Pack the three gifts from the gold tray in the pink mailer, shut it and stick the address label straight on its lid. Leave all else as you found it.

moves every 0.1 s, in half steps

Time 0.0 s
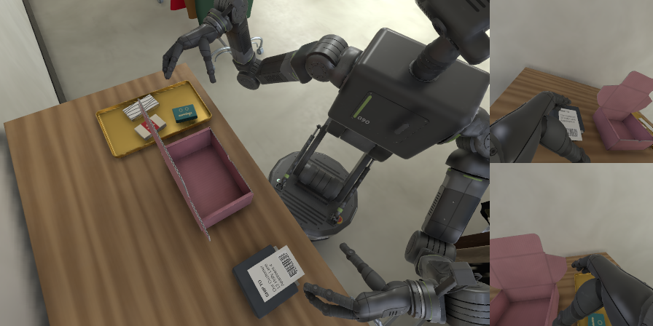C562 R470619375499565424405476481096t515488623i521606624m504606625r487607622l472604602e516667436 L551630259440549563574504567096t515512623i521394624m504394625r487393622l472396602e640668274

R502498500 L502498500
R504492501 L504492501
R504480501e502486500 L504480501e509478498
R505466503500500502500e504472501 L504464501500500502500e516458500
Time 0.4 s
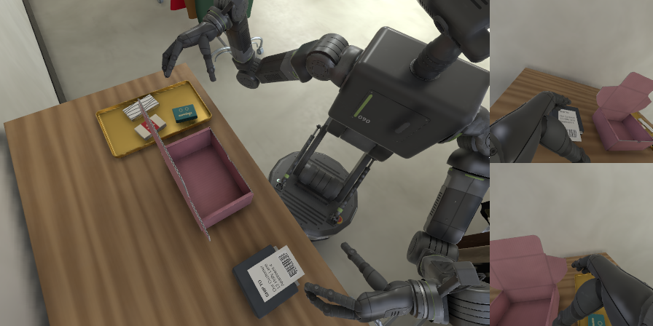C562 R470616375499564424405476481096t515488623i521606624m504606625r487607622l472604602e516666436 L551627259440549563574504567096t515512623i521394624m504394625r487393622l472396602e640666274

R505454503e505458503 L505452503e518444503
R503446503e500452506 L505448503e514440502
R502442500e499446506 L502442500498500500500e510436501
R502446499e501450504 L500446498e510438502
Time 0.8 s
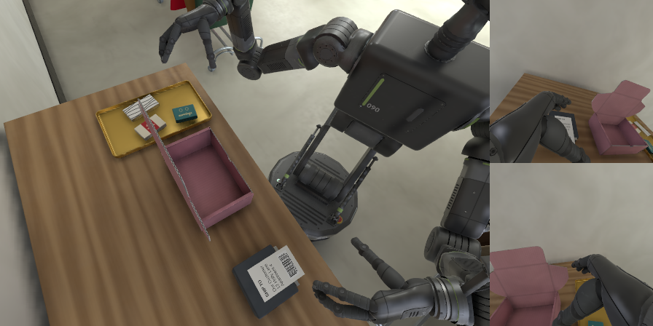C562 R470606376499564423405475481096t515488623i521606624m504606625r487607622l472604602e515656437 L551616260440550563574505567096t515512623i521394624m504394625r487393622l472396602e643654274

R502452499500500500500e505454503 L502454499e511444507
R502456500e507456504 L502458499e510448509
R502456499e507458504 L502458499e508450508
R502456499e506458501 L502458499e509448506
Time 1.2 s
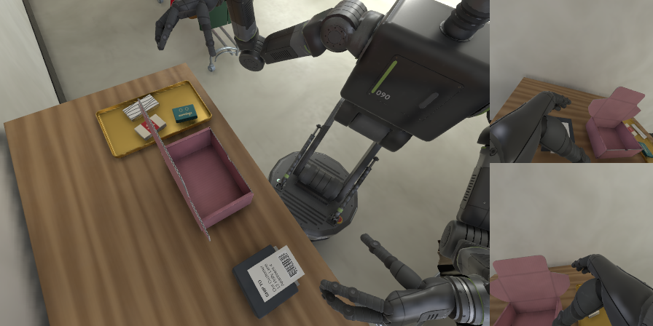C562 R470596375499564423405475481096t515488623i521606624m504606625r487607622l472604602e516646437 L551607260440550563574505567096t515512623i521394624m504394625r487393622l472396602e645642275

R500454498e504456501 L502456499e509448506
R500454498e503454503 L500456498e507448506
R502454499e503454503 L500456498502500500500e505450505
R502458499e504458501 L502460499e507452506
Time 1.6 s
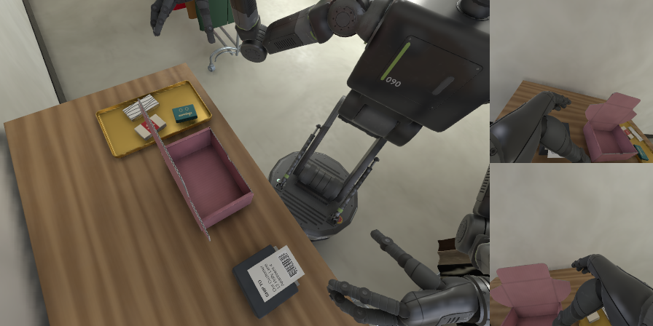C562 R470588375499564423405475481096t515488623i521606624m504606625r487607622l472604602e517636438 L551598260440549563574504567096t515512623i521394624m504394625r487393622l472396602e646631276

R500458498e502458499 L502460499e507452506
R500462498e506462500 L500466498e507454506
R502474499e511470497 L500476498e508462508
R502488499e509486498 Le507478506
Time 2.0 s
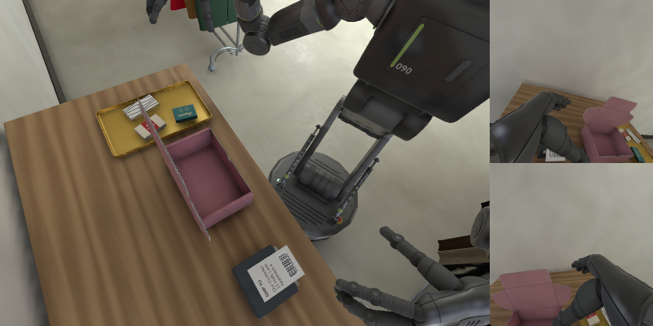C562 R470581375499564423405476481096t515488623i521606624m504606625r487607622l472604602e518629438 L551592259440549563574504567096t515512623i521394624m504394625r487393622l472396602e648622277

R502496499500500500500e502496499
Re496500499
hold
hold
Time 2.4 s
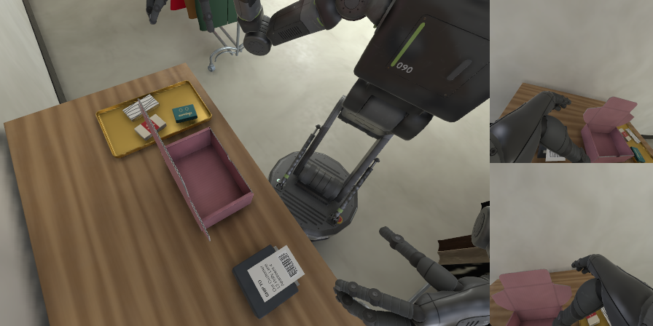C562 R470582375499564424405476481096t515488623i521606624m504606625r487607622l472604602e519629437 L551593259440549563574504567096t515512623i521394624m504394625r487393622l472396602e648622278

R502496499
R506510485501496496500 L518504492500492500500t500495501i500505501m500505500r500505500l500503502
R513540458503490488500 L554522475502480500500t500490501i500510501m500511500r500511500l500508504
R521566433504484483500 L585538460502468499500t500489501i500513501m500512500r500512500l500509504
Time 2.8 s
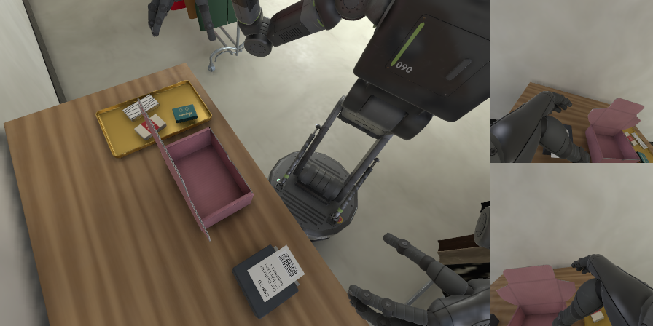C562 R471587370506565425405481476096t515488623i521606624m504606625r487607622l472604602e519630437 L557596256434549557567504574087t515504624i521403626m504402625r488402622l472401605e653624279

R528574424504484483500 L596544455502464499500t500488500i500512500m500512500r500512500l501508504
R530574425504484485500 L596542456500464498500t500488500i500511500m500512500r500512500l501506503
R531574429504486485500 L593540458501464496500t500488500i500511500m500512500r500512500l500510502
R532576430503488486500 L593540460501464496500t500496500i500501500m500501500r500506500
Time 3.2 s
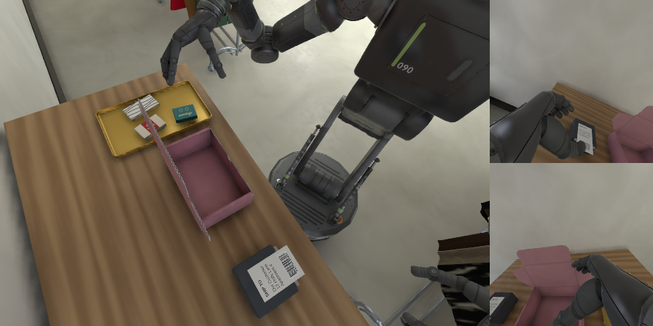C562 R478603354522566428407493465096t515488623i521606624m504606625r487607622l472604602e524635434 L576604247422550538545502589058t515490624i521417626m504417625r488417622l473413609e671631285

R536574431503490488500 L593540460500464494500t500487499i500506499m500503499r500505500l500508500
R540574432502492492500 L593540460500466494500t500498500i500503500m500504500l500502500
R543574430500494494500 L595540460500464492500t500498500l500502500e561516545
R547572431499494496500 L594540462500464492500t500493499i500504500m500502500
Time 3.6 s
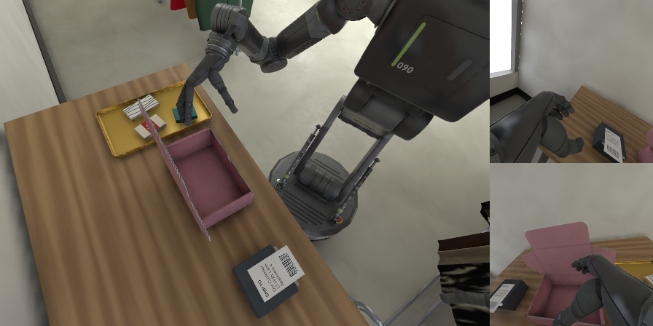C562 R487619340530565430408499460096t515488623i521606624m504606625r487607622l472604602e530641430 L595613238418554518521500598050t515485624i521420626m504420625r488420622l472418609e686635294

R548570434499496496500 L594538462501466490500t500501500i500501500m500501500
R541558446500496498500 L578532468500472492500t500502500
R522530471 L541516484499484496500
R504508493500500500500 Li500499500
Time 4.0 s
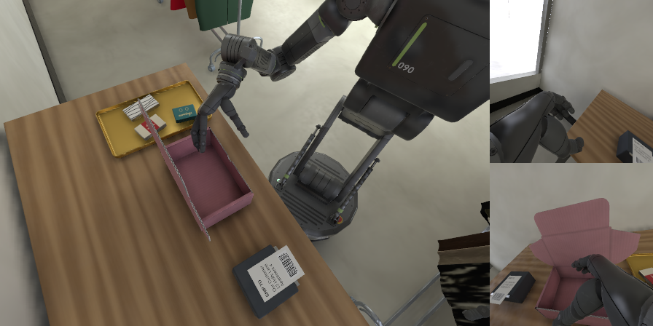C562 R494628331532565431409500458096t515488623i521606624m504606625r487607622l472604602e537646426 L609618232418557504505500600049t515485624i521421625m504421625r488420622l472418609e694637301

hold
hold
hold
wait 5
Ri501500500r500494501l500499500
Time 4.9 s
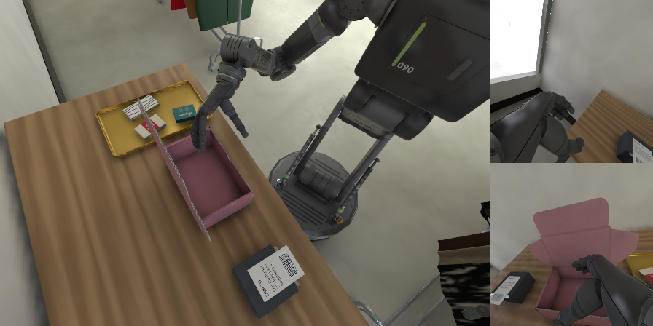C562 R493629332532564431409500458096t515488623i521606624m504606625r487606622l472604602e538646426 L608618233418557504505500600049t515485624i521421625m504421625r488420622l472418609e694637301

Ri502500500m501500500r500467498l502482507
R500498498m502500500r502439474l505451500
Ri502500500m502500500r502447453l507439474
Rr504472453l505458452
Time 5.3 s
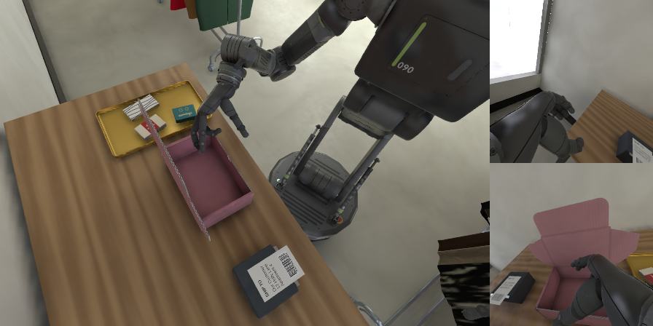C562 R494628332532564431409500458096t515488623i524605624m506606625r490542585l478543589e538646426 L608618232418557504505500600049t515485624i521421625m504421625r488420622l472418609e694637301

Rl503486463
Rr500499492l500500482
Rr500500498l500501496
Rr500500498l500501497 B500498497
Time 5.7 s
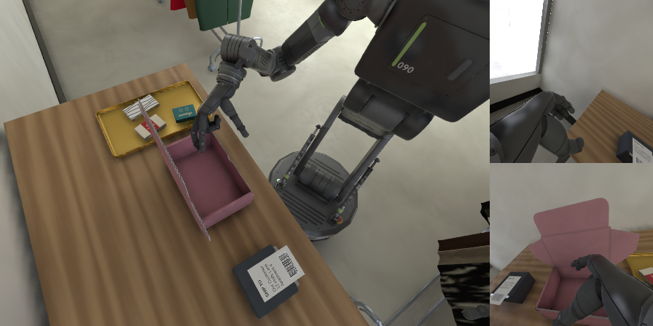C562 R494628332532564431409500458096t515488623i524605624m506606625r490540570l478538561e538646426 L608618233418557504505500600049t515485624i521421625m504421625r488420622l472418609e694637301

Rr500500498 B500493487
Rr500500498 B500485472
Rr500500498 B500477456
Rl501500500 B500469444
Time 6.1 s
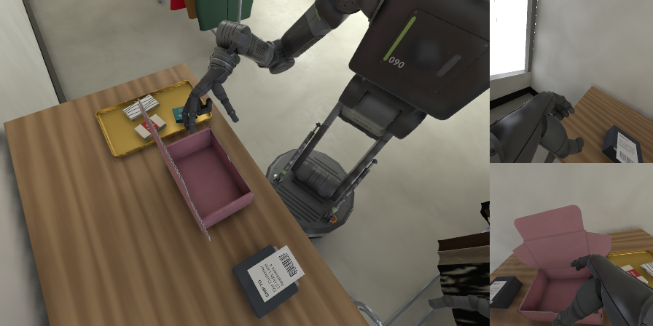C562 R484628348525565428406500467096t515488623i524605624m506606625r490539567l478539560e537646435 L588619238419557512515500599049t515485624i521421625m504421625r488420622l472418609e683637299

Rr500501499 B500465435
B500463431
B499462429
B499463432
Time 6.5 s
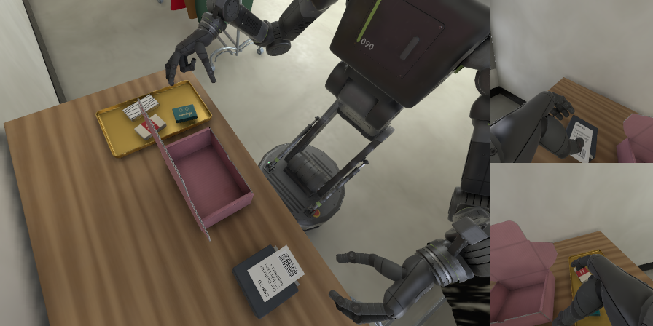C562 R467629387510565424401500487096t515488623i524605624m506606625r490540566l479539560e537646460 L546619258423558529535500594049t515485624i521421625m504421625r488420622l472418609e653637297

B499468439
B500474450
B500481464
R503496495 B500488478
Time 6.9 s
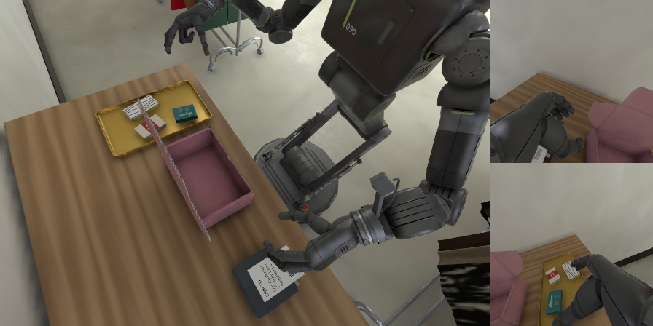C562 R461629414499564423400500501096t515488623i524605624m506606625r490540566l479539560e542646479 L522618275428558539548500588049t515485624i521421625m504421625r488420622l472418609e631637300

hold
hold
hold
hold
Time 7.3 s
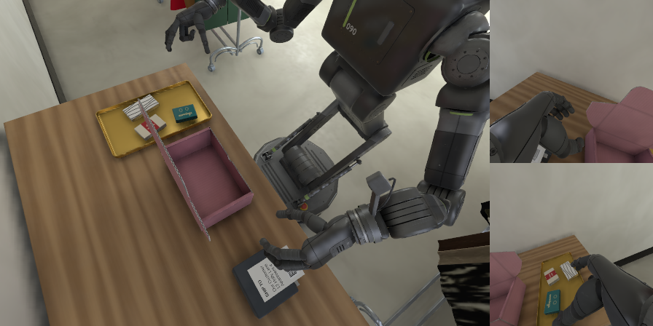C562 R462628414499565424400500502096t515488623i524605624m506606625r490540566l479539560e542646480 L522618275428557539548500588049t515485624i521421625m504421625r488420622l472418609e629637300

hold
R477514486505514497500t500502500i500496501m500498500
R457526466509528496500t500507501i500490501m500493500
R448530454512534495500t500512501i500486501m500488500
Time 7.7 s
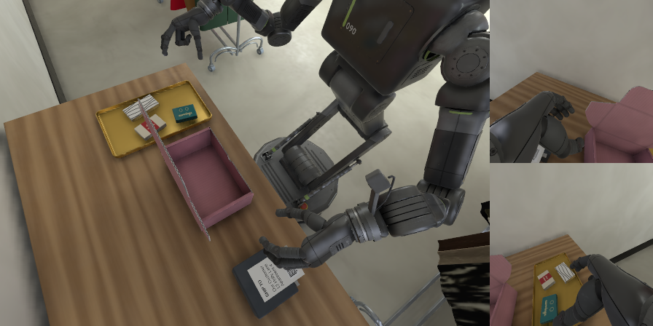C562 R456632411491568427401502514091t515493624i524597626m506601625r490540566l479539560e540647476 L522618276428558539548500588049t515485624i521421625m504421625r488420622l472418609e629637300

R446528453512536495500t500514501i500489500m500488500
R445530455514536495500t500505500i500496500m500495500
R447530456514536495500t500504500i500498500m500495500
R447530457514536495500t500504500i500498500m500497500r500500499
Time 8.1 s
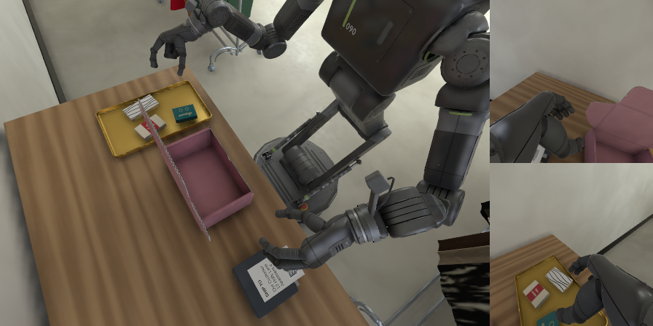C562 R444639402477574437408503538073t515503624i524590626m506591625r490540566l479539560e533649460 L522618276428558539548500588049t515485624i521421625m504421625r488420622l472418609e629637300

R447530457512536495500t500512501i499494500m500494500r500500497l500500498
R447530456512536495500t500502500i499500500m500499500r500500499l500500499e466488425
R447530456514536495500t500497500i500502500r500500501l500500501e452478444
R447528457514536495500m500501500l500500501e440468460
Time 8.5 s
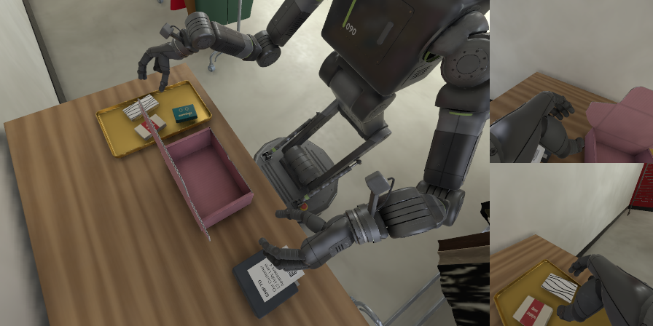C562 R433645392465580452420502561068t515506625i523589626m506589625r490540566l479539559e525647445 L522619275428558539548500588049t515485624i521421625m504421625r488420622l472418609e629637300

R450528462511534497500e439462464
R469516477507522498500e461474476
R487506493
R500498500500500500500
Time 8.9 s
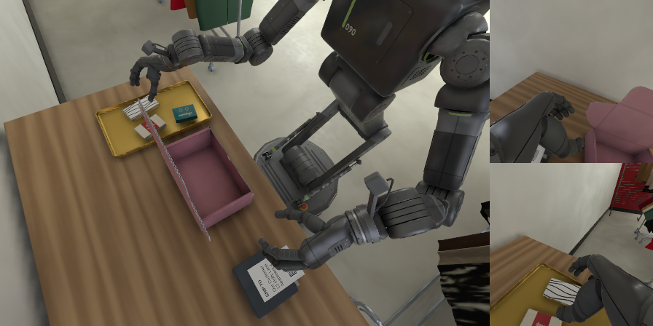C562 R427649388461583460429500571070t515504625i524589626m506589625r490540566l479539560e517641440 L521619275428558539548500588049t515485624i521421625m504421625r488420622l472418609e629637300

hold
hold
hold
R478518488508500494500e478482488
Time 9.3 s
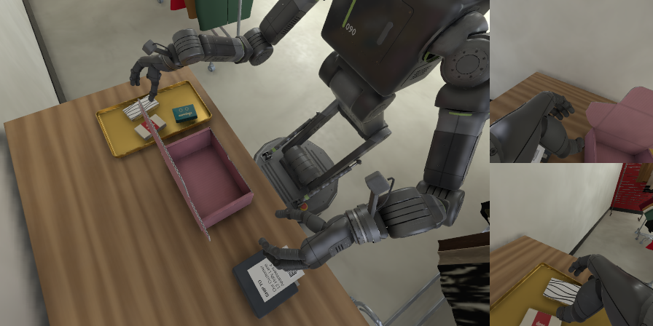C562 R427649388461583460429500570070t515504625i524589626m506589625r490540566l479539560e517641440 L522618275428557539548500588049t515485624i521421625m504421625r488420622l472418609e629637300

R456534476514500487500e452460477
R446542470517500484500e446448461
R447544472517502484500e455450451
R460544477514502487500
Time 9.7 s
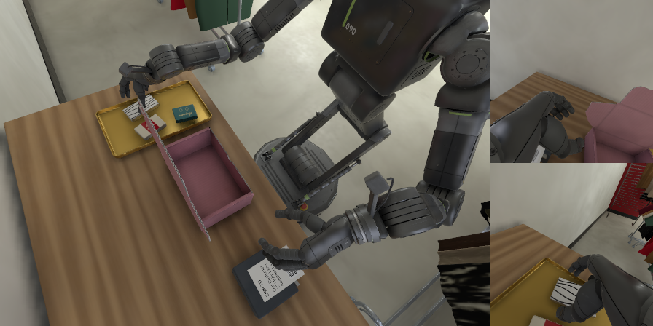C562 R417659382471591471429500571070t515504625i524589626m506589625r490540566l479539560e507632432 L521619275428558539548500588049t515485624i521421625m504421625r488420622l472418609e629637300

R475544485508500492500
R489542493
R498538500500500498500
R501524502
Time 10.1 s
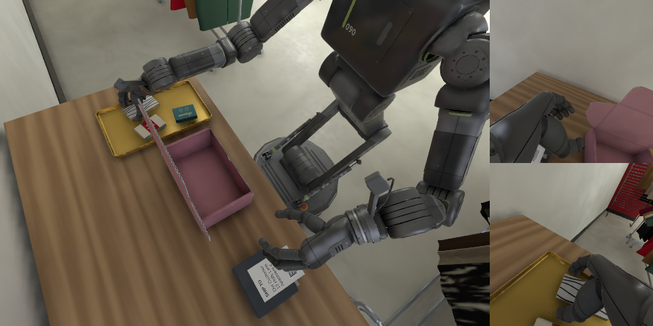C562 R415667381474593474429500571070t515504625i524589626m506589625r490540566l479539560e506629428 L522619275428557539548500588049t515485624i521421625m504421625r488420622l472418609e629637300

R501508502
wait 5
R501498502
hold
hold
R501498502t500504500i500495500m500494500
Rt500510500i500490500m500489500
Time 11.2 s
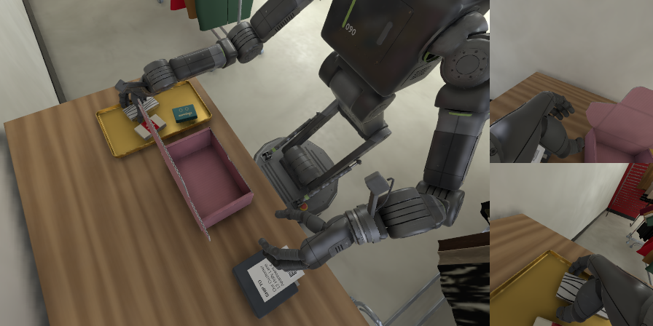C562 R415668381474593473429500571068t515505625i524588626m506588625r490540566l479539560e506629428 L521619275428557539548500588049t515485624i521421625m504421625r488420622l472418609e629637300

Rt500510500i500489500m500488500
Rt500509500i500496500m500495500
Rt500498500i500499500m500499500
Rt500503499i500498499m500498499r500500499
Rt500508499i500496499m500495499r500500497l500500498
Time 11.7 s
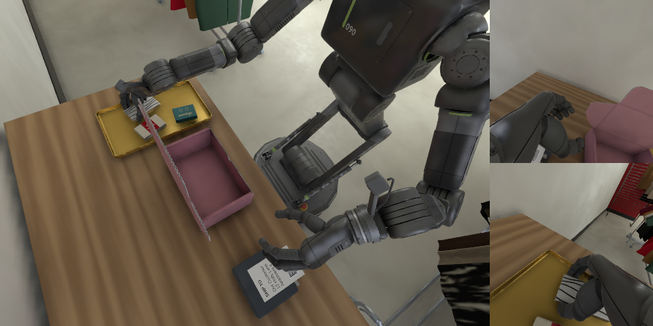C562 R415668381474593473429500571054t515511625i524579625m506580625r490540566l479539560e506629428 L521619275428557539548500588049t515485624i521421625m504421625r488420622l472418609e629637300

Rt501512499i500495500m500495499l501500497
R501478502m500495499r500500497
R501446502t501512499i499493500m500493499r500500497l501501497
R505422503498494501500i499493499r500500497
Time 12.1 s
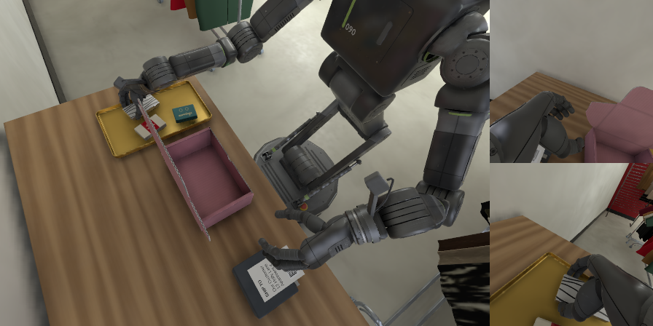C562 R415663381474593473429500571052t515512624i524579626m506579625r490540562l479540556e505629428 L521619275428558539548500588049t515485624i521421625m504421625r488420622l472418609e629637300

R515414506493486502500r500500497l500500498
R525430508489478501500r500500497l500500498
R529452507485470502500e509520552
R533474508483466502500t500512499r500501498l500501498e516526560
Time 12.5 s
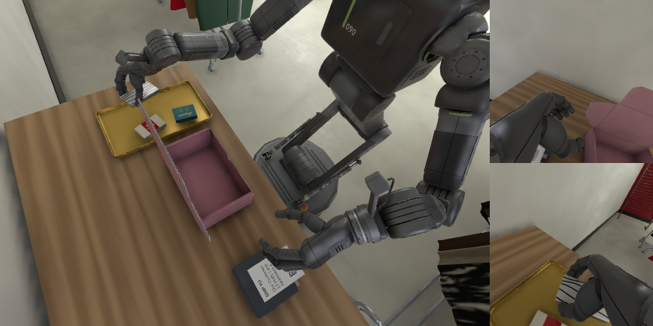C562 R419649381477590463420504560051t515512624i524578625m506579625r490540559l479540553e506632435 L522619275428557539548500588049t515485624i521421625m504421625r488420622l472418609e629637300

R535484509483466504500e520526561
R535488507483464504500
R535488507481464503500r500501499l500501499
R535488507481464501500
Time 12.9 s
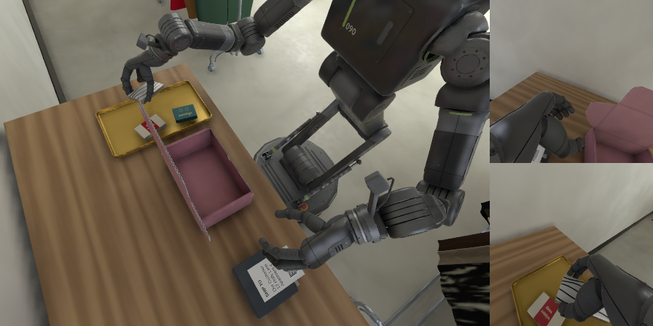C562 R427647382486584448407508537051t515512624i524578625m506579625r490541557l478541552e510637447 L521619275428557539548500588049t515485624i521421625m504421625r488420622l472418609e629637300

R533488507483466502500
R533488507483466502500t501512499r499501499
R533490507483466502500
R533490507481464503500
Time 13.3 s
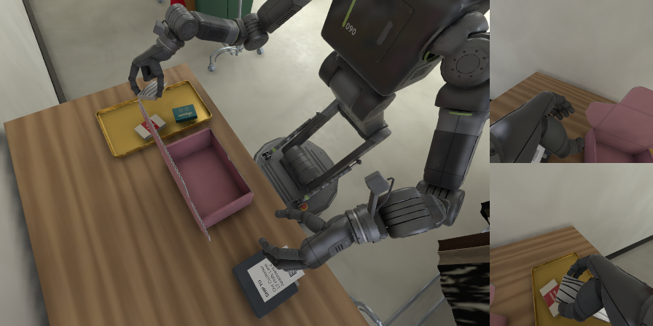C562 R434644383499577436401509512051t515512624i524578625m506579625r490542556l478542551e514639457 L521619275428557539548500588049t515485624i521421625m504421625r488420622l472418609e629637300

R533488507481464503500
R533488507483466502500
R532488504483466502500
R535490501483464504500
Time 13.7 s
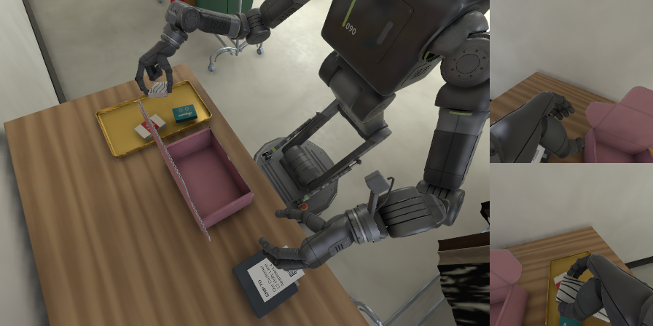C562 R441642383515569429401507486051t515512625i524578625m506579625r490542556l478542551e516639465 L522618276428557539548500588049t515485624i521421625m504421625r488420622l472418609e629637300

R536490497483464504500
R544488482485464502500
R553488462491464504500
R559490439498470508500
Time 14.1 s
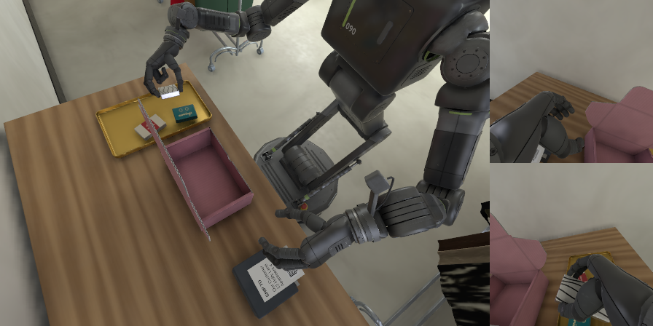C562 R451640380532562428408502461051t515512624i524578625m506579625r490542556l478542551e517638468 L521618276428558539548500588049t515485624i521421625m504421625r488420622l472418609e629637300

R561492416506480508500
R558494403512490509500
R553494398516494510500
R553494398516496510500
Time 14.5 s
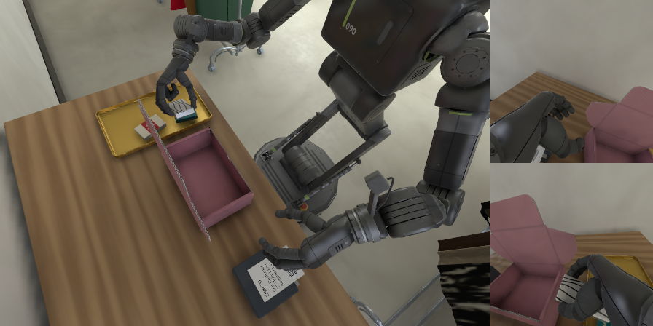C562 R463639361534569436412499452051t515512625i524578625m506579625r490542556l478542551e515639458 L522619275428558539548500588049t515485624i521421625m504421625r488420622l472418609e629637300

R553494398516496508500
R553494398518496509500
R553496400518496511500
R553496400516496510500e486482418
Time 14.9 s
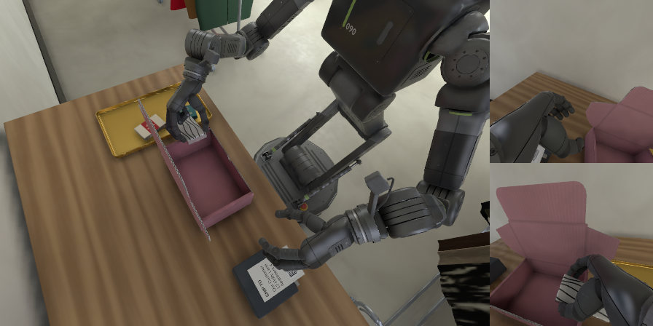C562 R474639341531579447414500449051t515512625i524578625m506579625r490542556l478542551e513638441 L522619275428558539548500588049t515485624i521421625m504421625r488420622l472418609e629637300

R554496400516496510500e469462428
R553494400518496511500e455444433
R552494402518498511500e466442423
R540496424513498507500e487460431
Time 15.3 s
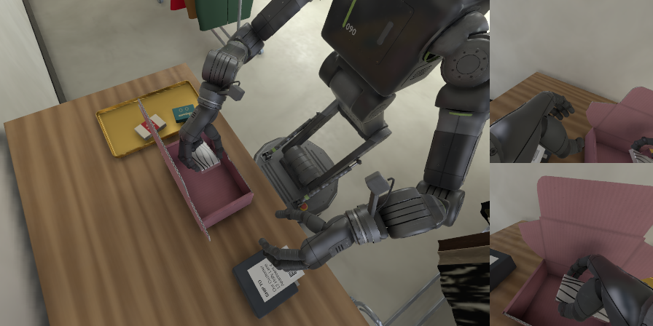C562 R485639320526587458415500447051t515512625i524578625m506579625r490542556l478542551e506629425 L522619275428558539548500588049t515485624i521421625m504421625r488420622l472418609e629637300

R522496462
hold
R500498506500500500500
hold
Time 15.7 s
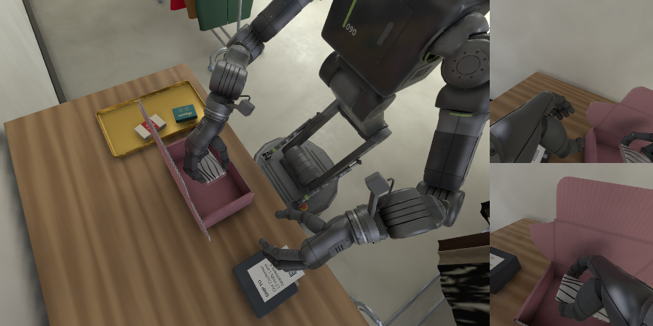C562 R487639315525588460416500446051t515512625i524578625m506579625r490542556l478542551e506627421 L521619275428558539548500588049t515485624i521421625m504421625r488420622l472418609e629637300

R500502502
R498526501503500503500 L502498500
R495554503507500506500
R495574503509500506500
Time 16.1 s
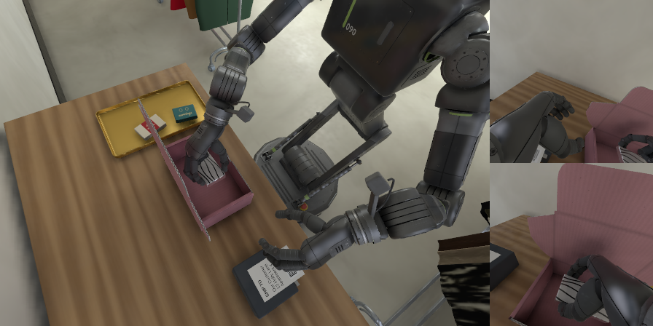C562 R487645315524590463416500446051t515512625i524578625m506579625r490542556l478542551e507628421 L522619275428557539548500588049t515485624i521421625m504421625r488420622l472418609e629637300

R498580501509500506500
R500580500507500504500
R500570500505500503500
R500556500503500503500
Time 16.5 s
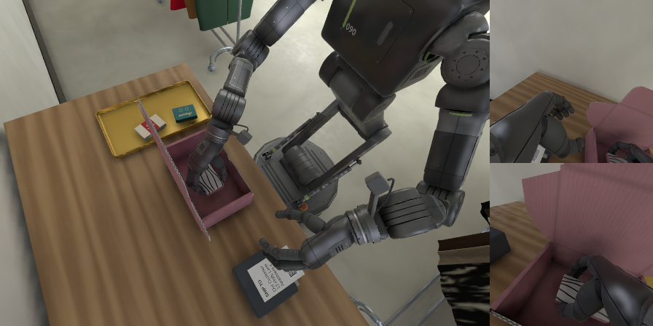C562 R486661315521592467416500446051t515512625i524578625m506579625r490542556l478542551e511632421 L522619275428557539548500588049t515485624i521421625m504421625r488420622l472418609e629637300

R500538502
R501520504e500502502
hold
hold
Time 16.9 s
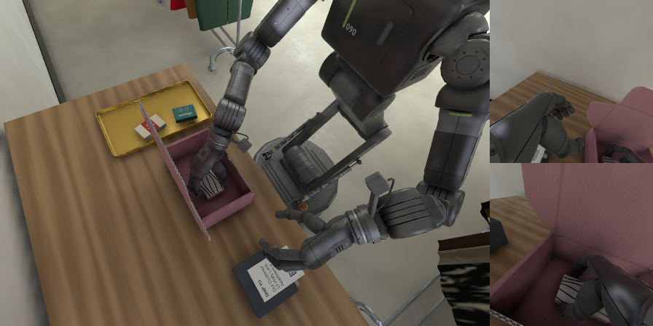C562 R486667315520593468416500446051t515512625i524578625m506579625r490542556l478542551e512633421 L522619275428557539548500588049t515485624i521421625m504421625r488420622l472418609e629637300

hold
R500496502t501509499i500496500m500495499
Rt500503500i500499500m500498500
R500494502t500499500i500501500m500501500
R501488502t500499500i500501500m500501500
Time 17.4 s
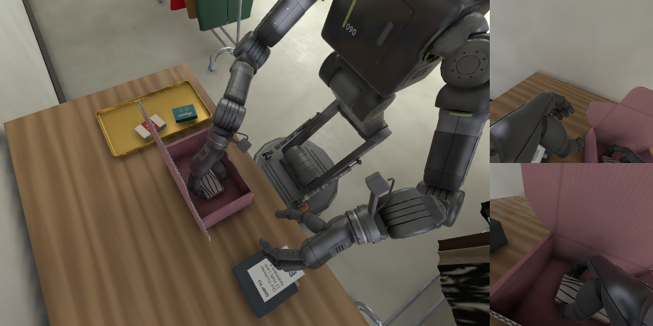C562 R486667315520593468416500446053t515510625i524579625m506579626r490542556l478542551e512632421 L522619275428557539548500588049t515485624i521421625m504421625r488420622l472418609e629637300

R501460502498500500500t500498500i500502500m500502500
R503428505497500497500t500498500i500502500m500503500
R503408505495500497500t500495500i500507500m500507500r500499501l500499501
R502404509493500496500t500490500i500512500m500511500r500497503l500500503
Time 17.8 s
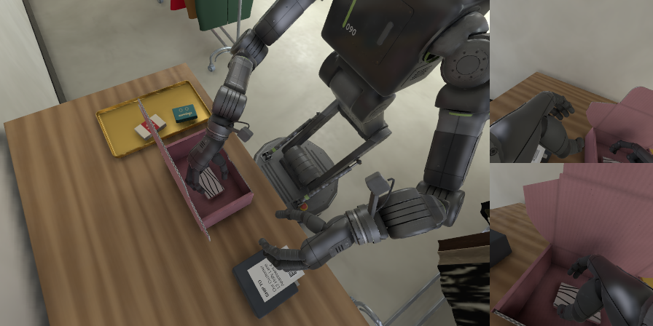C562 R486655315521592466416500446060t515508625i524582626m506584626r490542556l478542551e509630421 L522619275428557539548500588049t515485624i521421625m504421625r488420622l472418609e629637300

R494410523491500494500t500487500i500515500m500514500r500499506l501498505
R483420543488500491500t500492500r500500505l500499503
R467452572484500490500r500500503l501498503e476502570
R455478594480498489500r500500502l501499503
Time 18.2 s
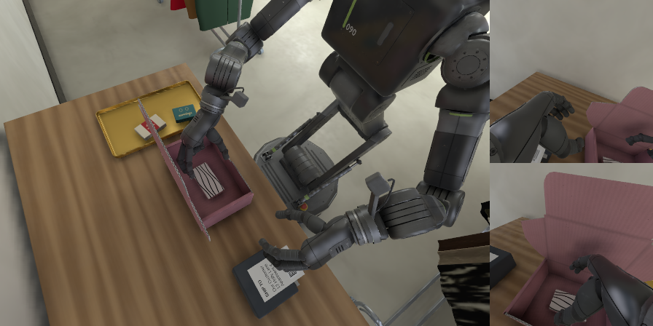C562 R483639323526587458415500447086t515496625i524597626m506597626r490540562l478540556e505629428 L522619275428557539548500588049t515485624i521421625m504421625r488420622l472418609e629637300

R446494606481498487500r500500502
R445496608479498486500r500500502
R448498604479498486500r500500502l500500501
R448498606479498486500l500500501
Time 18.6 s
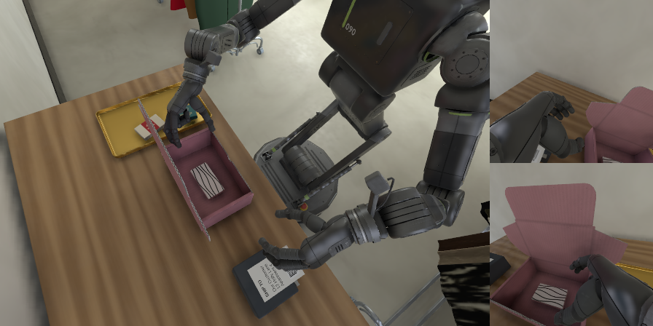C562 R472638344534577447416500446086t515496625i524597626m506597626r490540565l479539559e504631451 L522619275428557539548500588049t515485624i521421625m504421625r488420622l472418609e629637300

R446496604481500487500r500500501
R445498603481500487500
R441502601482496489500
R436506595487492493500
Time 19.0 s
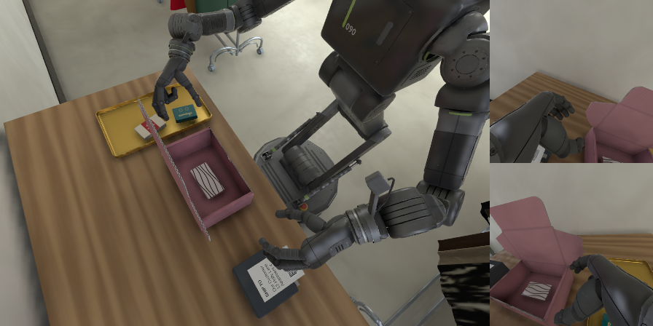C562 R461638364541566438417500445086t515496625i524597626m506597626r490540566l479539559e506630468 L522618275428557539548500588049t515485624i521421625m504421625r488420622l472418609e629637300

R427514574498486500500
R418522553508480508500
R419528527516476517500
R426530508522476520500
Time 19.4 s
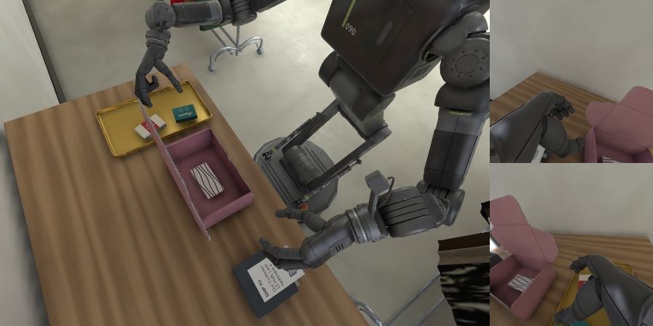C562 R445642377546570445424498435086t515496625i524597626m506597626r490540566l479539559e501624467 L522618276428558539548500588049t515485624i521421625m504421625r488420622l472418609e629637300

R433530497524476521500
R439526497524478521500
R463516499515486514500
hold
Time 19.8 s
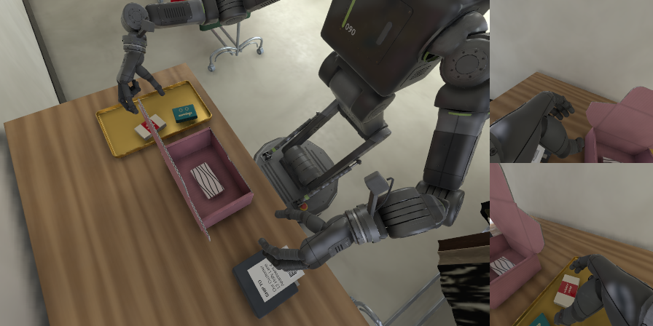C562 R433648376543582463435500424086t515496625i524597626m506597626r490540566l479539559e492616454 L521619275428558539548500588049t515485624i521421625m504421625r488420622l472418609e629637300

R500500502501500502500
hold
hold
R500518485508500508500t500494499i500506500m500506500
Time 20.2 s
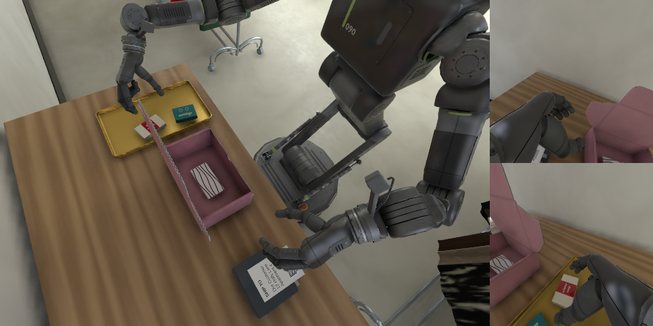C562 R433648376543583463435500424086t515496625i524597626m506597626r490540566l479539559e492616453 L522619276428558539548500588049t515485624i521421625m504421625r488420622l472418609e629637300

R498538468514502516500t500492498m500509499
R498548458517502521500i500505499
R497548462516502519500i500503499m500503500
R498544475511500513500
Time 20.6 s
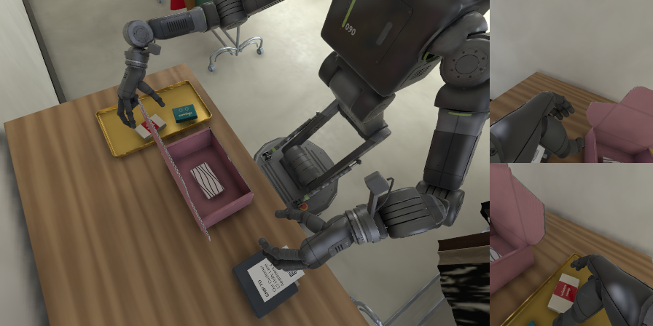C562 R431658370532591473435500424096t515489623i524604625m506606625r490540566l479539559e493617448 L521619275428558539548500588049t515485624i521421625m504421625r488420622l472418609e629637300

R499542487506500508500t500499500
R501538496503500505500
R502534500
R501520502
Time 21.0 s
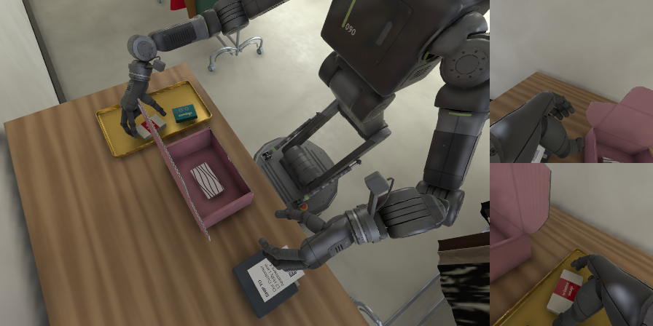C562 R431666368529593476435500424096t515488623i524605624m506606626r490540566l479539559e494619445 L521619275428558539548500588049t515485624i521421625m504421625r488420622l472418609e629637300

hold
hold
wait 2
Rt500508502i500494501m500498500
Rt500511502i500489501m500493500
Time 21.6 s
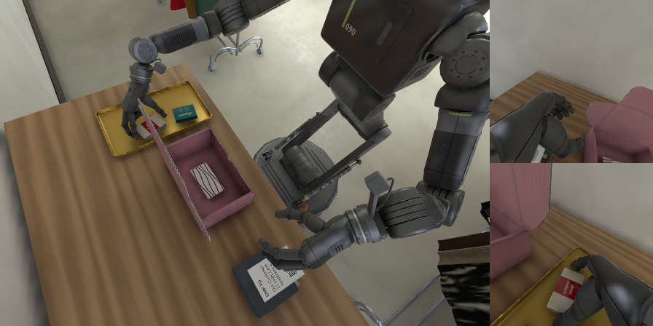C562 R431667368528593475435500424096t515489623i524604625m506606626r490540566l479539559e494619445 L521619275428558539548500588049t515485624i521421625m504421625r488420622l472418609e629637300

Ri500493501m500489500
Rt500505500i500495500m500489500
Rt500502500i500498500m500502500
Rt500507501i500496500m500502500r500500498l500500499
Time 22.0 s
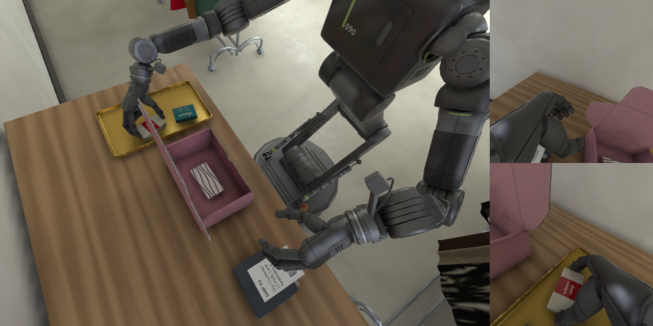C562 R431667368528593475435500424085t515496624i524596625m506597626r490540566l479539559e494619445 L521619275428558539548500588049t515485624i521421625m504421625r488420622l472418609e629637300

Rt501512502i499495501m500499500r500500497l501500497
Rr500500497
R502494500t501512501i499490501m500495500r500500497l501501497
R502466500r500500497
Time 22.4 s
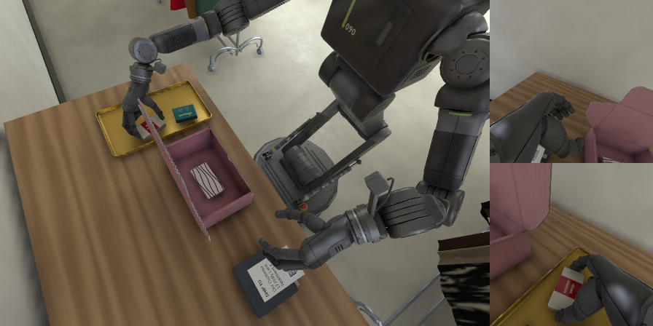C562 R431667368529593475435500424084t515499625i524597625m506598625r490540562l479539556e494619445 L521619275428558539548500588049t515485624i521421625m504421625r488420622l472418609e629637300

R503432503498502500500r500500497l500500498
R513410507493504494500i500491501r500501497l500500498
R523412514486508488500
R536430520480512482500r500501497l500501498e508506556
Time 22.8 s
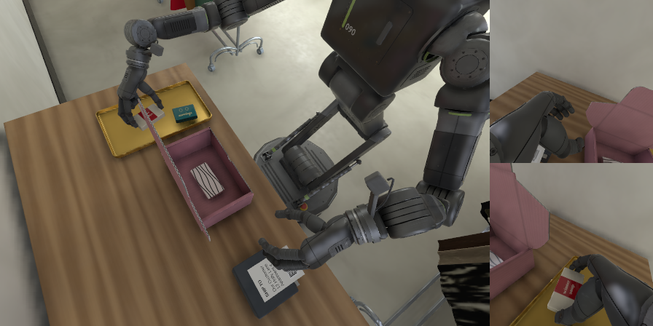C562 R433652369531590470432499426083t515498624i524596625m506597625r490541559l479540554e493617451 L522619275428557539548500588049t515485624i521421625m504421625r488420622l472418609e629637300

R545452524474514479500
R551468526473516477500
R552476524472516474500r500501499l500501499
R560476515472518474500
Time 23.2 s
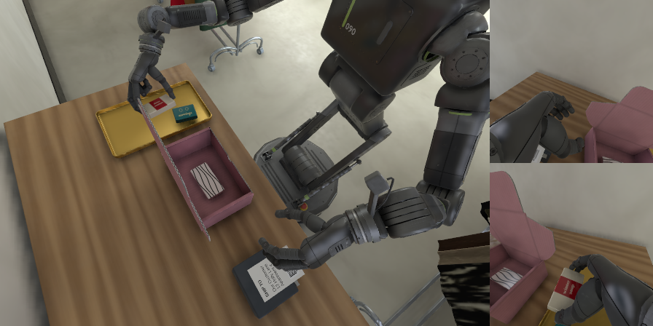C562 R443644373540578451424498435083t514498624i524596625m507597625r490541557l478541552e499623464 L521619275428558539548500588049t515485624i521421625m504421625r488420622l472418609e629637300

R567476505473518477500
R575476474484516483500t502512501r499501499
R575480441496512493500
R570486413506508501500
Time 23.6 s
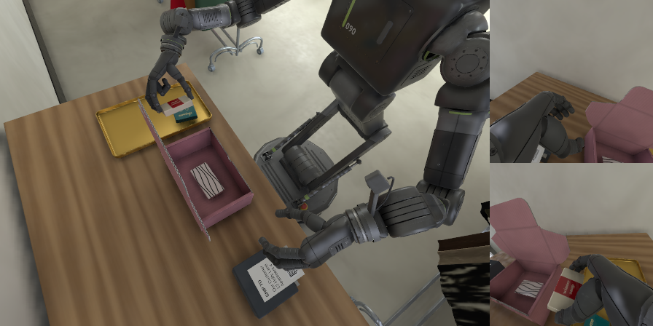C562 R458639368542566438417500444083t515498624i524596625m506597625r490542556l478542551e506629470 L522618276428558539548500588049t515485624i521421625m504421625r488420622l472418609e629637300

R561492398515504508500
R555494392520500511500
R552494394521500514500
R552494396523502516500
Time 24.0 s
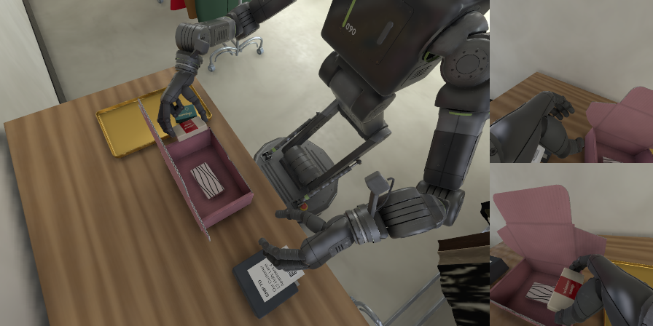C562 R470639347536576446416500446083t515498624i524596625m506597625r489542556l478542551e504630454 L522619275428558539548500588049t515485624i521421625m504421625r488420622l472418609e629637300

R554494396523502516500
R554494394521500514500
R551494399519500513500
R533494434514502510500
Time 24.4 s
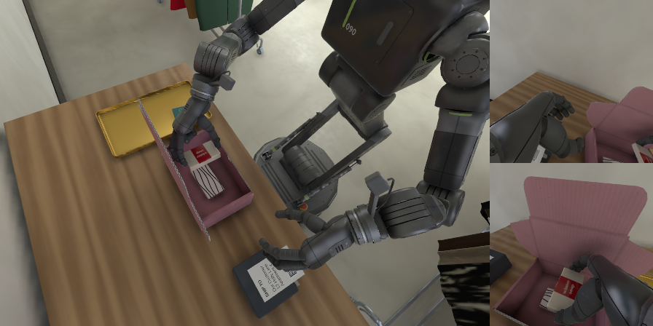C562 R480638325527587458416500446083t515498624i524596625m506597625r489542556l478542551e503627431 L522619275428558539548500588049t515485624i521421625m504421625r488420622l472418609e629637300

R515496475
hold
hold
hold
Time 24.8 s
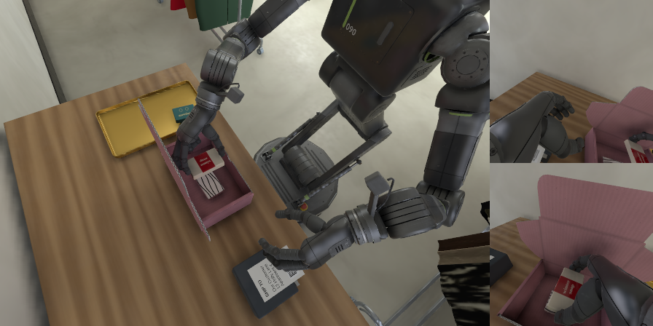C562 R482638322525588460415500447083t515498624i524596625m507597625r489542556l478542551e503626427 L521619275428558539548500588049t515485624i521421625m504421625r488420622l472418609e629637300

R500528500503500503500
R500558498507500504500
R500576500509500504500
R498572500509500506500
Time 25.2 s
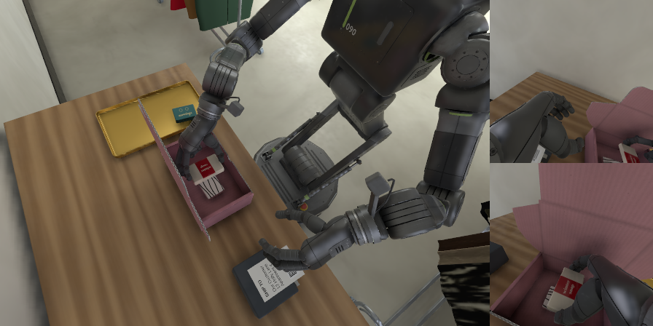C562 R482648322523590464415500447083t515498624i524596625m507597625r489542556l478542551e506629427 L522619275428557539548500588049t515485624i521421625m504421625r488420622l472418609e629637300

R498564501509500506500
R500556500e508508500
R502542500501500502500
R500532502
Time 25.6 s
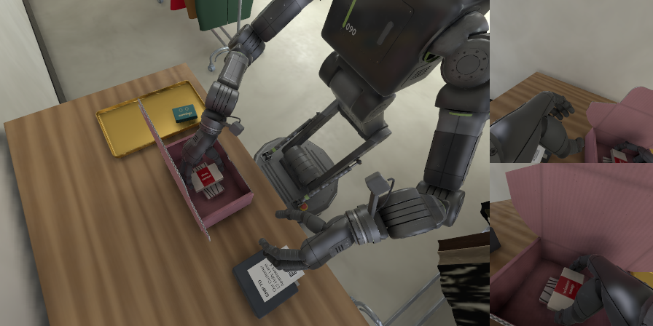C562 R481661321520593468415500447083t515498624i524596625m507597625r489542556l478542551e508631427 L522619275428557539548500588049t515485624i521421625m504421625r488420622l472418609e629637300

R499516504
R499504504500500500500
R501496502
hold
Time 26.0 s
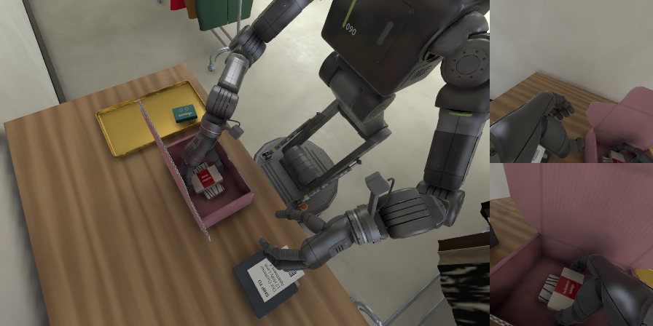C562 R481663321520593468415500447083t515498624i524596625m507597625r489542556l478542551e508632427 L522619275428557539548500588049t515485624i521421625m504421625r488420622l472418609e629637300

hold
Rt500512501m500497500r500501500
Rt500509501i499494501m500498500
Rt500503500i500498500m500499500r500500499
R500496502t500499500i500501500m500501500r500499500
R500494502t500499500i500501500m500501500
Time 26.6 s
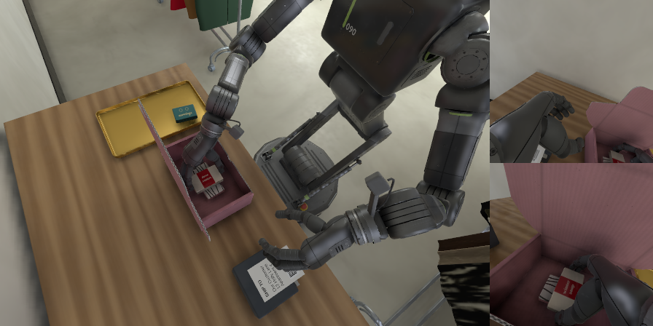C562 R481663321520593468415500447085t515497624i524597625m507598625r490542556l478542551e508631427 L522619275428557539548500588049t515485624i521421625m504421625r488420622l472418609e629637300

R501488502t501498500i500502500m500502500
R503462505498500500500t501498500i500503500m500503500
R502432507495500497500t500495500i500506500m500506500r500500501l500499501
R502414507493500496500t500495500i500503501r500498503l500499504
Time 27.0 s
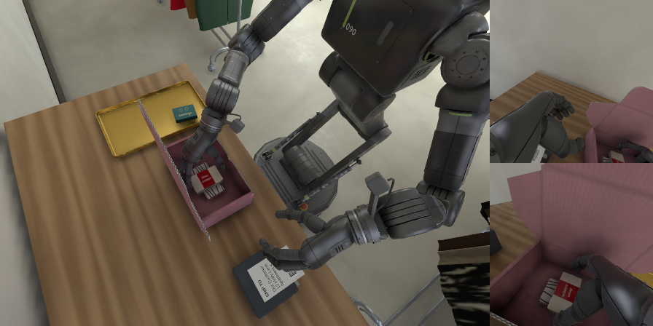C562 R481656322521592466415500447094t515493624i524602625m507602625r490542556l478541552e507630427 L522619275428557539548500588049t515485624i521421625m504421625r488420622l472418609e629637300

R501412513493500494500i500502500r500499506l500499503
R491424537489500493500r500499504l501499506
R477440564484500490500l501499504
R466468591481500487500r500500502l501499503e488508594
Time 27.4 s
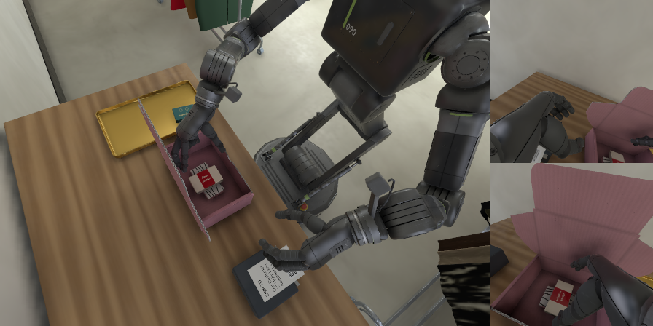C562 R480640328525588459415500447096t515490624i524604625m507604625r490540562l478539558e503628433 L522619275428557539548500588049t515485624i521421625m504421625r488420622l472418609e629637300

R462486600479500486500e497510609
R461496606477500486500r500500502l501500501
R461496606477500486500r500500502
R459496605479500486500r500500502l500500501
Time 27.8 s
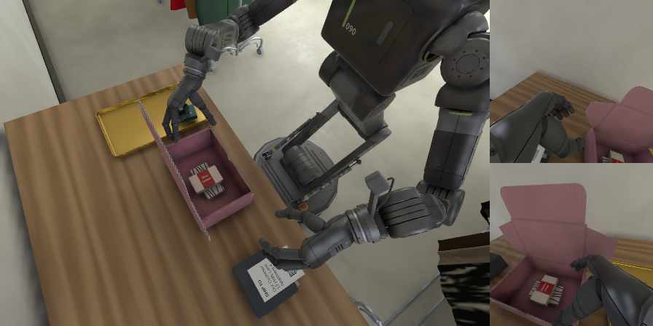C562 R472638348533578446415500447096t515490624i524604625m507604625r490540564l479539559e504630456 L522619275428557539548500588049t515485624i521421625m504421625r488420622l472418609e629637300

R459498605479500486500r500500502
R461500606479502486500
R461502606482502489500
R467510605493506494500
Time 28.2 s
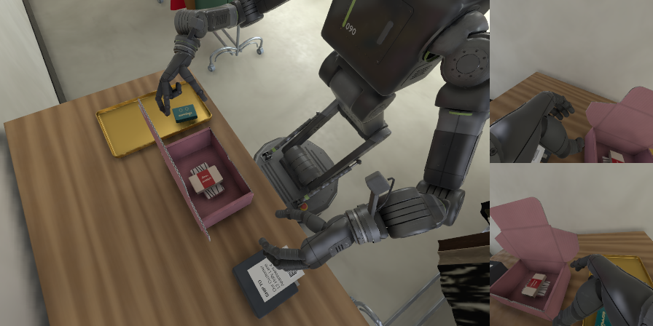C562 R463638369539566436415500448096t515490624i524604625m507604625r490540566l478539560e509629475 L522618275428557539548500588049t515485624i521421625m504421625r488420622l472418609e629637300

R476520601504510501500
R488528586516514508500
R498532572526516513500
R504534559530516514500
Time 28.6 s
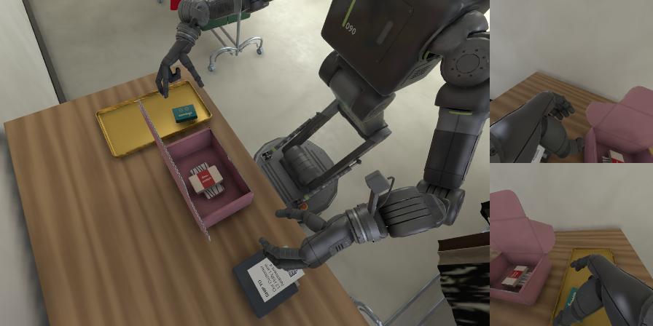C562 R460643388530573439410500456096t515490624i524604625m507604625r490540566l478539560e514624490 L522618276428558539548500588049t515485624i521421625m504421625r488420622l472418609e629637300

R505532545530516514500
R504520526518510509500
hold
hold
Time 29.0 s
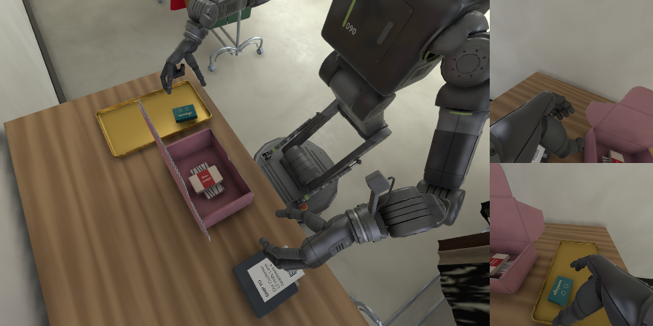C562 R460648394520583447407499463096t515490624i524604625m507604625r490540566l478539560e516622494 L522618276428558539548500588049t515485624i521421625m504421625r488420622l472418609e629637300

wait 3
R500500498
hold
R500500498
hold
hold
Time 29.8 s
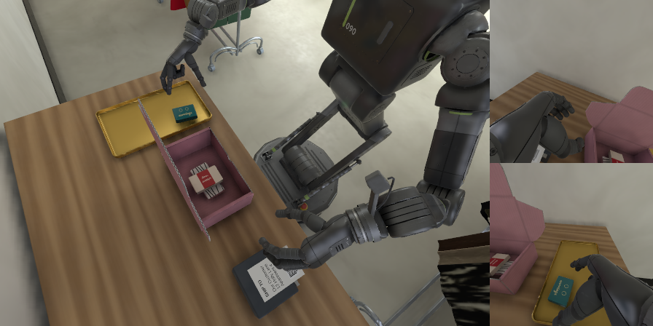C562 R460648394521582447407500463096t515490624i524604625m507604625r490540566l478539560e516623493 L522618276428558539548500588049t515485624i521421625m504421625r488420622l472418609e629637300

hold
R495518480512500503500
R491536463521500507500
R490546452524500510500
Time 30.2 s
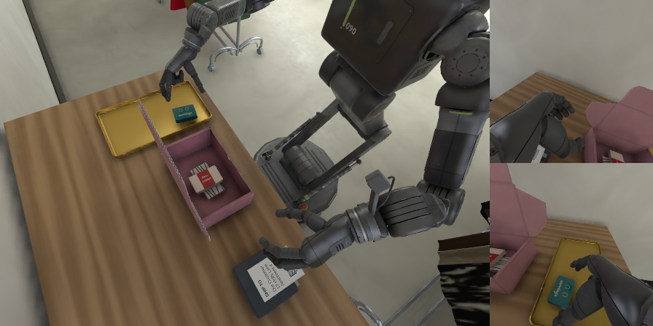C562 R459653390518587455407500463096t515490624i524604625m507604625r490540566l478539560e514625488 L522618276428558539548500588049t515485624i521421625m504421625r488420622l472418609e629637300

R491548456524500510500
R494546467517500506500
R496542483509500504500
R500540494
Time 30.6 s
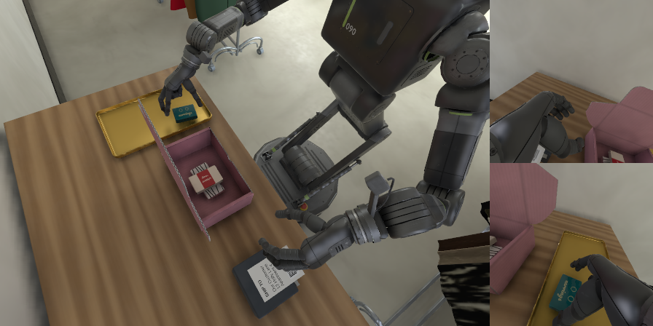C562 R457663384514592465407500463096t515490624i524604625m507604625r490540566l478539560e512630479 L522619275428558539548500588049t515485624i521421625m504421625r488420622l472418609e629637300

R500534500502500500500
R500522500
hold
hold
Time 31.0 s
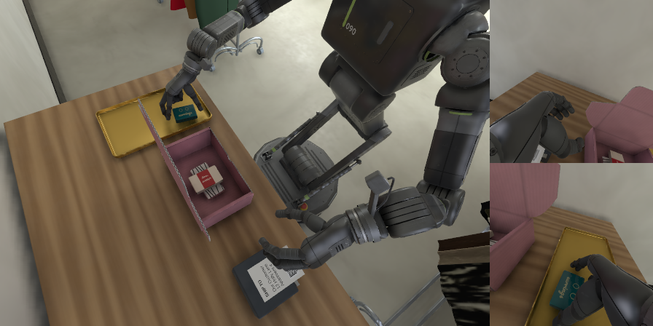C562 R457667384514593465407500463096t515490624i524604625m507604625r490540566l478539560e513631478 L522618275428558539548500588049t515485624i521421625m504421625r488420622l472418609e629637300

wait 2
R501498502
R501496502
R500496502
hold
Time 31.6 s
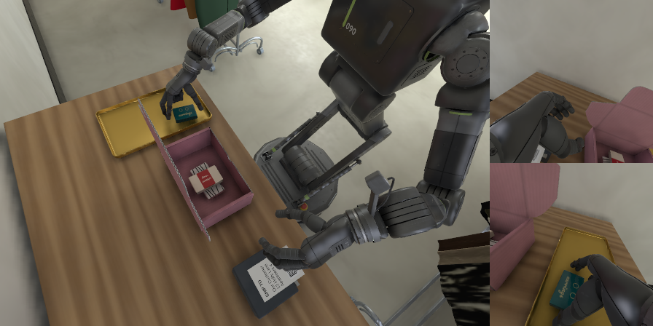C562 R457667384514593465407500463096t515490624i524604625m507604625r490540566l478539560e513631478 L522618276428558539548500588049t515485624i521421625m504421625r488420622l472418609e629637300

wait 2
Rt500508501i499495501m500495500
Rt500514501i499489501m500489500
Rt500513500i500489500m500488500
Rt499510500i500491499m500488500
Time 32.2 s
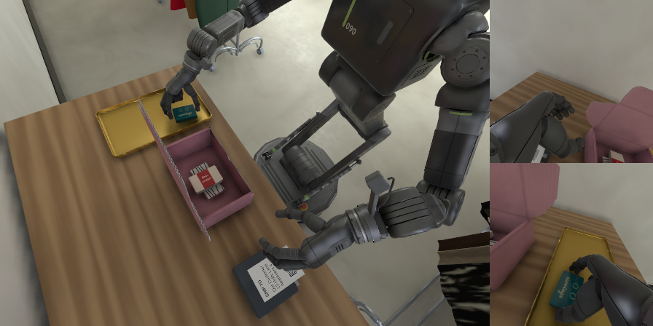C562 R457667384514593465407500463076t516503625i523593626m507594625r490540566l478539560e513631478 L522618276428558539548500588049t515485624i521421625m504421625r488420622l472418609e629637300

Rt499503500i500492500m500495500
Rt500504500i500501500m499500500
Rt501510500i500501500m500499500r500500499l501500499
Rt501515500i500498500m500497500r500500497l501500497
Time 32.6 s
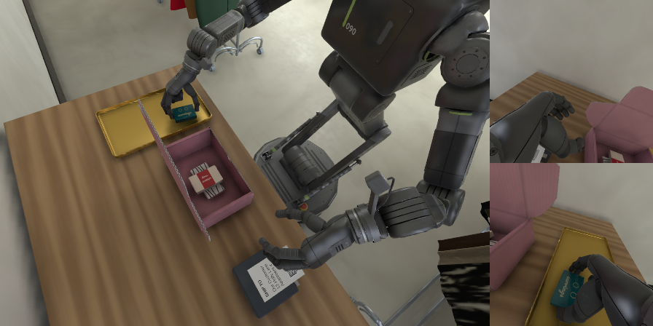C562 R457667384514593465407500463072t515505624i524592626m506592625r490540566l479539560e513631478 L522618276428558539548500588049t515485624i521421625m504421625r488420622l472418609e629637300

Rt501514500i500494501m500494500
Rt500512500m500493500r500500497l501500497
R500480502r500500497l501500497
R500448502m500493499
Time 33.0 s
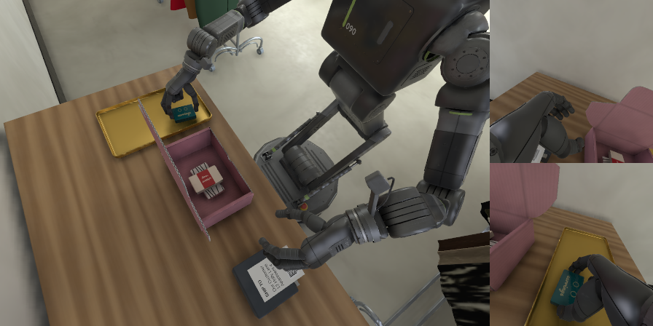C562 R457666384514593465407500463070t515507625i524592626m506592626r490540562l479539556e513631478 L522619276428558539548500588049t515485624i521421625m504421625r488420622l472418609e629637300

R500422500494500499500i499494500r500500497l500500498
R502412499487496495500
R501422496480492489500r500501497l500501498
R501442496473490485500
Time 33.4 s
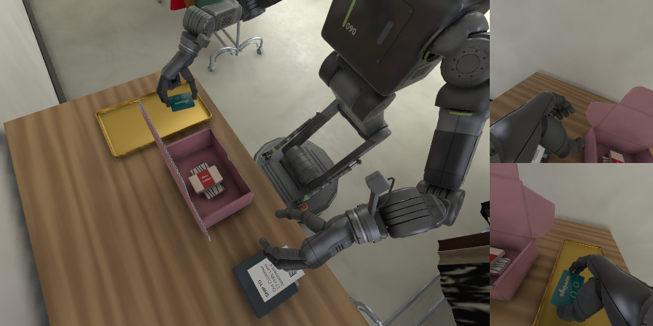C562 R457650384518589458408500460069t515507625i523591626m506591625r490540559l479539553e509627480 L522618275428557539548500588049t515485624i521421625m504421625r488420622l472418609e629637300

R501462494467490483500
R501474494465490483500r500501499l500501499
R504476485465490483500
R510474468467488485500
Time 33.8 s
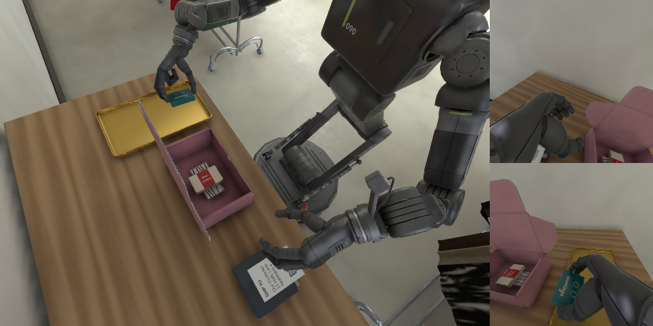C562 R458643381532574441411501453069t515507625i523591626m506591625r490541557l478541552e511627482 L522618276428558539548500588049t515485624i521421625m504421625r488420622l472418609e629637300

R521476443476488490500r499501499l500501499
R532480417488492497500
R540486399503494503500
R542490393514498510500
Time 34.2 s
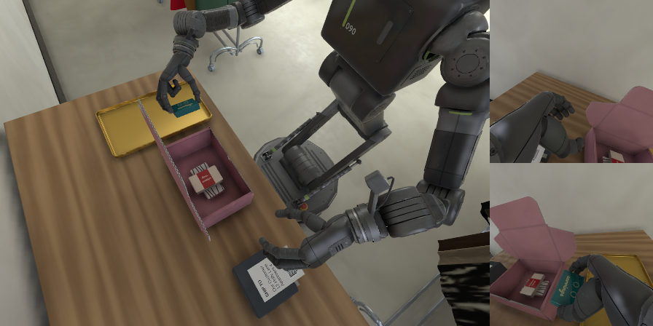C562 R464639366539567437415500448069t515507625i523591626m506591625r490542556l478542551e509630471 L522618276428558539548500588049t515485624i521421625m504421625r488420622l472418609e629637300

R542494391519500513500
R544494392521500514500
R544494394521500514500
R541494395521500514500
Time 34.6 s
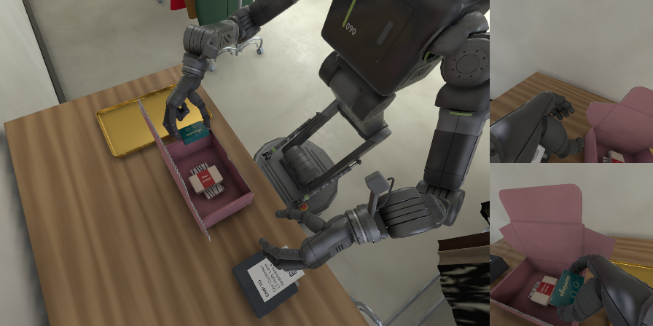C562 R473638343533578447415500447069t515507625i523591626m506591625r490542556l478542551e504631451 L522619275428558539548500588049t515485624i521421625m504421625r488420622l472418609e629637300

R541496395521500514500
R544494394521500514500
R535496418516500510500
R519496459
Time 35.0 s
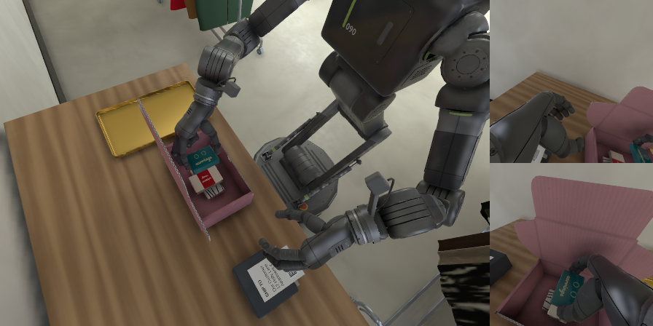C562 R481638323525588459415500447069t515507625i523591626m506591625r490542556l478542551e504627428 L522619275428557539548500588049t515485624i521421625m504421625r488420622l472418609e629637300

R503498495
hold
hold
hold
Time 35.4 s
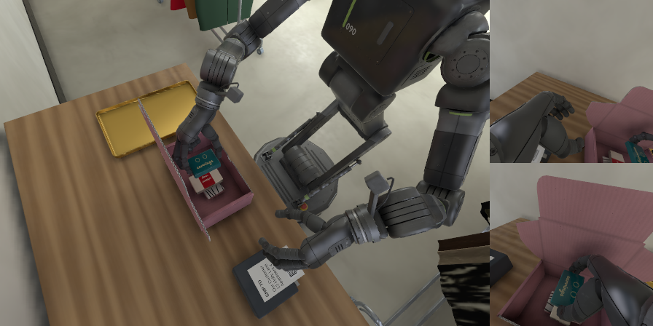C562 R482638322525588460415500447069t515507625i523591626m506591625r490542556l478542551e504627427 L521619276428558539548500588049t515485624i521421625m504421625r488420622l472418609e629637300

hold
R500532500507500504500
R498566500513500507500e506508500
R498580500513500507500
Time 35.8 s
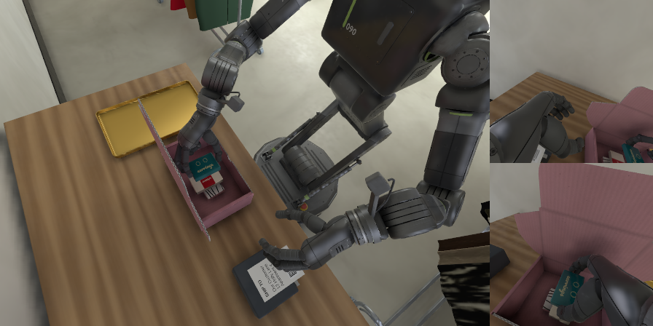C562 R481645321523590464415500447069t515507625i523591626m506591625r490542556l478542551e505628426 L522619275428557539548500588049t515485624i521421625m504421625r488420622l472418609e629637300

R498572501509500506500
R501556502505500503500
R501540502
R500518502
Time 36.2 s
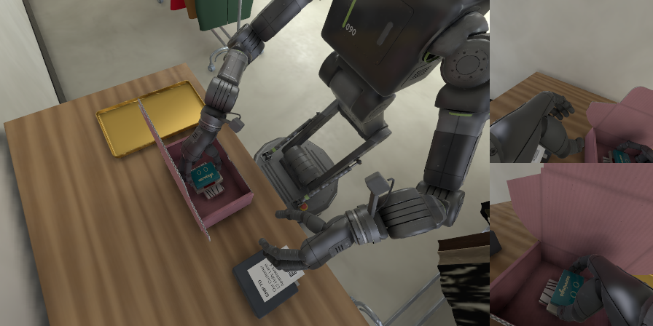C562 R481657321520593468415500447069t515507625i523591626m506591625r490542556l478542551e507630426 L522619275428557539548500588049t515485624i521421625m504421625r488420622l472418609e629637300

hold
R501498502
R501498502
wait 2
R500496502t501509500i500496500m500495500r500501500
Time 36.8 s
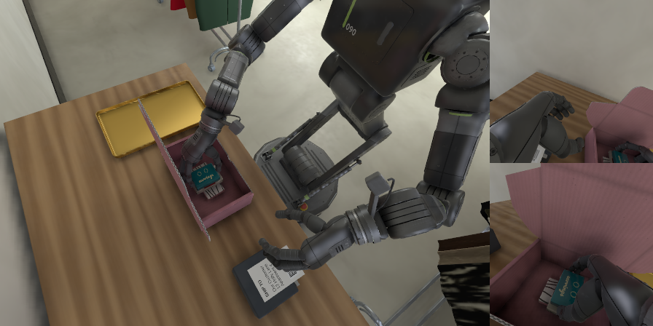C562 R481659321520593468415500447069t515507625i523591626m506591625r490542556l478542551e508631427 L522619275428557539548500588049t515485624i521421625m504421625r488420622l472418609e629637300

R500494502t500503500i500499500m500498500
Rt500499500i500501500m500501500r500499500
R501488502t500499500i500501500m500501500r500499500
R503460505496500499500t500499500i500502500m500502500
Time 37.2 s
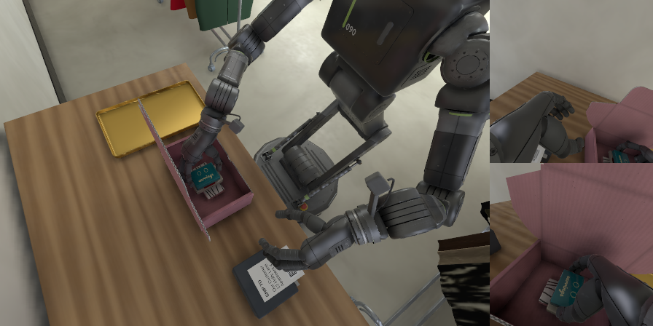C562 R481657321520592468415500447073t515504625i523593625m506593625r490542556l478542551e507630426 L522619275428557539548500588049t515485624i521421625m504421625r488420622l472418609e629637300

R504428507493500496500t500498500i500503500m500502500
R504406509490500499500t500493500i500506500m500505500r500500501l500499501
R504400509491500504500t500491500i500506500m500506500r500498503e477476502
R501396511488500515500t500493500i500503500m500504500r500499506l501498505e478476507
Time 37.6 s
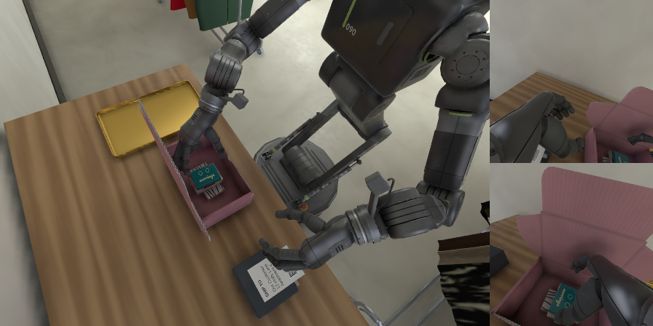C562 R482638323519590461415495447088t515497625i524600625m506599625r490540558l478541552e504627427 L522619275428557539548500588049t515485624i521421625m504421625r488420622l472418609e629637300

R503394513485500525500r500499504l501499503e481480510
R502396515484500531500t500499500r500500503l501499505e485484511
R500398515483502535500r500500502l500499504e485486509
R501398513480502536500r500500502l500499504e483484508
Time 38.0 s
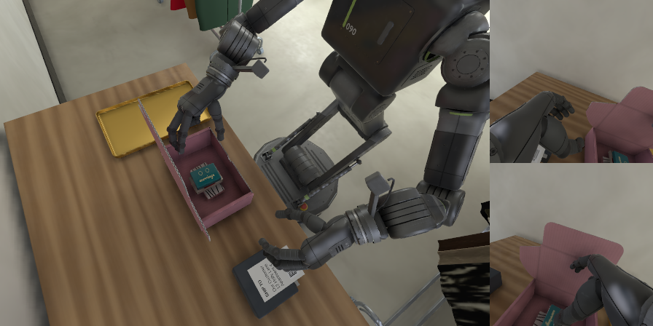C562 R481617325498587451419470450090t515495625i524600626m506599625r490540563l478539558e500623429 L522619275428557539548500588049t515485624i521421625m504421625r488420622l472418609e629637300

R501402513483502535500r500500502l500500502
R495402511485502535500r500500502
R488402505489504536500r500500502
R466412487500508533500
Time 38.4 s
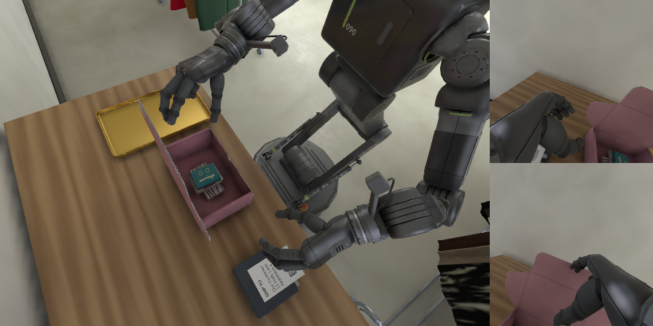C562 R478597325476579443429446456090t515495625i524599626m506599625r490540565l478539559e497619429 L522619275428557539548500588049t515485624i521421625m504421625r488420622l472418609e629637300

R444430469511516528500
R429454455524520521500
R429474453528520513500e490426433
R454488470519514507500
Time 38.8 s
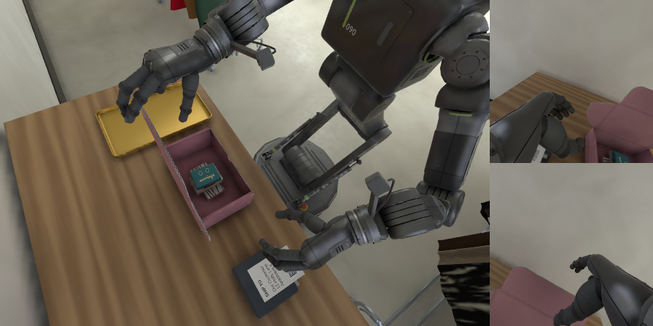C562 R464588317459582460430444456090t515495625i524600626m506599625r490540566l478539559e494605416 L522619275428557539548500588049t515485624i521421625m504421625r488420622l472418609e629637300

R482494491
hold
hold
hold
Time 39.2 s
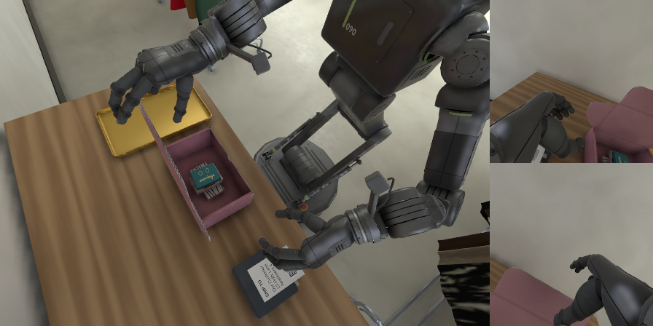C562 R463588316458582462430444456090t515495625i524599626m506599625r490540566l478539559e494603414 L522619275428558539548500588049t515485624i521421625m504421625r488420622l472418609e629637300

hold
hold
R501500502
hold
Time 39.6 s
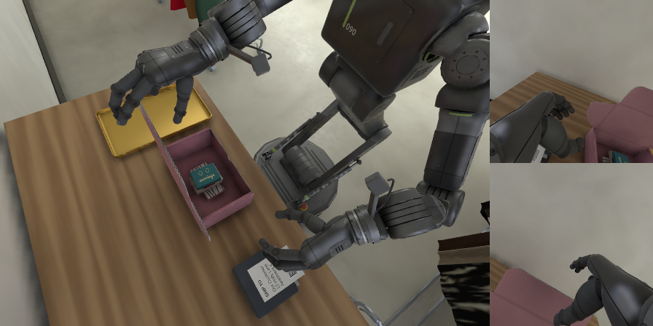C562 R463589316458582462430444456090t515495625i524599626m506599625r490540566l478539559e494603414 L522619275428557539548500588049t515485624i521421625m504421625r488420622l472418609e629637300

hold
hold
R500510502t500505500i500495500m500494500
R500520502t500510500i500489500m500489500
R498526501t500511500i500489500m500488500
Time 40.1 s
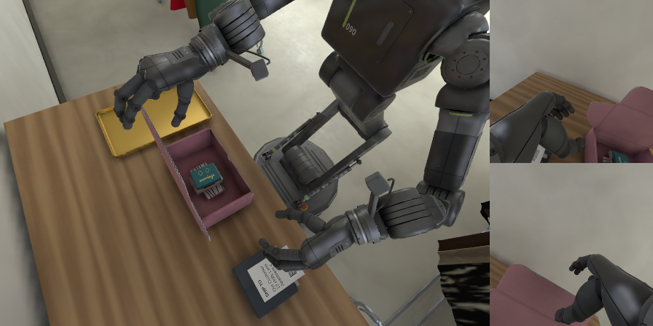C562 R463591316458582462430444456074t515502625i523591626m506591625r490540566l478539559e494604415 L522619275428557539548500588049t515485624i521421625m504421625r488420622l472418609e629637300

R498524500t500510500i500489500m500488500
R500524500t500510500i500489500m500488500
R500524502500498500500t500510500i500489500m500488500
R498524501t500509500i500489500m500488500
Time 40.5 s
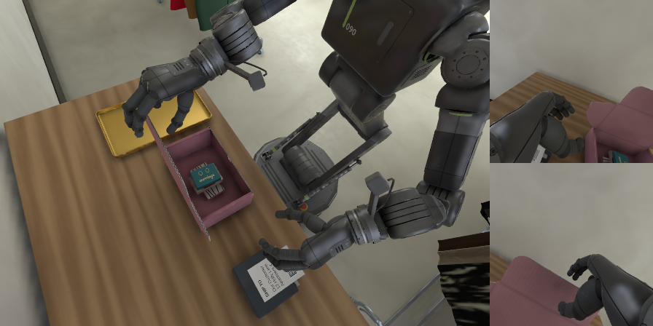C562 R463597315458582461430444455047t515514625i523577626m506576625r490540566l478539559e495607416 L522619275428557539548500588049t515485624i521421625m504421625r488420622l472418609e629637300

R498522501t500509500i500488500m500489500
R500514502t500510500i500494500m500495500
Rt500503500
Rt500504499i500496499m500496499r500500499
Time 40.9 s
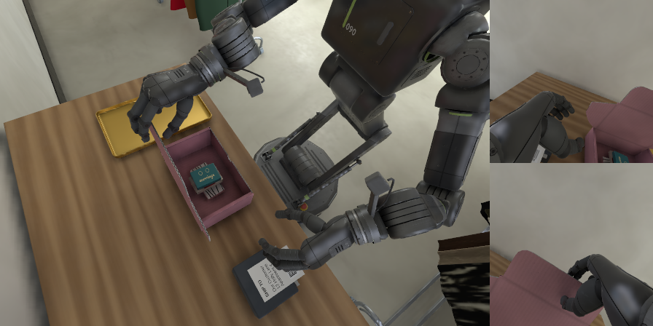C562 R462600315458582461430444455031t515523625i524569626m506568625r490540566l478539559e496609416 L522619275428557539548500588049t515485624i521421625m504421625r488420622l472418609e629637300

Ri500497500m500498500r500500501
Rt500503500i500498500m500499500r500500501
Rt500507499i500498499m500498499r500500499l501500499
Rt500499500i500500499m500501500r500501500l501500500
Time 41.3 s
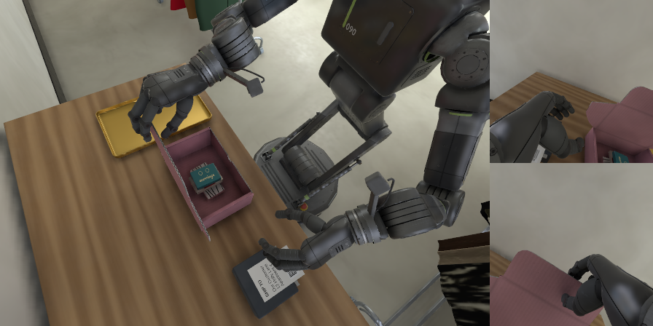C562 R462600315458582461430444455021t515528624i523565625m506565625r490540565l479539559e496609416 L522619275428557539548500588049t515485624i521421625m504421625r488420622l472418609e629637300

R501494504t499500500i500501500m500501500
Rt500499501r500500501l500500501
hold
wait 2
Rt500504499i500498500m500498500
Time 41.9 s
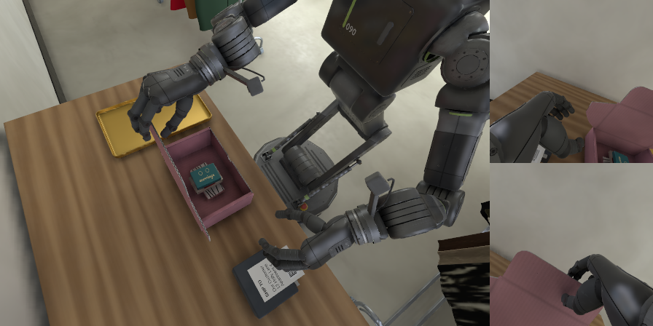C562 R462599315458582461430444455024t515527625i524566625m506567625r490540566l479539560e496609417 L522619275428557539548500588049t515485624i521421625m504421625r488420622l472418609e629637300

Rt500507499i500496500m500496500
Rt500506500i500496500m500496500
Ri500496500m500496500
Rt500503500i500496500m500496500
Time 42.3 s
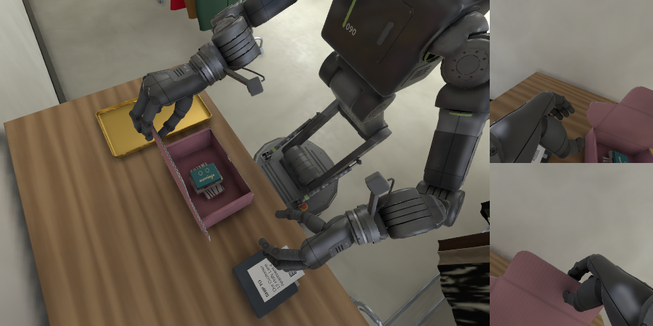C562 R462599315458582461430444455013t515534625i524561625m506561625r490540566l479539560e496609417 L522619275428557539548500588049t515485624i521421625m504421625r488420622l472418609e629637300

Rt500504500i500496500m500496500
Rt500505500i500495500m500495500
Rt500505500i500495500m500495500
Rt500499500i500501500m500495500
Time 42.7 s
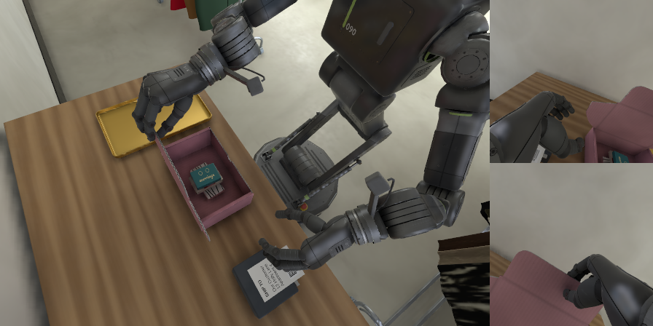C562 R462599315458582461430444455005t515537625i524558626m506555625r490540566l479539560e496609417 L522619275428557539548500588049t515485624i521421625m504421625r488420622l472418609e629637300

Rt500499499i500501499m500495500
Rt500504499i500497499m500500499
Rt501511497i499494499m500498498r500500498l500500499
Rt501517495i498492498m499495497r500500497l500500497
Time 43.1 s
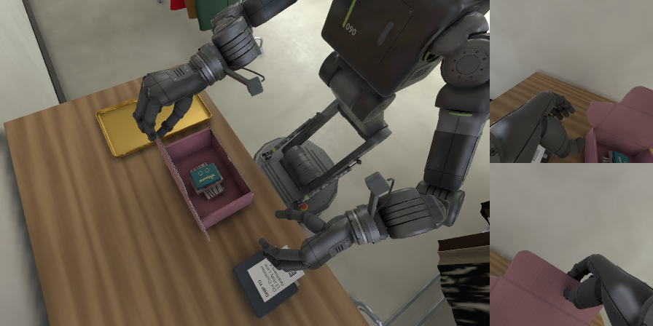C562 R462599315459582461430444455003t515538624i524557625m507554625r490540565l479539559e496609416 L522619275428557539548500588049t515485624i521421625m504421625r488420622l472418609e629637300

Rt502519493i498491497m499493496r500500497l501500497
R501498504498500501500r500500497
R510502511490500514500r500500497l501501497
R518506517483500527500r500500497e506536533
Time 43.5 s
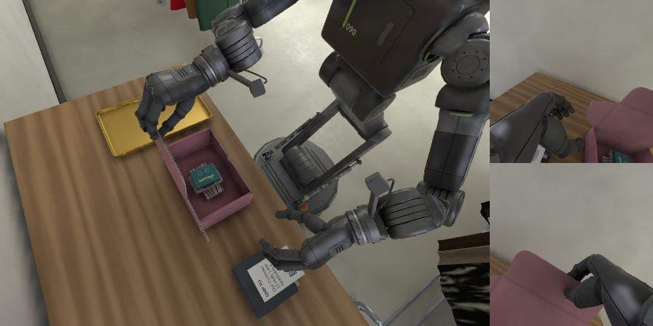C562 R463600316454578458434438458001t515539624i523556625m506554624r490540561l479540555e496611418 L522619275428557539548500588049t515485624i521421625m504421625r488420622l472418609e629637300

R526508519479500534500r500500497l500500498e510544540
R526512519476500535500r500500497l500500498e515548539
R524518519476500535500e522550537
R523522516478500536500t501516494i498491497r500501498l500501498e526550536
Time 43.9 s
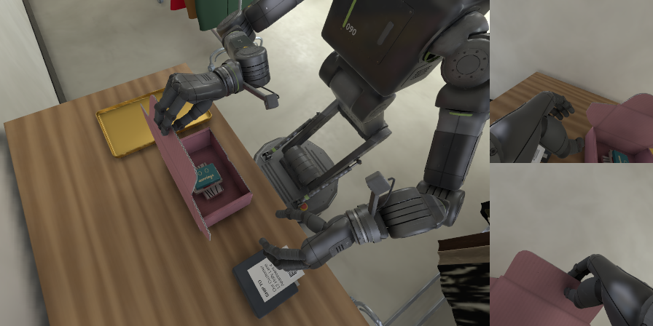C562 R468601319438558447451419469001t515540624i524557625m506554624r490540558l479540553e498620426 L522618275428557539548500588049t515485624i521421625m504421625r488420622l472418609e629637300

R521528516478500536500e529548532
R519532515478500536500e527544530
R515538512478502536500i498489496r499501499l500501499e528540526
R512544511479502534500e526534519
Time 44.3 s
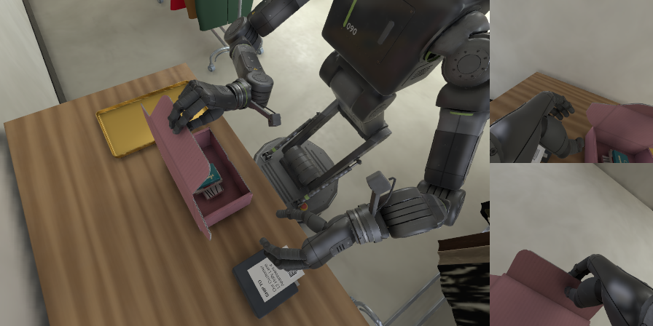C562 R472605322426532441472405483000t515542623i523557625m506556625r490541557l478541551e504628431 L522618275428557539548500588049t515485624i521421625m504421625r488420622l472418609e629637300

R508552508479500534500t501512495m499491496r500501499
R505558505481500532500
R500562502483500527500t501510496m500489495r500502499
R494558499486500521500
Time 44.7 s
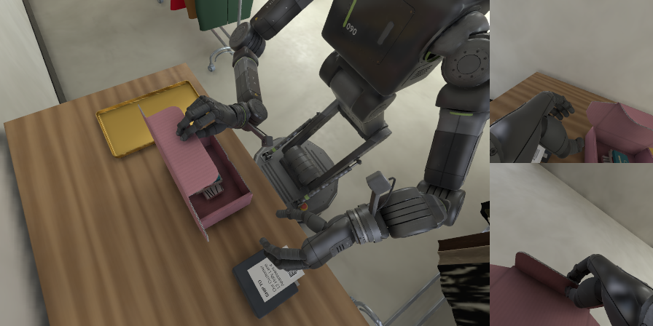C562 R473614323422508438493400496000t515542623i523555625m506555625r490543556l478542551e508633433 L522618275428557539548500588049t515485624i521421625m504421625r488420622l472418609e629637300

R494540499493500513500
hold
hold
Rt501514495i499493498m498491496
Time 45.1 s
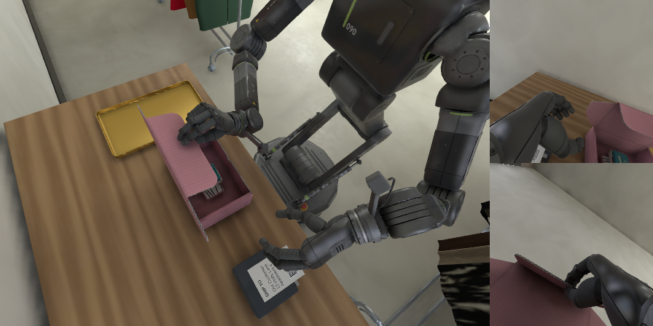C562 R473617322421503438497400499000t515541624i523554624m507555624r490543556l478542551e509633431 L522618275428557539548500588049t515485624i521421625m504421625r488420622l472418609e629637300

hold
R498496501504500493500t501507498i500497499m500496499 Lt500495500i500505500m500505500r500505500l500506500
R499482504511500480500t501500500i500500499m501500500
R499468504518500470500t500499500i500501500m501501500 Li500505500m500505500r500505500
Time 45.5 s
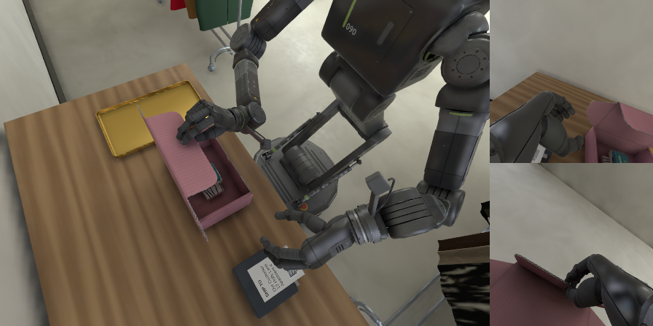C562 R473615322422513439489401494001t515539624i523555625m507555625r490543556l478542551e509634432 L522619275428557539548500588041t515481624i521425626m504425625r488424622l472424609e629637300

R500462502521500466500t500499500i499502500m501502500 Lt500494499i500504499m500501499
R496464501521500466500t500498500i499502500m500502500e488488499 Lt500499500i500501500m500501500
R494464499521498466500t500497500i500502500m500502500 Lt500496500i500503500m500502500
R491466496521498466500t500490500i500509500m500509500r500498503l500499501 Lt501489498i500506499m500504500
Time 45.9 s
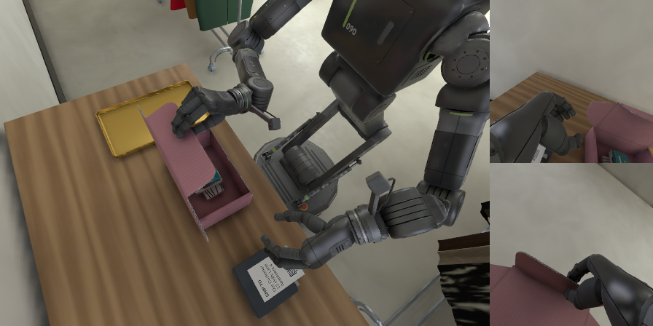C562 R472608322429540442466408479007t515537624i523559625m507559625r490543556l478542551e507632433 L522618275428557539548500588034t515477624i521429625m504427625r488426622l472424609e629637300

R489468495521500466500t500485500i501516500m500515500r500497504l501498505 Lt500501500i500499500m500500501
R490468498521500468500t500486500i501514500r500498507l500499504
R496464501518498470500t500491500i501507500m499507500l500499503e472460474 Lm500498500
R508462510513496474500r500500504l500500502 Lt500503501
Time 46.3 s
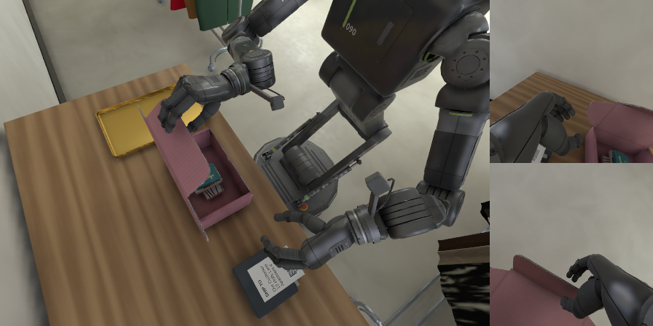C562 R471603322441562449447422467036t515522624i524573625m507573625r490540563l478540556e502625427 L522619275428557539548500588037t515479624i521427625m504427625r488426622l472424609e629637300

R519460521507494481500
R522464537501492482500r500500502l500500502
R513470553495490478500r500500502
R493482568493488471500l500500502
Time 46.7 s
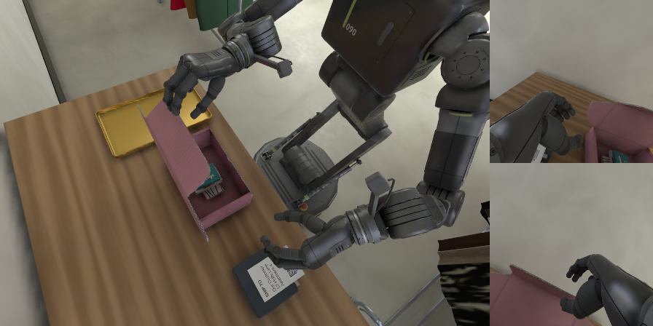C562 R475597329454570445438430463037t515521624i524573625m506573625r490540566l478540558e499622430 L522619275428557539548500588038t515480625i521427625m504427625r488426622l472424609e629637300

R474498578492488467500e484496578
R463508581491488463500l501500501e485494591 L490500498500504500500
R461512581491488463500 L473506485500510500500
R460514576491490463500l501499501 L459512475500516500500
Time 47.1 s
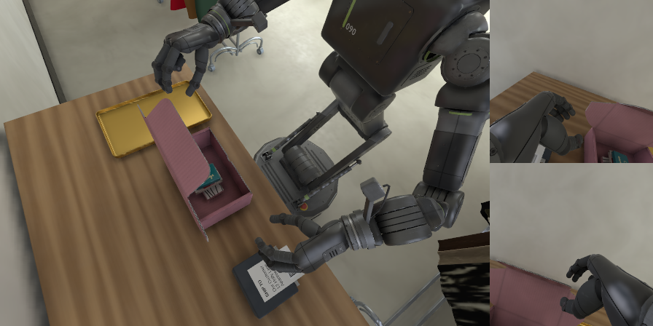C562 R468599345477575438426446461037t515521624i524573625m506573625r490540566l479540559e496622448 L518620273430557543552500585038t515480625i521427625m504427625r488426622l472424609e627636299

R457520572491490463500 L454514470500520500500
R451528564489492462500 L454512472500520500500
R446536556489494462500 L456512472498518500500
R442542547490496460500 L455512474498518500500
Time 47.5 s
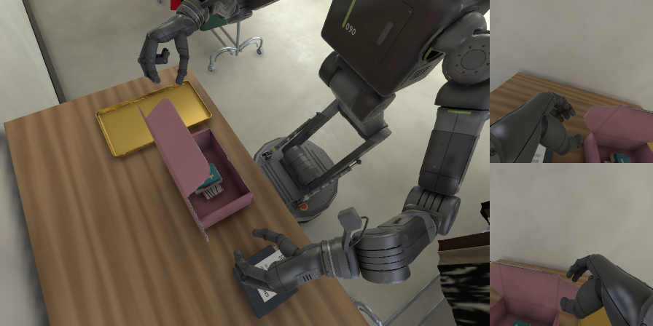C562 R459605357501573432415464460037t515521624i524573625m506573625r490540566l479539560e497621464 L509623268437558552564500577038t515480625i521427625m504427625r488426622l472424609e619632293

R438548540490498460500 L455514474500518500500
R434554533489500462500 L456510476500516500500
R433556528489500462500 L459508483500514500500
R434558522489500462500 L463504492500510502500
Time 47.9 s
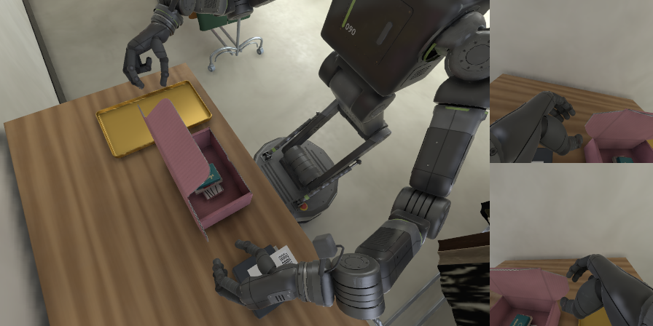C562 R446616363521565427409486462037t515521624i524573625m506573625r490540566l479539560e498620468 L500625263444557559572500569038t515480625i521427625m504427625r488426622l472424609e608628290

R435558512489500464500 L469502500500506500500
R445550490492500473500 L474500506
R460534463496500484500 L478498507
R478518457 L486500507
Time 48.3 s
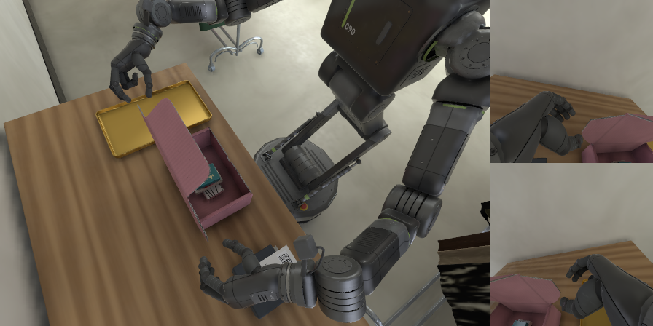C562 R435625359532557424408500461037t515521624i524573625m506573625r490540566l479539560e497621461 L494626264445558560574499568038t515480625i521427625m504427625r488426622l472424609e602626290

R492506475 L495498503
hold
hold
L501496502
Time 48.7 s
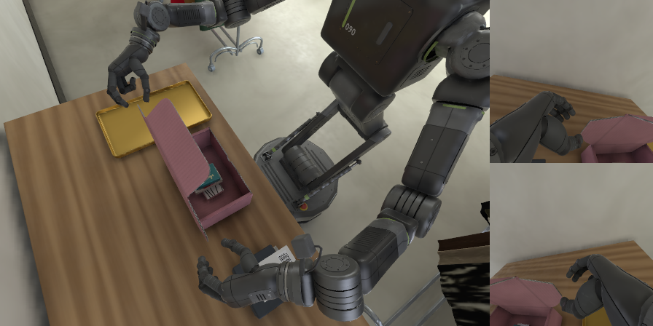C562 R435626358531557424408500462037t515521624i524573625m506573625r490540566l479539560e496620457 L494626264445558560574500568038t515480625i521427625m504427625r488426622l472424609e601626291

R502498500
hold
R502498499
R502498499 L504496501
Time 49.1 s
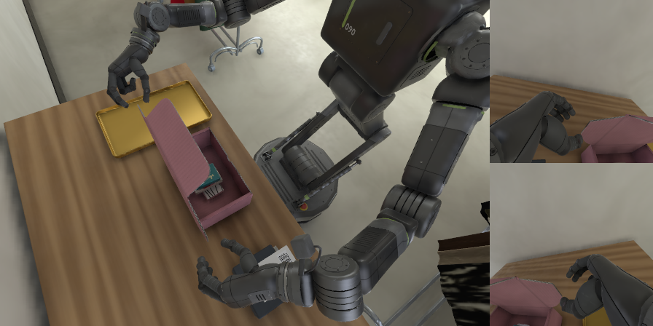C562 R435626357531557424408500462037t515521624i524573625m506573625r490540566l479539560e496620457 L494626264445558560573500568038t515480625i521427625m504427625r488426622l472424609e601626291

hold
hold
hold
R512496485t500503500i500498500m500498500 L489498520t500496500i500502500m500502500r500503500l500503500
R523496467t500505500i500496500m500496500 L476498535t500494500i500505500m500505500r500505500l500505500
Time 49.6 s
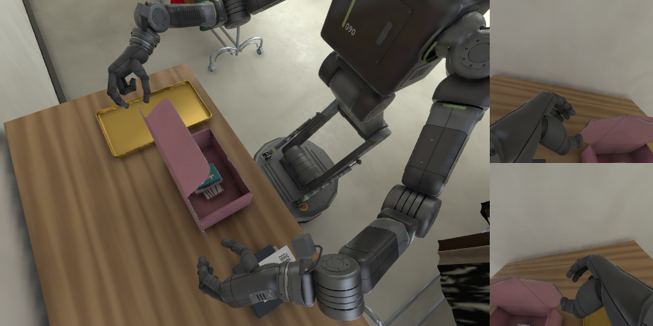C562 R436626356531557424408500462036t515521624i524573625m506573625r490540566l479539560e496621457 L493626265445558560573500568036t515479625i521427625m504427625r488427622l472425609e601626291

R529496458500502500500m500496500 L472496546500502502500r500505500l500505500
R529498460t500504500i500496500m500496500e500502484 L472496544t500496500i500505500m500505500r500505500l500505500
R529498458t500503500i500496500m500496500 L472498544t500497499i500501500m500501500
R526496461t500499500i500501500m500501500 L475498541t501487497i500506499m500503499
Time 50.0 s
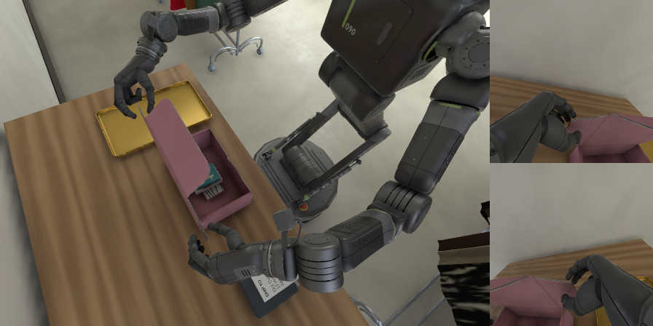C562 R441626347531557424407500463026t515527624i524567625m506567625r490540566l479539560e496621453 L487626274445557561574500567025t515473624i521433625m504433625r488433622l472431609e597628294

R518498478t500505499i499499500m500498500r500500499l500500499 L485496527t500498500i500501500m500501500
R508498492t500501500i500499500r499500500 L495496511t500492498i500505499m500503500
Rt500503500i500498500m500498500r500500499 Lt499506501i500499500m500501500
Rt501509498i499495499m500496499r500500497l500501498
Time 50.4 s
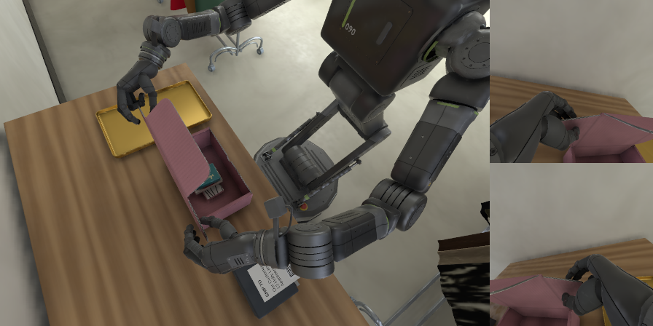C562 R443626344531557424407500463022t515529624i524567625m506566625r490540566l479539559e497622451 L485625277445557561574500567015t515466623i521437625m504435625r488434622l472432609e596629295

Rt500501500i499500500m500499500r500500501l500500501 Li500498501
Rt500504499i500498500m500497499r500500499l501500500 Lm500500501
Rt499495501i501501501m500502501r500500502l500500501
R501498504r500500501
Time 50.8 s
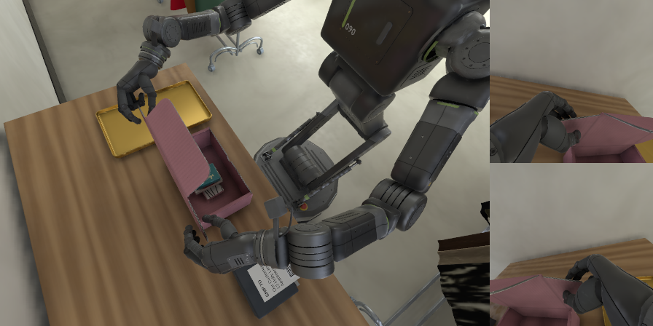C562 R443626344531557424407500463016t515533623i524565625m506563624r490540565l479539559e497622451 L485626277445557561574500567022t515472624i521435626m504435626r488434622l472432609e596629295

Rm500502501
hold
hold
Rt500504500i500494500m500495500 Lt500496501i500506500m500506500r500505500l500505500
hold
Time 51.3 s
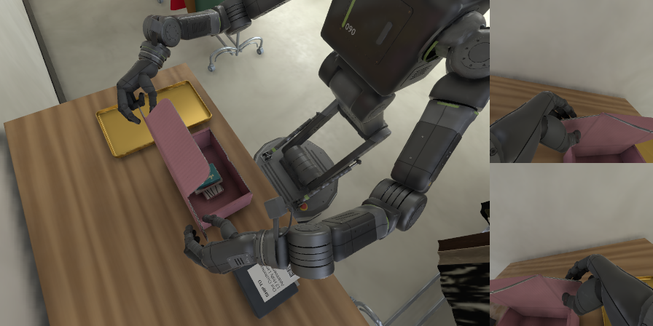C562 R443626344531557424407500463019t515530624i524564626m506564626r490540566l478539559e497622451 L485626277445557561574500567020t515471624i521436626m504436626r488435622l472433609e596629295

Rt500504501i500494500m500495500 Lt500495500i500506500m500506500r500505500l500505500
Rt500503501i500494500m500495500 Lt500494500i500506500m500506500r500505500l500505500
Rt500504500i500494500m500495500 Lt500494500i500506500m500506500r500505500l500505500
Rt500506500i500494500m500494500 Lt500494500i500507500m500506500r500505500l500505500
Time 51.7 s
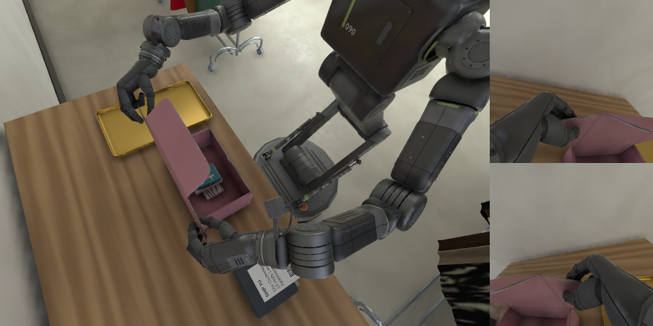C562 R443626344531557424407500463007t515535625i524556626m506557626r490540566l478539559e497622451 L485626277445557561574500567005t515464625i521444626m504445626r488442622l472440609e596629295

Rt500506500i500495500m500494500 Lt500494499m500505499r500505500l500505500
Rt500506500m500495500 Li500503498m500502498r500508500l501508500
Rt500504498i499496498m500498498 Lt501488496i500505497m500503498r500502499
Rt501510496i498494498m499495497r500500498l501500499 Lt502482493i499506497m500504498r500503499l501501500
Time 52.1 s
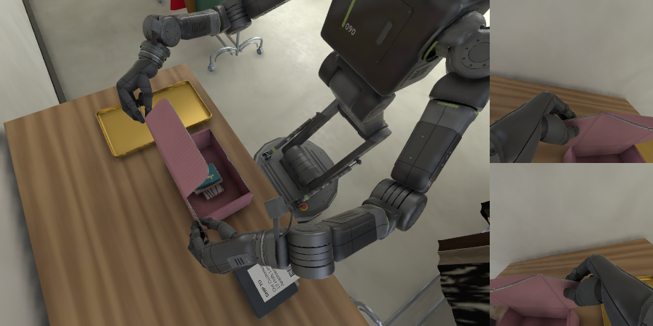C562 R443626344531557424407500463000t515538625i524552626m506554626r490540566l478539559e497622451 L485625277445557561574500567000t515463625i521449625m504448625r487447622l472448610e596629295

Rt502517493i497491496m499493495r500500497l501500497 Lt502480492i499506497r501503499l501501500
Rt502518493m499492496r500500497 Li499508497m500505498r501502499
R505498503500510502500i497490496r500500497l501500497 L505498503500492500500r501503498
R513498507500524500500r500500497 L510498509500476500500
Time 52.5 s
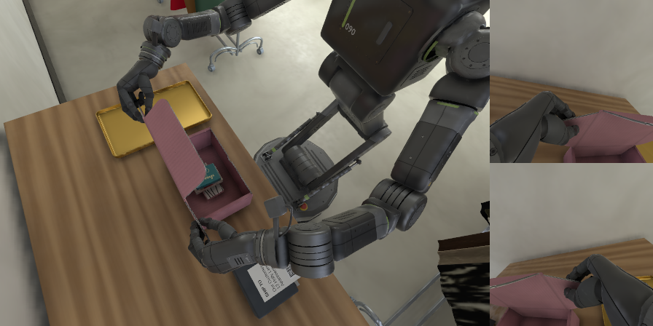C562 R443626344529557423406500465000t515540624i524552626m506553625r490540563l479539556e497623451 L485626278444557560573501568000t515461624i521449625m504448625r488447622l472447610e597629295

R520498509500536500500m500492496r500500497l500500498 L515498514500464500500r500502499l501502499
R523498508500540500500r500500497l500500498 L516498517500460500500
R523498506500540500500 L514498518502458500500
R522498502500540500500m499491496r500501497l500501498 L512500518502458500500
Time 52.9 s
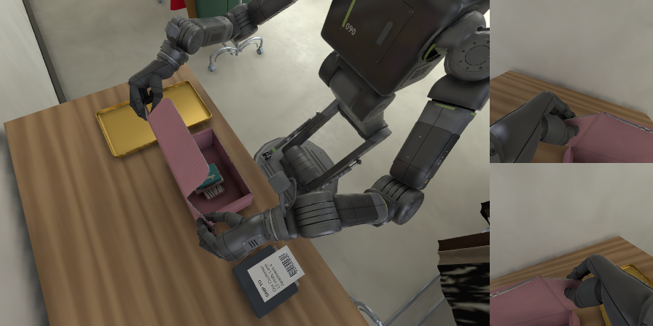C562 R446626346508557418400500491000t514540624i523552626m506554626r490540559l479539554e503630451 L487625280430558542552501585000t515462625i521449625m504448625r488447622l471447610e601636301

R523498500500540500500 L510500519502458500500
R523498498500540500500 L509500521502460500500
R524500494500542500500m500489494r500501499l500501499 L507500522502460499500
R527500490500542500500 L506500524502458499500
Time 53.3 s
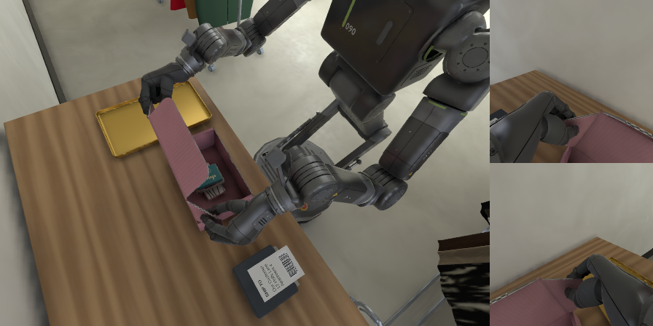C562 R449626346484557420402500520000t514540624i523552626m506555626r490541557l478541552e511637443 L489625282421557521526501596000t515462624i521449625m504448625r488447622l471447610e597643312

R530500487500540498500e526514447 L505500528500458500500e475514541
R533498486500540498500r499501499l500501499e507498456 L502500533500460500500e480502520
R535500478500538500500e497488456 L498500539500462500500e477496511
R539500471500536502500e504490445 L495500544502462500500e464494518
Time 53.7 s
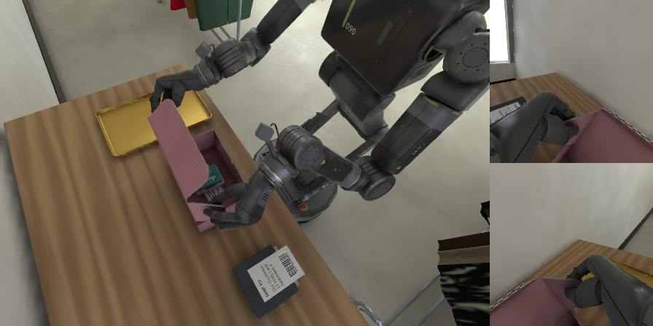C562 R454626345462557428412500547000t514540624i523552626m508554625r490542556l478542551e514638434 L490625287418557497497501600000t515461624i521447625m503448625r488448621l472449609e593644318

R540502471498530501500e515498442 L494502548500468502500t501483494m501504498e469496517
R542506472497522503500e525504453 L493506550499478506500e481496510
R542512482497512505500 L502514548496488507500e503500497
R540520496496504509500m498493497r500501500 L514522541496498507500t499485494e527506492
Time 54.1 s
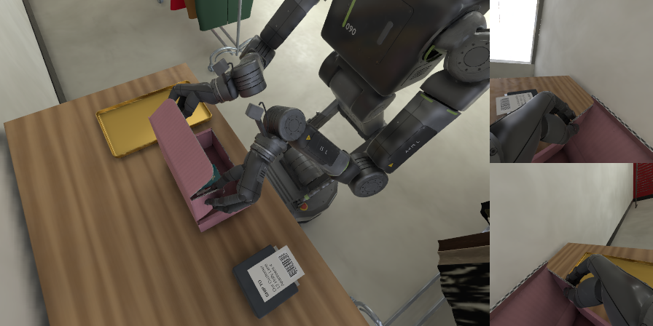C562 R461627342447554435422499562000t516539624i524554627m508552625r490542556l478542551e518639425 L490626294418554480478502597000t517459624i521443627m504446626r488449621l473449609e590644320

R540528504494498509500 L522530537496504509500e542516498
R537534508494496509500 L523536533496506509500t498487495m500507497e550520507
R535540509494496509500 L522540528496506509500e552520507
R529542509496498509500 L519544523494508507500
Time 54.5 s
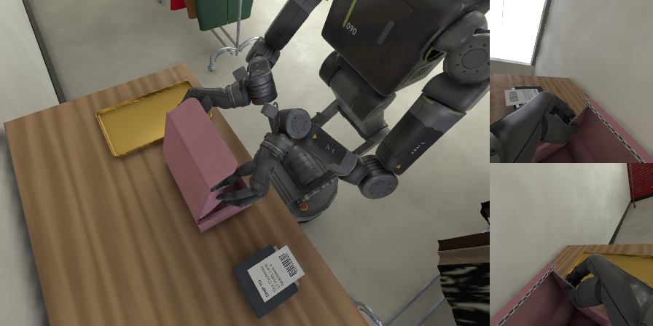C562 R467631345442545433423496564000t517540624i524556627m506553625r490543556l478542551e523644432 L496631298414545477477505597000t516458624i521441627m504446626r488449621l473449609e599647320

R524546510494506507500 L516546517494512507500
R520548511493518504500t499516494 L516548510494516507500
R513538507493520502500 L513538505495516505500
R506522501i497486494 L505522503
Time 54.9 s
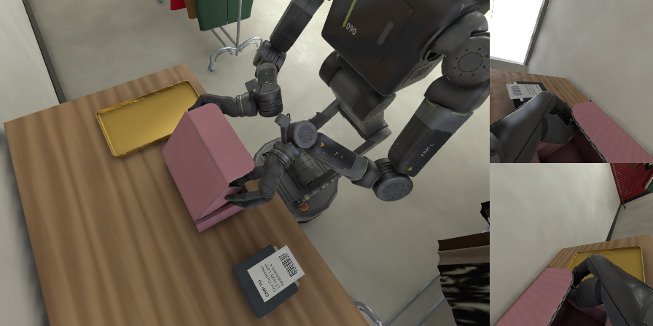C562 R471638348432538437431496572000t516540624i524554627m506553625r490543556l478542551e530647433 L501638300410539481483509598000t515459624i521442627m503446626r488449621l473449609e611649319

L497510505i499516494
R497508495502498499500
Lt499488495i499514495
hold
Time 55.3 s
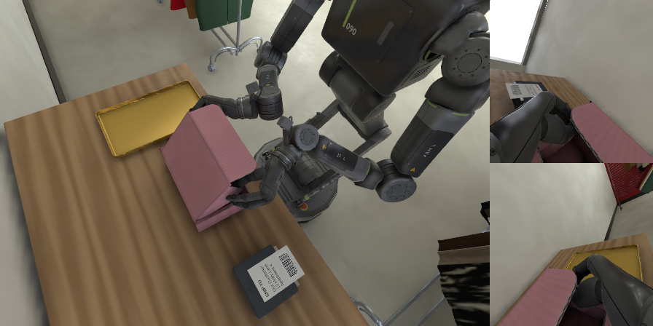C562 R471639349431537438432496573000t516540624i525553626m506552625r490543556l478542551e530648433 L501638300409538481484510598000t515459624i522443627m504447626r488449621l473449609e612649319

Lt499490496i499511496m501505497
Lt500496499i500504499m500502499
L496504507t500501500i500499500m500499500r500499500l500499500
Li500499500m500498500r500498500l500498500
L497504505t500502500i500499500m500498500r500497500l500497500
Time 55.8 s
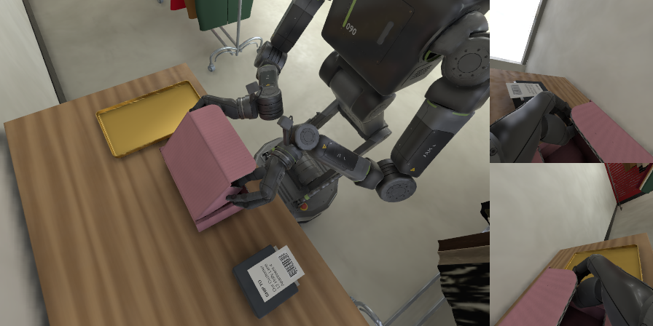C562 R471639349431537438432496573000t516540624i525553626m506552625r490543556l478542551e530648433 L501639301409538482484509598003t516461624i522440627m504445626r488448621l473448609e613649319

L499504504t500502500i500499500m500498500r500497500l500497500
L503504505t500506500i499496499m500494500r500493500l500494500
L518502511t500511500i499489499m500490499r500488501l500489500
L536498520t500515500i499488497m500482500r500484501l500487501e533500498
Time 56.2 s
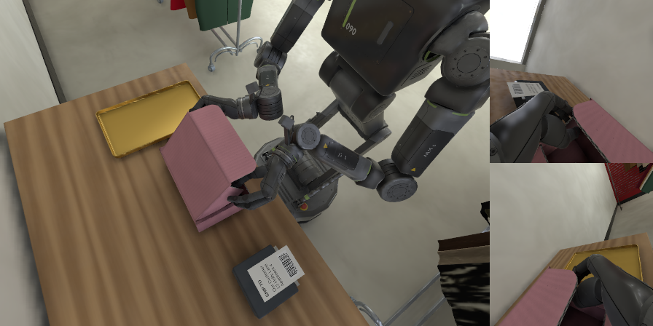C562 R471639348431537438432496573000t516539624i525553626m506552625r490543556l478542551e530648433 L503639302410539483485509598016t515467624i522434627m504438626r488440621l473441609e614649320

R501504496 L554496524500502498500t500518500i499485497m501486498r500483500l500481501
L560492517500506498500t500518500i500487499m501486499r500488500l499483501
L554488491504516493500t500518500i500486500m500485499r500484500l499479499
L545482460505528489500t500518500i500486501m500483500r500481500l500481497e571450415
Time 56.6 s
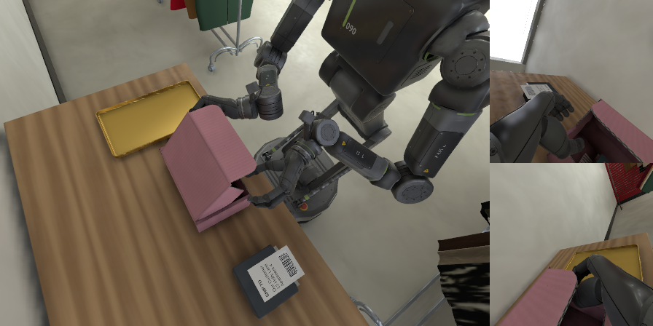C562 R471639349431537437432496573000t516539624i525553626m506552625r490543556l478542551e530647433 L514638305410542488490508599057t515489624i521416625m504418625r488420622l471417610e626648317

L532478440505534489500t500517500i500485500m500482500r500484500l501484494e572424390
L523478436505536487500t500517498i500487500m500483500r500481500l501489495
L512474437508536485500i500491499m500488500r500489500l500491495
Rt499516494m500494497 L504472445508536485500t500506499i500496500r500492499l500496498
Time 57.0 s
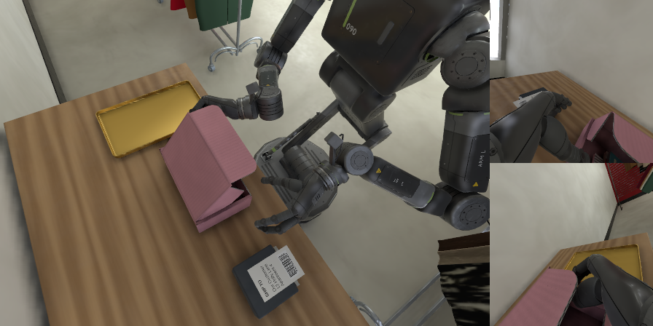C562 R471639348431537438432496573000t516539624i525553626m506552625r490543556l478542551e530647433 L519634293414549512516504599096t515510623i521398625m504396625r488397622l472399604e639630295

L491470454508534484500i500496499r500497499l500498499
L477468461509532480500m500499500
R499504498 L459466473510530478500r500499500l500499500
L447462482510528476500l500499499
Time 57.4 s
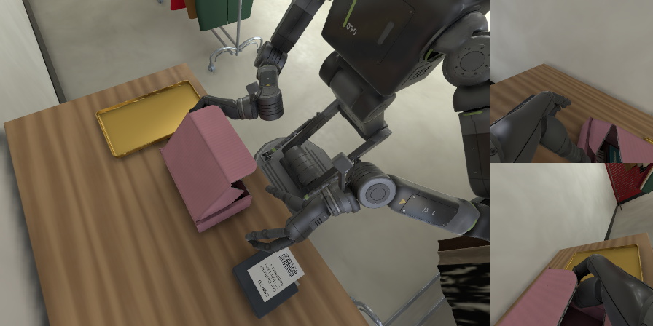C562 R471639348431537438432496573000t516539624i525553626m507552625r490543556l478542551e530647433 L516628286426558534538494592096t515512623i521396625m504394625r488394621l472396603e637612281

L438462490511528474500
L433460495511526474500
L432462501511526474500
L428466506511526474500
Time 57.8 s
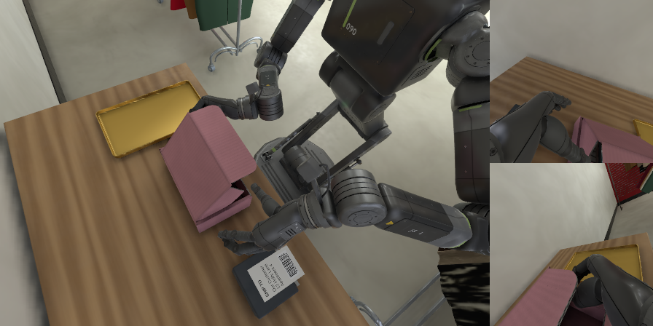C562 R471639348431537438432496573000t516539624i525553626m507552625r490543556l478542551e530647433 L503621284446567551552479583096t515512623i521396625m504394625r488393621l473399604e618607276

L425474512513526474500
L420484523515526475500
L418500539515522475500
L417518551517518475500
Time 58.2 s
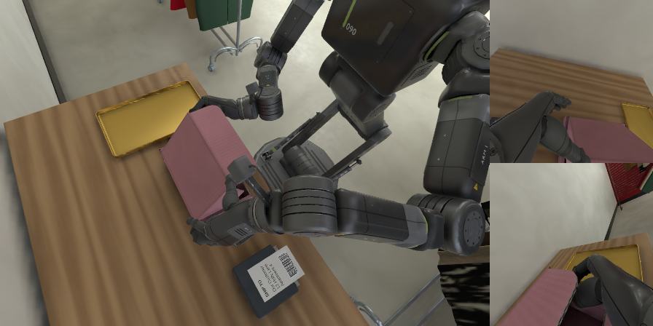C562 R471639348431537438432496573000t516539624i525553626m507552625r490543556l478542551e530647433 L488618289469568566561460569096t515512623i521396625m504394625r488393621l473399604e593603279

L418532562516514477500
L421540566516512479500
L424544569515510481500
L427546568517508484500
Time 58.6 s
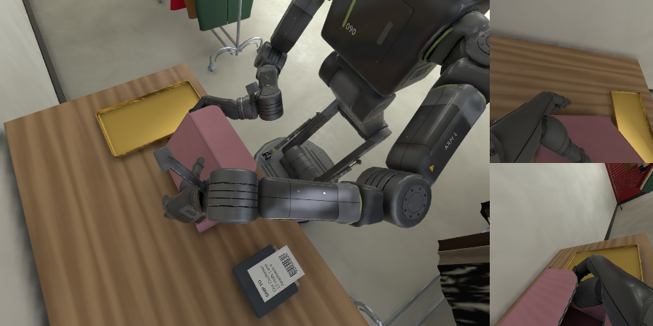C562 R471639348431537438432496573000t516539624i525553626m507552625r490543556l478542551e530647433 L472625302486563577560443557096t515512623i521396625m504394625r488393621l473399604e570600291

L435544560514508485500
L445542554512506486500
L466542545509504490500
L490544530504502493500
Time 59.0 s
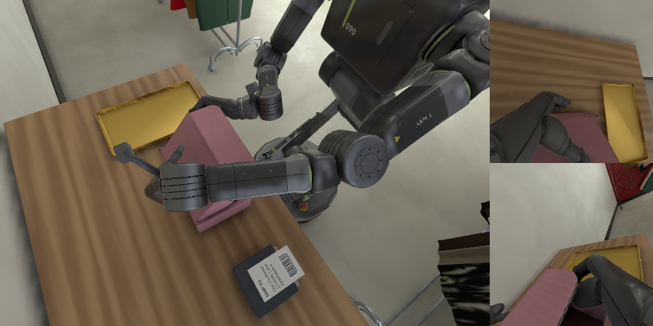C562 R471639348431537437431496573000t516539624i525553626m507552625r490543556l478542551e530647433 L461634314497556583557432547096t515512623i521396625m504394625r488393621l473399604e554595306

L510542517
L518538511500500500500
L515526506
hold
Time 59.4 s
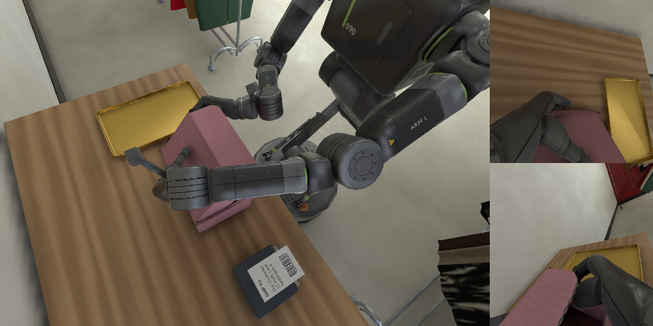C562 R471639348431537438432496573000t516539624i525553626m507552625r490543556l478542551e530648433 L463642317498555583556432547096t516513623i521396625m504394625r488393621l473399604e556600306

hold
Lt498499500
hold
Rt499512496i497491497m499496498
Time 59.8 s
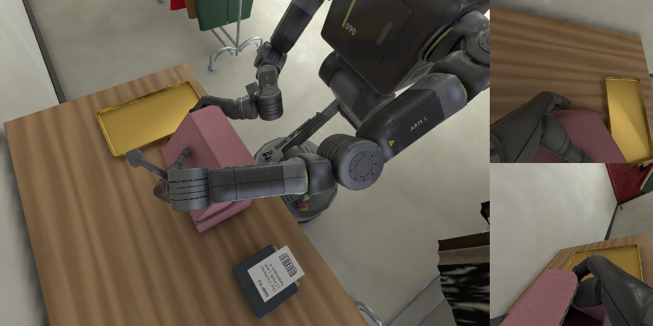C562 R471639348431537437431496573000t516539624i525553626m507552625r490543556l478542551e530648433 L463642317498555584556431546096t516513623i521396625m504394625r488393621l473399604e556600306

Rt500503499i499497499m500499499
R502502499t500499500i500501500m500501500
Rt500499500i500501500m500501500 L501500502t497498500
R502502500t500498500i500502500m500502500
R504500501t500498500i500502500m500502500 Lt497497501
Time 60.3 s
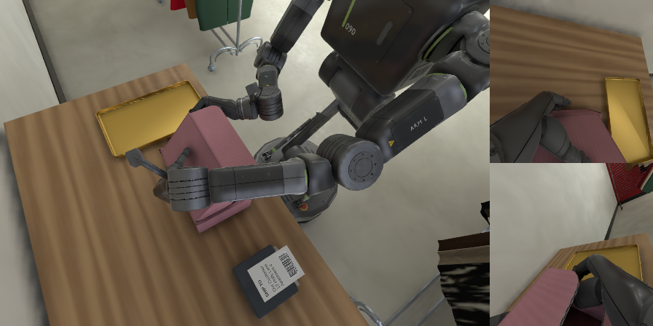C562 R471639348432538437431496572003t516537625i525555626m507554625r490543556l478542551e530648433 L463642317498555584556431546096t516514622i521396625m504394625r488393621l473399604e556600306

R509498504t500494500i501510500m500507500r500499502l500499501
R525496517t499490500i499511499m500512500l500498504
R539496533i499509499m500511500r500498506l501497504e511510530 Lt497497500
R551494544500496498500r500499504l501499505e513512545
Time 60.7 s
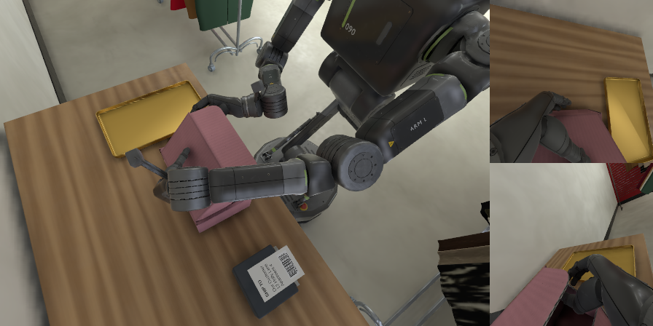C562 R476639351432538437431496572022t515528625i524566625m507565625r490541559l478540554e532649436 L463642317498555584556431547096t516513623i521396625m504394625r488393621l473399604e556601306

R547492549500490498500m499502500e510510556
R522492549503478495500r500500502l500500503e495502577 L501498502
R494492548504468493500r500500502e472488592 Lt497497500
R475488543504462493500r500500502l500500502e458474599 Lt496497500
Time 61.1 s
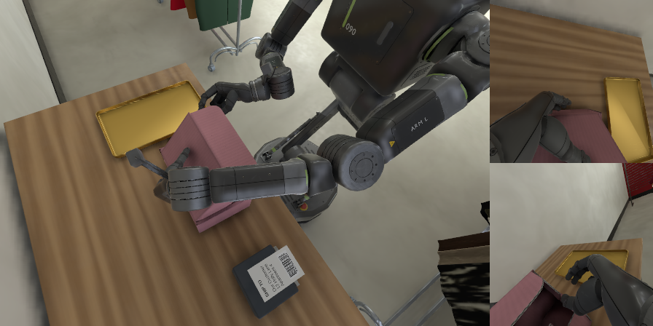C562 R481638361443542429421497562026t515526625i524567625m506567625r490541563l478539558e531649451 L464642317498555584556431547096t516512623i521396625m504394625r488393621l473399604e556600306

R472484536504462493500r500500502e453464595 Lt496497500
R477470525504460493500r500500502l501500501e448456584 L503500503497500503500t495495501
R486452515503460495500e443450568 L507500506497500505500t496496501e517510484
R495426503503460497500e438444550 L509502504495500505500
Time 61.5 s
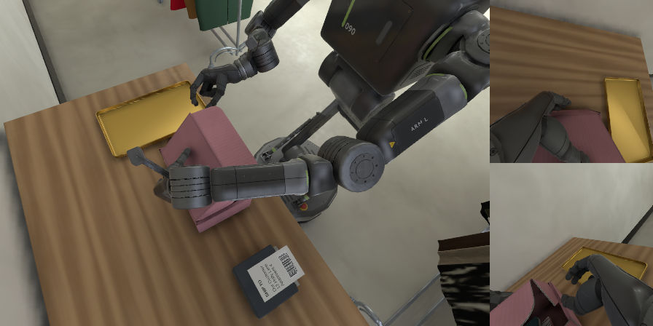C562 R477633366467546418407500537026t515526625i524567625m506567625r490541565l479539559e520641468 L464642317497556583557432547096t514510623i521396625m504394625r488393621l473399604e557601304

R506408491500460500500e435444527 L507502504495500505500
R522412471500464500500e444458494 L507502504496500507500t498497500
R542430451500470500500e457478458 L507504506496500507500t498498500
R562456429e478504418 L505500503t499497500
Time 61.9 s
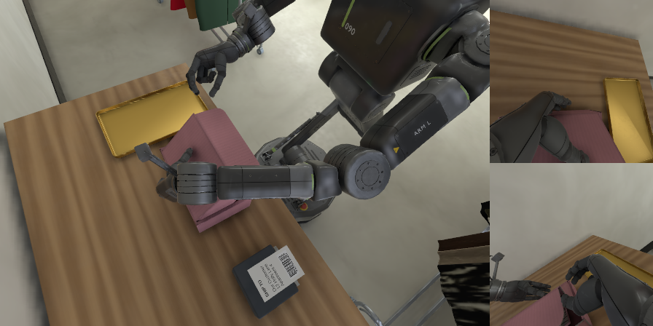C562 R481616360488547412401500513026t515526625i524567625m506567625r490541565l479539560e509632468 L464643318495558581559436549096t514509623i521396625m504394625r488393621l473399604e560603302

R575484416500494500500e501524393
R580496413e516530382
R580498415e525526385
R577502418502502500500e531520388
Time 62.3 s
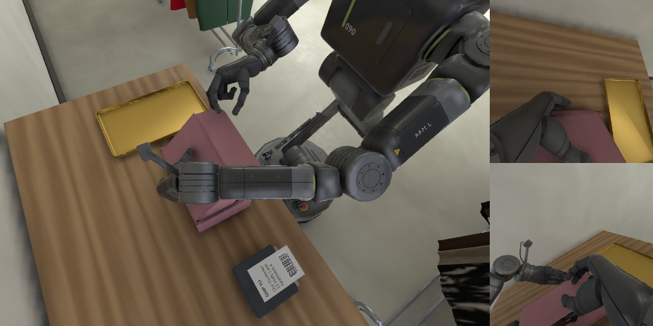C562 R497614343491547412401500511026t515526625i524567625m506567625r490541565l479539560e511637445 L465643318495558581559436549096t516509623i521396625m504394625r488393621l473399604e561604301

R569512425504506499500e537514398 Lt498498501
R548534450509516498500e538514423
R525552475511522499500e538516456
R510560494509516498500e529518491
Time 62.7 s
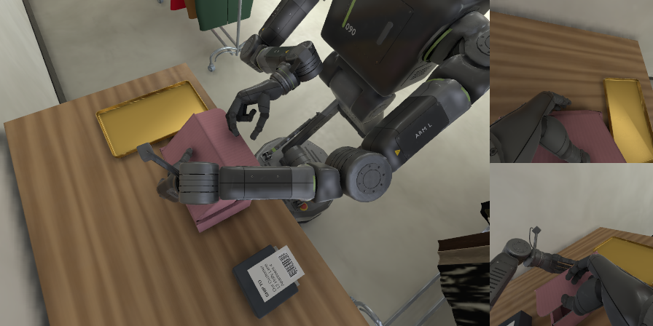C562 R507621332483552416402500520026t515526625i524567625m506567625r490541565l479539560e519640429 L465643318495558581559436549096t516509623i521396625m504394625r488393621l473398604e561604302

R502554500e516514517
R497548503e508510525
R496536501e503506519 Lt498500499
R496520499
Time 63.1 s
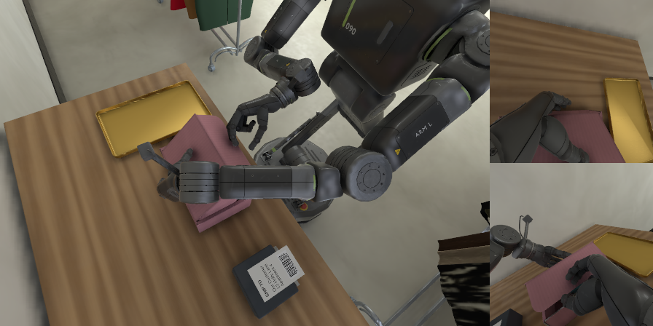C562 R506631332481553417403500523026t515526625i524567625m506567625r490541565l479539560e521643432 L465643318495558581559437550096t514507623i521396625m504394625r488393621l473398604e561604302

R498506500
Lt500499500
Rm500501501 Lt501500501
Lt501503501
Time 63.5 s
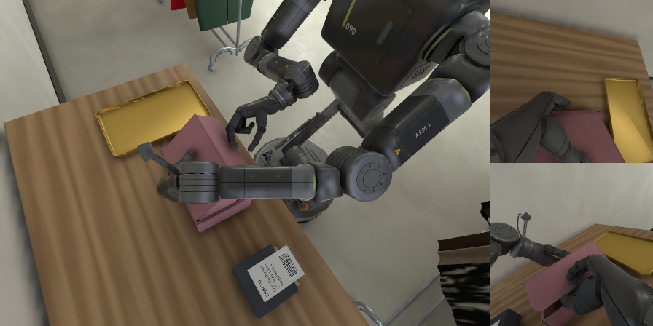C562 R506632331481553417403500523026t515526625i524567625m506567625r490541565l479539560e521643433 L465643318495558581559437550096t514507623i521396625m504394625r488393621l473398603e561604302

R498502500m500502501 Lt501504500
R493514496 Lt501504499
R489522493
R485524492 Lt500501500
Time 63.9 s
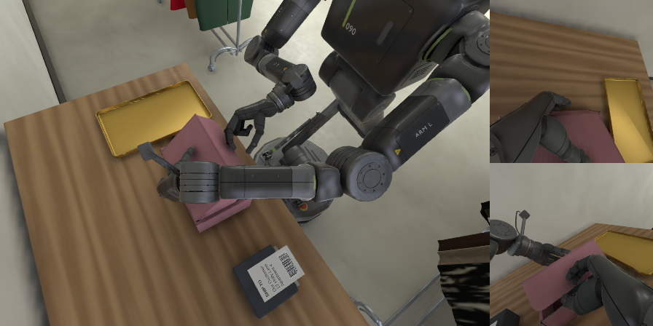C562 R505634330481553417403500523026t515526625i524567625m506567625r490541565l479539560e522643433 L465643318495558581559437550096t515512623i521396625m504394625r488393621l473398603e561604302

R485520492
R484518492
R485514492m500502500
R487510493
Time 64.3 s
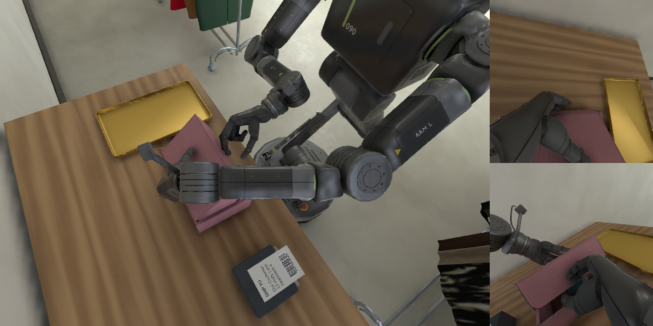C562 R502638329481553417403500523026t515526625i524567625m506566625r490541565l479539560e522643434 L465643318494558581559437550096t515512623i521396625m504394625r488393621l473397603e561604302

R491510496 L501498502498500501500l499498499
R498514500m500503501 L505500503494500507500l499498499
R505518503e500502508 L507502506491500510500l499498499
R507522504 L510504509488500514500
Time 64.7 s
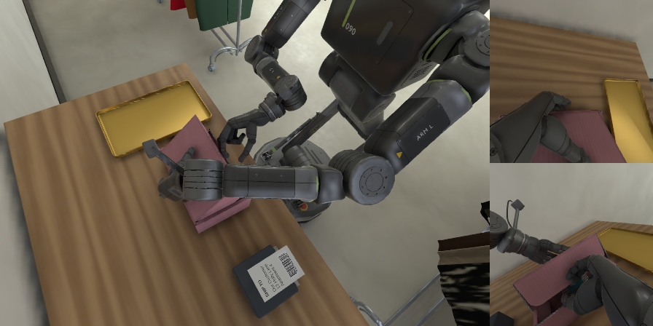C562 R501641328481553417403500523026t515526625i524567625m507567625r490541565l479539560e522643435 L465643318492561579562441552096t516512623i521396625m504394625r488393621l472395602e563606300

R507522504m500503501 L508504508488500515500
R505520503 L508506508488500514500
R505514503 L508506508488500514500
R505508505 L508506508488500514500
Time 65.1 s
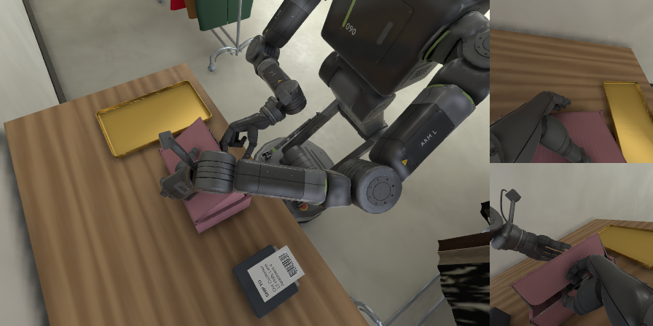C562 R502645329481553417403500523026t515526625i524567625m506567625r490541565l479539560e523644436 L466644319486566574567451556096t517513623i521396625m504394625r488393621l472395602e569610297

R509504506 L508508508488500514500t497499500
R509500506 L508508508489500512500t496499500l500501501
R512494511 L506510508488500514500
R517480523 L504512507485500517500t495498500
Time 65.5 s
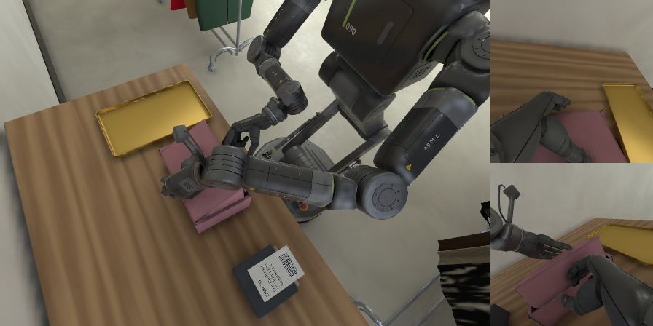C562 R504646330481553417403500523026t515526625i524567625m506568626r490541565l479539560e524645437 L467645320480570569571462559096t517514623i521396625m504394625r488393621l472396602e573613296

R509468537500496500500e487496528 L504514507482498520500
R483462549500490500500m500499500e464484551 L506514508482498520500t495496501l499500500
R451464555502484500500m500498499e445470570 L506514508485500519500t496495501
R428468556502478500500e437456585 L504514507485500517500t496494502l499501501
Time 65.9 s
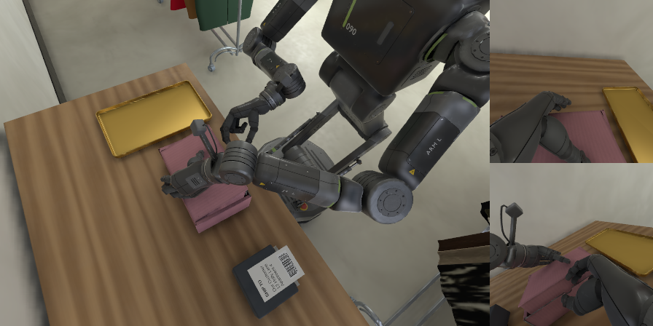C562 R501640339486554417401500517027t515526625i524567625m506568626r490541565l479539560e518642447 L468648321471574561575478562096t515515622i521396625m504394625r488393621l472395602e578617294

R416472553502476500500e435444591 L505512505486500515500t497494502
R412472552502476500500e439434592 L505512505488500515500
R414472552502476500500e444426589 L505512505490500514500t498493502
R414472552504476499500e451420585 L505512505491500512500
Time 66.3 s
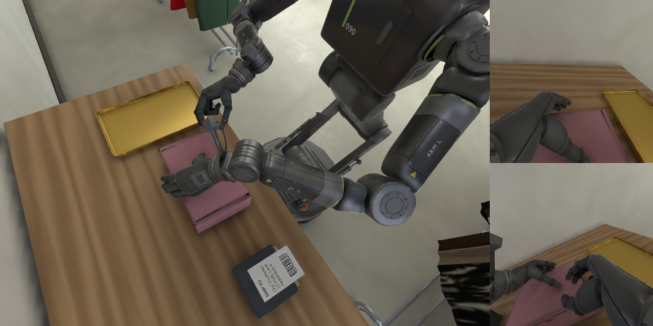C562 R484635349500555417400500500026t515526625i524567625m506568625r490541565l479539560e505630465 L468649321463575554577492564096t514513623i521396625m504394625r488393621l472395602e582620294

R412474552504478499500e459416578 L505510505494498509500
R412474552502478500500 L503510503497498505500
R426476545502480500500 L501510502497500503500
R458484526 Lt499495501
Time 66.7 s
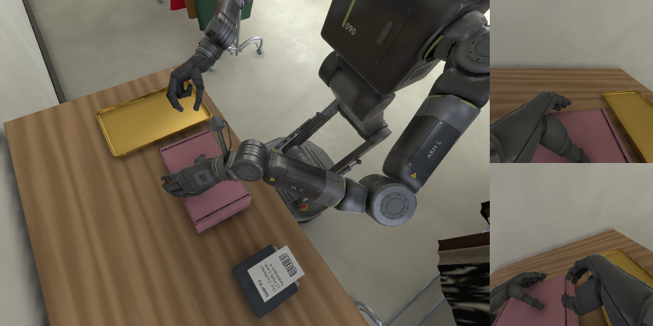C562 R467630360513557419401500484026t515526625i524567625m506568625r490541565l479539560e498613480 L468650321460576551577498564096t514512623i521396625m504394625r488393621l472395602e584622295

hold
hold
hold
Ll498503502
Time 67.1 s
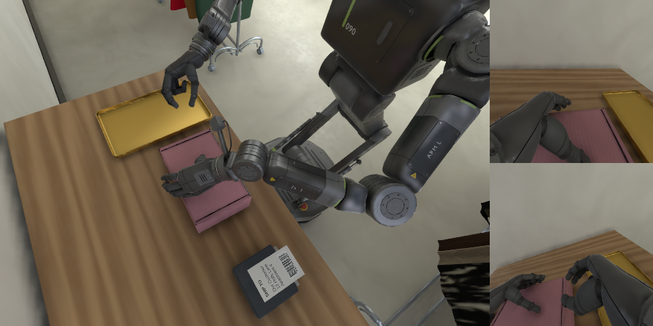C562 R465629361514557419401500483026t515526625i524567625m506568625r490541565l479539560e498611481 L468650321460576551577498563096t515511623i521396625m504394625r488393621l472395602e584622295

Lt499496501
R502498499
hold
R502498499
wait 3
Lt498496500
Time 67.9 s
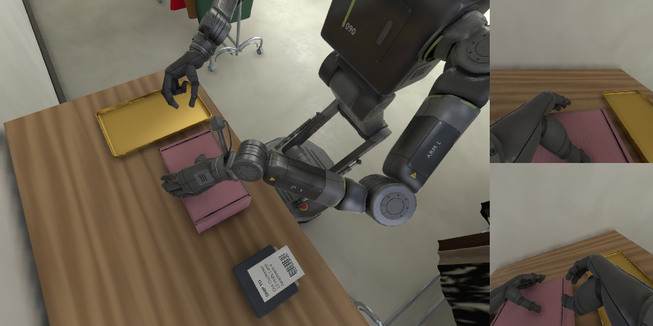C562 R465629360514557419401500483026t515526625i524567625m506568625r490541565l479539560e498612480 L468650321460576551577499563096t515511623i521396625m504394625r488393621l472395602e584622295

hold
hold
Ll498503502
Lt498497501
Lt498497501
hold
hold
Lt498498500
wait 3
Lt497498500l499503502
hold
Lt497497500
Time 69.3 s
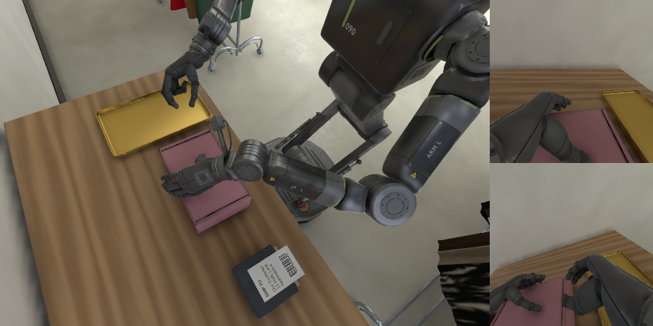C562 R465629360514557419401500483026t515526625i524567625m506568625r490541565l479539560e498612480 L468650321459576551577499563096t516510623i521396625m504394625r488393621l472395602e584622295

Lt497498500
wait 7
Ll499503501
hold
hold
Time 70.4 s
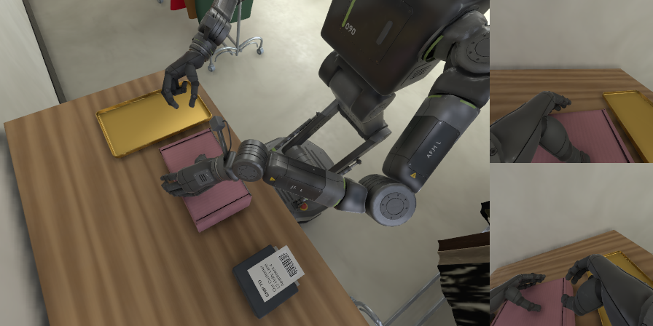C562 R465629360514557419401500483026t515526625i524567625m506568625r490541565l479539560e498612480 L468650321459576551577499564096t516510623i521396625m504394625r488393621l473398603e584622295

hold
hold
L498478500t498487503i500505501m500505500r500505500l499503501
L495450497t499482502i500510501m500510500r500511500l499502501
L494426492501498502500t501484501i500510500m500512500r500513500
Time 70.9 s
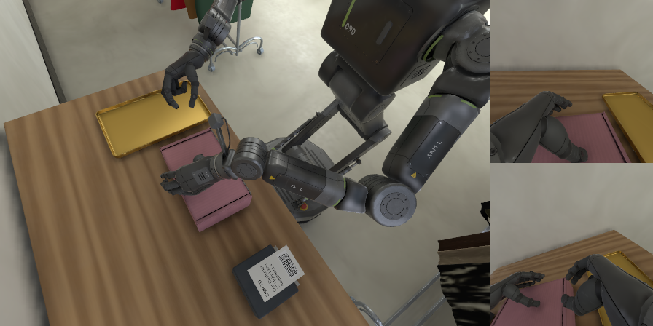C562 R465629360514557419401500483026t515526625i524567625m506568625r490541565l479539560e498612480 L467646321460576551577498564083t514499625i521402627m504399625r488399621l473402606e582620294

L503424486499498504500i500507499m500512500r500513500e495468480
L532434471494498507500t500492499i500508499m500512500r500513500
L564452461491498512500t500492500i500511500m500512500r500513500
L587470452488498515500t500491500i500511500m500512500r500512500
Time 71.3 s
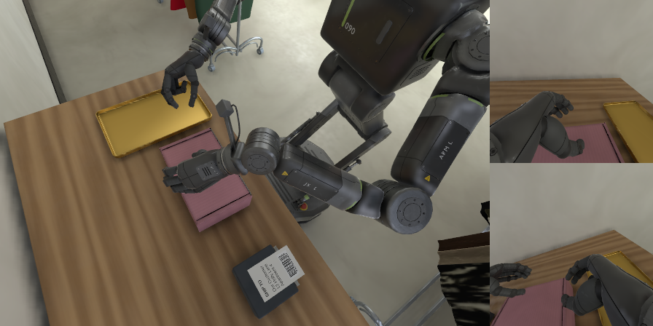C562 R465629360514557419401500483026t515526625i524567625m506568625r490541565l479539560e498611480 L472633316455576548576504565057t515486624i521415626m504415625r488417621l472402606e588616288

L595478450487498517500t500491500i500512500m500512500r500512500
L597484451485498517500t500492500i500512500m500512500r500506500
L599488451483498516500t500499500i500502500m500501500r500503500l500502501
L597490453481496516500t501491498i500505499m500502499r500503500e616478474
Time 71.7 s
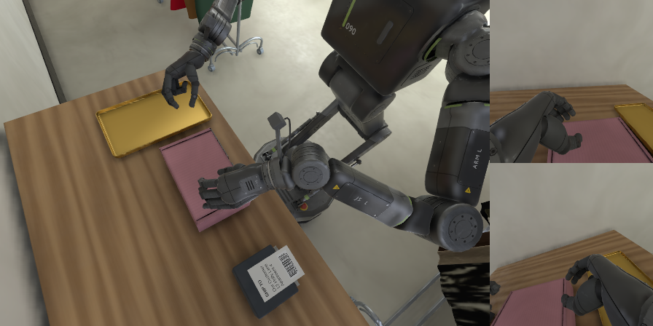C562 R465629360514557419401500483026t515526625i524567625m506568625r490541565l479539560e498611480 L492629305445574538573520565035t515478624i521427626m504428625r488427621l472403606e611616281

R502498500 L597494453478496515500t500499500i500503500m500503500l500505502
L597498453474494512500t500499500i500504500m500502500l500509503
L595502452468492510500t500494499i500506499m500503500l500513502
L590508455467492508500t500501500i500501500m499500500l500501500
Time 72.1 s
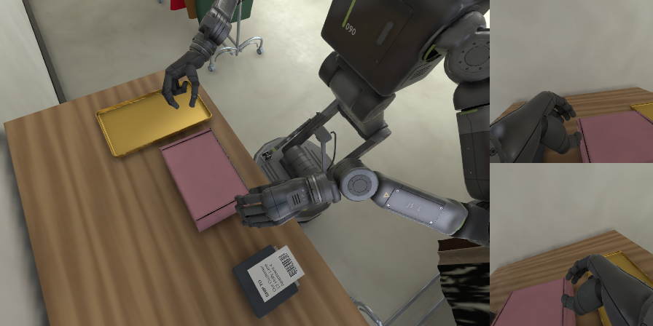C562 R465629360514557419401500483026t515526625i524567625m506568625r490541565l479539560e498612480 L512629294437575521567539563028t515474624i521432625m504430625r488430621l473414609e635609279

L583512457466492506500t500495499i500503499m500502499l500501500
L577516458464490505500t500504501i500497500m500501500l499511500
L572518461464490505500m500500501
L569520464464490503500l500509500e557464512
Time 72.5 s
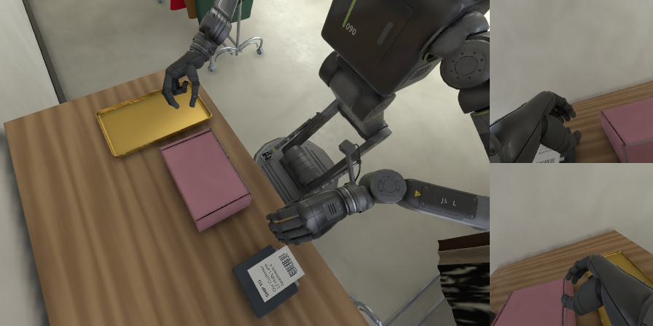C562 R465629360514557419401500483026t515526625i524567625m506568625r490541565l479539560e498612480 L528632285433574498562557555028t515474624i521431625m504431625r488430621l472424609e652603282

L567520465465490501500l501504500
L565520465463488501500
L565522465463488501500
L565522465463490501500
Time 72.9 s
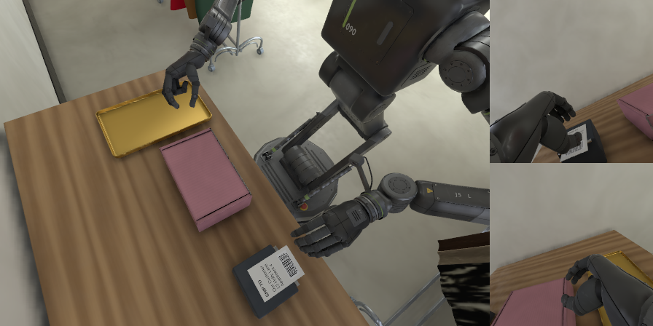C562 R465629360514557419401500483026t515526625i524567625m506568625r490541565l479539560e498612480 L542636277434570474557570543030t515476624i521430625m504430626r488430621l473428609e661595284

L560520468467490502500e518464501
L538512479477494502500
hold
hold
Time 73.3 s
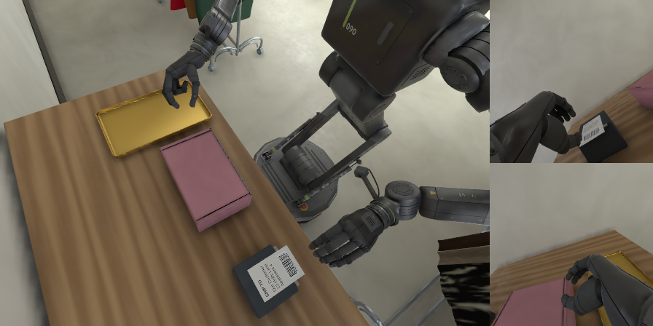C562 R466629360514557419401500483026t515526625i524567625m506568625r490541565l479539560e498612480 L550639272434564460555577533030t515476624i521430625m504430626r488430621l473428609e663590284

L498500501
hold
hold
hold
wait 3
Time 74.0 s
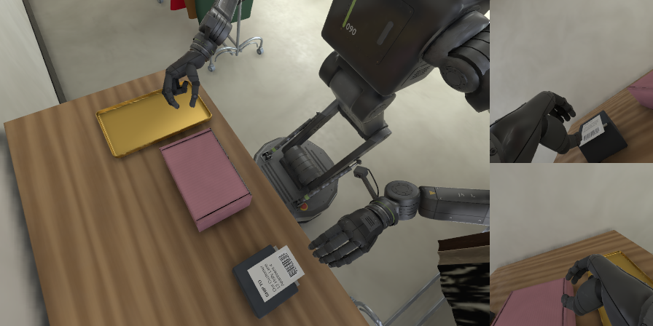C562 R466629360514557419401500483026t515526625i524567625m506568625r490541565l479539560e498612480 L550639272434564460555577533030t515476624i521430625m504430626r488430621l473428609e663590284

L495528497496500509500
L487558495489500518500
L481574493489500520500
L475564492489500518500e480600546
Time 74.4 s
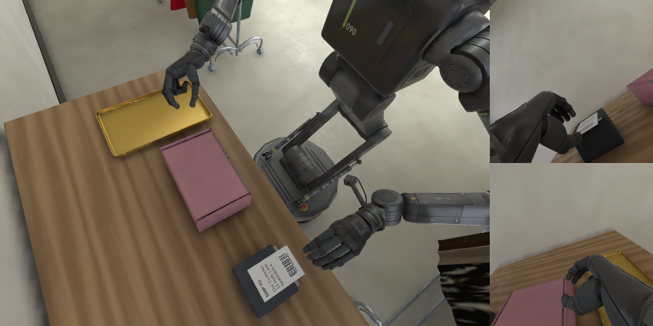C562 R466629360514557419401500483026t515526625i524567625m506568625r490541565l479539560e498612480 L548648270429555457547583529030t515476624i521430625m504430626r488430621l473428609e665610293

L470542488493500511500
L463522482497500505500
L462506478
L466502481
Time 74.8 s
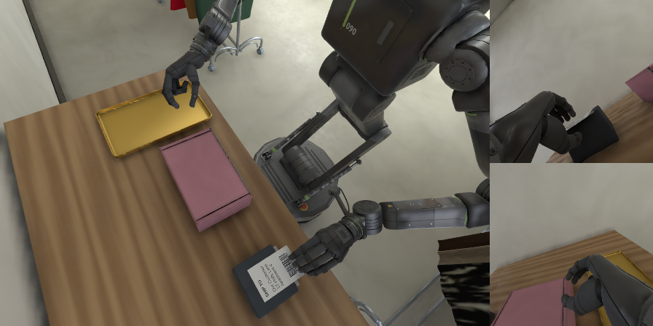C562 R465629360514557419401500483026t515526625i524567625m506568625r490541565l479539560e498612480 L541654267426550455543587526030t515476624i521430625m504430626r488430621l473428609e658621297

L478500488
hold
hold
hold
hold
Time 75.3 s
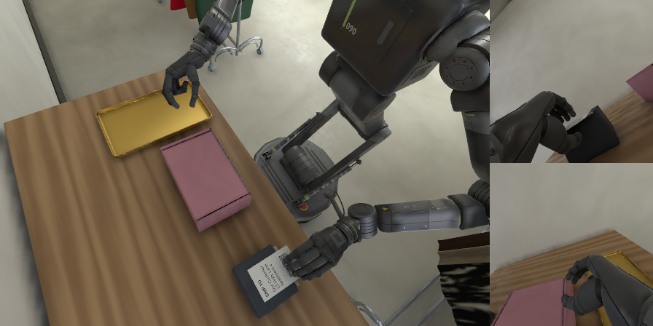C562 R465629360514557419401500483026t515526625i524567625m506568625r490541565l479539560e498612480 L538654265426550455543587526030t515476624i521430625m504430626r488430621l473428609e656622297

Lt500498500i500501501m500504500r500502500l500503500
Lt500495500i500503501m500506500r500505500l500505500
Li500504500m500506499l500505500
Lt500496500i500506500m500506500r500505500l500505500
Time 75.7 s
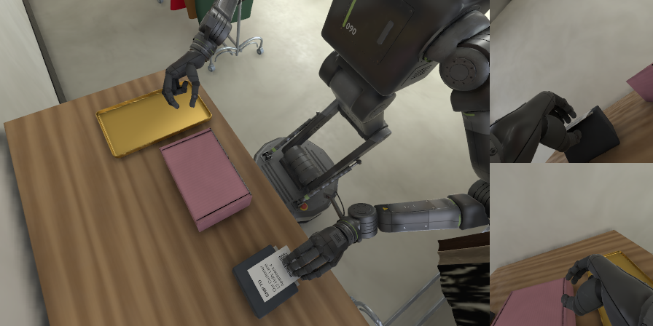C562 R465629360514557419401500483026t515526625i524567625m506568625r490541565l479539560e498612480 L538654265426550455543587526021t515471624i521434625m504437625r488434621l473433609e656622297

Lt500496500i500506500m500505500r500505500l500505500
Lt500496500i500505500m500505500r500505500l500506500
Lt500496500i500506500m500506500r500505500l500506500
Lt500496500i500506500m500506500r500505500l500506500
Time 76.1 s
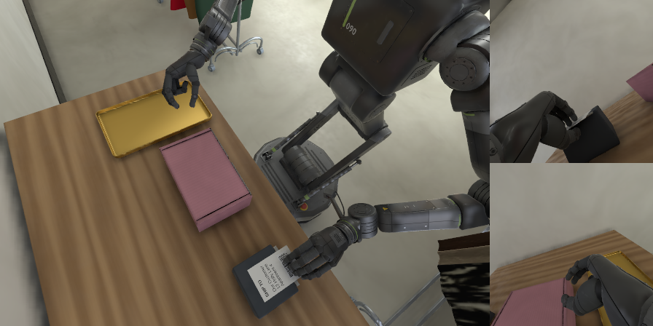C562 R465629360514557419401500483026t515526625i524567625m506568625r490541565l479539560e498612480 L538654265426550455543587526009t516467624i521441626m504443626r488441622l473440610e656622297

Lt499496500i500506500m500506500r500505500l500506500
Lt499496500i500507499m500500499r500505500l500506500
Lt500495500i500506500r500505500
Lt500495500i500502500r500504500
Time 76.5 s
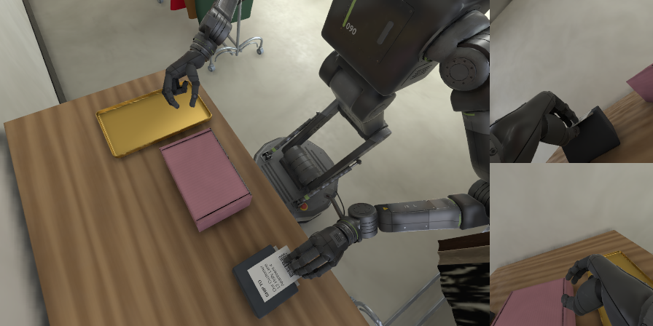C562 R465629360514557419401500483026t515526625i524567625m506568625r490541565l479539560e498612480 L538654265426550455543587526003t515463625i521446627m504444625r488447622l472447610e656622297

Lt500497498i500504498m500503499r500506500l500504500
L498500500t501493497i499506497m500505499r500501499
L498498500t501489496i499509496m501505499r500503499
L502484500i499507497
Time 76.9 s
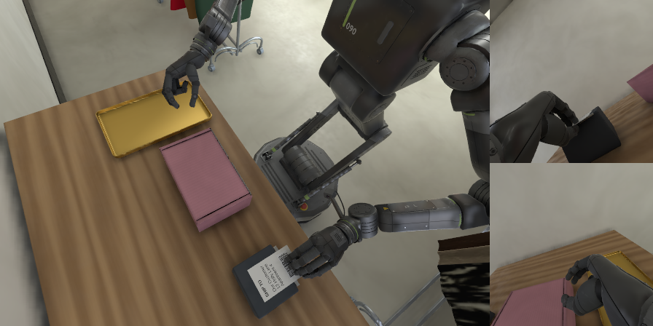C562 R465629360514557419401500483026t515526625i524567625m506568625r490541565l479539560e498612480 L538653265426550455542587526000t515460624i521447625m504446625r487448622l472450610e656622297

L503470503t501491497
L505458503i500507498m500504499r501504498
L509452506r501502499
L511444507
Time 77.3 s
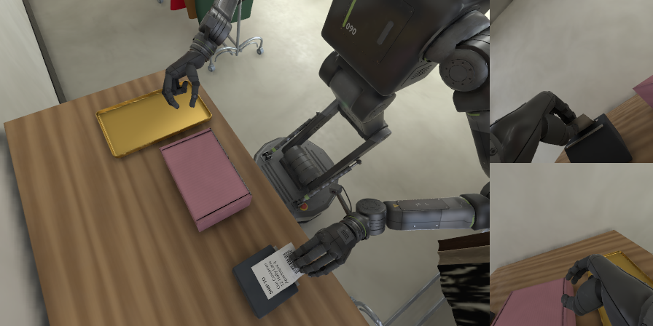C562 R465629360514557419401500483026t515526625i524567625m506568625r490541565l479539560e498612480 L540645266426550455543586526000t515459623i521448625m504448625r488451621l472450610e659618295

L510438509
L507432512e513448474
L499430518
L474438537
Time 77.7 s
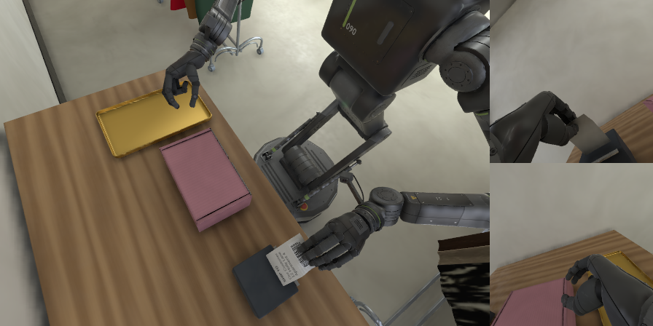C562 R466629360514557419401500483026t515526625i524567625m506568625r490541565l479539560e498612480 L540632269426550455543587526000t515459623i521449625m504448625r488451621l472450610e662608290

L447452554
L427466566
L420474572e422580513
L417480576e409580518
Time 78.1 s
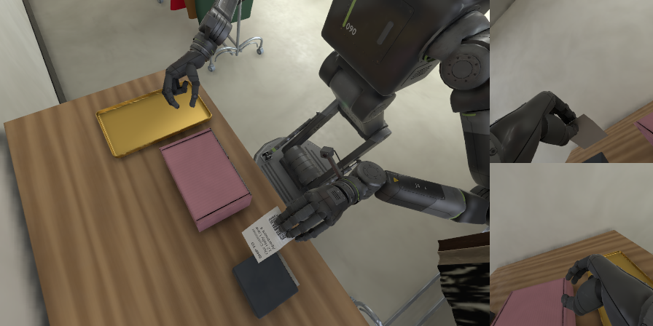C562 R465629360514557419401500483026t515526625i524567625m506568625r490541565l479539560e498612480 L525625282426550455543587526000t515460623i521449625m504448625r488451621l472450610e651620292

L417482576e403574525
L418488578e399570532
L420492579e397562538
L421500583500502498500i499505498m500504498e397556546
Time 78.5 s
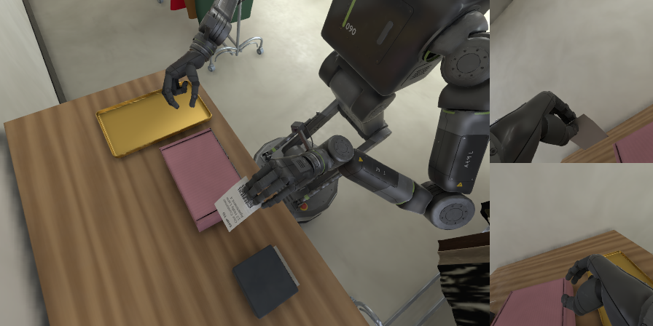C562 R465629360514557419401500483026t515526625i524567625m506568625r490541565l479539560e498612480 L508623298426550455543586526000t515460623i521449625m504448625r488451621l472450610e630635298

L423504582e402546551
L425508582502502499500e407538557
L427512582502502499500e410532560
L427512582501502496500e416526563
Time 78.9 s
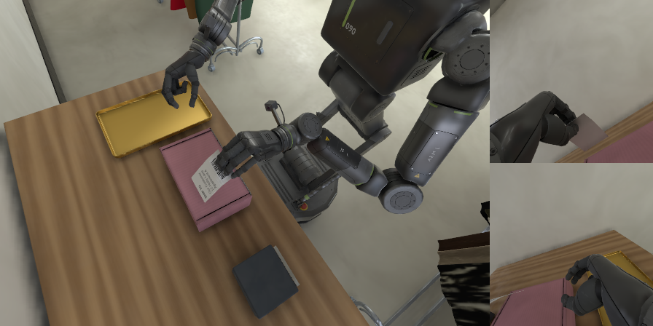C562 R465629360514557419401500483026t515526625i524567625m506568625r490541565l479539560e498612480 L492626315427552456545585527000t515460623i521448625m504448625r488451621l472450610e610644309

L433512576e422518561
L458506549e451508539
L487502519
hold
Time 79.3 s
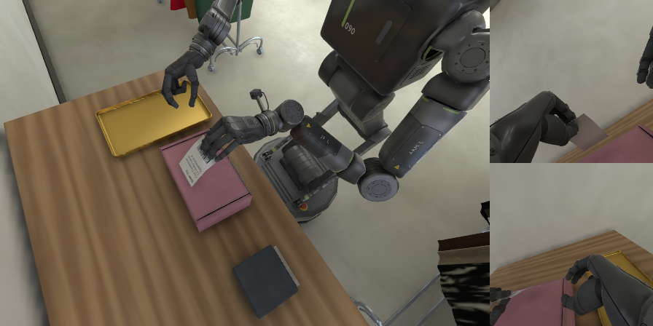C562 R465629361514557419401500483026t515526625i524567625m506568625r490541565l479539560e498612480 L485627324427553456546585526000t515460623i521448625m504448625r488451621l472450610e599646318

hold
L503500497
R505500481506496501500t500506500i500494500m500495500 L504510501500502498500
R507504448515488504500i500489500m500489500 L511532507501502494500t500493498m500504498
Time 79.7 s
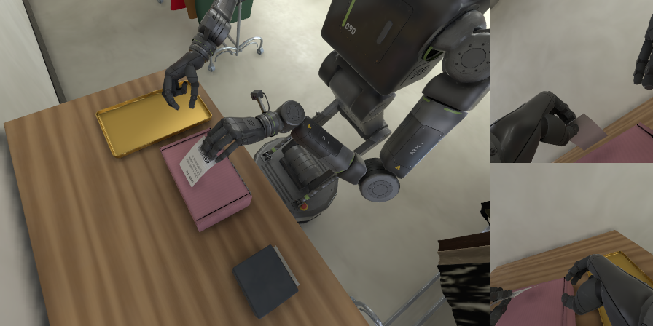C562 R466629358515559421402500481020t515529625i524564626m507565625r490541565l479539560e497612479 L485628325427554457547584526000t515460623i521448625m504448625r488451621l472450610e600646317

R512506421523484508500t500506500i500495500m500493500 L516548510500502492500
R513508410527482509500t500505500i499495500m500495500e463488404 L516552508500502494500
R515508411527482509500t500501500i499498500m500499500e466482400 L515548508500502494500
R514508413525482508500t500506498i499495499m500497499l500500499e472478400 L511540507
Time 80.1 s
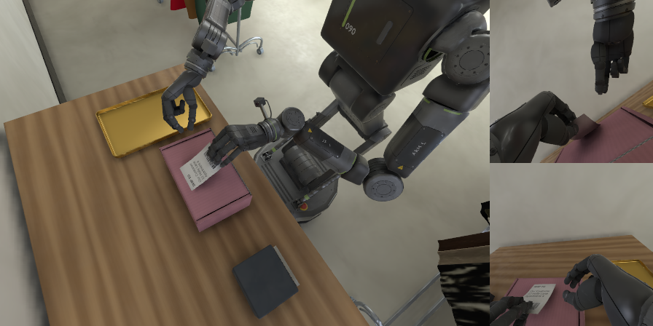C562 R468632341521573435405499468009t515534625i523557626m507558625r490541565l479539559e490610460 L488639327430557458551582526000t515460624i521448625m504449625r488451621l472450610e604648319

R514510413525482508500t500503500i500499500m500499500l500499500e479476398 L507534504
R514508413527484509500t500505498i500498499m500498499l501500500 L506530501
R511504433521488507500t501509497i500496498m499496498r500500498l500501498 L506524501
R507500467510494502500t500499500i500501500m500500501r500500501l500501500 L504512501
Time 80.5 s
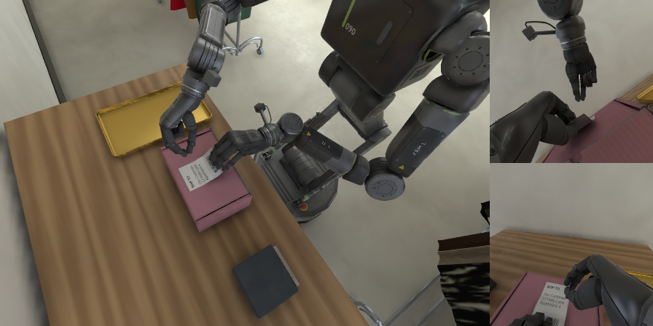C562 R470634326523584450409500458000t516542622i523554624m506554624r490541565l479540558e487605440 L489645327430557458551582526000t515460624i521448625m504449625r488451621l472450610e607649320

R502498492502498500500l500500501
Rm500502501
Rt500498501m500501500 Li500506498m501505498l500501500
hold
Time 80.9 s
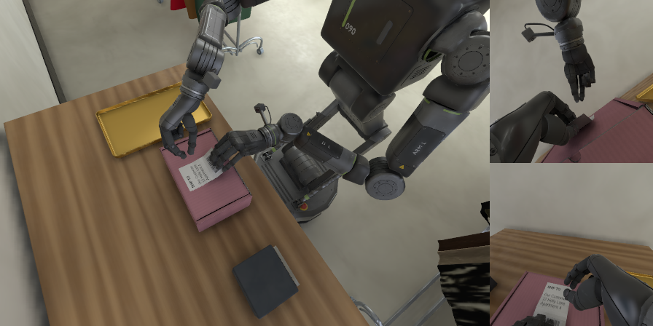C562 R470634326523584450409500458005t515537624i523557625m506557625r490541566l479539560e487604439 L489645327430557458551582526000t515460624i521449625m504449625r488451621l472451610e607649320

hold
L502496500
hold
L504496501
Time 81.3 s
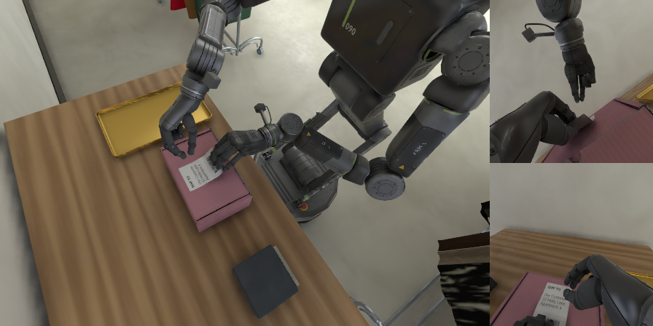C562 R470634326523584450409500458005t515537624i523557625m506557625r490541566l479539560e487604439 L489645327430557458551582526000t515460624i521449625m504449625r488451621l472451610e607649320

hold
hold
L502498500
R504500499
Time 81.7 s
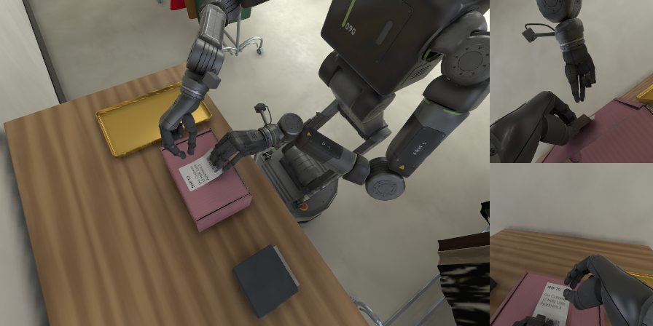C562 R470634326523584450409500458005t515537624i523557625m506557625r490541566l479539560e487604439 L489645327430557458551582526000t515460624i521449625m504449625r488451621l472451610e607649320

R512510485
R523520467
R527528459
R524530463
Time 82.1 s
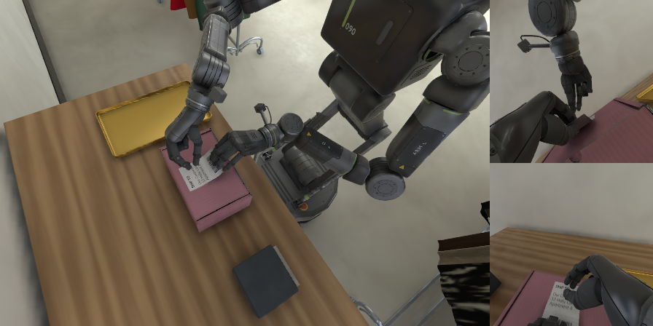C562 R474639319523584450409500458005t515537624i523557625m506557625r490541566l479539560e489607434 L489645327430557458551582526000t515460624i521449625m504449625r488451621l472451610e607649320

R516530477
R508528492
R502528500
R502528500
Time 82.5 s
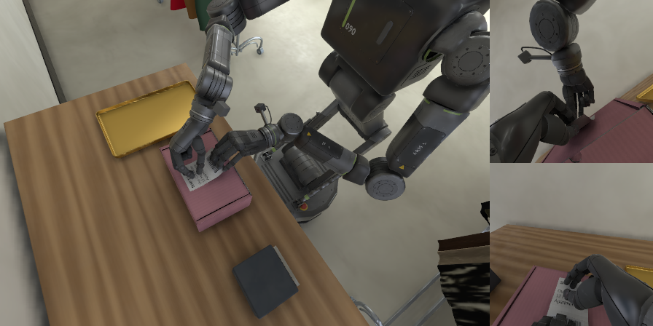C562 R476646317523584450409500458005t515537624i523557625m506557625r490541566l479539560e491610431 L489645327430557458551582526000t515460624i521449625m504449625r488451621l472451610e607649320

R502528500e503506497
R502524500
R503520503
hold
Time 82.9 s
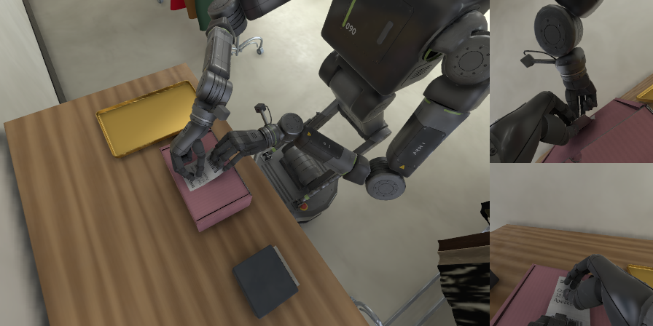C562 R475648317522583449409499458004t515537624i523557625m506555623r490541566l479539560e492611431 L489645327430557458551582526000t515460624i521449625m504449625r488451621l472451610e607649320

hold
Rm500503503 Lt500494498i499504499m500503498
Lt500498499i500501499m500501499
Lt500501500i500499500m500499500r500499500l500499500
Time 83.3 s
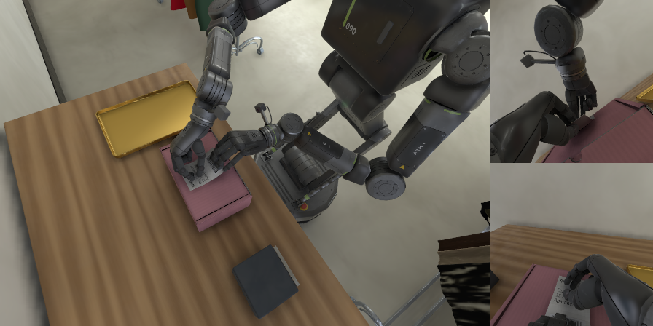C562 R475648317522583449409499458004t515537624i523557625m506555624r490541566l479539560e492611431 L489645327430557458551582526000t515461624i521448625m504449625r488451621l472451610e607649320

Rm500504504 Lt500501500m500499500r500498500l500498500
Lt500502500i500498500m500498500r500497500l500497500
Rm499505504 Lt500503500i500497500m500497500r500497500l500497500
R503518503m499506504 Lt500506500i500492500m500492500r500493500l499493500
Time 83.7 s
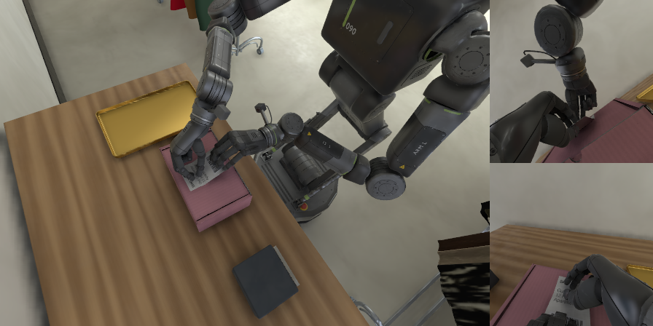C562 R475648317522583449409499458004t515537624i523557625m506555624r490541566l479539560e492611431 L489645327430557458551582526003t515464624i521446625m504446625r488448621l473448610e607649320

Lt500509500i500491500m500491500r500492500l499490500
Rm500506504 Lt500509500r500491501l501492500
Rm500507504 Lt499507500i500497500r499494501l501494500
Ll500495500
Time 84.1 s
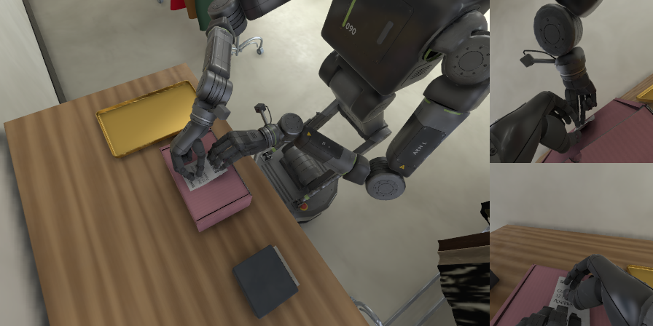C562 R475648317522583449409499458004t515537624i523557625m506555624r490541566l479539560e492611431 L489645327430557458551582526020t516473624i521438625m504438625r488438622l473438610e607649320

Rm500508505
Lt499501500
Rm500509505 Lt499500500
Lt499499500
Rm500509505 Lt499498500
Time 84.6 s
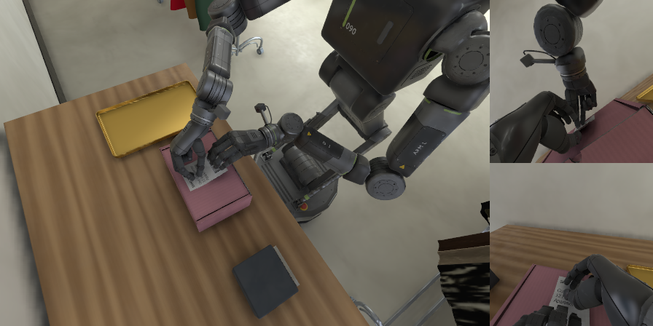C562 R475648317522583449409499458004t515537624i523557625m506555625r490541566l479539560e492611431 L489645327430557458551582526021t515474624i521438625m504438625r487437622l472435610e607649320

Rm501510505 L502498500
L502498500t499498500
L504498501
Rm500511505 L504498501t500497500
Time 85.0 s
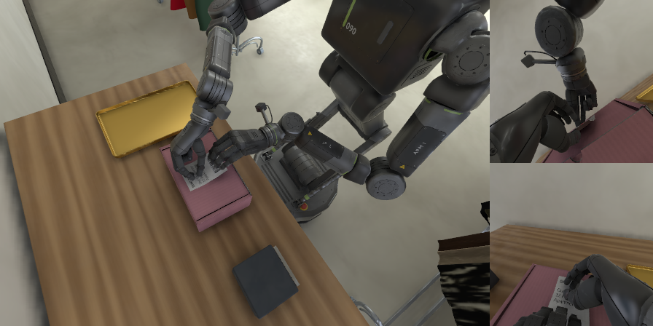C562 R476648317522583449409499458004t515537624i523557625m507555625r490541566l479539560e492611431 L490645327430557458551582526019t514471624i521438625m504438625r487437622l472435610e607649320

L504498501t501497500
Rm500511505 L504496501
L506496501
Rm500511505 L505498503
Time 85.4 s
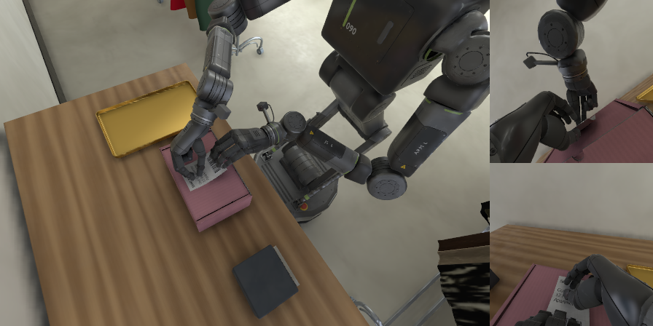C562 R476648317522583449409499458004t515537624i523557625m506556625r490541566l479539560e492611431 L491644328430557458551582526016t515469624i521438625m504438625r487437622l472435610e608649320

L505498503
Rm500512505 L505498503
L506498501e504498493
L509498504
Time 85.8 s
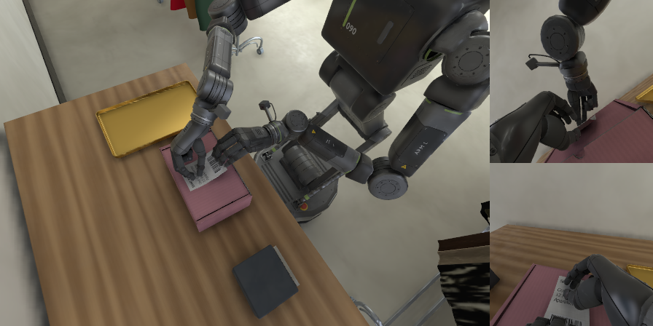C562 R476648317522583449409499458005t515537624i523557625m506556625r490541566l479539560e492611431 L492644329430557458551582525016t515468624i521438625m504438625r487437622l472435610e609649320

L511498505
L515500508
Rm500512505 L513500507
hold
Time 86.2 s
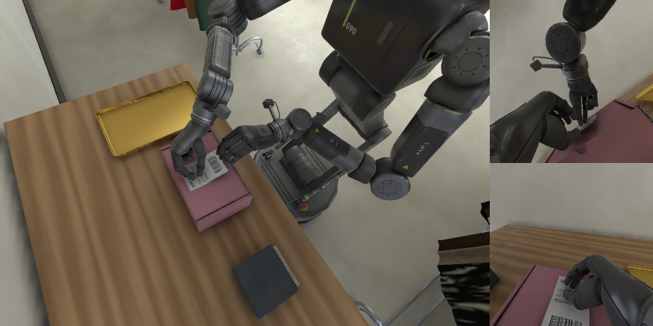C562 R476648317522583449409499458005t515537624i523557625m506556625r490541566l479539560e492611431 L495643331430557458551582526016t515468624i521438625m504438625r487437622l472435610e611649321

hold
L499502498
hold
Rm500512506
hold
Rm500513506 L497502497
hold
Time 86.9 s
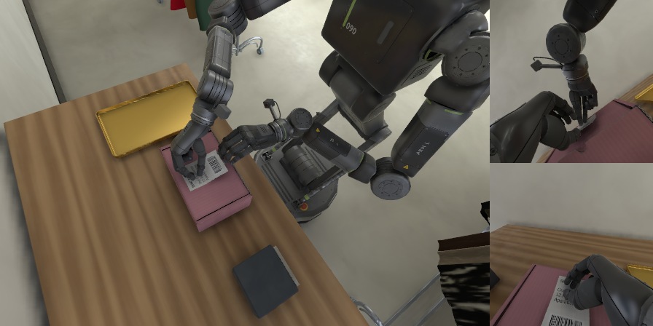C562 R476647317522583449409499458005t515537624i523557625m506557625r490541566l479539560e492611431 L495644331430557458551582526016t515468624i521438625m504438625r487437622l472435610e611649321

L497502497
hold
hold
hold
L526498503505508497500
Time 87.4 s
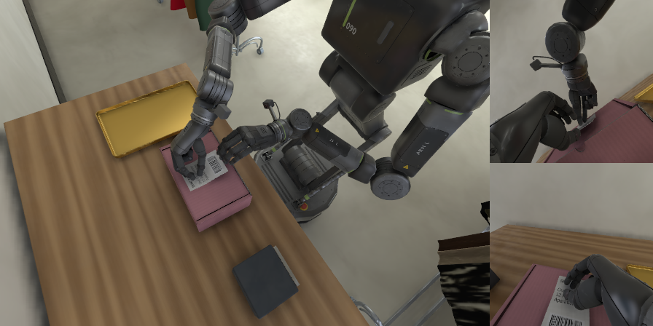C562 R476647317522583449409499458005t515537624i523557625m506557625r490541566l479539560e492611431 L495644331430557458551582526016t515468624i521438625m504438625r487437622l472435610e611649321

L552496507508514492500
Rm501513506 L566502509509516490500
L558510509508514492500e556484467
L536532505e542488480
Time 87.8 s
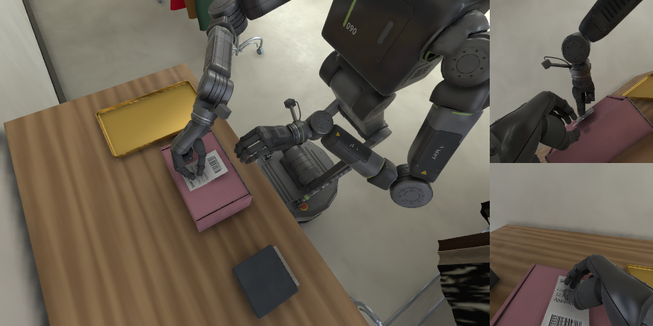C562 R476647317522583449409498458005t515537624i523557625m507557625r490541566l479539560e492611431 L508645333429563469559577524016t515468624i521438625m504438625r487437622l472435610e623647315

L511550499503504497500
Rm500513505 L495560495
R502520500 L489556493
R513520507 L484538490
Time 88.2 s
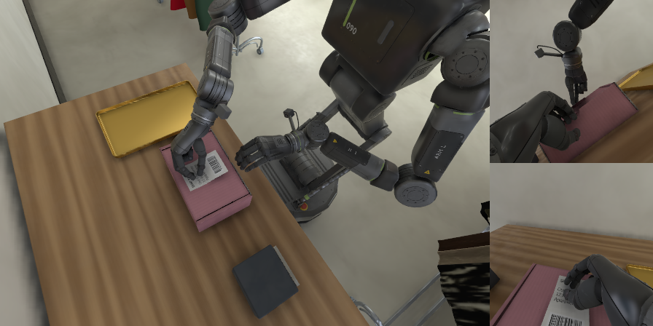C562 R476647317522583449409498458005t515537624i523557625m506558626r490541566l479539560e492611431 L507657333430564470560576524016t515468624i521438625m504438625r487437622l472435610e626647315

R525520515 L479516486
R534522519 L482504489
R540522521m499505503
R542524521m499497501 Lm500497501
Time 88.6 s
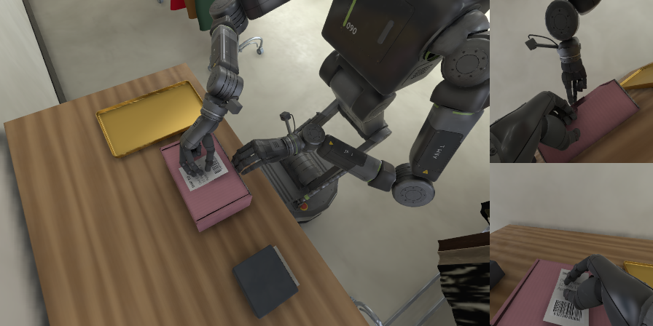C562 R482647321521583448409497458014t515537624i523557625m508576631r490541566l479539560e492613434 L505657331429564470559577524015t515468624i521438625m504440624r487438622l472435610e625647315

R540526521m498490499 Lm500497502
R540526523m497486498
R542524523t500501500m497481494 Lm499496502
R544524524t499500500m496477495
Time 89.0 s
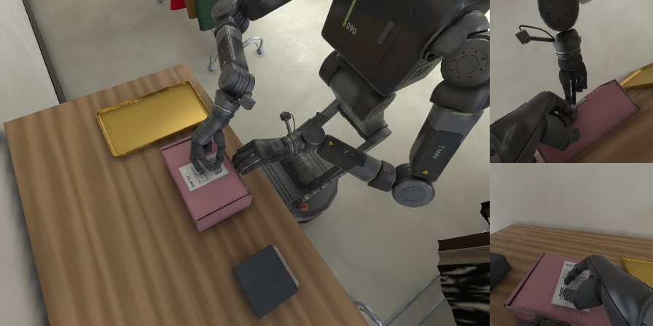C562 R489647324520583448409496458014t515537624i523557625m510576630r490541566l479539560e493616438 L505657331429564470559577524015t515469624i521438625m504440625r487438622l472435610e625647316

R540524523t499500500m496475493e503508513 Lm499495502
R525522517t500499500m497478493 Lm500495502
Rm496475491
Rm496474490 Lm500494502
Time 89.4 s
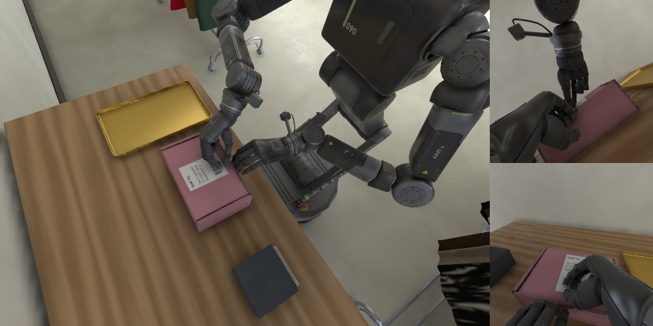C562 R493649327522583449409498458002t515536624i523557625m506551622r490541566l479539560e494617440 L505657331429564470559577524015t515469624i521438625m504439625r487438622l472435610e625647316

Rm499487494
R502508500m500495498
R500500500t499496500i500504500m500504501 L499498498t500503500i500497500m500493501r500497500l500497500
R499480504t499489500i500509500m500509502 L512490501t500509500i500492500m500486500r500491500l500492500
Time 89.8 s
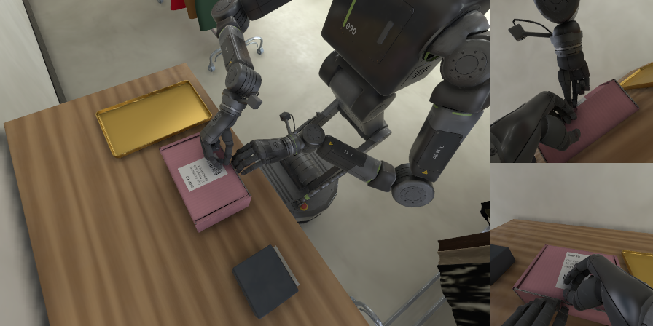C562 R493649327523584450409500458003t516535624i523559625m505547620r490541566l479539560e494617440 L505657331429564470559577525020t515470624i521436625m504434626r487436622l472433610e625647315

R495458511498502500500t499481500i500514500m499518503 L526480503500500500500t500514500i500487500m500482500r500487500l501489500
R478446536492508498500t500482500i500516500m500523504 L538468497t500516500i500484500m500480499r501489500l501487500
R461448562486514497500t500484500i500517500m501524504e490486572 L544458482500502502500t500514500i500486500m500489499r500488500l500488500e536476464
R451456580481516495500t500489500i500513500m501521502e497488594 L534450455499506504500m500497500r500490500e536460439
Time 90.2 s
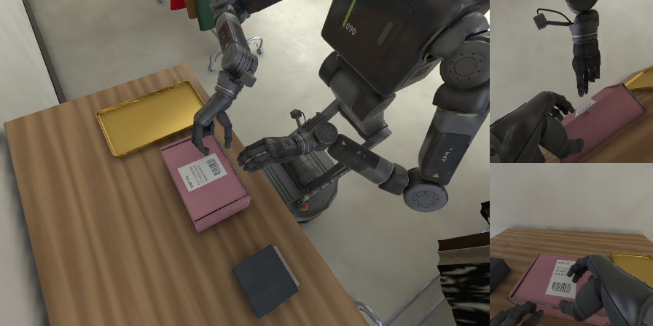C562 R487639336520580443407499464048t515514624i523579625m506575625r490541566l479539560e492614447 L513651329429564471559577524057t515488624i521418625m504414625r488420622l473417610e630645312

R447462587479518495500m501513501e504488604 L525444428499508506500l499495499e535446426
R444466589479518493500 L518440414499508506500e534436424
R445464587479518493500 L518440414499508506500l500498500e535428426
R445466587479518495500 L518442414499508506500
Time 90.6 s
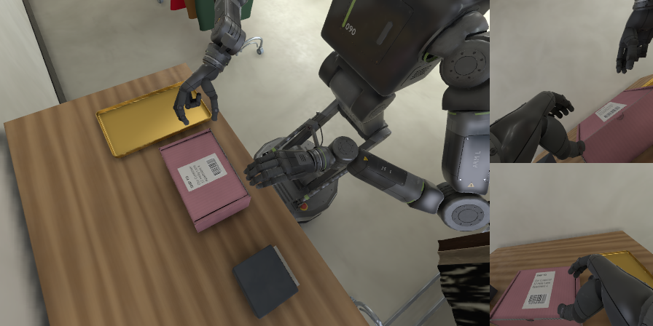C562 R475631353516569429403499477060t515509624i523584625m506584625r490541566l479539560e493611469 L517639312424560475557580519060t515491624i521416625m504415626r487415622l472413609e638632297

R447466587479518495500 L518442414499506506500
R445466587479518495500 L518442414499506506500
R448468582481518495500 L517444420497506503500
R468478552486510497500 L510464447498504501500
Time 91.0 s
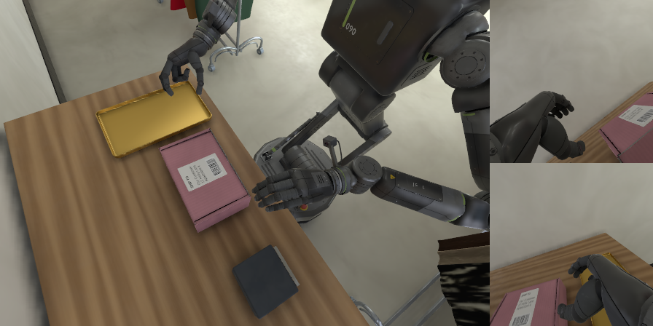C562 R464625370508558419401500490060t515509624i523584625m506584625r490541566l479539560e499607487 L520627295422558477556582515060t515491624i521416625m504415626r487415622l472413609e646616286

R487492519 L503486480500502502500
hold
hold
L500500500
hold
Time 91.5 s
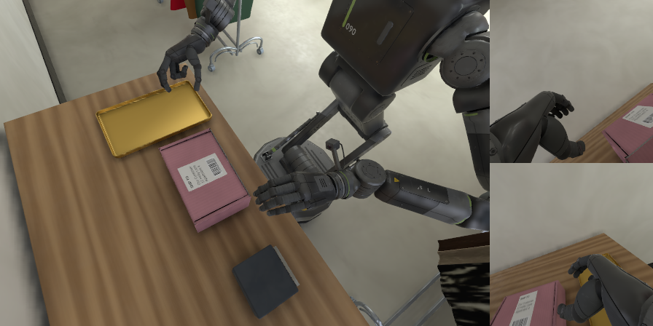C562 R464624370509557418401500489060t515509624i523584625m506584625r490541566l479539560e500606489 L520627294421557478555582515060t515491624i521416625m504415626r487415622l472413609e647614285

hold
L502498500
R498500500
hold
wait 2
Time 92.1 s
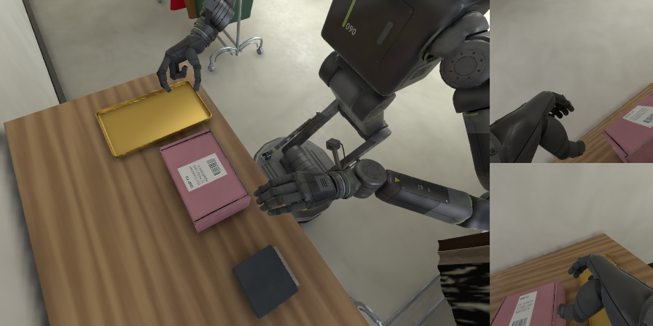C562 R463624370509557418401500489060t515509624i523584625m506584625r490541566l479539560e500606489 L521627294421557478555582515060t515491624i521416625m504415626r487415622l472413609e647614285

hold
hold
hold
hold
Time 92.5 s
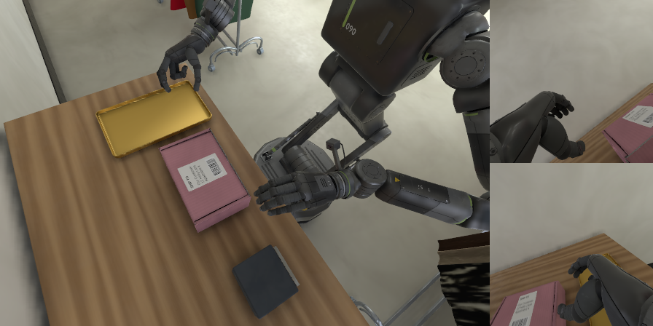C562 R463624370509557418401500489060t515509624i523584625m506584625r490541566l479539560e500606489 L521627294421557478555582515060t515491624i521416625m504415626r487415622l472413609e647614285

hold
hold
hold
hold
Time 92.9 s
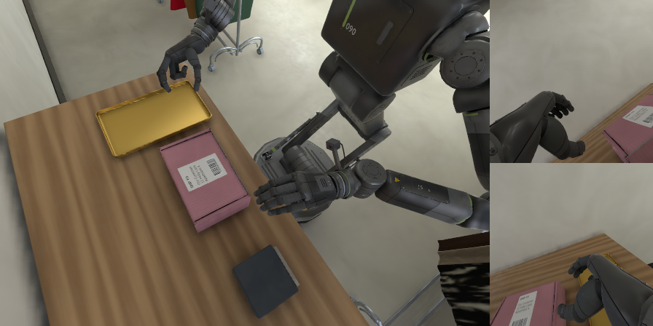C562 R463624370509557418401500489060t515509624i523584625m506584625r490541566l479539560e500606489 L521627294421557478555582515060t515491624i521416625m504415626r487415622l472413609e647614285

done
